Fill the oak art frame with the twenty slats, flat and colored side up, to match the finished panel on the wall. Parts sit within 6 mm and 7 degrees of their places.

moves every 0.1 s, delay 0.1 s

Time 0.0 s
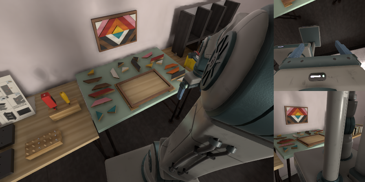C549 R564611345500600500595500532110e532515271

hold
B500500498
B502500492
B503500484
B505500474
B506500466
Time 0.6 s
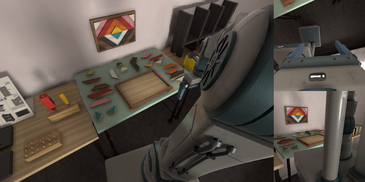C549 R564611345501600500595500532110e532515271

B508500458
R501500500 B510500451
B511499444
B512499437
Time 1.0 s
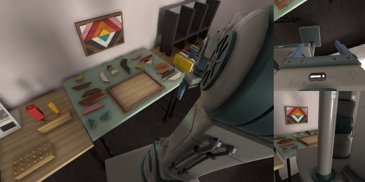C549 R564611345501600500595500532110e532515271

B513499432
B515499427
B516499422
B516499418
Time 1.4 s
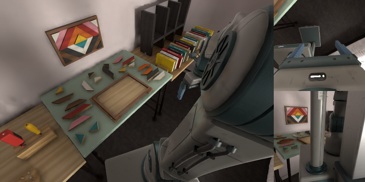C549 R564611344500600500595500532110e532515271

B517499415
B517499412
B518498410
B518498409
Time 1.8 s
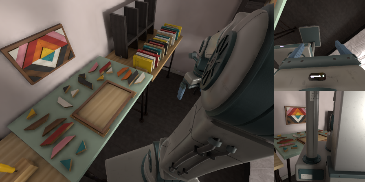C549 R564611344500600500595500532110e532515271

B518498410
B517498411
B517498413
B517498416
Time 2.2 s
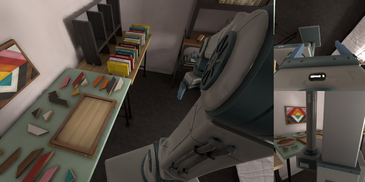C549 R564611344500600500595500532110e532515271

B516498420
B515498424
B514499428
B513499434
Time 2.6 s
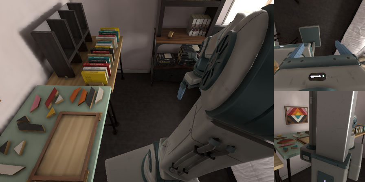C549 R564611344500600500595500532110e532515270

B512499440
B511499446
B509499453
B507499460
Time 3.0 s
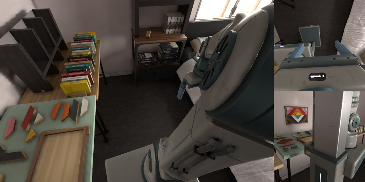C549 R564611344500600500595500532110e532515271

B506499468
B505499476
B503499485
R499500500
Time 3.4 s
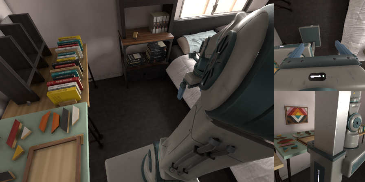C549 R564611344500600500595500532110e532515271

B503499504
B508499516
B514500531
R499500502 B520500547
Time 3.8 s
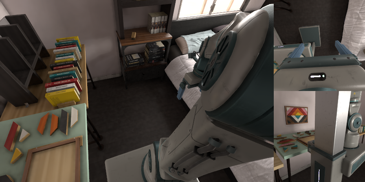C549 R564611345500600500595500532110e532515271

B526501559
R499500501 B531502569
B535502580
B538503585
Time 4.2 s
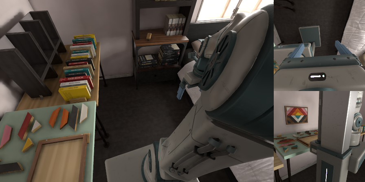C549 R564611345500600500595500532110e531515272

R499500500 B539503589
B540504590
B539504588
B538504583
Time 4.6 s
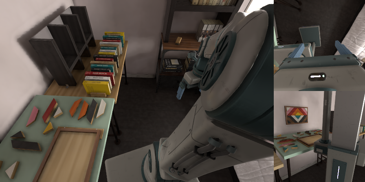C549 R564611345500600500595500532110e532515270

B535503576
B532503567
B527502557
B522502545
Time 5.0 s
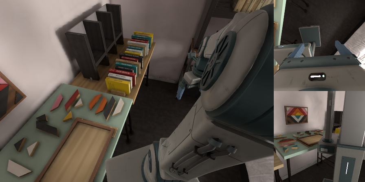C549 R564611345501600500595500532110e532515270

R501500499 B515502531
B509501518
B503501507
R501500499 B500501508
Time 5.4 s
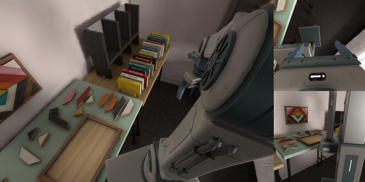C549 R564611345501600500595499532110e532515270

B499501520
B500501536
B500501549
B500501559
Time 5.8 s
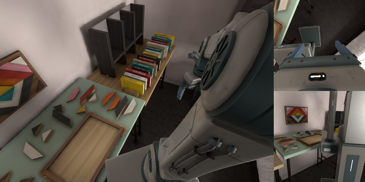C549 R564611345500600500595500532110e532515271

R499499500 B500501568
B500501575
B500501580
B500501582
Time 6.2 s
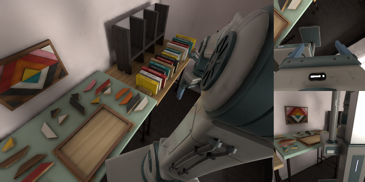C549 R564611345500600500595500532110e532515270

B500501584
B500501582
B500501579
B500501573
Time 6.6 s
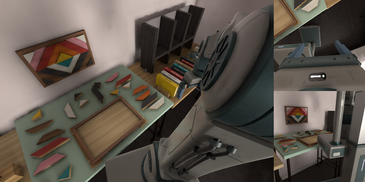C549 R564611345501600500595500532110e532515270

B499501566
B499501557
B499501546
B500501534
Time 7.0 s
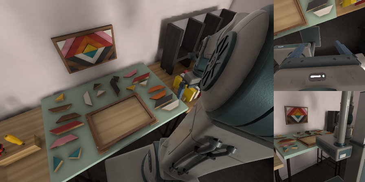C549 R564611345501600500595500532110e532515270

B500501520
R501500500
hold
hold
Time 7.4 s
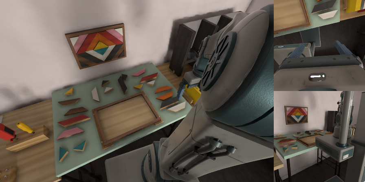C549 R564611345501600500595499532110e532515270

hold
hold
R493501503500502500500 B500500500
R483503507500505500460
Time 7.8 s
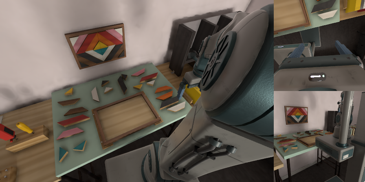C549 R564611345500600500595500532110e532515271

R466508514500510500460
R451513520500515500464
R439517524500518500500
R433519523500518500500
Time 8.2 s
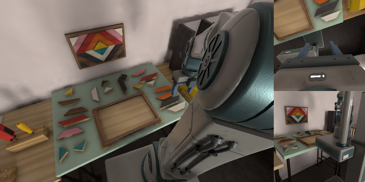C549 R552614350501600500598499519065e531515273

R430522521500518500500
R428524520500519501500
R426525519501519501500
R425526517501518501500
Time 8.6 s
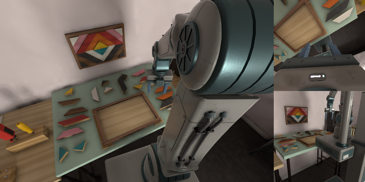C549 R524622358501600499600499493065e528515285

R424527513501518500500
R424528511500519501500
R425529510500519501500
R426530509501518501500
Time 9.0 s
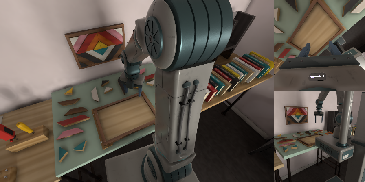C549 R493634363501600499595499468065e518518300

R427531507501518501500
R428531505501519501500
R431532504501519501500
R432533503501518500500
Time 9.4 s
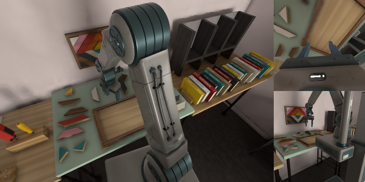C549 R463646366500600500583499444065e501527313

R434534502500518500500
R436534502500519501500
R439535502501519501500
R440533501501518501500
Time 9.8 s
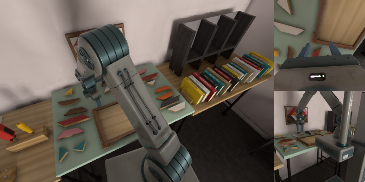C549 R437660366501600499566499424065e481540320

R441527500501518501500
R444519501501518501500
R450510500501517500500
R457506500501515500500
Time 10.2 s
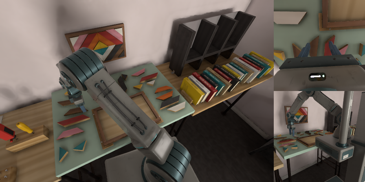C549 R413671365500600499544499410065e464556320

R470506500501510501500
R483507500500506501500
R493505501500503501500
hold
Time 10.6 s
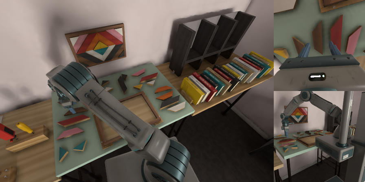C549 R400674365500600500529500404065e456565319

hold
hold
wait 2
R500502501
R500504502
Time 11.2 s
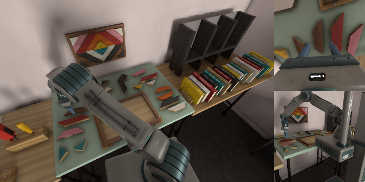C549 R399675365500600500528500404065e455566319

R500506502
R500506502
R500505502500501500500
R500505501
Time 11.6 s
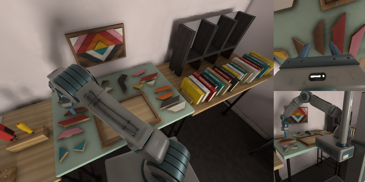C549 R399677366500600500528500404065e455567319

R500506501
R500506501
R500505501
R500504500
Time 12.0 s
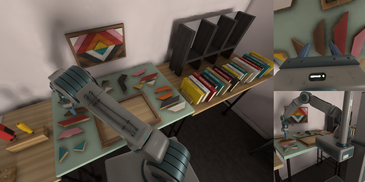C549 R399680366500600500527500404065e454569320

R500504500
R500505500
R500505500
R500506500
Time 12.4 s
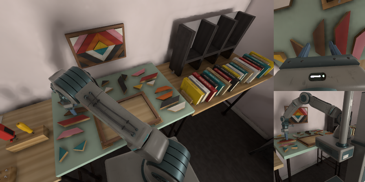C549 R399682366500600500527500404065e454570320

R500506500
R500506500
R500506500
R500506500
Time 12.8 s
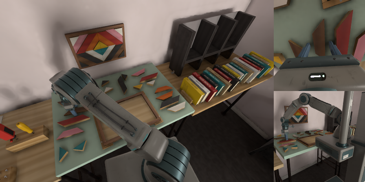C549 R399684366500600500527500404065e453572321

R500506500
R500506500
R500506500
R500500500
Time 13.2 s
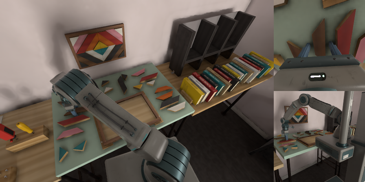C549 R399686367500600500527500404065e453573321

hold
hold
hold
hold
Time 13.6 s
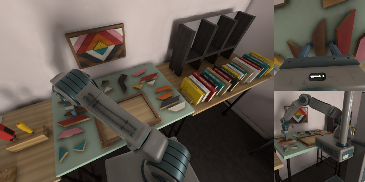C549 R399686366500600500527500404065e453573321

hold
R501499500
R501498500500500500460
R500498500500500500460
R500498500500500500460
R500499500500500500490
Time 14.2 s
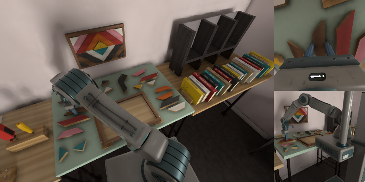C549 R399685366500600500527500404038e453573321

R500498500500500500490
R500494500500500500490
R501487500500499500500
R505482497500494500500
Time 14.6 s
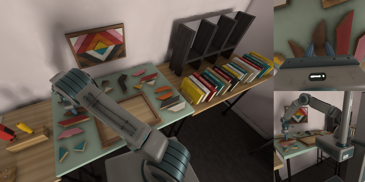C549 R399684366500600500527500404038e453572321

R512480493500488500500
R521483488500477500500
R530486483500467499500
R537490479500460499500
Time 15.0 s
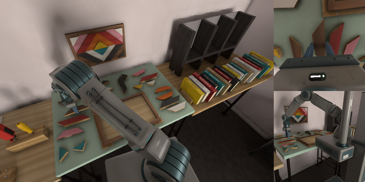C549 R405677363500600500549500413038e457563320

R539492477500457500500
R539496477500456500500
R539498478499457499500
R539499478499457499500
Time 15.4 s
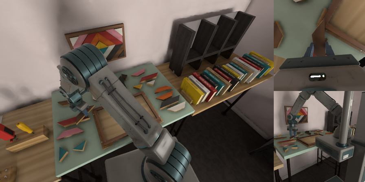C549 R420674354499600501590501456038e468550319

R539499478500457499500
R539500477500457499500
R539500477500457499500e527485506
R539500478499456500500e527486506
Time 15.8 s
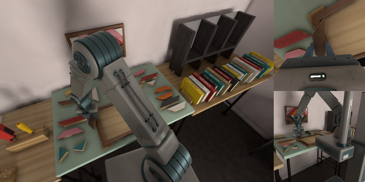C549 R436674345500600501599500516038e478542321

R539500478499457500500e525487503
R539501477499457499500e523488501
R538501478500458499500e521489500
R535502480500461500500
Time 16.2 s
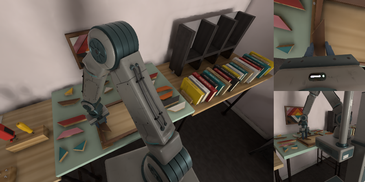C549 R452674336500600500571500570038e489536322

R530506482500466500500
R522510488500475499500
R513513493500485499500
R506509497
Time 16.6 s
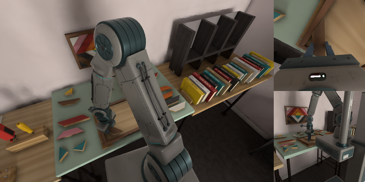C549 R463676330500600500536500593038e493534322

R502504498500498500500
hold
hold
hold
R499501501499501499500
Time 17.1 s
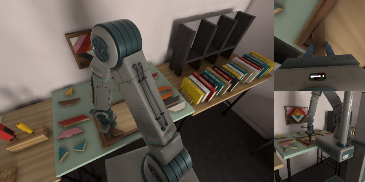C549 R464678329500600500532500595038e491535322

R497503502498501498500
R497505502
R499505501
R500505499
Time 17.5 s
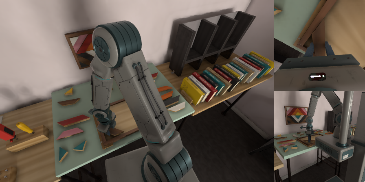C549 R463680329502600498533501594038e491537324

R500505498
R499505497
R499505497
R498504497
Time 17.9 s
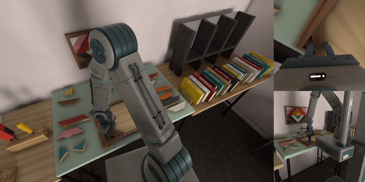C549 R463682329502600498533501594038e488538324

R498503498
hold
R499502499
hold
hold
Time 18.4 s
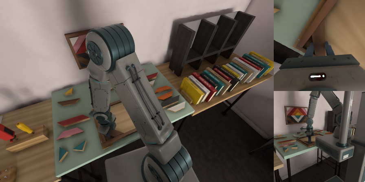C549 R463683328501600499533501594038e486539323

R500500500500500500500
hold
hold
hold
R499500500500500500510
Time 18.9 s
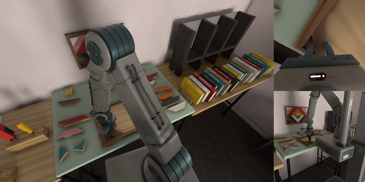C549 R463683328501600499534500594038e486539323

R499500500500500500508
hold
hold
R501500500
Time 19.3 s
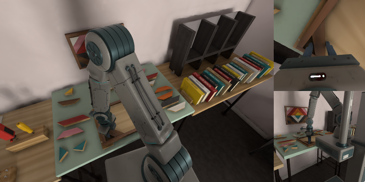C549 R463683328501600499534500594046e486539323

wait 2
R500498500
R500492499499499499500
R499485500499500499500
R497480508500505499500
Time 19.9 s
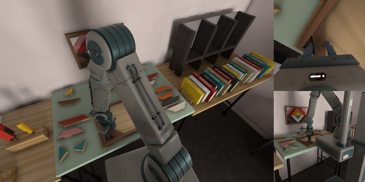C549 R463681328502600499533501594046e488538323

R495480520500511500507
R490485539500521500500
R486491555501530500500
R483496566501536500500
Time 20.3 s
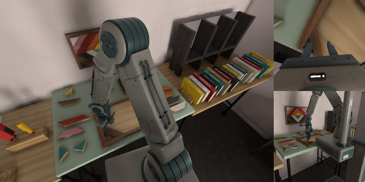C549 R460674336502600498547500588053e496535325

R482499569501538501500
R483500571501538501500
R482500571502538500500
R481500571502538500500
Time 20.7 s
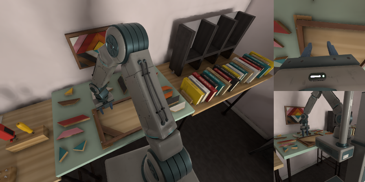C549 R453673364501600499585500553053e495542334

R481500571502539501500e488532524
R482500571501539502500
R482500571501539501500
R481500571502538501500
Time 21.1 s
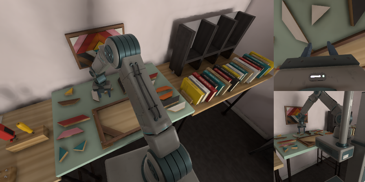C549 R446673393500600499600500500053e490555344

R481500569502537501500
R484502561501533501500
R486504552501528501500
R489507539501521501500
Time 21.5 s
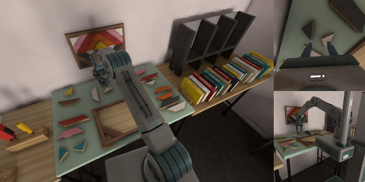C549 R438673420499600500587501451053e483577353

R492510527501514501500
R496509515501508501500
hold
R500501502501501500500
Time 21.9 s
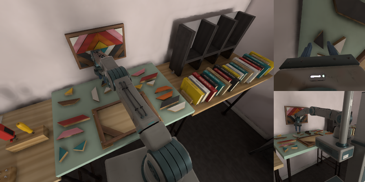C549 R435676431499600500574501433053e480599357

hold
hold
hold
R500505500
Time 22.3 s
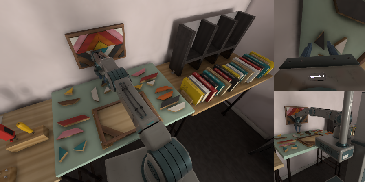C549 R435677432498600501573502432053e480600357

R500511501
R500514501
R500512501501500500500
R500508500
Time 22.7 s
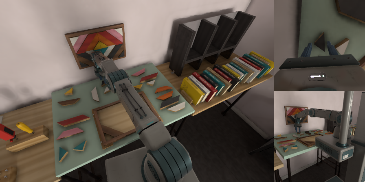C549 R435681433499600501573502432053e480603358

hold
R501501499499500499500
hold
R502501498499500499500
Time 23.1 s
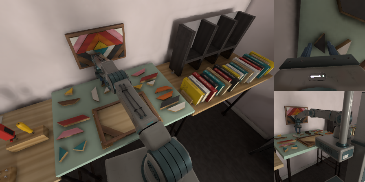C549 R435683433499600502573502432053e480604358

R502500498
hold
hold
hold
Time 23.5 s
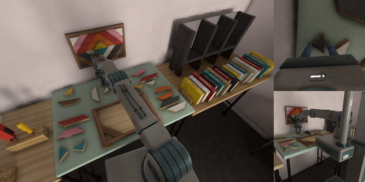C549 R436683432500600501573501432053e480604358

R500499500500500500460
R500499500500500500460
R500500500500500500460
R500500500500500500490
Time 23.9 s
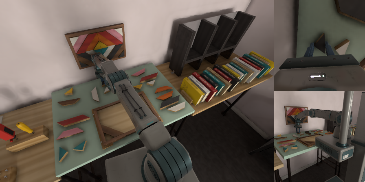C549 R436683432500600501573501432037e480604358

R500499500500500500490
R500494500500500500490
R501487498
R502482491500496500500
R504480482499491500500
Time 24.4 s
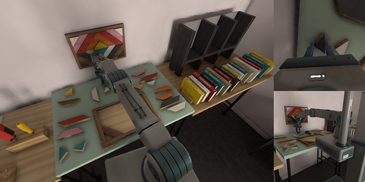C549 R436681432500600501573501432037e480601357

R507483469499485500500
R509487459500480499500
R511491450500475499500
R512493442501471499500e514441477
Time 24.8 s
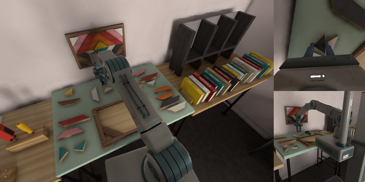C549 R438674421500600501585501447037e482578353

R515494436501468498500
R516495432502466497500
R515497431502466497500
R515499431502466497500
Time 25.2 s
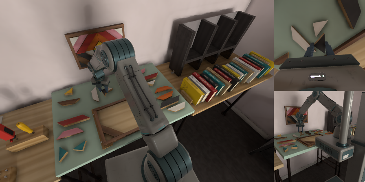C549 R443671400500600504598500482037e487555342

R515500432501466496500
R515501432501466496500
R514501433501466495500
R515500433502467495500
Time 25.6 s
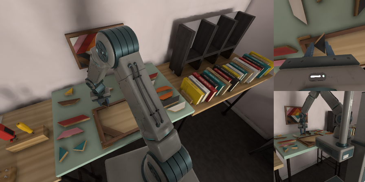C549 R450671369502600508593495536037e489541329

R514500433502467495500
R514500433501466495500
R514501436501467494500
R513503441501471495500
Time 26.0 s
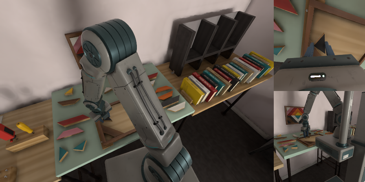C549 R455671341503599513565488575037e487533314

R510507451501476496500e486496470
R507511467501484497500
R504512482500491498500
R502508492500496499500
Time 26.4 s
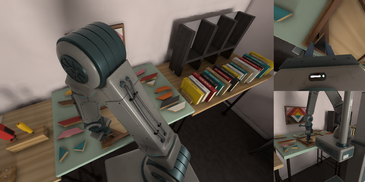C549 R460673321504599516535484592037e482531301

hold
hold
hold
hold
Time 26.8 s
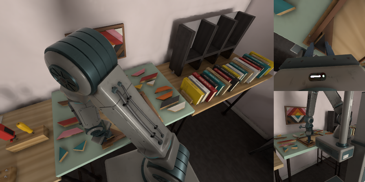C549 R461675319505599516532483593037e479532299

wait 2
R499501500
R499503500
R500505500
R500505499
R499503497
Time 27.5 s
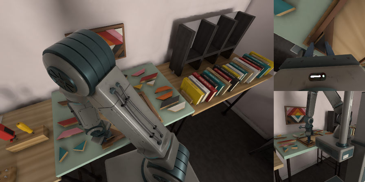C549 R460676319505599516532483593037e477533299

R498501496499500500500
R499502497494500501500
R501503500489500503500
R501505500488500505500
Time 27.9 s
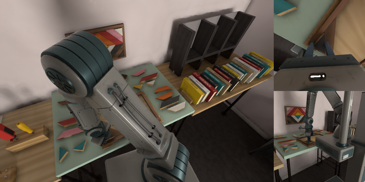C549 R460677318505599515532484593037e477533301

R501506500490500504500
R500505500494500502500
R500504500497500501500
R500502500
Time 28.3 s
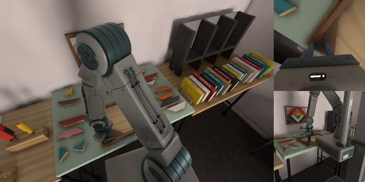C549 R460679318500600501533499595037e485535316

hold
hold
R500500500500500500510
R500500500500500500509
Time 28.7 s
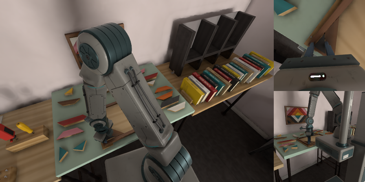C549 R460680318499600499533501595037e485536317

hold
hold
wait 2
R500492500
R499485500500499500500
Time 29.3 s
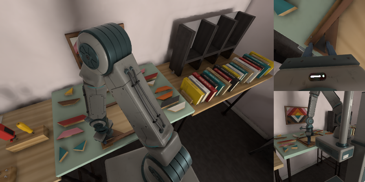C549 R460680318499600499533501595046e485536317

R492482501500497500500
R482486503500493500507
R463492507500488500500
R448497509500483500500
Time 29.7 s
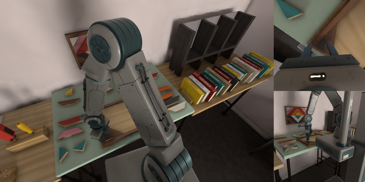C549 R455673319499600500526501596053e491533318

R438500510500479500500
R434500511500478500500
R433500511500478500500
R434500511500478500500
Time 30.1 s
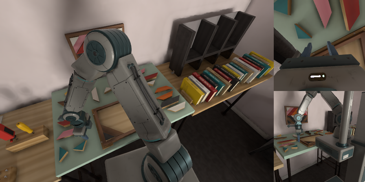C549 R433673323499600499501501600053e484541325

R440502510500479500500
R448504509500482500500
R463507506500487501500
R477509503501492501500
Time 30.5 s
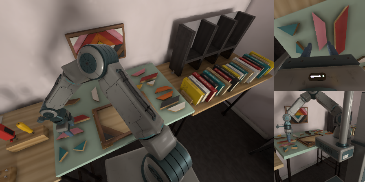C549 R406674327500600499471501596053e474555331

R490507502
hold
hold
hold
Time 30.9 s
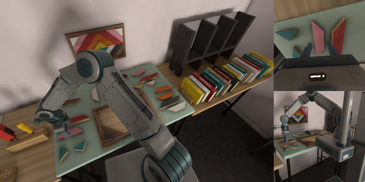C549 R402676328500600500466500594053e470560332

hold
R500508500
R500516499
R499520499499500500500
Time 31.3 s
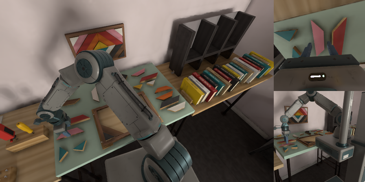C549 R402678328500600500466500594053e469560332

R499518500
R500512500
R501506500
hold
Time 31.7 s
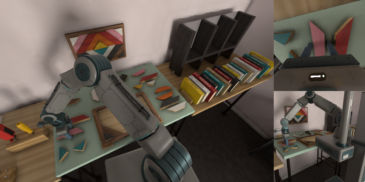C549 R402684327500600499466501594053e467565333

hold
R500500500
hold
R500500500500500500460
R500500500500500500460
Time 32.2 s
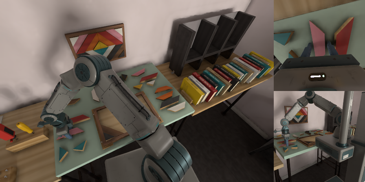C549 R402685328500600499466501594053e467565333

R500500500500500500460
R500500500500500500490
R500499500500500500490
R500493500500500500490
R501487501500499500500
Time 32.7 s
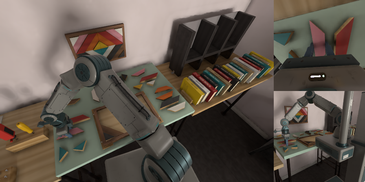C549 R402685328500600499466501594038e467565333

R508482504500496500500
R517481510500491500500
R531482521500484500500
R543486530500477500500
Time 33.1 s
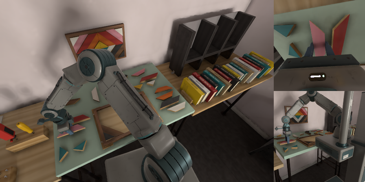C549 R407678330499600499458500591038e471560334

R551490535500473500500
R554493536500471500500
R555496536500471499500e551494523
R555498536500471499500
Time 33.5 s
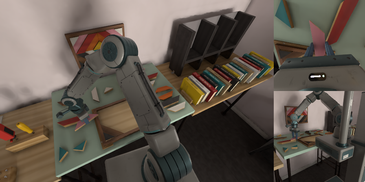C549 R424674343499600499431500572038e489554342

R550502534499473500500
R543506529500476500500
R531511520500483500500
R518513512500490500500
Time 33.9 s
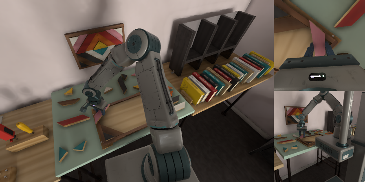C549 R446675358499600499408499538038e507554350

R508510506500495499500
hold
hold
hold
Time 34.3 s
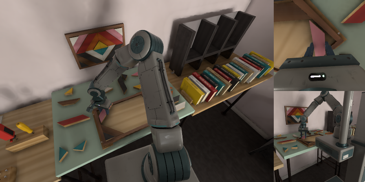C549 R449678360500600499405500532038e511556352

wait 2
R500501500
R500504500
R500506500
R500506500
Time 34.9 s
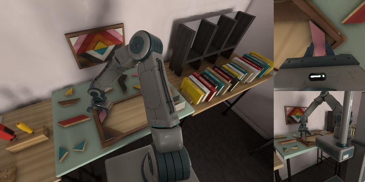C549 R449679360500600499405500532038e510556352

R499505500
R497504500
R495503500
R495503500
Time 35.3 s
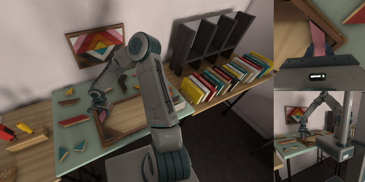C549 R448681360500600499405500532038e509558353

R496503501500500501500
R498503502
hold
hold
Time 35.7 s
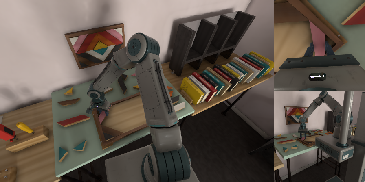C549 R447682360500600499406500533038e508559354

hold
hold
R500500500500500500500
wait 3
R500500500500500500510
R500500500500500500508
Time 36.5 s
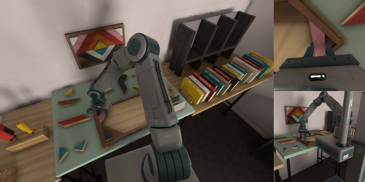C549 R447682360500600499406500533038e508559354

hold
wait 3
R500491501
R500483502
R506478505501502501500
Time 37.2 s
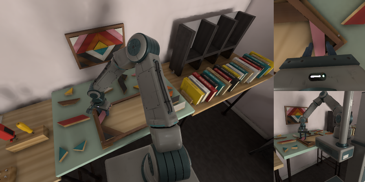C549 R447681360500600499405500533046e508558353

R514480511501504500507
R528486523500507500500
R539492533499510500500
R548498539499512500500
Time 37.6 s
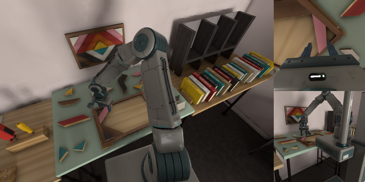C549 R453673365499600500407500538053e515553351

R550499540500513500500
R550500541500513500500e536503503
R551500541500513500500e535506503
R551500541500513500500e533508503
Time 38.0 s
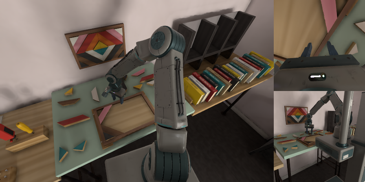C549 R472673381499600499415500553053e530553352

R551500541500513499500e530508502
R550500541501513499500e528510502
R550500541501513500500
R550500541500513500500
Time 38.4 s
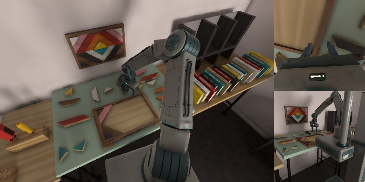C549 R493673398499600499427500568053e543556353

R551500542500513500500
R550501541500513500500
R549500540501513500500
R545502537501512500500
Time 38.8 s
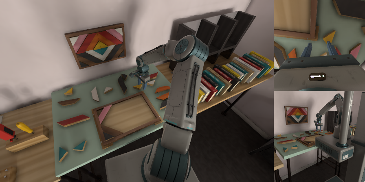C549 R513673415499600499440500580053e552563355

R539504533500510500500
R528508524500507500500
R517509514501505499500
R507507506
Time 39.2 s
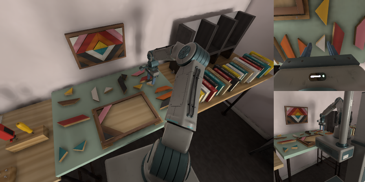C549 R528674428499600499452500588053e557571358

hold
hold
hold
R500505500500501500500
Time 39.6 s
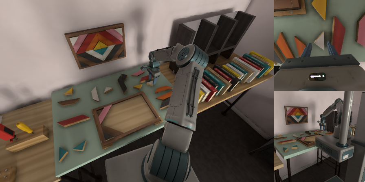C549 R531676430499600500455500589053e557573358

R500511500500502500500
R500514500
R500512500
R501508500
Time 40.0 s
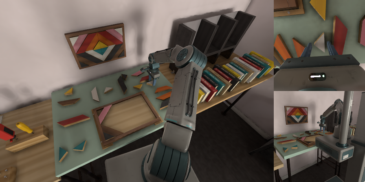C549 R531680430499600500456500590053e557574359

R501505500
hold
hold
hold
R500500500500500500460
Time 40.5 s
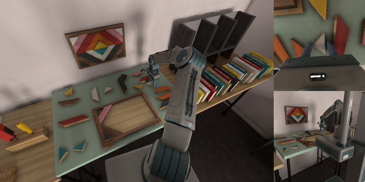C549 R532682430500600500456500590053e557576360

R500500500500500500460
R500500500500500500460
R500499500500500500490
R500496500500500500490
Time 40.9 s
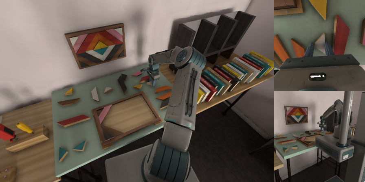C549 R532682430500600500456500590037e557576360

R500490500500500500490
R496485497500503500500
R489481492500508500500e499485494
R476481483500516500500e491477493
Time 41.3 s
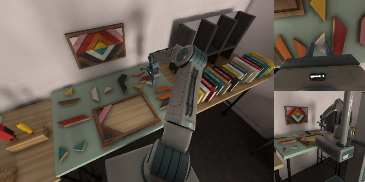C549 R530678430500600500459499591037e556574359

R463484473499527500500
R451488466499535499500
R446491462499539498500
R445493461500540497500
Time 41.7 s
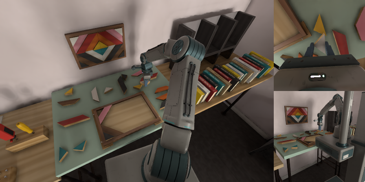C549 R515672419500600500497500600037e549563356

R445495460500540496500
R444497460500540496500
R444498461500541496500
R445499461501541496500
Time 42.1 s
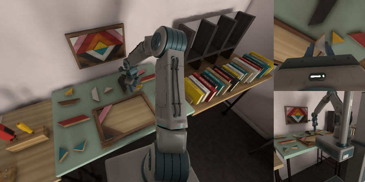C549 R492671402505600498551499586037e529552351

R445499461502541496500
R445499460502540496500
R445499460502540495500e452497481
R444500461503540495500
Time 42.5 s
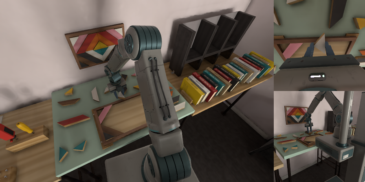C549 R470670386510599496589493545037e507547344

R444500461504540495500
R447501462504538495500
R453503466504535496500
R463508474503528497500
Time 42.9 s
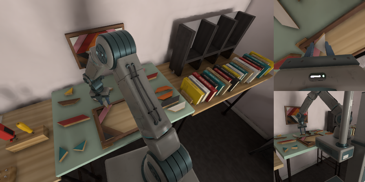C549 R448670370515599494598485492037e487547335

R475513483502518498500
R487513490501510499500
R495507496
hold
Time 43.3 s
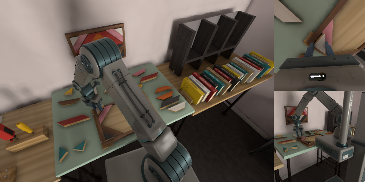C549 R439675363516598494593483468037e477551330

R501500500500500500500
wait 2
R500501500
R500503500
R500504500
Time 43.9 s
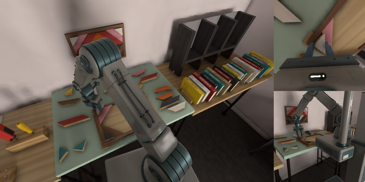C549 R439675363516599494593483468037e476551330

R500505500
R498504501
R496502501
R496501501501500503500
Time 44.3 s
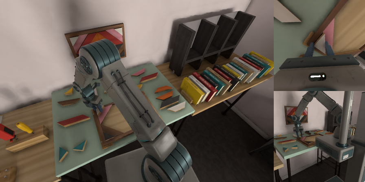C549 R439677363516599494593483468037e475553331

R499502500503500508500
R500504500504500512500
R500505501504500511500
R500505501503500508500
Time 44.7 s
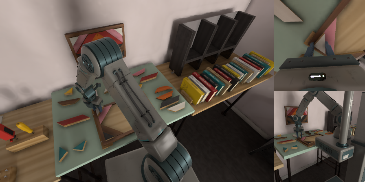C549 R438678364507600497594492468037e478551331

R500504501
R500503500
hold
hold
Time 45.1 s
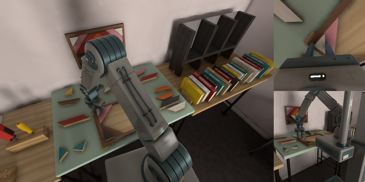C549 R438680363500600499595500468037e480549332

hold
R500500500500500501510
R500500500500500501509
R500500500500500500500
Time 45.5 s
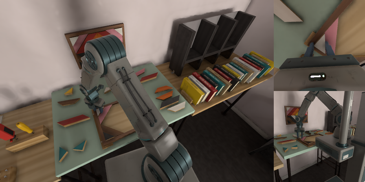C549 R438680363500600499595500468048e480549332

hold
hold
hold
R501491500
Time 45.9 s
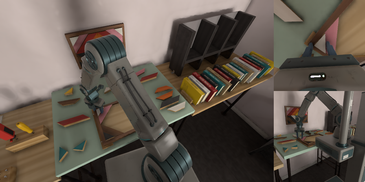C549 R438680363500600499595500468046e480549332

R499484501500501500500
R491481503500504500500
R481486507500509500507
R463492513500518500500
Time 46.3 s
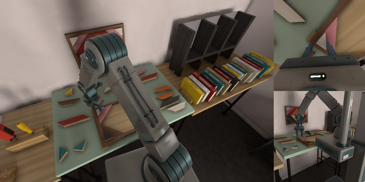C549 R436674364500600499593500464046e481547330

R448497519500526500500
R437500522500531501500e465534501
R434501523501532501500e464540501
R433500524501533502500
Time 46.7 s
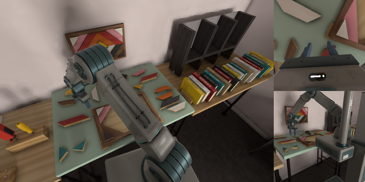C549 R415673372499600499574500433053e471556329

R433500523501532502500
R441502521501529502500
R450504518501524501500
R463507514501518501500
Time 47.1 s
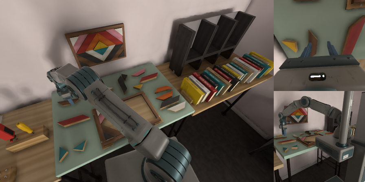C549 R390673380498600501540501408053e457577329

R474510509501512501500
R487509505501507501500
hold
hold
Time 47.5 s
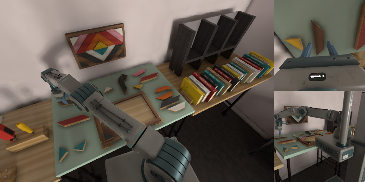C549 R381676383498600502525502403053e451598331

R500499501
hold
hold
R500508500
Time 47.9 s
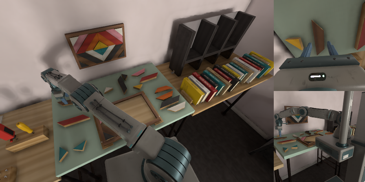C549 R380677384497600502525503403053e451599331

R500516500
R500521500
R500518501
R500512501
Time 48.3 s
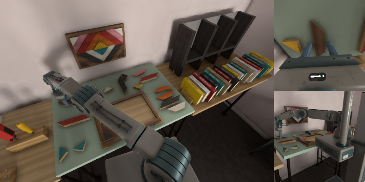C549 R380683384497600502525503403053e451603331

R500507500
R501502498499500500500
R501501496
R501500496498500500500
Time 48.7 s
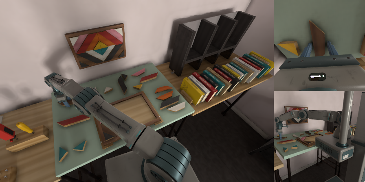C549 R380685383497600501525502403053e451606331

R501500496498500500500
hold
hold
hold
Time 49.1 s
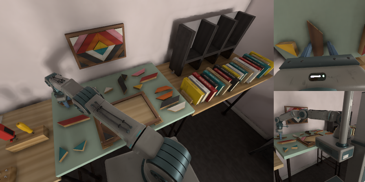C549 R381685382497600499525500403053e451605331

R500500500500500500460
R500500500500500500460
R500500499500500500460
R500500500500500500490
R500496500500500500490
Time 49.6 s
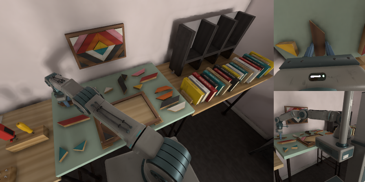C549 R381685382497600499525500403038e451605331

R501490500500500500490
R505484499500499500500
R513481498500498500500
R525481496500495500500
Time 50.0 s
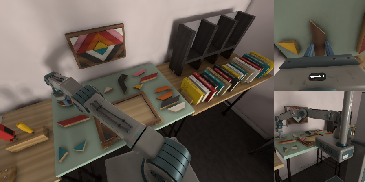C549 R381682382498600499525500403038e451601331

R538484493500492500500
R548488491500490499500
R557492489500489499500
R564494488500488499500
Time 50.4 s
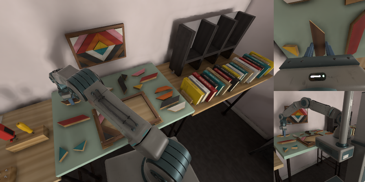C549 R395676380497600500535501406038e457577330

R568496486499487499500
R568498486499486499500
R567500487499486499500e538465505
R567500487499486500500
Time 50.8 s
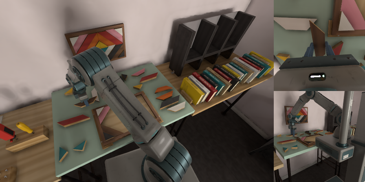C549 R421674375498600499551501414038e470556329

R568500487499487500500
R568501487500487499500
R567501487500487499500
R567500487499487499500
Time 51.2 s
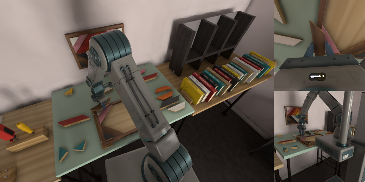C549 R448674370498600499567501426038e486545331

R567500488499486500500
R566500487499486500500
R567500487500486500500
R566500487500487499500
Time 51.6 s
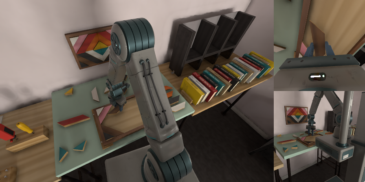C549 R475674365498600498580501440038e502537332

R567500487500487499500
R565501487499487500500e545493499
R561503488499488500500e543496500
R553505490499489500500e536500502
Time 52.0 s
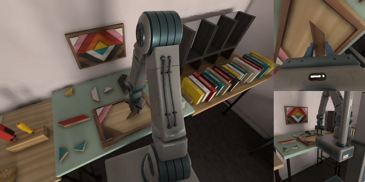C549 R502674360498600498590501456038e519533331

R537509493500492499500e522503506
R522512496500496499500e511507509
R510509498500498499500e502506507
R503504499500499500500e500502503
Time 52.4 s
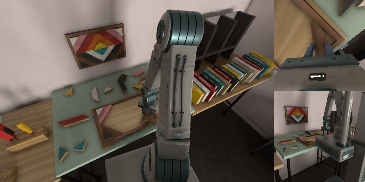C549 R518677357499600497594500467038e529534333

R500500500
hold
hold
R500500500
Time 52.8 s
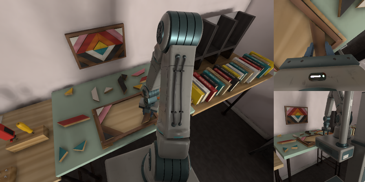C549 R519678357499600497595500468038e529535334

R501501500
R501503500
R500505500
R500506500
R501506500
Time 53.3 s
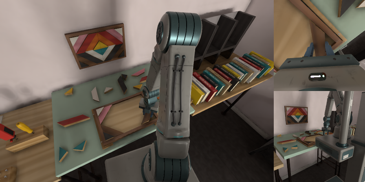C549 R519679357499600497595500468038e529536335

R502505499
R503504499
R503504499
R503504500
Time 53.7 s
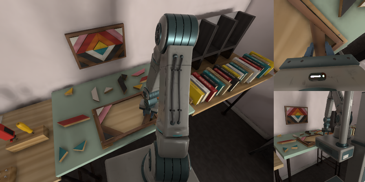C549 R520681356499600497595500468038e529537337

hold
hold
hold
R501500500500500500510
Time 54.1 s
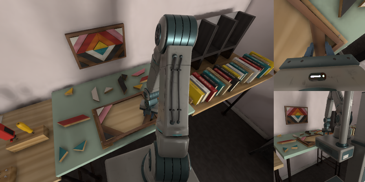C549 R521682356499600498595501468038e529538338

R501500500500500500508
hold
hold
hold
hold
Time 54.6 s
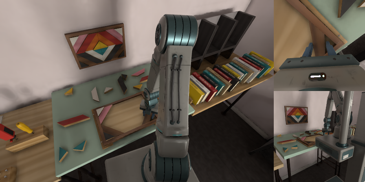C549 R521682356499600498595501468046e529538338

R500492499
R499483501
R496478508500498500500
R492480518500495500500
R485486536500491500500
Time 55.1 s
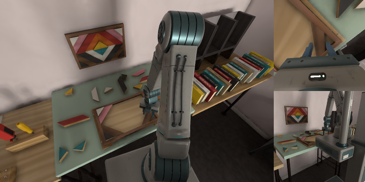C549 R520677357499600498595501469046e530534334

R478491550500487500500
R473496560501485500500
R471499563501484500500
R471500564501483500500
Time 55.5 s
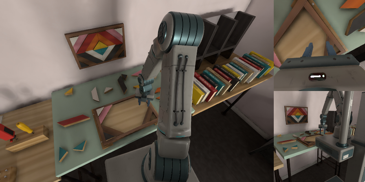C549 R512673375499600498599501484046e530537337

R471500565501483501500e498531530
R471500565502483501500e497534530
R472500565502484500500e494537530
R471500564502483500500
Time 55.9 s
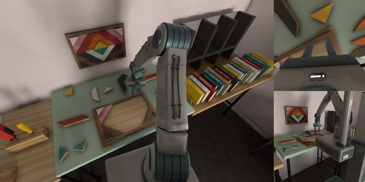C549 R500673402499600499600501508046e529549349

R471500564502483500500
R471500563502483500500
R471500562502484500500
R474502555501486500500
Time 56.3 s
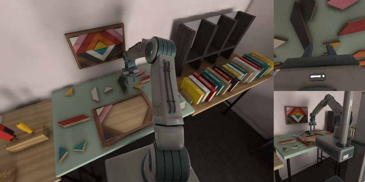C549 R488673427499600500595501531046e523567361

R479503548501488500500
R484506537502491500500
R488510526502493500500
R492510515
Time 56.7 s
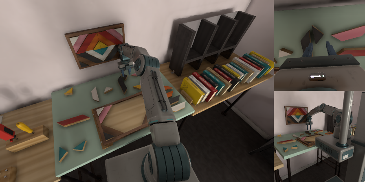C549 R480673445499600500589501546046e512591368

hold
hold
hold
hold
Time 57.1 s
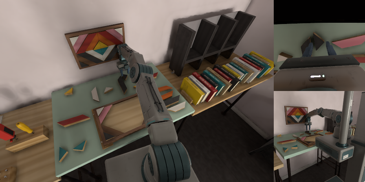C549 R477677451499600501587500550046e508601368

R501506501500499500500
R501511501
R500514500
R500512500
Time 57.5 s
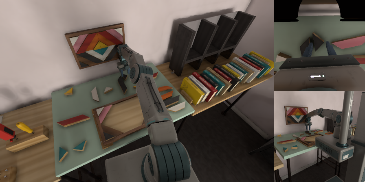C549 R478679451499600502586500551046e507603369

R500508500
R500505501
hold
hold
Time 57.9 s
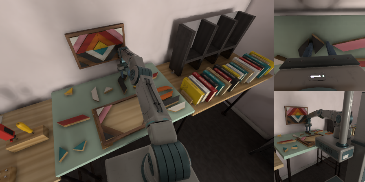C549 R478682451499600502586500551046e507605369

hold
R500499500500500500460
R500500500500500500460
R500500500500500500462
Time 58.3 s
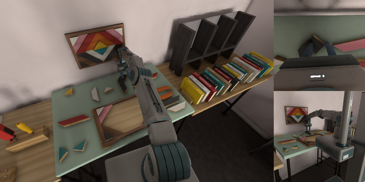C549 R478683451499600502586500551038e507606369

hold
R500499500
R500493500
R501487498
R505482492500502500500
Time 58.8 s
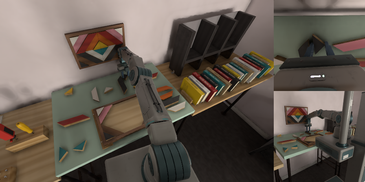C549 R478682451499600502586500551037e507605368

R509481484500504500500
R516483473500507500500
R520487464500509500500e532439488
R525490455500511501500
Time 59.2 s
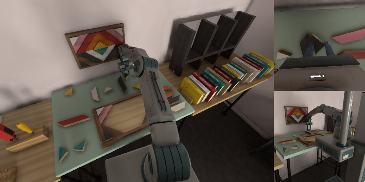C549 R481675445499600502589500546037e514587367

R527492448499513502500
R530494442499514503500
R530496440500515503500
R532498440500515504500
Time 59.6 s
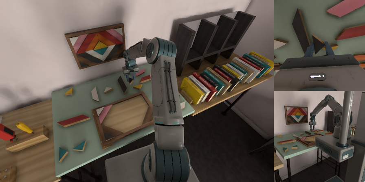C549 R491671426497600503595502530037e527563358

R531499441499515504500
R531500441499514504500
R530500441499514503500
R530500441499515504500
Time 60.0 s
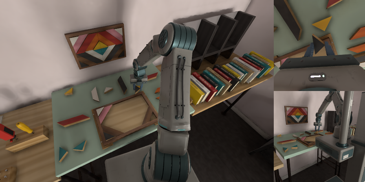C549 R504670402492600505599507510037e535546346

R530500441499515504500
R531501441499514504500
R531501441499514504500
R529502444498514504500
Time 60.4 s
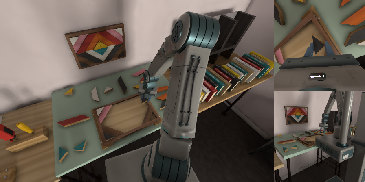C549 R517670378488599506599512489037e541535333

R526503449498513503500
R521507460499510502500
R514511473499507502500
R508511485
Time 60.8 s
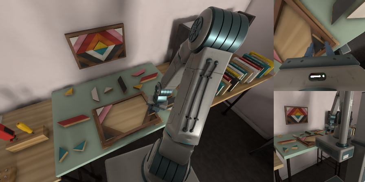C549 R526671359485599507595516473037e549531325

R503507494
R500502498500500500500
hold
hold
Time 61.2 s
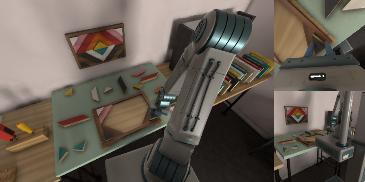C549 R530675353484598507593518468037e552532326

hold
R500501500
R501503500
R501504500
R500505500
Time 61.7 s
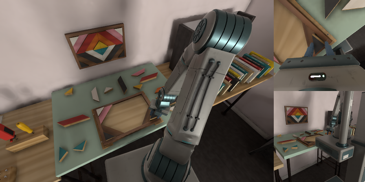C549 R530675353484598507593518468037e552533326

R501504500
R504502499
R504502499499500497500
R502502499497500492500
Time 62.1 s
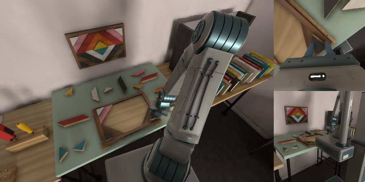C549 R530677353484598507593518468037e552534328

R500503500496501488500
R500504500496501489500e454500511
R500504501497500492500e467503509
R500504501499500495500e482503507
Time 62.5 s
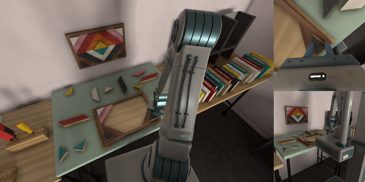C549 R531678353496600503594504468037e537533331

R500503501e491503504
Re497502502
R501501500
hold
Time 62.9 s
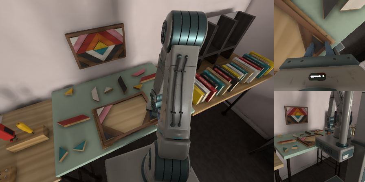C549 R530679353500600502595500468037e532534333

hold
R501500500499500500510
R501500500499500500509
hold
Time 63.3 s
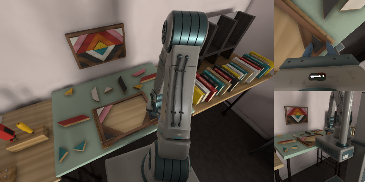C549 R530679353500600501595500468047e532534333

hold
hold
hold
R500493500
R500486501
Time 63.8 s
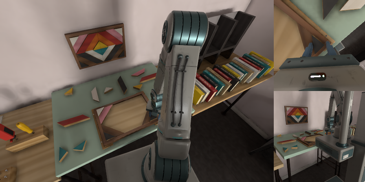C549 R530679353500600501595500468046e533534333

R499483509500502500500
R497486520500504500507
R493491540500507500500
R490496555500510500500
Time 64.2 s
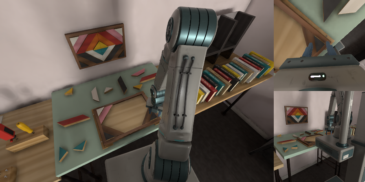C549 R530674356500600501594500466046e534531329

R488500566500511501500
R488501570500512501500
R488500571500512500500
R488499572500512500500
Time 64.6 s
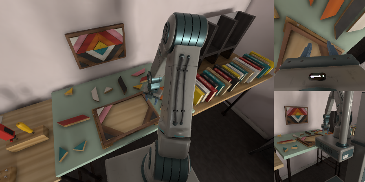C549 R525673382500600501588500452053e533538337

R488499572500512500500
R489500571500513500500
R487500571501512500500
R487500570501512501500
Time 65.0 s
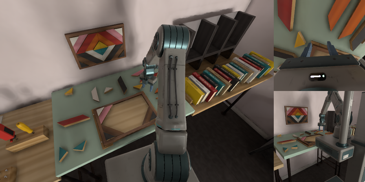C549 R520673411500600500578500437053e529550350

R489501565501511501500
R491503557501510500500
R493505541501507500500
R496506525501504500500
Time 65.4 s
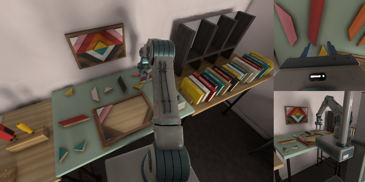C549 R515673437500600499567500426053e525569362

R499504511
hold
hold
hold
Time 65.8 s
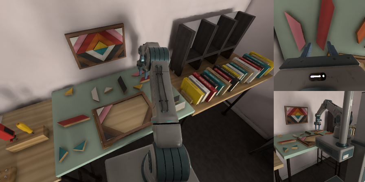C549 R514675443500600500564500423053e523577365

B501500500
B510500500
B525500500
B540500500
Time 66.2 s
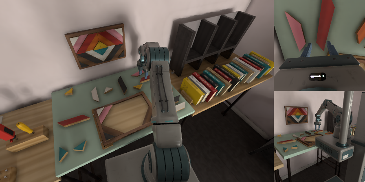C549 R514675444499600500564501423053e523576366

B547500500
B544500500
B531500500
B514500500
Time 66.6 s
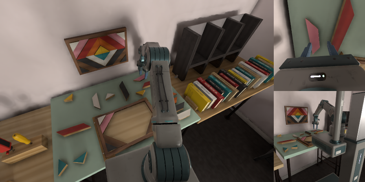C549 R514675443500600500564500423053e524576364

hold
hold
hold
hold
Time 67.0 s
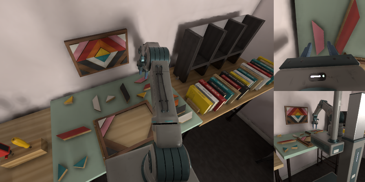C549 R514675444500600500564501423053e523576365

hold
R500501500
R500510500
R500519499
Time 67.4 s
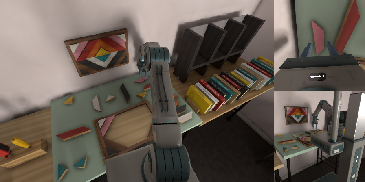C549 R514675443500600500564501423053e523576365

R500523499
R500520500
R500514500
R500507500
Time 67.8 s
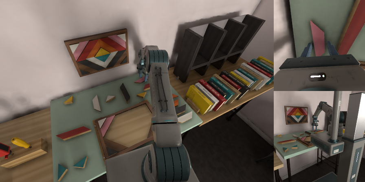C549 R514683443500600500564500423053e523581366

hold
hold
R500500500500500500460
R500500500500500500460
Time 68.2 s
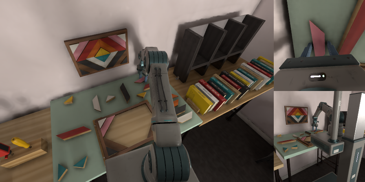C549 R514685443500600500564501423053e523582367

R500500500500500500460
R500500500500500500490
R500499500500500500490
R500494500500500500490
R500487499500499500500
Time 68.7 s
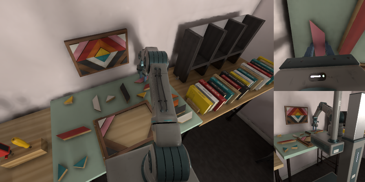C549 R514685443500600500564500423038e523582367

R500482493500495500500
R500480485500489500500
R499482471500478500500
R498486459500468500500
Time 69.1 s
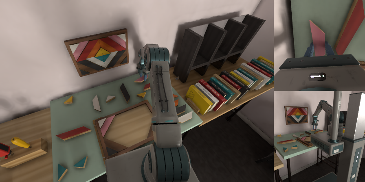C549 R514679440500600500570501428038e524575364

R498490451499462500500
R498493449499459500500
R498496448499459500500
R498497448499459500500e517471479
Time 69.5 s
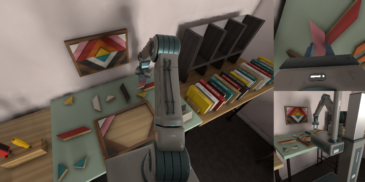C549 R513674422499600501596501471038e528558356

R498498448500459500500
R498500448500459500500
R498501448499459500500
R498500448499459500500
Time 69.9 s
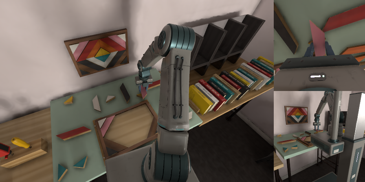C549 R513674401499600501596501528038e534547347

R499500448499459500500
R498501449500459500500
R498503454500462500500
R498506460500468500500
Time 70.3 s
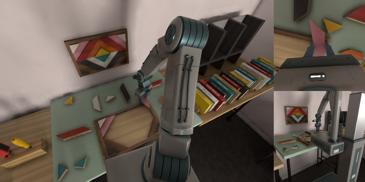C549 R512674380499600500564500577038e537540340

R499510471499477500500
R499512482499486500500
R500509492500494500500
hold
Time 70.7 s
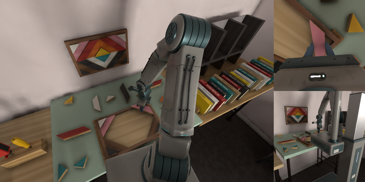C549 R511677367499600500534501594038e537539338

R500500500500500500500
hold
hold
hold
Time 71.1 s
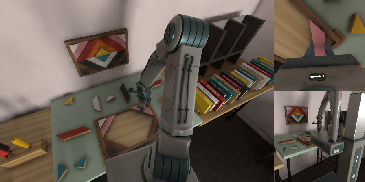C549 R511678367499600500532501595038e536539339

hold
R501502500
R501504500
R500505500
R500506500
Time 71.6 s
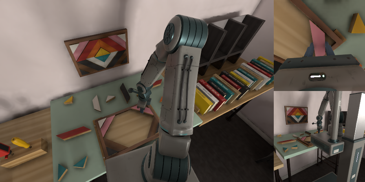C549 R512679367499600500532501595038e536539339

R500505501
R501505502
R502504503
R502504503
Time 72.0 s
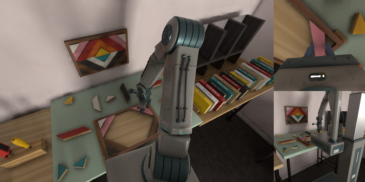C549 R512682367499600500532501595038e535541341

R501503502
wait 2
R501501502
hold
R500500500500500500500
hold
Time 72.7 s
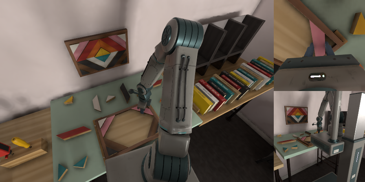C549 R512682368499600499532501595038e535542342

hold
hold
R500500501500500500510
R500500501500500500508
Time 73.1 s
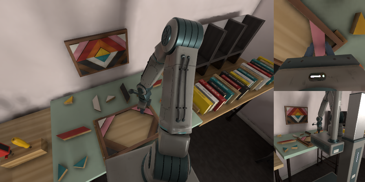C549 R512682367499600499532501595038e535542342

R500500500
hold
hold
hold
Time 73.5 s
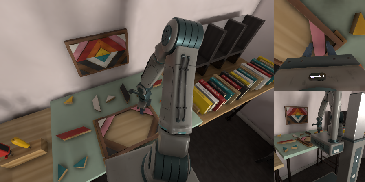C549 R512682368499600499532501595046e535542342

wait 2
R501492501
R500484502500499500500
R494478504501496500500
R484480507500492500507
R468486514500485500500
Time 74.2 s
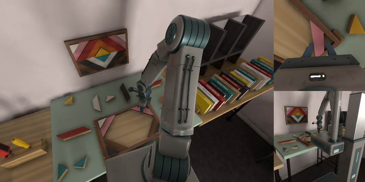C549 R511677368499600500530501595046e537539339

R456492520500479500500
R447497523500475500500
R444500523500474500500
R443500524500473500500
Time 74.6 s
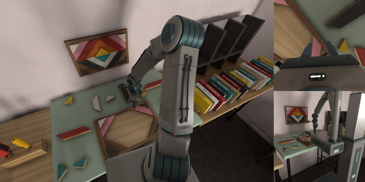C549 R495673375499600500504500600053e534541342

R443500524501472500500
R443500525501473500500
R444501524501473500500
R448502522500475500500
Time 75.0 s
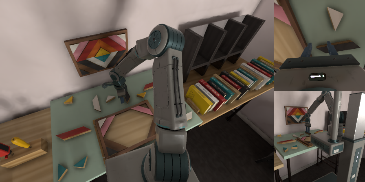C549 R472673385499600500466500594053e524551351

R455504519500479500500
R468507514501485501500
R481509508501491501500
R492506503
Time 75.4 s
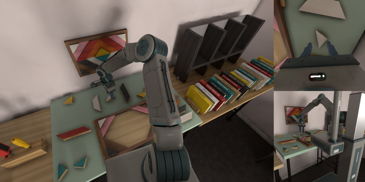C549 R454675392500600499439500580053e515563357

R497502501500499500500
hold
hold
R501506500
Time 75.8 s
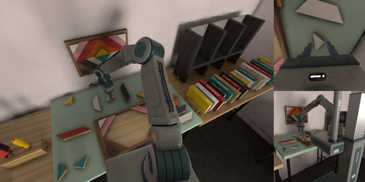C549 R451676393499600500437500577053e514565358

R501511501e501509505
R500514501
R500512501
R500508500
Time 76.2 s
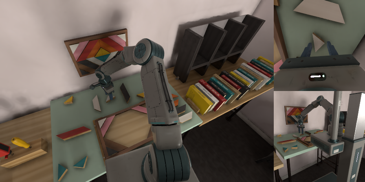C549 R452680394499600500437500577053e514568360

R500504500
R500502500
hold
hold
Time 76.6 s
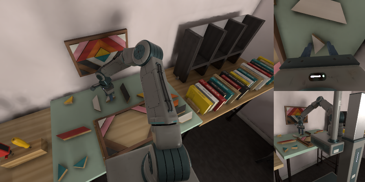C549 R451682394499600500437500577053e513569360

hold
R500500500500500500460
R500500500500500500460
R500500500500500500460
R501500500500500500490
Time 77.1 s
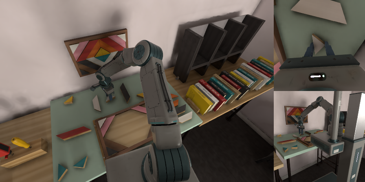C549 R451682394499600500437500577038e513569360

R501496500500500500490
R500490500500500500490
R504484499500501500500
R512481497500505500500
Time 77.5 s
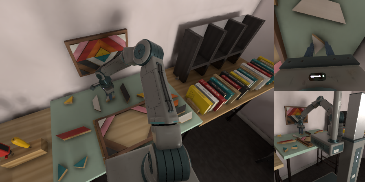C549 R451680394499600500437500578037e513568360

R525481493499511500500
R540484489498518500500
R553488486497524501500
R559491485496527501500
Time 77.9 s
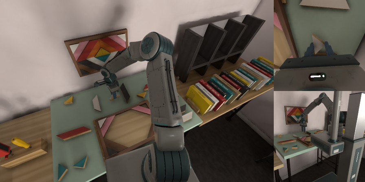C549 R463673390499600499452501588037e520559356

R560494484494527500500
R559495483494527500500
R560497483494527500500e537485484
R560498483494527499500e536488484
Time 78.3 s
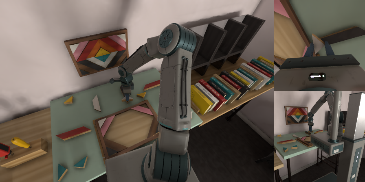C549 R488670384496600493489507599037e535549349

R557501484493526499500
R551504486494523498500
R540508489495518498500
R526513493497512499500
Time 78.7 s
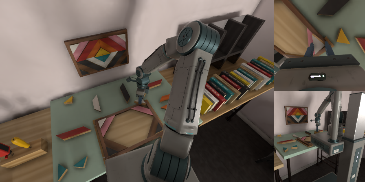C549 R510671378494599486523515596037e548545343

R514513496498507499500
hold
hold
hold
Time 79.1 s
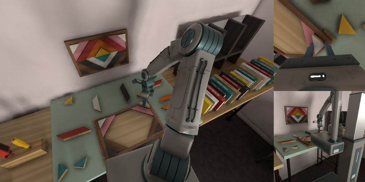C549 R515675377494598484532517593037e551547343

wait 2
R500500500
R500502500
R500504500
R500506500
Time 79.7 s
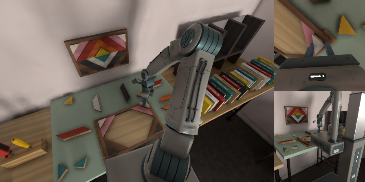C549 R515676377494599484532517593037e551547343

R501505502
R501502504
R501501504503500499500
R501502502508500497500
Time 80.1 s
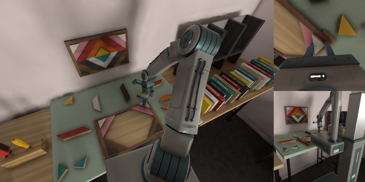C549 R515677377494598483532518593037e551548345

R501503502512500496500
R501504502512500496500
R501505502509500498500
R501505502505500499500
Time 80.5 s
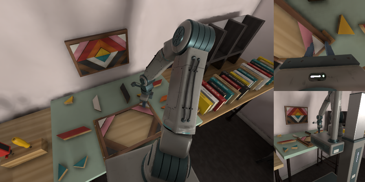C549 R515678377499600497532503595037e544544343

R501504502
hold
hold
R500500500500500500500
hold
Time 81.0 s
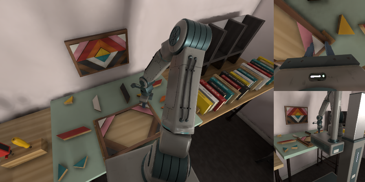C549 R515679377499600499532501595037e541543343

hold
hold
hold
R501500500500500500510
R501500500500500500509
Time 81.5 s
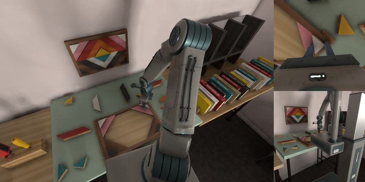C549 R515679377499600499532501595040e541543342

R500500500
hold
hold
hold
R500493501501500499500
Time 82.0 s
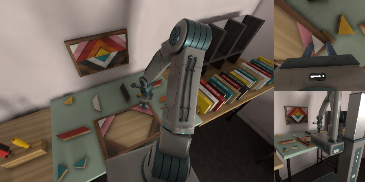C549 R515680377499600499532501595046e541543342

R502487502501499499500
R509483505500496500500
R520486509500492500507
R537492517500484500500
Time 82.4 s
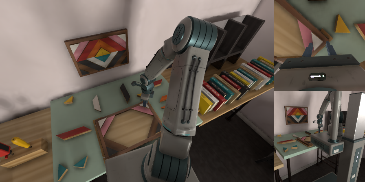C549 R518674378499600500529500596046e543541340

R551497523500477500500
R562500527499472500500
R565501528500471500500
R560502526500473500500
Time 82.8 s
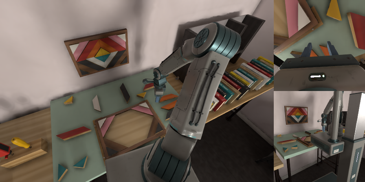C549 R538673388499600500496500600053e559544337

R552504522500476500500
R537507516500483500500e529521499
R522509510501490500500
R509507505501495500500
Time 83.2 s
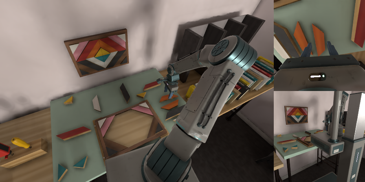C549 R557675396499600500468500595053e575553336

hold
hold
R500499500
R500501500
R500508500
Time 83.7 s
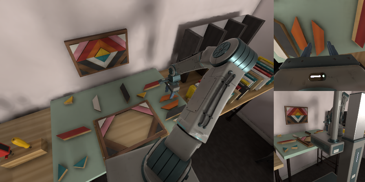C549 R559676397499600501465499594053e577556336

R500516500
R500519500
R500517500
R500511500
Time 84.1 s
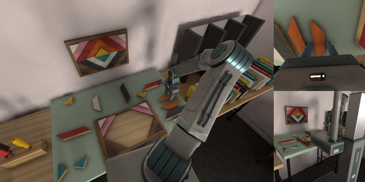C549 R559683397499600500465499594053e577558339

R500506500
R500502500
hold
hold
R500500500500500500460
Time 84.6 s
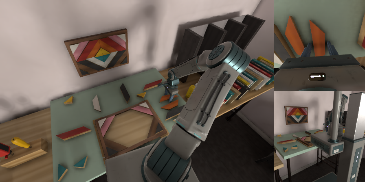C549 R559685397499600501465499594053e577560340

R500500500500500500460
R500500500500500500460
R500500500500500500490
R500497500500500500490
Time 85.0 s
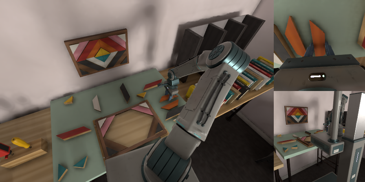C549 R559685397499600501465499594038e577560340

R500491500500500500490
R496484497500503500500
R489480493500509500500
R477481485500518500500
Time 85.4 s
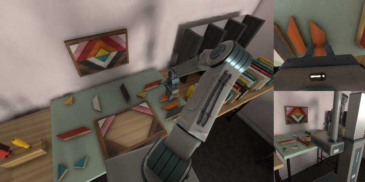C549 R558682397499600501466499594038e577558339

R462484475500529500500
R452488468499538500500
R446491465499542500500
R445494464499543500500
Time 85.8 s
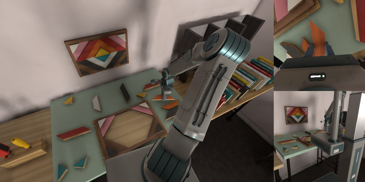C549 R545675388499600501503499600038e564546337

R445496463500544500500
R445498463500544500500
R445499463500544500500
R445500463499544500500
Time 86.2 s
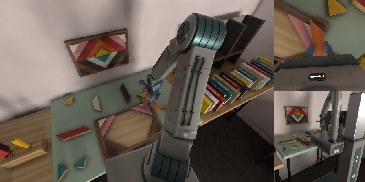C549 R523673373500600501560500580038e541536335

R445500463499545500500
R444500464500544500500
R444500464500544500500
R447501464500542500500
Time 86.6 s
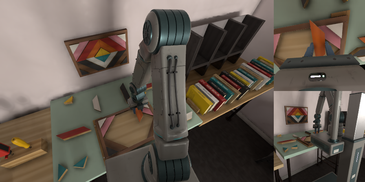C549 R501673358500600500595500530038e517532330

R452504468500538500500
R462508475500530500500
R475513484500520501500
R487513491500511501500
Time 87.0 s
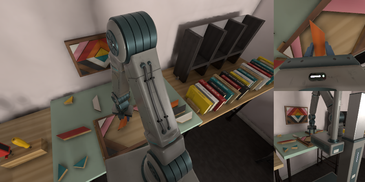C549 R482675345501600500597499477038e498532322

hold
hold
hold
R500500500
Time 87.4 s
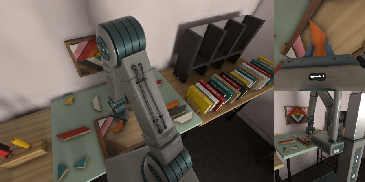C549 R478678342500600500595500468038e493535323

hold
R500501500
R500503500
R500505500
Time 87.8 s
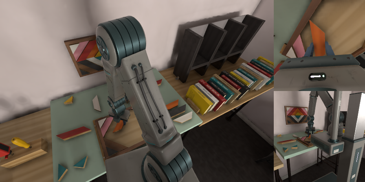C549 R478678342500600500595500468038e493535323

R500505500
R500505500
R500506500
R500507500
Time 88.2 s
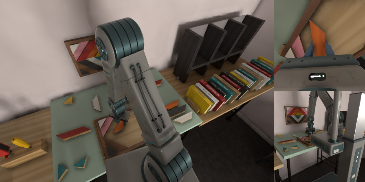C549 R478680342500600500595500468038e492536324

R500506500
hold
hold
hold
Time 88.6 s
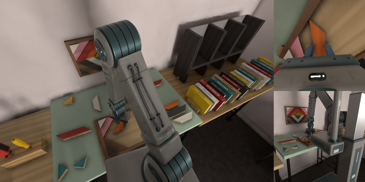C549 R478683342500600500595500468038e491538325

R500500500500500500510
R500500500500500500508
hold
hold
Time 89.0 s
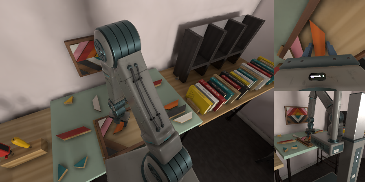C549 R478683342500600500595500468046e491538325

hold
hold
R501491500
R499483500500501500500
R492478498500503500500
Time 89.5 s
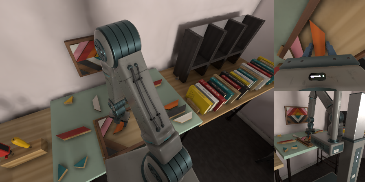C549 R478682342500600500595500468046e491537325

R481480496500507500507
R464486492500512500500
R449492489500518500500e475501478
R439497487500521500500
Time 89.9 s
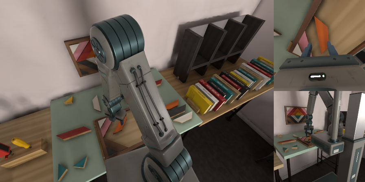C549 R471674341500600500591500459053e490532316

R436499486500523500500
R435499485500523500500
R435500485500523501500
R435500486500522501500
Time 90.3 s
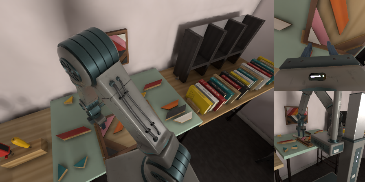C549 R445673335501600500574499433053e476536307

R436500487500522501500
R441501487500521500500
R449504489501518500500
R464508492501513501500
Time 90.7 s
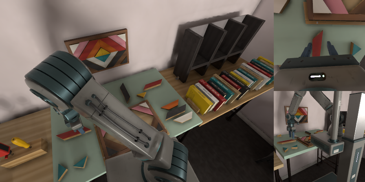C549 R420673329501600500550499413053e463544297

R478510495500508501500
R490507499
hold
hold
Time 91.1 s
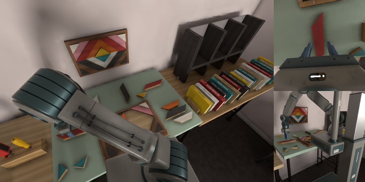C549 R409677327500600500538500408053e456550294

hold
hold
R500506500
R500511500
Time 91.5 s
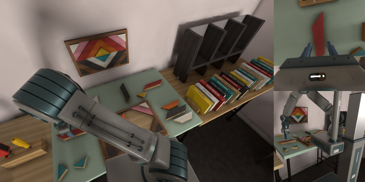C549 R409677327500600500538500408053e456550294

R500514500
R500512500
R500508500
R500504500
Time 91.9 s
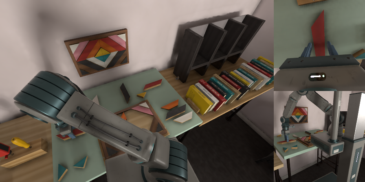C549 R409681327500600500538500408053e454553295

R500501500
hold
hold
R501500500500500500460
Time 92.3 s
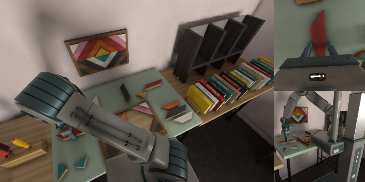C549 R409682327500600500538500408053e454554295

R501500500500500500460
R500500500500500500462
hold
R500496500
R500490500
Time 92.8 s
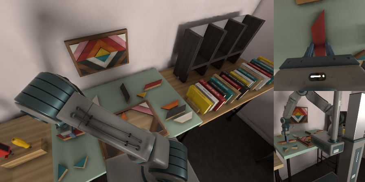C549 R409683327500600500538500408038e453554295

R505484501500498500500
R513481503500495500500
R528481507500489499500
R546484512499481498500
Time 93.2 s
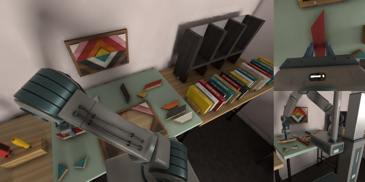C549 R411677327500600500541500409038e457550295

R559488515498475496500
R565491516497473495500
R567494515496472494500
R568495516495472493500
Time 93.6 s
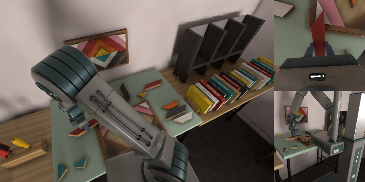C549 R432672333504600499567496426038e468540301

R565497515495473494500e529489523
R558501514495476495500
R546507511496481496500
R530513507497488497500
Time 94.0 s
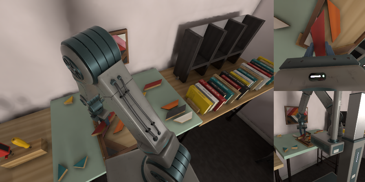C549 R458671339513599495589487457038e480535310

R516512504498493498500
hold
hold
hold
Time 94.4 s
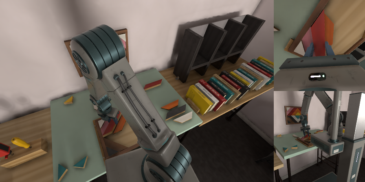C549 R467675341516598494593483469038e481537315

R500500500
hold
R500501500
R500502500
R500504500
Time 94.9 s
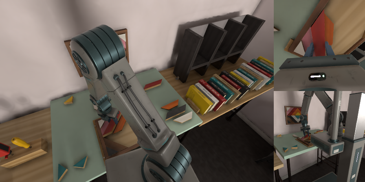C549 R467675341516598494593483469038e481537315

R500505500
R499504501
R496502501
R496502501502500503500
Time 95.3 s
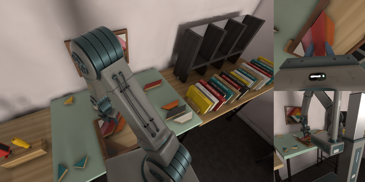C549 R466677341516598494593482469038e480538316

R498503500504500508500
R500504500505500511500
R501505500504500510500
R501506500504500507500
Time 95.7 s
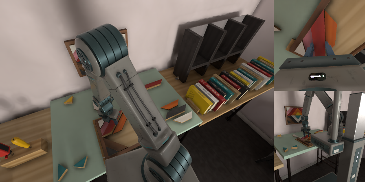C549 R466677341507600497595492468038e483537318

R500506500503500504500
R500505500
R500504500
hold
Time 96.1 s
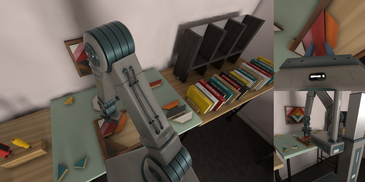C549 R466679341500600499595500468038e486537320

hold
R500501500
R500498500
R500495500
R500493500
R500494500
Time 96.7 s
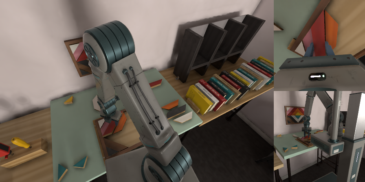C549 R466678341500600500595500468038e487536319

hold
hold
hold
R500495500
R500490501
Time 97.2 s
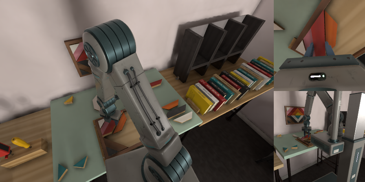C549 R466677341500600500595500468038e487535318

R498487507
R496488517
R491493533
R488497545
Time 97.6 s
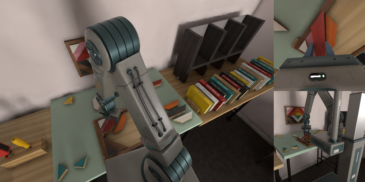C549 R465672344500600500595500468038e490533317

R485500554
R484500557
R485503553501500500500
R488506546
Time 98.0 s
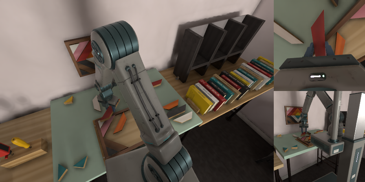C549 R459672364500600500595500468038e489539326

R491511532
R495513520
R497509508
R499503503
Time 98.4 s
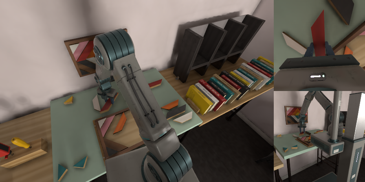C549 R455676379500600500595500468038e486547334

R500500500
hold
hold
R500502500501500499500
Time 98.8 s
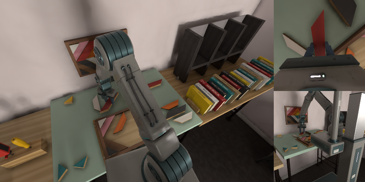C549 R455677380500600501595500468038e486548334

R500504500
R500506500
R500506500501500500500
R500506500502500500500
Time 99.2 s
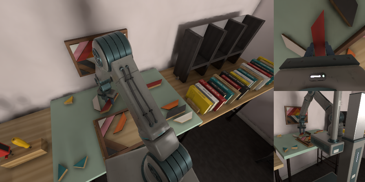C549 R455678380501600501595499468038e485549334

R500506500
R500506500501500499500
R500505501
R500503500501500500500
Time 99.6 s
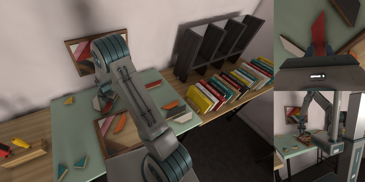C549 R455681380502600503595499468038e483550334

R500503500
R501503499
R500503500
R500503500
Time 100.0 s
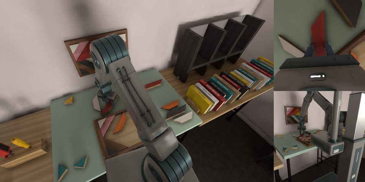C549 R455682380502600504595500468038e482551335

hold
hold
R500500500
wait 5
R500500500500500500515
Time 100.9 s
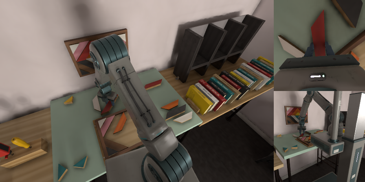C549 R455683380502600504595500468038e482551335

hold
hold
hold
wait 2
R500500500497500501500
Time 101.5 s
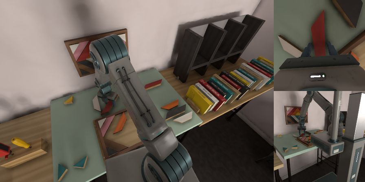C549 R455683380502600504595500468053e482551335

R500500500495500502500
hold
hold
hold
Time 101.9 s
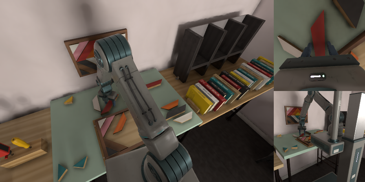C549 R455683380500600500595500468053e484552337

hold
R501499500500500500460
R500499500500500500460
R500500500500500500460
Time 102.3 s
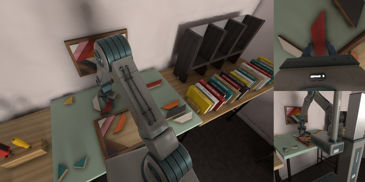C549 R455682380500600500595500468038e484552337

R500500500500500500490
R500499500500500500490
R500494500500500500490
R501487499
R503482492
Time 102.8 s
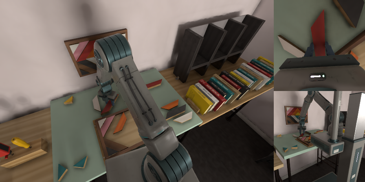C549 R455682380500600500595500468038e485551337

R505481483
R509482468499500498500
R513485454498500495500
R515490445497500492500
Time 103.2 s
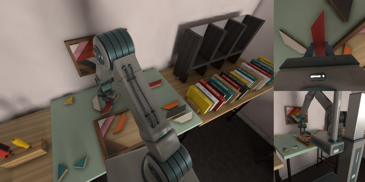C549 R457675373501600500595499468038e487544330

R516493443497500491500
R516498447497500492500
R515501453497500493500
R510508467498500495500
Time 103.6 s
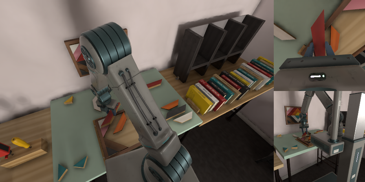C549 R464671351511599497594488468038e484536318

R506512480499500496500
R502510491499500498500
R501504497
hold
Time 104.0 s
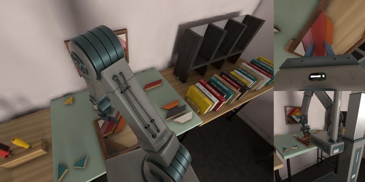C549 R467675341517598495593482469038e481537315

hold
hold
R500500499
R500501499
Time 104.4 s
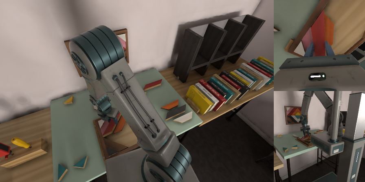C549 R467675341517598494593482469038e481537315

R500503500
R500505500
R499505501
R497503501
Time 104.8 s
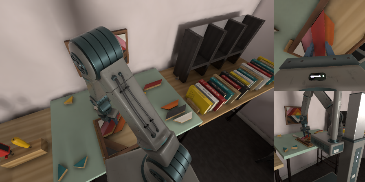C549 R467677341517598494593482469038e480538315

R496502501501501502500
R497503501503501507500
R500504500505500511500
R500505500506500511500
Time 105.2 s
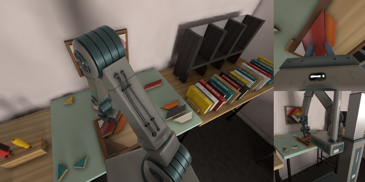C549 R466677341511599495594488468038e481538317

R500506501504500509500
R500506501
R500505500502500502500
hold
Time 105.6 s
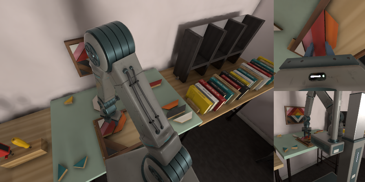C549 R466679341500600499595500468038e486537321

R499500500500500500500
hold
hold
hold
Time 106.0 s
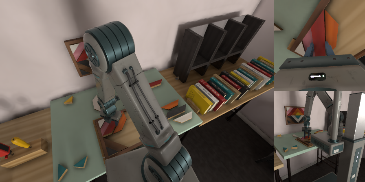C549 R466679341500600499595500468038e487537320

hold
R499500500500500500500
R499500500501500500510
R499500500501500500508
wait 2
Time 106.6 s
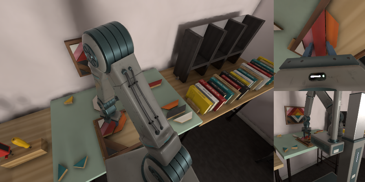C549 R466679341500600500595500468046e486537320

hold
hold
R502499500
R503498499500500500460
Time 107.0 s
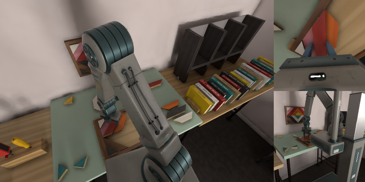C549 R466679341500600500595500468046e486537320

R503499499500500500460
R501500499500500500490
R500501500500500500490
R500500500500500500490
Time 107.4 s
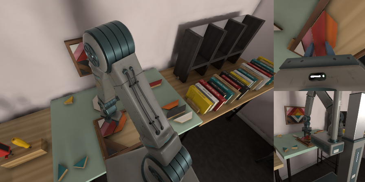C549 R467679341500600500595500468040e487536319

R501500501
R502500502
hold
R501499500
hold
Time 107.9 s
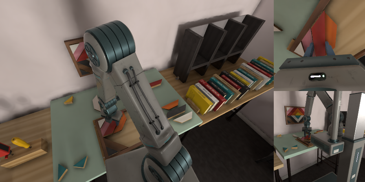C549 R467679341500600500595500468039e487536320

hold
R501500500
R503500501
R504500501
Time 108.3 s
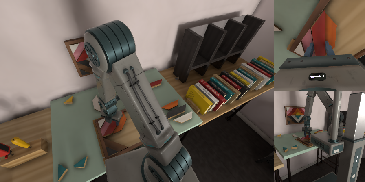C549 R467678341500600500595500468039e487536320

R503500501500500499500
R501500500499500497500
R499501500498500494500
R498501500497500492500
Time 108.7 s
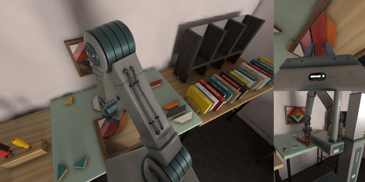C549 R468679342501600500595499468039e487536320

R497501500498500493500
hold
R498500499
hold
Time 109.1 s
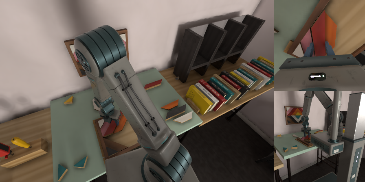C549 R468679342510599497594489468039e482538318

R498500500
hold
hold
hold
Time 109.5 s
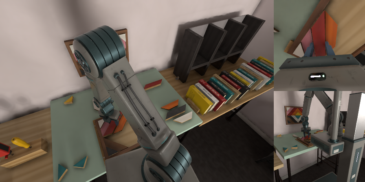C549 R467679341510599497594490468039e481538318

R500499500500500500510
R500499500500500500507
hold
hold
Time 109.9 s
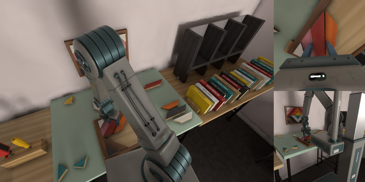C549 R467679342510599497594490468046e481538317

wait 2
R500494500
R499488500
R493485503
R485486509500501501507
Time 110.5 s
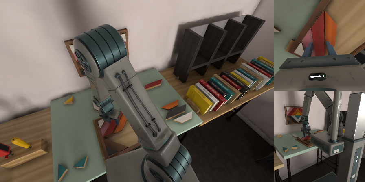C549 R467677341510599497594490468046e482537316

R469491517500503501500
R456496524501504502500
R447500528501504502500
R444500530501504502500
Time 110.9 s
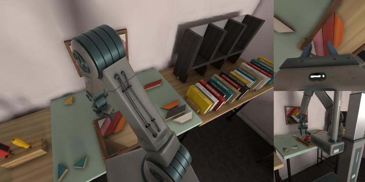C549 R455673348508600497593491465053e480538316

R444499531501504503500
R443499531502504503500
R443499530502504503500
R443499530502504503500
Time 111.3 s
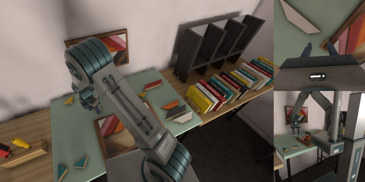C549 R432673360505600498591495459053e471547320

R444499530501505503500
R444500530501505503500
R443500531501504503500
R444500530502504503500
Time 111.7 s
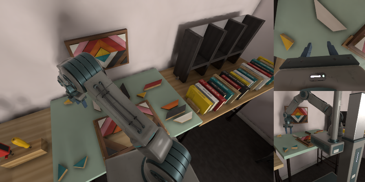C549 R409672372502600499588498453053e462562324

R450501528502504503500
R456504524502503502500
R468507518501502502500
R479511512
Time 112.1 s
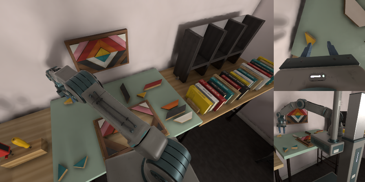C549 R388673383499600501586501449053e453584329

R490507506
hold
hold
hold
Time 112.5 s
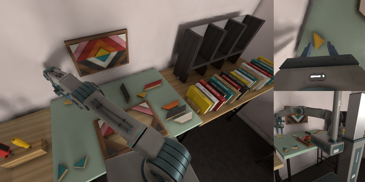C549 R383676385498600501585502448053e452598331

R500507501500501500500
R500513502
R501517502
R500514501
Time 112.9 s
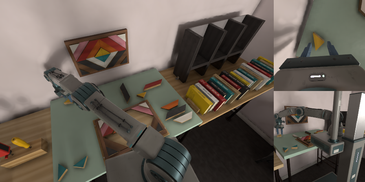C549 R383678386498600501585502447053e452600332

R500509500
R500505500
hold
hold
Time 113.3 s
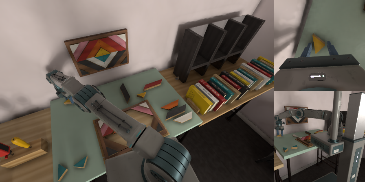C549 R383683386498600501585502447053e452603332

hold
R500500499500500500460
R500500499500500500460
R500500500500500500462
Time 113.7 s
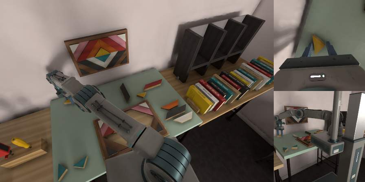C549 R383683386498600501585502447038e452603332

hold
R501499500
R500493500
R501487499
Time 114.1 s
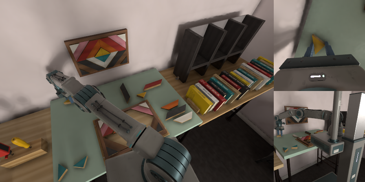C549 R383683386498600501585502447037e452603332

R508482497
R518480493500499500500
R530482487500498500500
R539487482500498500500
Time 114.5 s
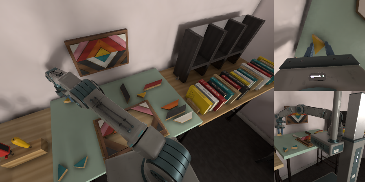C549 R385678385498600501585502447037e453591331

R548491478500497500500
R556493475499497499500
R562495472499497499500
R564498471499496499500
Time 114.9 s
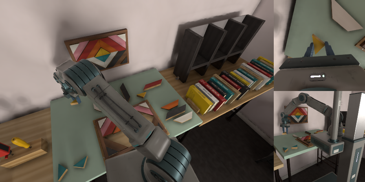C549 R404672377497600502587503451037e461565326

R564499471500496499500
R564500471500496499500
R563501471499496499500
R564502471499496499500
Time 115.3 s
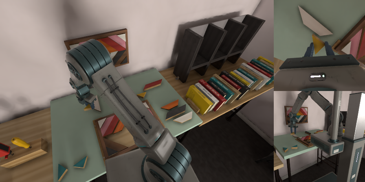C549 R430671365497600502590503456037e473547321

R563501471499497500500
R563501471500497500500
R563501471500496500500
R563501471500496499500
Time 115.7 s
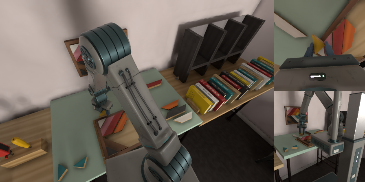C549 R452672355497600501592504460037e486536319

R560502473499497499500
R554504475499497499500
R543508480500497500500
R530511487500498500500
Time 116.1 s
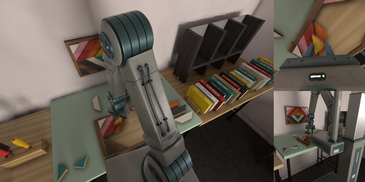C549 R477672344497600501594503465037e498530318

R517511493
hold
R501502499
hold
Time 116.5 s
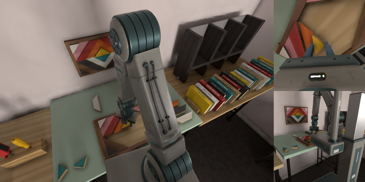C549 R488676339497600501594503467037e501531322

hold
hold
R501500501
R501501502
R501503502500499499500
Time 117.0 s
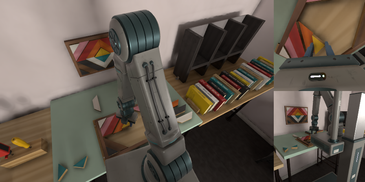C549 R488676339497600501594503467037e501531322

R501505501
R499506500500500500500
R497505500
R496504501
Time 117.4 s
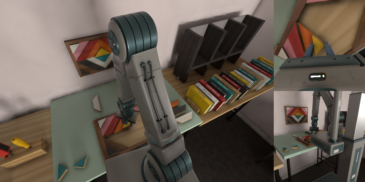C549 R488678340498600501595502468037e500533324

R495503502
R495503502
R497502501
hold
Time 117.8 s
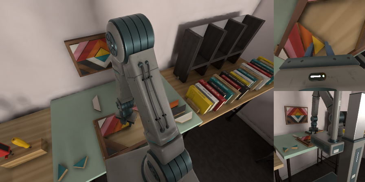C549 R486680340497600501595503467037e498534325

hold
R500501500500500500510
R500501500500500500509
hold
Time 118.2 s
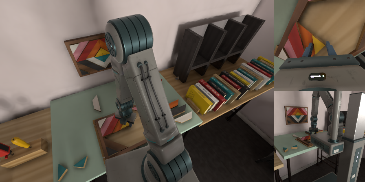C549 R486680340498600501595503468046e498534325

hold
R500499500
hold
hold
hold
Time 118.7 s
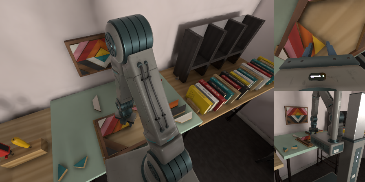C549 R486680340498600501595503467046e498534325

R500492500
R499484501
R494482505500497500500
R485486511500494500507
R471492521500489500500
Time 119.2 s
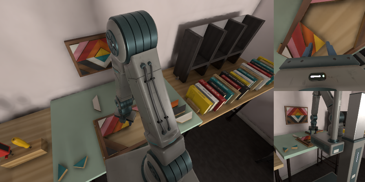C549 R485675341497600501595503469046e500531321

R459496530500485499500e487509508
R451499536500482499500e483515514
R448500539500481499500
R448500538500481500500
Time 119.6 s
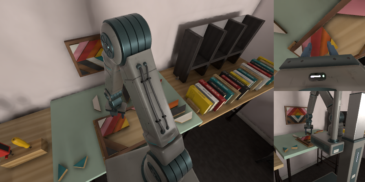C549 R470673352498600501599502487053e495534323

R448500539501481500500
R448500539501481500500
R448500538500481500500
R452501535500482500500
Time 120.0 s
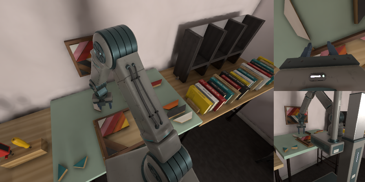C549 R449673367499600500599501515053e487543330

R459504531500485500500
R470508521501489500500
R482510513501493500500
R493507506
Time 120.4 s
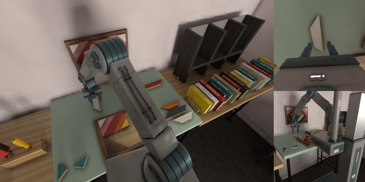C549 R432675379500600500594500535053e481555337

hold
R500500500
hold
R500501500
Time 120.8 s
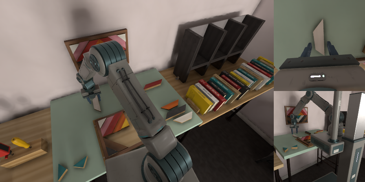C549 R430677381500600500592500538053e479557338

R500508501
R500515501499500500500
R500519500
R500518500
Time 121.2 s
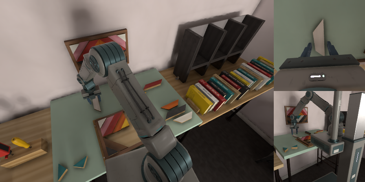C549 R430680381500600500593500538053e478559339

R500512500
R500506500
hold
hold
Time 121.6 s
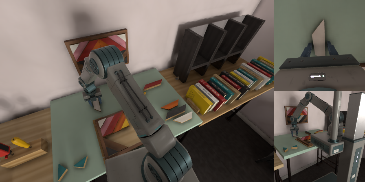C549 R430685381500600499593501538053e477563341

R500500500
hold
R500500500500500500460
R500500500500500500460
R500500500500500500460
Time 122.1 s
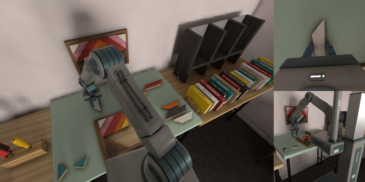C549 R430685381500600500593501538038e477563341

R500500500500500500490
R500499500500500500490
R500494500500500500490
R502487499
R509482497500503500500
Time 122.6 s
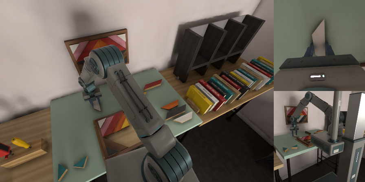C549 R430684381499600500593501538038e477562341

R518480493500506500500
R535483487500511500500
R550486482500515500500
R560490478500518500500
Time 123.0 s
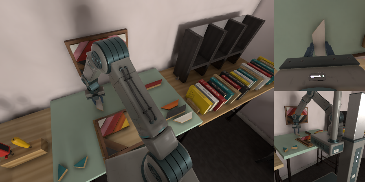C549 R440676377499600500596501528038e482554337

R563493477499519500500
R563496476499519500500
R564497477499519499500
R563499477500519499500
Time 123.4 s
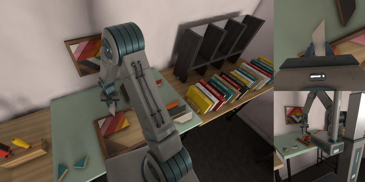C549 R462674369499600500600501505038e493541332

R562500477500519499500
R557501479499517500500
R550501482499515500500
R535503487500511500500
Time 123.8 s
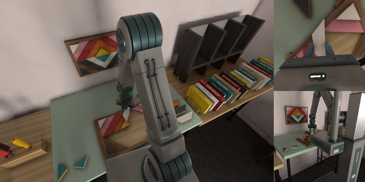C549 R489674360499600500597501476038e504534328

R521504492500507499500
R509503496
R504501499
R501500500500500500500
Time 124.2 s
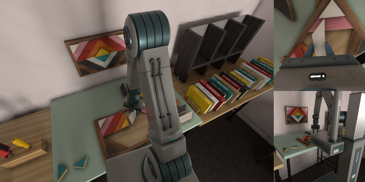C549 R497675357500600500595500468038e508533328

hold
B499500500
B490500500
B475500500
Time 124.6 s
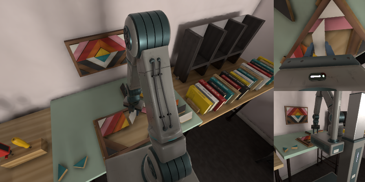C549 R497675357500600500595500468038e508533328

B460500500
B451500501
B451500501
B460500501
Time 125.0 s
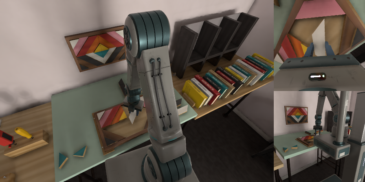C549 R497675357500600500595500468038e508533331

B476500500
hold
hold
R500500501
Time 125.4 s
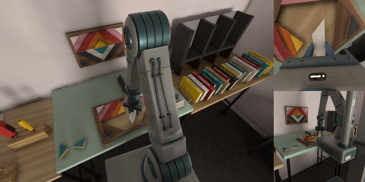C549 R497675357500600500595500468038e508533328

hold
hold
hold
hold
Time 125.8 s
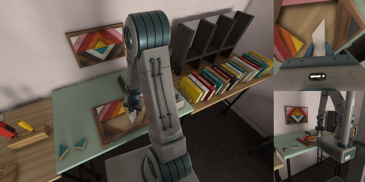C549 R497675357500600500595500468038e508533328

R500502500
R500505500
R500506501
R500506501
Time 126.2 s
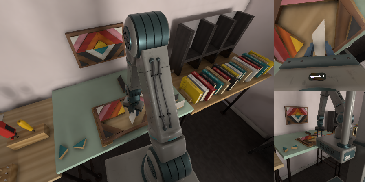C549 R497676357500600500595500468038e508534329

R500506501
R500506500
R500506500
R500506500
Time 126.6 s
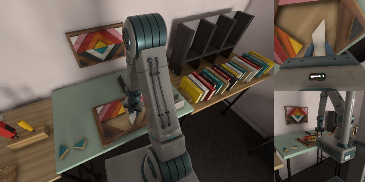C549 R497678357500600500595500468038e507535331

R500506500
R500506500
R501506500
R501506500
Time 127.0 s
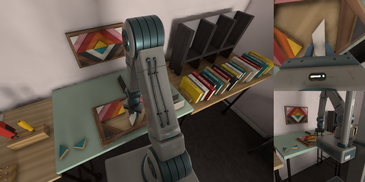C549 R497681357500600500595500468038e507537333

R500505500
R500502499
hold
hold
R500501500500500500510
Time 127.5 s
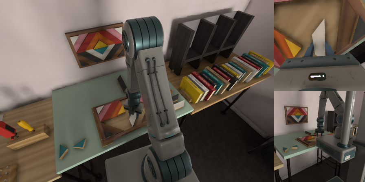C549 R497682357499600500595500468038e506538335

R500501500500500500508
hold
hold
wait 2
R500491500
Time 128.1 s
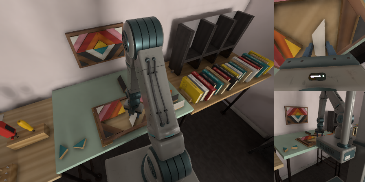C549 R497683357499600500595500468046e506539335

R500482501
R497477509500498500500
R494480519500494500507
R487486538500489500500
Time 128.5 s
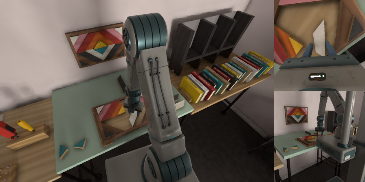C549 R497677358499600500595500469046e508535331

R482493553500484500500
R477497565500481500500
R477499568500480500500
R476500569500480500500
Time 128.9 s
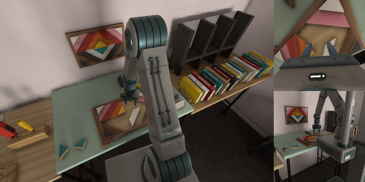C549 R490673378500600500599500488053e508538335

R477500569501480500500
R476500569501480500500
R476500567501480500500
R478502562501482500500
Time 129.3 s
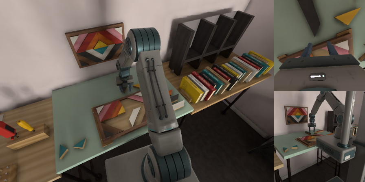C549 R480673405500600500599500517053e507552348

R481504554501484500500
R486508539501489501500
R491510524501493501500
R496507511
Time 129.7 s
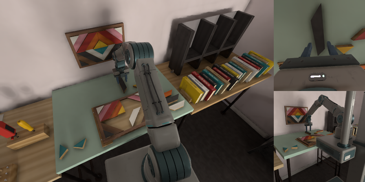C549 R473675427500600500592500538053e505570359

hold
R500500500
R500500500500500500500
hold
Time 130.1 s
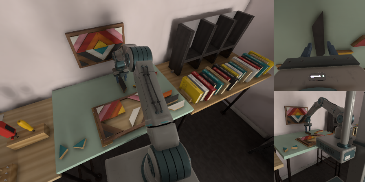C549 R472677430499600500591501541053e504573360

hold
R500506500
R500512500
R500515500
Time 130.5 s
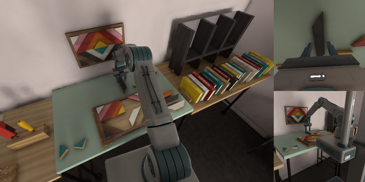C549 R471677430499600500591501541053e504574361

R499512500
R499508500
R500505500
hold
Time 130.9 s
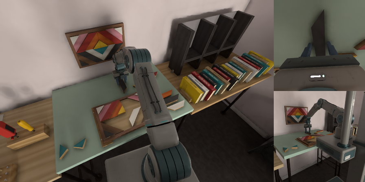C549 R471682430499600500591501541053e503577362

hold
hold
R500500500500500500460
R500500500500500500460
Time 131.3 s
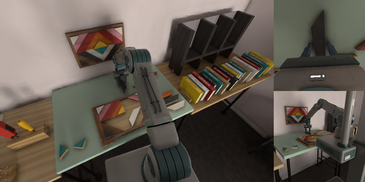C549 R471683430499600500591501541053e503577362

R500500500500500500462
hold
R500498500
R500493500
R501487499
R504482492500502500500
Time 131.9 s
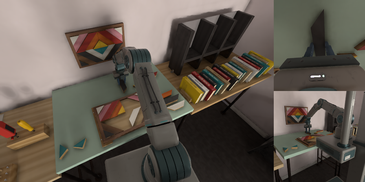C549 R471682430499600500591500541038e503576361

R508480483500505500500
R516482469500509500500
R523486456500513501500
R528490447500516502500
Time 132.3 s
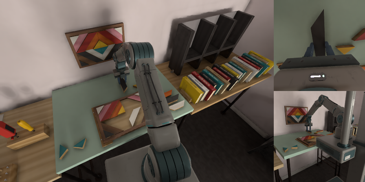C549 R475675423499600501594500534038e506566357

R529492443500517504500
R529494443500517505500
R529495443500517505500
R529497443500517504500
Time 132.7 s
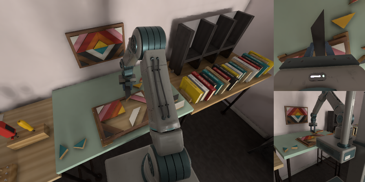C549 R486671402495600502599505512038e513547345

R528499442499517504500
R528500443499517505500
R528501444499516505500
R526503448499515505500
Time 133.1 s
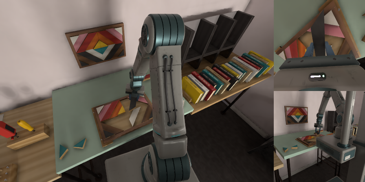C549 R498670378489599504599512488038e521535335

R522506455499513504500
R516510468499509503500
R510512481499506502500
R504509492
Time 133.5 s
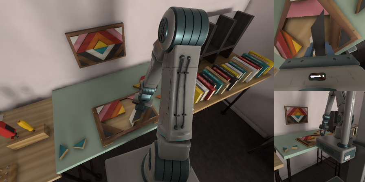C549 R507673360484599506594517470038e531532330

R501504497
hold
hold
hold
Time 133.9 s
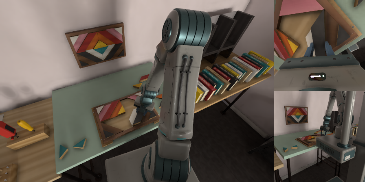C549 R508675358483598506593518468038e533533332

hold
R500501500
R500503500
R500505500
R501505500
R504503499
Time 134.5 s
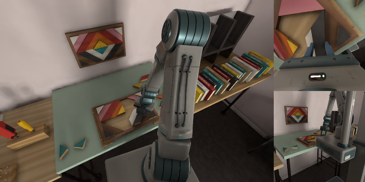C549 R508676358483598506593518468038e533534333

R506501499
R504501499499500496500
R501502500496500491500e461499499
R499503500496500488500
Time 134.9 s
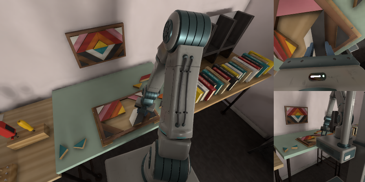C549 R509677358485599506593516468038e532534333

R499504500497500489500
R500504500498500493500
R500504500
R500503500
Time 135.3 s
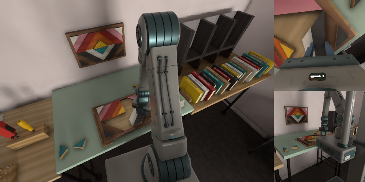C549 R509679358499600501594501467038e515535333

hold
R500501500500500499500
hold
hold
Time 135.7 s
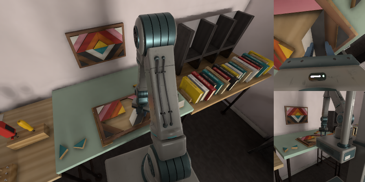C549 R509680358500600501594501467038e514536333

hold
R500499500500500500510
R500499500500500500508
R500500500
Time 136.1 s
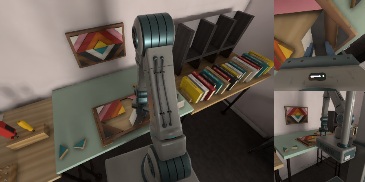C549 R509680358500600501595500467048e513536333

hold
hold
hold
R500492500e506494494
R499485499500499500500e507489488
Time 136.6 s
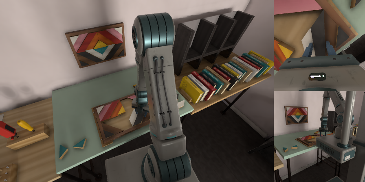C549 R509679358500600501595500467046e513536333

R494482496500494500500e502487483
R486486491500487500507e495490484
R472492485500476500500e488493486
R461497478500466500500e481496488
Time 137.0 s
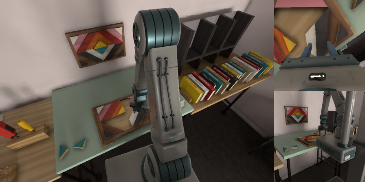C549 R505673356500600501598500479053e514531328

R453500473500459500500
R450500472500456500500
R449500472499455500500
R450500471499455500500
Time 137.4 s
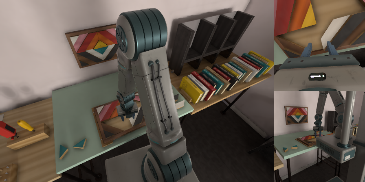C549 R486673345500600501593500536053e505530323

R450500471500455500500
R449500471500455500500
R449500471500455500500
R449500472500456500500
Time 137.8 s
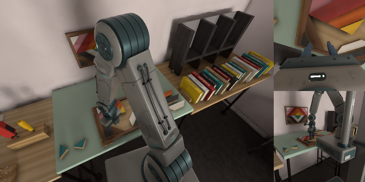C549 R466673333500600500553500585053e495531318

R450500472500456500500
R450500472500456500500
R450500472499455500500
R450500472499456500500
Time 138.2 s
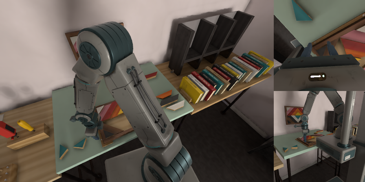C549 R445673321500600500493500600053e486534315

R454502474500460501500
R460504477500465501500
R472507484500475500500
R483509491500485500500
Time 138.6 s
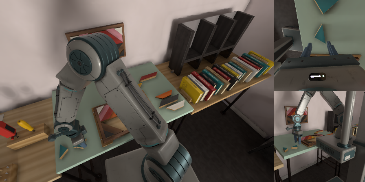C549 R428674311500600500442500581053e477541317

R493507496500493500500
R497502498
hold
hold
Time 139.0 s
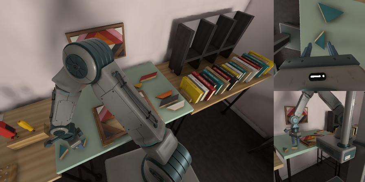C549 R424676309500600500434500575053e473544317

R500505500
R500511500
R500513500
R500511501500500501500
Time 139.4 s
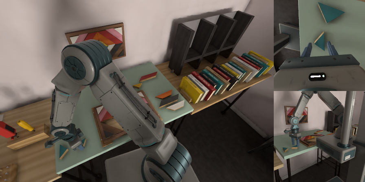C549 R424679309500600500435500576053e472545317

R500507500
R500504500
hold
hold
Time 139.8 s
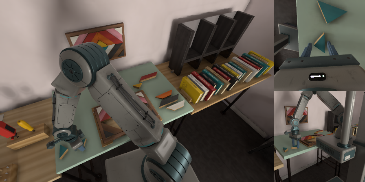C549 R424682309499600500435500576053e470547318

hold
R501500500500500500460
R501500500500500500460
R500500500500500500462
hold
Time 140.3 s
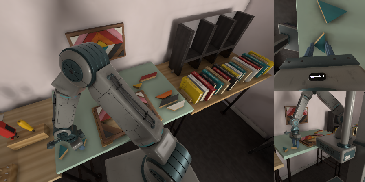C549 R424682309499600500435500576037e470547318

R500496500
R500490500
R503484502500503500500
R508481505500509500500
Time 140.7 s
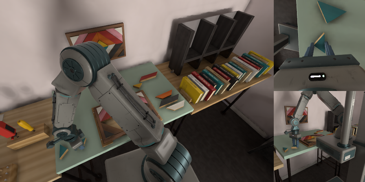C549 R424680309499600500435500576037e471546318

R517482512499519500500
R526484520499530500500
R533488526500538499500
R536491528500543499500
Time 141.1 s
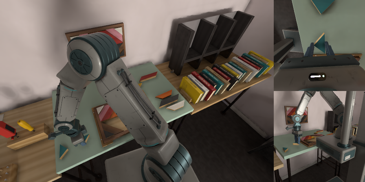C549 R430673314499600499455500589037e479540317

R538494529500545500500
R539497530500545500500
R539498530500544499500
R538499530500544499500
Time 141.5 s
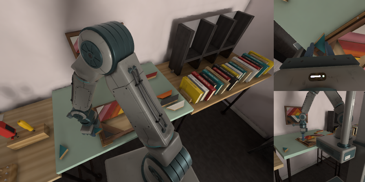C549 R445670326499600500516501599037e487534316

R537500530500544500500
R538500529500545500500
R538500529500545500500
R538500529500544499500
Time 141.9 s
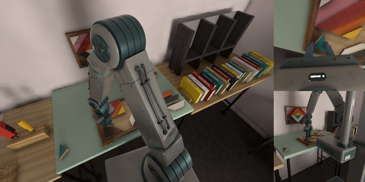C549 R459670337499600500565501576037e493532317

R538500530500544499500
R538500530500544499500
R536501529501542500500
R533502526501538500500
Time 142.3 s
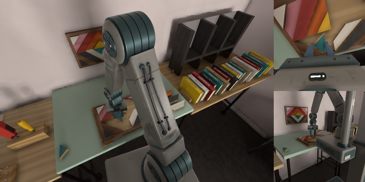C549 R476670350500600499599500515037e499531321

R525505520500530500500
R517508513500520500500
R509508507500511499500
R503504503
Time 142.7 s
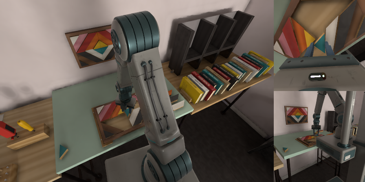C549 R487672359500600499596500471037e501533325

hold
hold
hold
R500500499
R501501499
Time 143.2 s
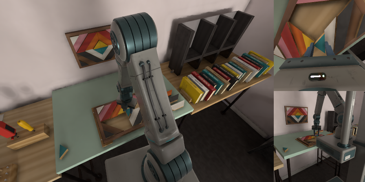C549 R488673360501600500595499468037e501534326

R501503500
R500505500
R500506500
R500506500
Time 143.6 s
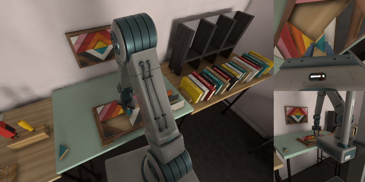C549 R488675359501600500595499468037e500534327

R500506500
R500506500
R501505500
R504503501
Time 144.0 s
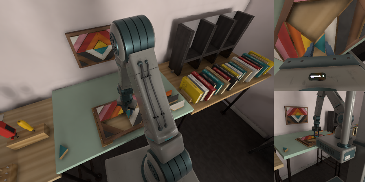C549 R488677359501600500595499468037e500536329

R505501501
R504500500
R502500500
hold
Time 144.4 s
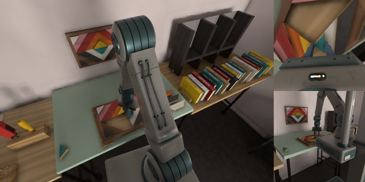C549 R489678360500600500595500468037e500537330

R501500500500500500500
hold
hold
R501500500500500500510
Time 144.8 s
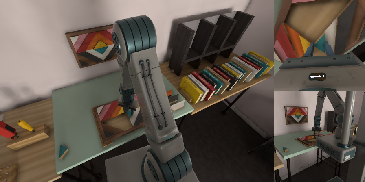C549 R489678360500600500595500468037e501537330

R501500500500500500509
hold
hold
hold
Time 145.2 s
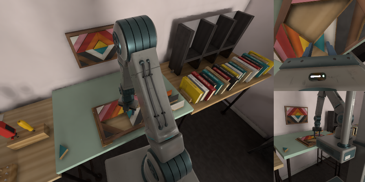C549 R489678360500600500595500468046e501537330

hold
R500496500
R501492500
R508488504500503500500
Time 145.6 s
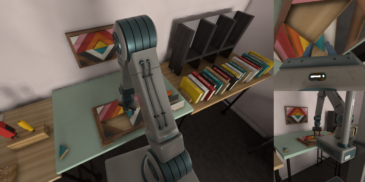C549 R489677360500600500595500468046e501536330

R518488511500506500503
R534492522500511500500
R549497531500515500500
R559500537500519500500
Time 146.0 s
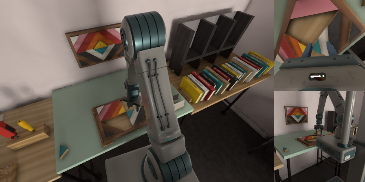C549 R499673366500600500591500458049e506534329

R562500538500520500500
R562500539500520500500
R562500539500520500500e533513519
R562500539501520500500
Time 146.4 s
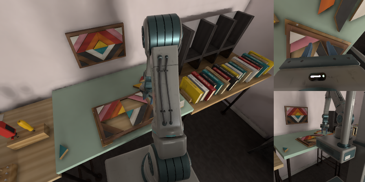C549 R524673382500600500575500434049e519537337

R561500538501520500500
R556502535500518500500
R548504531500515500500
R535508522500511499500
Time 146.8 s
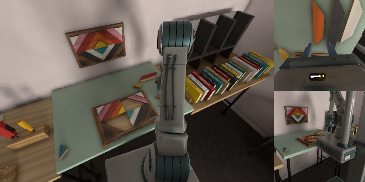C549 R547674397499600500555500417049e531544344

R521509514501507499500
R509507506
R503503502
R500500500500500500500
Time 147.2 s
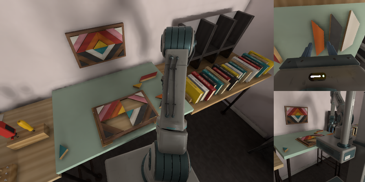C549 R555677402500600500548500412049e535550349

hold
hold
R500508500
R500516500
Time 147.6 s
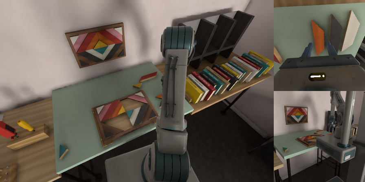C549 R555677402500600500548500412049e535550349

R500520501
R500518501
R499512500
R499507500
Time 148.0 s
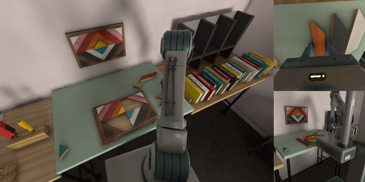C549 R555684402500600500548500412049e536554352

R500502500
hold
hold
R500500500500500500460
R500500500500500500460
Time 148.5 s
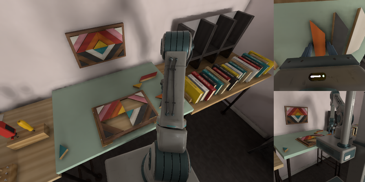C549 R555685402500600500548500412049e536555353

R500500500500500500460
R500500500500500500490
R500496500500500500490
R500490500500500500490
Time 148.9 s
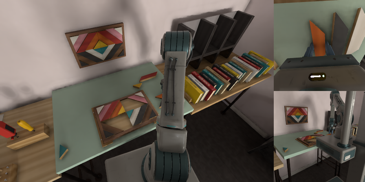C549 R555685402500600500548500412038e536555353

R496484498500502500500
R488481495500504500500
R474481490500509500500
R458484484500514500500
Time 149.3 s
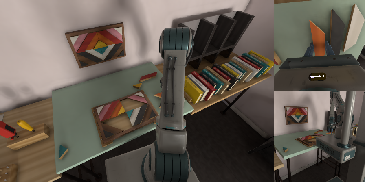C549 R552679401500600500545500410038e534551350

R446488479500518500500
R440492476500520500500
R439494476499521500500
R438497476499522500500
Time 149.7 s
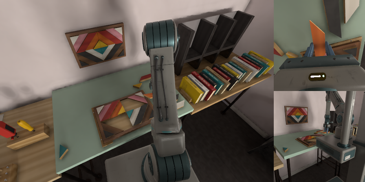C549 R531674392500600501520500402038e520544344

R438499476500522500500
R438500475500521500500
R442500477500520500500
R447502480500518501500
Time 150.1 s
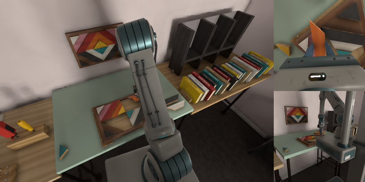C549 R505674382500600500490500401038e502541336

R459505484500514501500
R473508489500509500500
R485507494500505500500
hold
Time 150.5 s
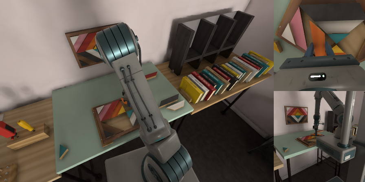C549 R491676376501600500472500404038e490541330

hold
hold
hold
hold
R500501500
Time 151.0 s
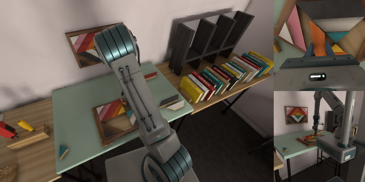C549 R490677376500600500472500404038e489542330

R499502501
R499504501
R500505500500501500500
R501506500
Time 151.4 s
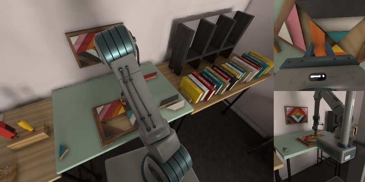C549 R489678376500600500471500404038e488543330

R500506500
R500506500
R500506500
R500506500
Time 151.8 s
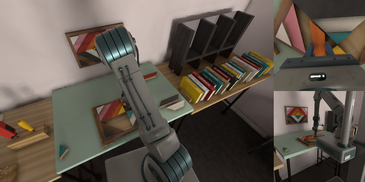C549 R490680376500600500471500404038e488544332

R499506500500501500500
R498506499500503500500
R498505499
R499502499
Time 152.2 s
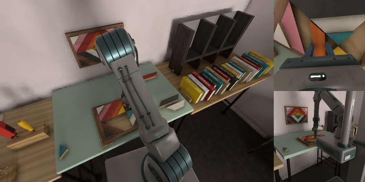C549 R489683376500600500468500405038e487546333

hold
hold
R500500500500501500510
R500500500500501500508
R500500500500500500500
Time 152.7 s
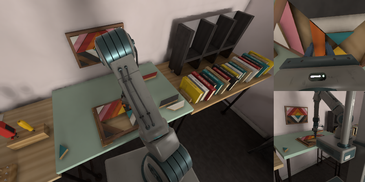C549 R489683376500600500468500405048e487546334

hold
hold
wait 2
R500491500
R501483501
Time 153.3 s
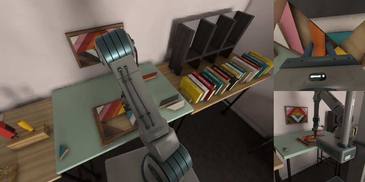C549 R489683376500600500468500405046e487546334

R504478507500498500500
R509480516500495500507
R517485533500490500500
R524491546500486500500
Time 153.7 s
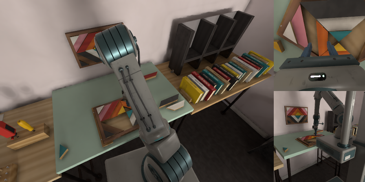C549 R491675380500600500472500404053e489543330

R529496556500484500500
R530499558500483500500
R530500559500482500500
R530500559500482500500
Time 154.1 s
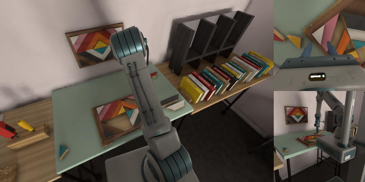C549 R502673402500600500495500400053e496548341

R530500559500483500500
R530500559501483500500
R530500559501482500500
R530500558501483500500
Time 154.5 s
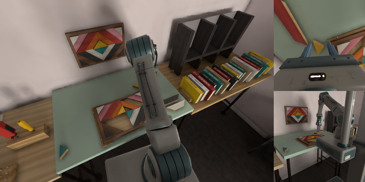C549 R514673427500600500520500402053e506561354

R527502554500484500500
R523504547501486500500
R516508534501490500500
R510510521501494500500
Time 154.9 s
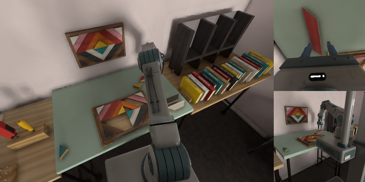C549 R525675447500600499540499408053e517579365

R504507509
R501503503
hold
R500500500
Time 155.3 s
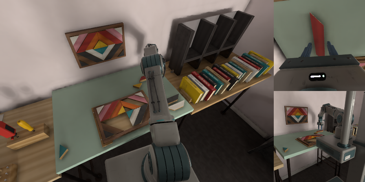C549 R526677451500600500543500410053e520588368

R500501500
R500505500
R500511500
R500514500
R500513500
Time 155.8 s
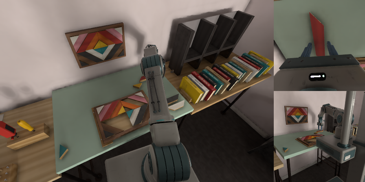C549 R526679451500600500543500410053e520589368

R500508500
R500505500
hold
hold
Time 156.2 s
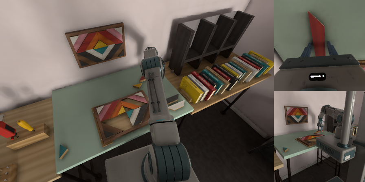C549 R526683451500600500543500410053e520592369

hold
R500499500500500500460
R500500500500500500460
R500500500500500500462
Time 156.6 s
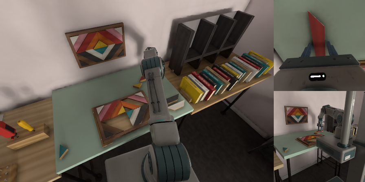C549 R526683451500600500543500410038e520592369

hold
R500496500
R500490500
R499484496500501500500
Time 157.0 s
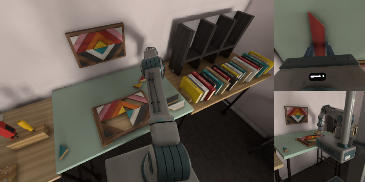C549 R526682451500600500543500410038e520592369

R495481488500504500500
R488480474500509500500
R480483458499514501500
R475487445497518501500
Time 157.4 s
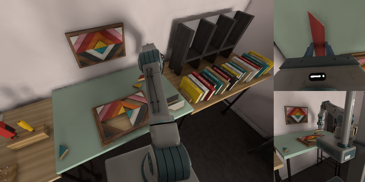C549 R523675444500600500535500406038e517581366

R473491439495520501500
R472494437494521501500
R472495437493521501500
R471496437493521500500
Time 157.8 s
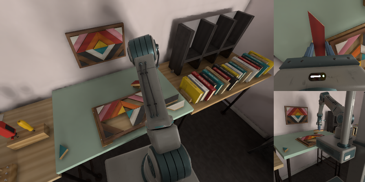C549 R513672419498600495508495400038e508560354

R471498437493521500500
R473501440493520499500
R476503446494518499500
R481505458495514499500
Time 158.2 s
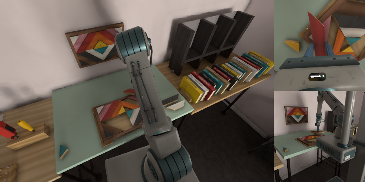C549 R502671395496599487480486403038e499549343

R487507472496510500500
R493506485498505500500
R497504494499502500500
hold
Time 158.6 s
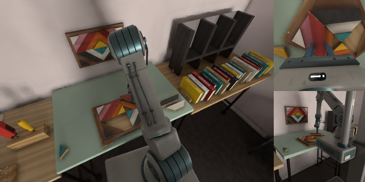C549 R497674384495599484468483407038e495546339

hold
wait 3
R500501501
R500504501
R500506500
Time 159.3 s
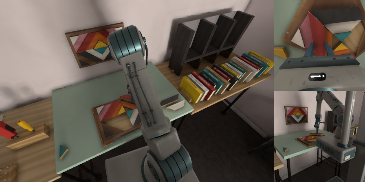C549 R497674384495598483468483407038e495547339

R500505499
R501503498
R501502498
R501503498
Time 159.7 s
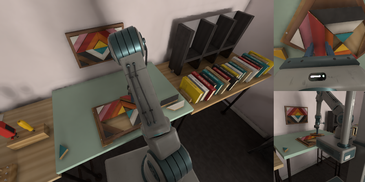C549 R497676384495598483468483407038e495548340

R501505499
R501504502
R501502504
R501501503504500499500
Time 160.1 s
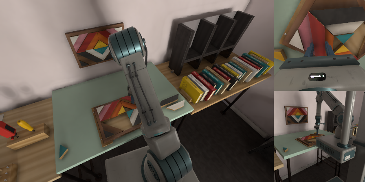C549 R497678384495598483468483407038e495549341

R501502502510500497500
R500504501513500496500
R500505501511500496500
R500505502507500497500
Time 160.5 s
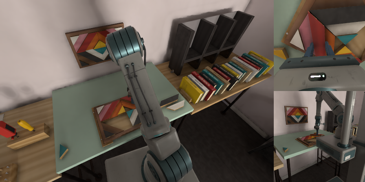C549 R497678384498600493467493406038e493547338

R500503502
R501502502502500500500
R501502502
hold
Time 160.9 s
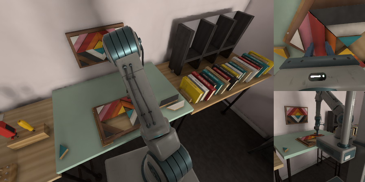C549 R497680384500600499467499405038e492546337

hold
hold
R500500500500500500500
hold
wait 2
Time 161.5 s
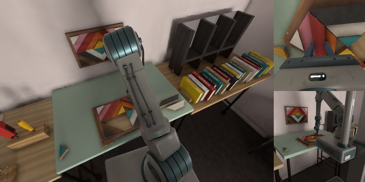C549 R497680383500600499467499405038e492546337

R500500501500500500510
R500500501500500500508
hold
hold
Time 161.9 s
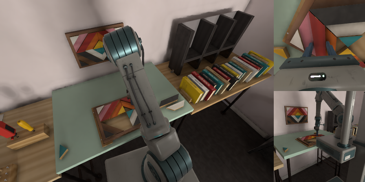C549 R497680384500600499467499405046e492546337

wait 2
R501492500
R501485502501499500500
R502482508501496500500
R503486517500491500507
R507492533500483500500
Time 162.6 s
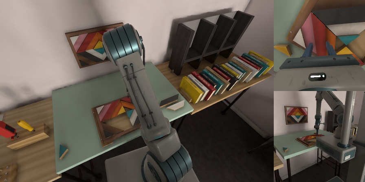C549 R497675385500600500469500405046e493544335

R510497546500476500500
R511499554500472500500
R511500556500470500500
R511502553501472500500
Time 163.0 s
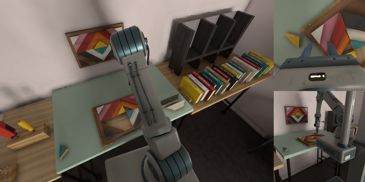C549 R501673402500600500499500400053e497549342

R510504546501475500500
R507508533500482500500
R503509520500489500500
R502507509
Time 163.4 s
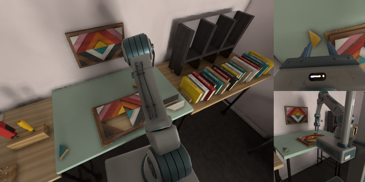C549 R504675420500600500534500406053e503559352

hold
R500500500501500500500
hold
hold
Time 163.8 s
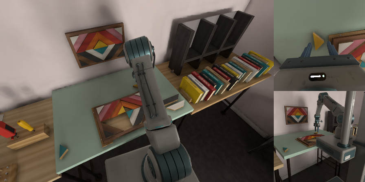C549 R505677423500600500537500407053e504562354

R500505500
R500510500
R500513500
R500511500
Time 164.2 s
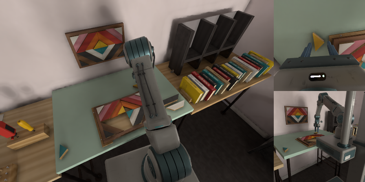C549 R505679423500600500537500407053e504563355

R500508500
R500504500
hold
hold
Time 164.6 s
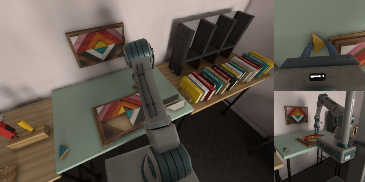C549 R505682423500600500537500407053e504565356

R500500500500500500460
R500500500500500500460
R500500500500500500460
R500500500500500500490
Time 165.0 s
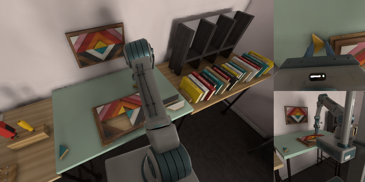C549 R505682423500600500537500407038e504565356

R500499500500500500490
R500494500500500500490
R500487498
R497482491500503500500
R494480482500507500500
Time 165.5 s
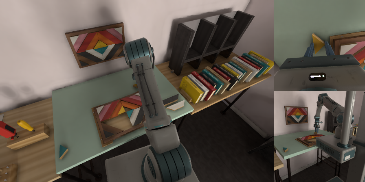C549 R505680422500600500537500407037e504563355

R487482465500513500500
R483486449499518500500
R479490439499522500500
R478493437500523500500
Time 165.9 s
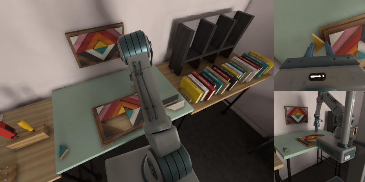C549 R501673412500600501525501403037e499552345

R478496436500524500500
R479498436499524500500
R480500441499522500500
R483503449499518500500
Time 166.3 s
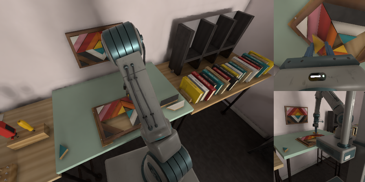C549 R492671384500600501488501401037e492541330

R488506464500513500500
R493507478500508500500
R497506490
R499503497499501500500
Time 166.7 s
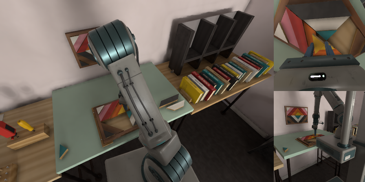C549 R486672368500600501469501405037e488537322

R500500500
hold
hold
R500501500
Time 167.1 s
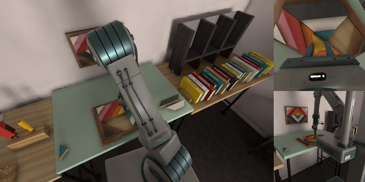C549 R486673367500600500468500405037e487538322

R500502500
R500504500
R500505500
R500505499
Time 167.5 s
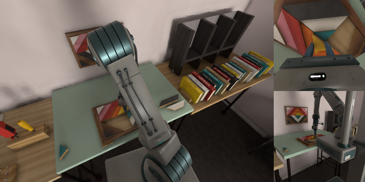C549 R486674367500600500468500405037e487538323

R499504498
R499504498
R500504499
R500505500
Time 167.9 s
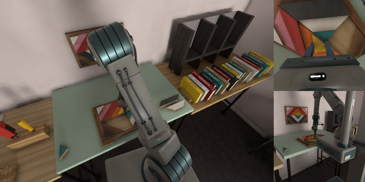C549 R486676366500600500468500405037e487539324

R501505501
R501504503
hold
hold
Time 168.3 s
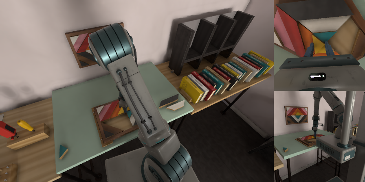C549 R486678367500600500468500405037e487540326

hold
hold
R500500501501500500510
R500500501501500500509
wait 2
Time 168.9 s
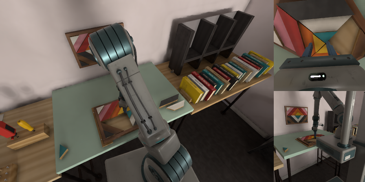C549 R486678367500600500468500405046e487540326

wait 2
R500496500
R502492500
R509488500500498500500
R520488501500495500503
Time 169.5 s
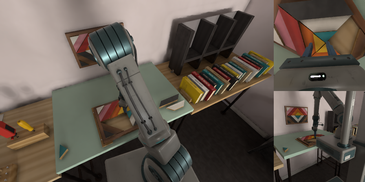C549 R486676367500600501468501405046e487539325

R538492504500490500500
R554497507500486500500
R564500508500484500500
R567500508500483500500
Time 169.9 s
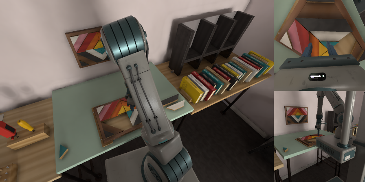C549 R500673369500600501480501402049e497536327

R568500507500483500500
R568500508500483500500
R568500508500482499500
R569500508500482499500
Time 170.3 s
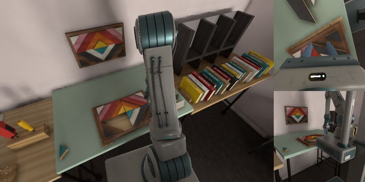C549 R527673372500600501504501400049e517535333

R569500507499482500500
R568500507499483500500
R562502507500484500500e545508503
R553504506501486499500e540509503
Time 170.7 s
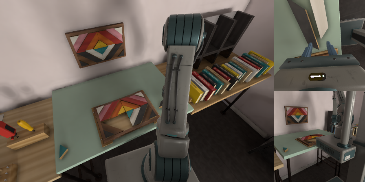C549 R555673375499600500529500404049e535537337

R538507504500490500500e529510504
R523509503500494500500
R510507501
hold
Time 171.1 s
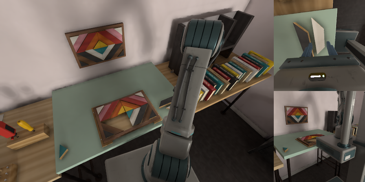C549 R572676377499600500543500410049e548541338

R500500500
hold
R500502500
R500508500
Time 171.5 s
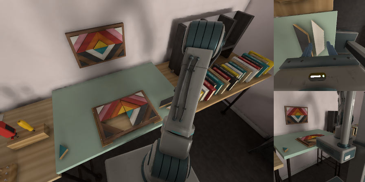C549 R573676377500600500544500410049e549542339

R500516500
R500519500
R500518500
R500512500
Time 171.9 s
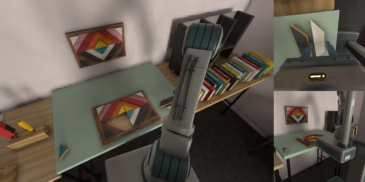C549 R573682377500600500543500410049e550545341

R500506501
hold
R500500500
hold
hold
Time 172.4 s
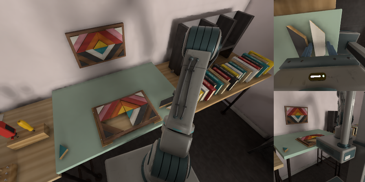C549 R573685377500600500543500410049e552547343

R500500500500500499460
R500500500500500499460
R500500500500500500490
R500500500500500500490
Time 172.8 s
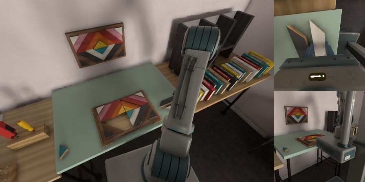C549 R573685377500600500543500410038e551547344

R500497500500500500490
R500491500
R496484498500497500500
R488481495500491500500
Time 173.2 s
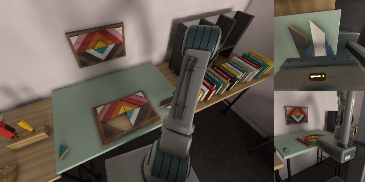C549 R573683377500600500544500410038e551546343

R473481491500481500500
R456485487500469500500
R444488483499460500500
R438492480499455500500
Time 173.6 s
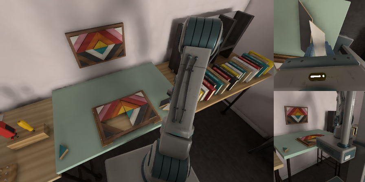C549 R560676373500600500570500429038e545539337

R436494480499453500500
R436497480500453500500
R436498480500454500500
R436500479499454501500
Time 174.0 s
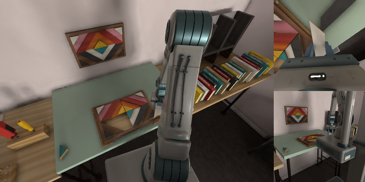C549 R534674365501600500599499487038e534533332

R436500480499453501500
R436500480499453501500
R436500480500454500500
R436500480500454500500
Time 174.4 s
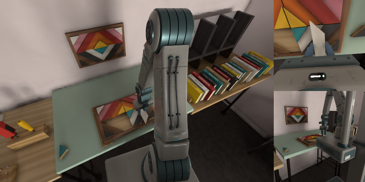C549 R508673356500600499586500551038e522532329

R439501482500456501500
R445502484500460501500
R457504487500469500500
R471507491500479500500
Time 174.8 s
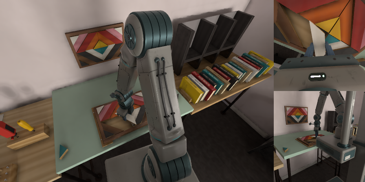C549 R484674349500600500543500590038e509532328

R485507495500489500500
R495504498
R499501499500499501500
hold
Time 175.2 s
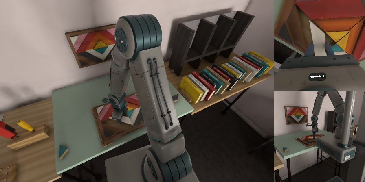C549 R478676347500600500529500596038e503535328

hold
hold
R500500500
R500502500
R500504500
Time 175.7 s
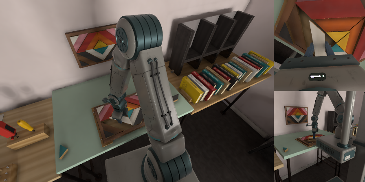C549 R478676347499600500529501596038e504535329

R500506500
R500506500
R500506500
R500506500
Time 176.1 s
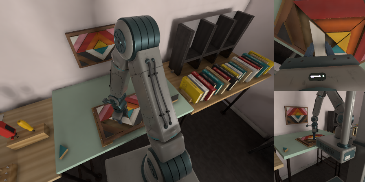C549 R478678347499600500529501596038e502536330

R500506500
R500506501
R501506501500502500500
R502506501500503500500
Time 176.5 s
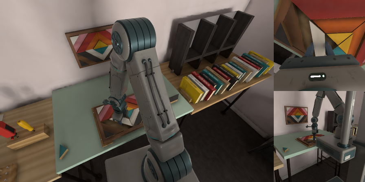C549 R478681347499600500529501596038e500538331

R501504501500503500500
hold
R500500500
hold
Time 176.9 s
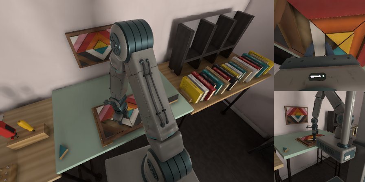C549 R479683347500600499532501595038e499539332

R500500500500500500510
R500500500500500500508
hold
hold
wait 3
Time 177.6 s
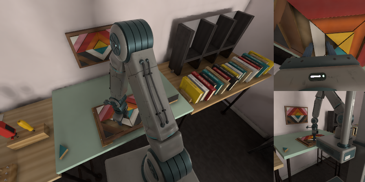C549 R478683347500600499532501595046e499539332

hold
R500491500
R502482501
R509478504500498500500
R519480508500495500507
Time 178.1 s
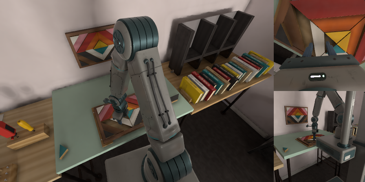C549 R479678348500600500532500595046e502537330

R535486517499490500500
R550492524500486500500
R561497530500484500500
R564499531500482500500
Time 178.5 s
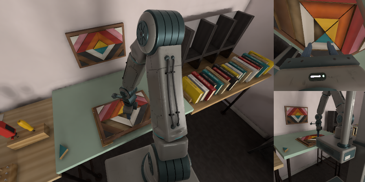C549 R494673355499600500517500599053e516533330

R564500531500482500500e559507509
R565501531500482500500e559509505
R565501531500482500500e557511502
R565500532500482500500e554513498
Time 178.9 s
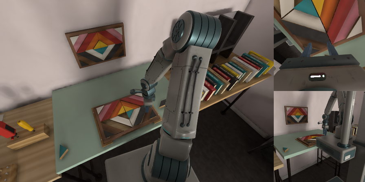C549 R520673368499600499492500600053e540535334

R564499532501482500500e552515496
R563500531501483500500e549518495
R558502528501484500500e544519497
R550504525500486500500e536520499
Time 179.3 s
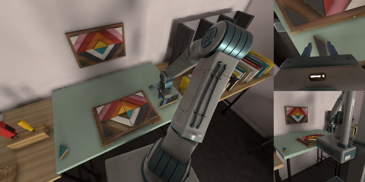C549 R546673382499600500468500595053e562541333

R536507518500490500500e525517501
R522509511501494499500e515514503
R509507505501497499500e506507503
hold
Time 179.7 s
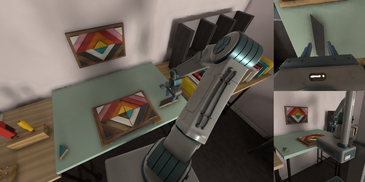C549 R560676388499600500456499590053e573549333

R500500500
hold
R500501500
R500506500
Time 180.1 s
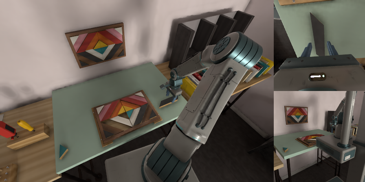C549 R560676388499600501456499590053e574549333

R499511501
R500513500
R500512500
R500509500
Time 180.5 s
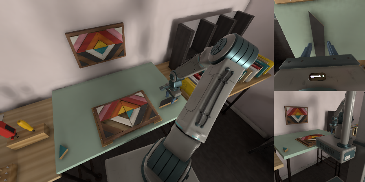C549 R560680388499600500456499590053e574551335

hold
hold
R500500500
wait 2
R500500500500500500460
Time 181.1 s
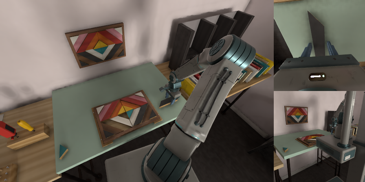C549 R560682388499600501456499590053e574553337

R500500499500500500460
R500500500500500500460
R500500500
R500497500
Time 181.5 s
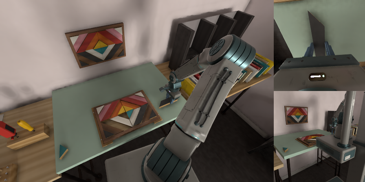C549 R560682388499600501456499590038e574553337

R500491500
R496484497500501500500
R488480493500503500500
R474481486500507500500
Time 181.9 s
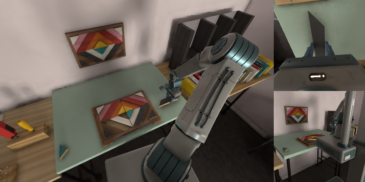C549 R559678388499600501457499590038e573551335

R458484478500510500500
R447488471501513500500
R442491468502514499500
R440493467503515499500
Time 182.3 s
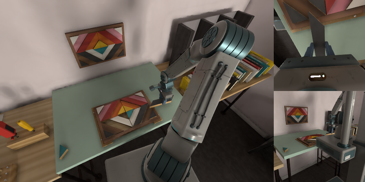C549 R542672378500600502471498596038e562541332

R440494467504515499500
R441495467504516500500
R441497468504515500500
R442499470504515500500e444491489
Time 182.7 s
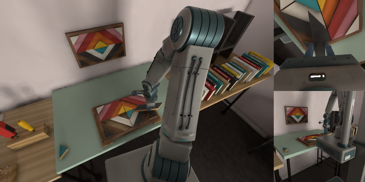C549 R517670365502600507492493599038e538531329

R443500470504514500500e447494487
R445500470503514501500e447496483
R445500470503514501500e445497479
R445500471504514501500e448499476
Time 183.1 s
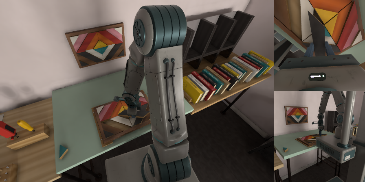C549 R495670352503599511512488599038e515528323

R448501472504513500500
R454503474503511501500
R466506481502508501500
R479508489502505501500
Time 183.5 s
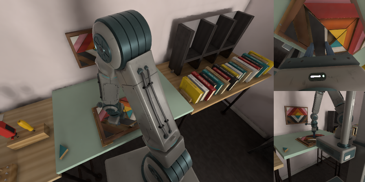C549 R475671341505599515528484595038e495529314

R490506495
R496503498500501500500
R500500500
hold
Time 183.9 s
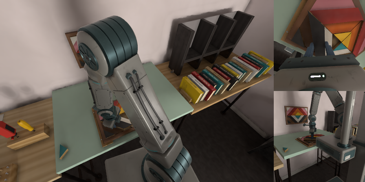C549 R471673339506598516531483593038e488531311

hold
hold
R500500500
R500501499
R500503499
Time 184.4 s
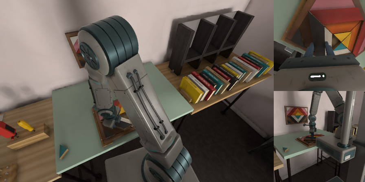C549 R471673339506599516532483593038e488531311

R500505500
R500506500
R500504501
R500502502
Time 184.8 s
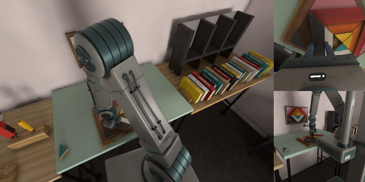C549 R471675339506599516531483593038e486532311

R500502503
R500504502
R499504500
R498503497
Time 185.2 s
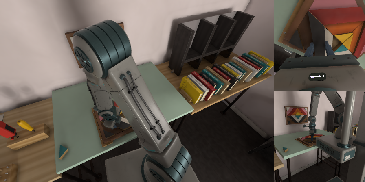C549 R471676339506599516531483593038e485533312

R498501496499500501500
R500502497495500502500
R501503499490500503500
R501504500488500504500e536506541
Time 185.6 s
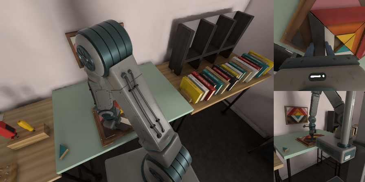C549 R471677339504599512532487594038e485534314

R501505500490500504500
R500505500493500503500
R500505500
R500504500
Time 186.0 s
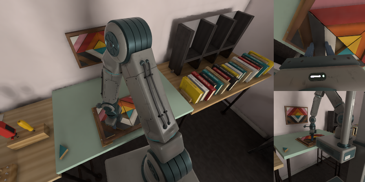C549 R471679339500600500532501595038e497536327

hold
hold
R500501500500500500510
R500501500500500500508
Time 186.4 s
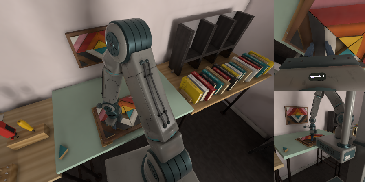C549 R471680339500600499532501595041e497537329

R500500500
hold
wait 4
R501492500
R499484499
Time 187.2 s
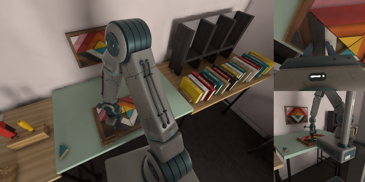C549 R471680339500600499532501595046e497537329

R493482495500503500500
R482486490500507500507
R464492482500513500500
R449497474500518500500
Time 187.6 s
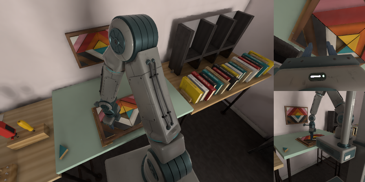C549 R467674337500600500537501593053e500533325

R440500468500522500500
R437500466500523500500
R436499466500524500500
R436499466500524500500
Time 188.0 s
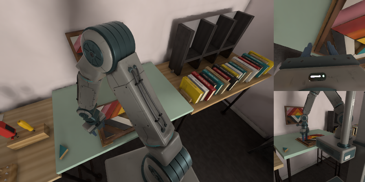C549 R445673325500600500562500579053e485535316

R436500466500524501500
R437500466500523501500
R442501470500522501500
R449504474500519500500e472519482
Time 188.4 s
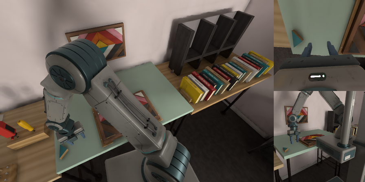C549 R419673311500600500584500554053e469541305

R464508481500513500500
R478510488500508501500
R491507495
hold
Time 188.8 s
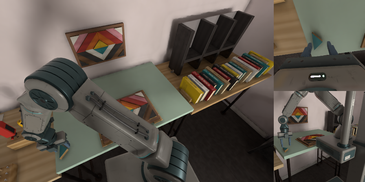C549 R404676302500600500593500536053e460548299

R500500501500500500500
hold
hold
R501505500
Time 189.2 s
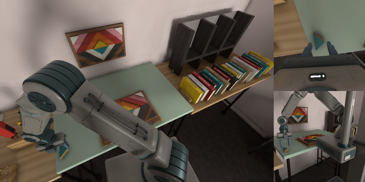C549 R403676302500600500594500534053e459549299

R501510499
R500513499
R499511500
R500508500
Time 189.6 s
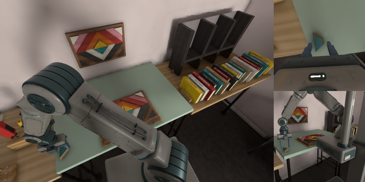C549 R403679302500600500594500534053e457551299

R500504500
hold
hold
R500500500500500500460
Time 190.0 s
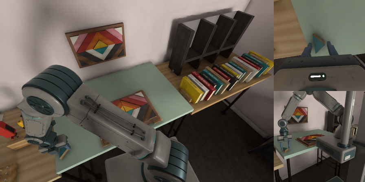C549 R403682302500600500594500534053e456552299

R500500500500500500460
R501500500500500500460
R501500500500500500490
R501499500500500500490
R500494500500500500490
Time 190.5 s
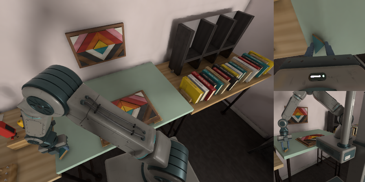C549 R403682302500600500594500534037e456552299

R501488501
R507482505500498500500
R516480510500495500500
R530482520500491500500
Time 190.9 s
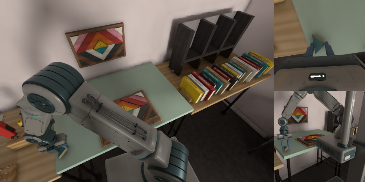C549 R404678303500600500594500535037e459549299

R543486529500487500500
R551491535500484500500
R553493536500483500500
R554496536500483499500
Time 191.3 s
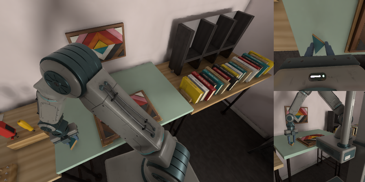C549 R419672313499600500586501551037e470541306

R554497536500483499500
R555499536500483499500
R554499536500482500500
R555500536500482500500e539494525
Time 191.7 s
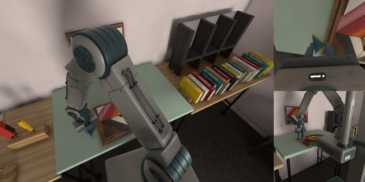C549 R440670328499600500571500570037e484535315

R554500536500483500500e540496524
R555501536500483499500e540498522
R553501536500483499500
R549501533500484499500
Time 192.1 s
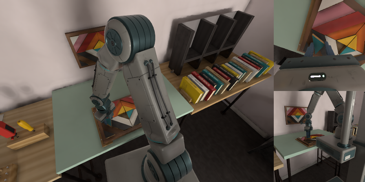C549 R462670343499600500552501585037e500533325

R543503528500487500500
R530506520500490500500
R518508512500494500500
R508505506
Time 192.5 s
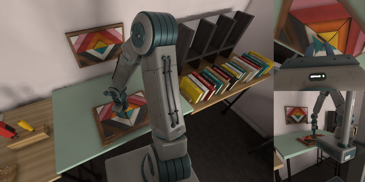C549 R479672355499600499535501594037e514534332

R503502502
hold
hold
hold
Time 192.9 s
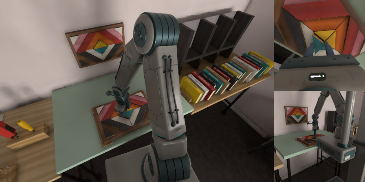C549 R482673356499600500533501595037e514535333

hold
R500501500
R500503500
R500505500
R500505501
R500504502
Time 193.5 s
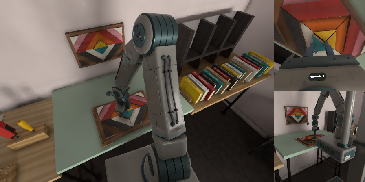C549 R482674356499600500533501595037e514536334

R501504503
R501504502
R500505501
R499505499
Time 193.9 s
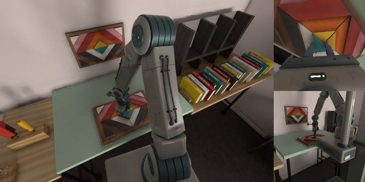C549 R482676357499600499533501595037e513537335

R499504498
R500502498
hold
hold
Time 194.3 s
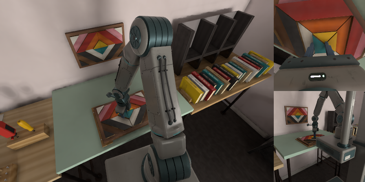C549 R482678356499600500533501595037e512538336

R500500500
R500500500501499500510
R500500500501499500509
R500500500500500500500
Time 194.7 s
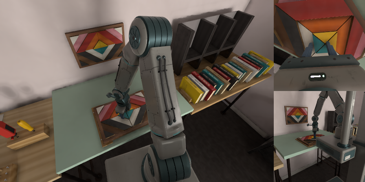C549 R482678356499600500532500595047e511538336

hold
hold
hold
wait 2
R500491500
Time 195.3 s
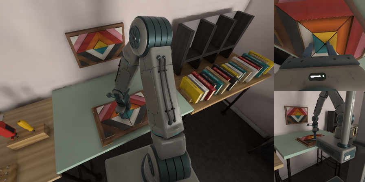C549 R482678356499600500532500595046e511538336

R501482500500500500523
R509476501500502500500
R519476502500506500500
R535476504500512500500
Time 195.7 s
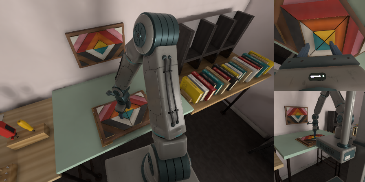C549 R483672357499600500533500594069e516534332

R550476506500516500500
R560477508500519500500
R563479508499520500500
R563480508499520500500
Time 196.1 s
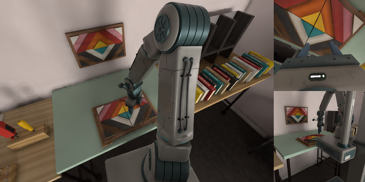C549 R501662359499600501552500586069e528527323

R564481508500520500500
R564482508500520500500
R563484508500520499500e522496483
R558485508500519499500
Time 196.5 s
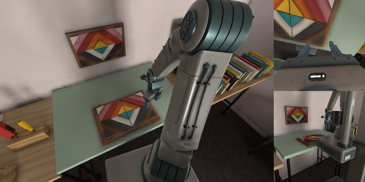C549 R527654363499600500574501568069e539523313

R550487507500516500500
R535490506500511500500
R521493504500507500500
R510496501
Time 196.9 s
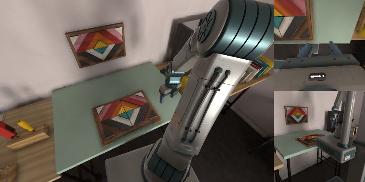C549 R547649366499600500587501549069e546522309

R504498500
R500500500500500499500
hold
hold
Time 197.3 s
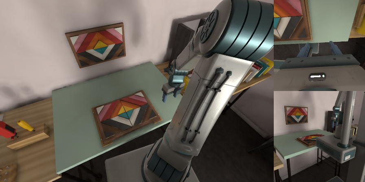C549 R550648366499600500588500547069e546522308

hold
hold
hold
hold
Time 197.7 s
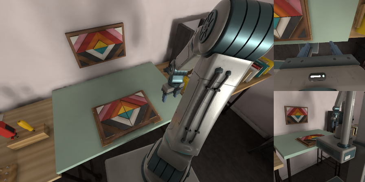C549 R550648366500600500588500547069e546522308

hold
hold
hold
hold
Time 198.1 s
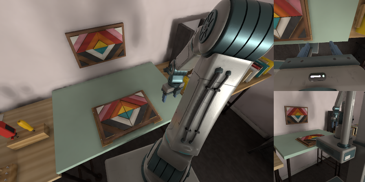C549 R550648366500600500588500547069e546522308

done
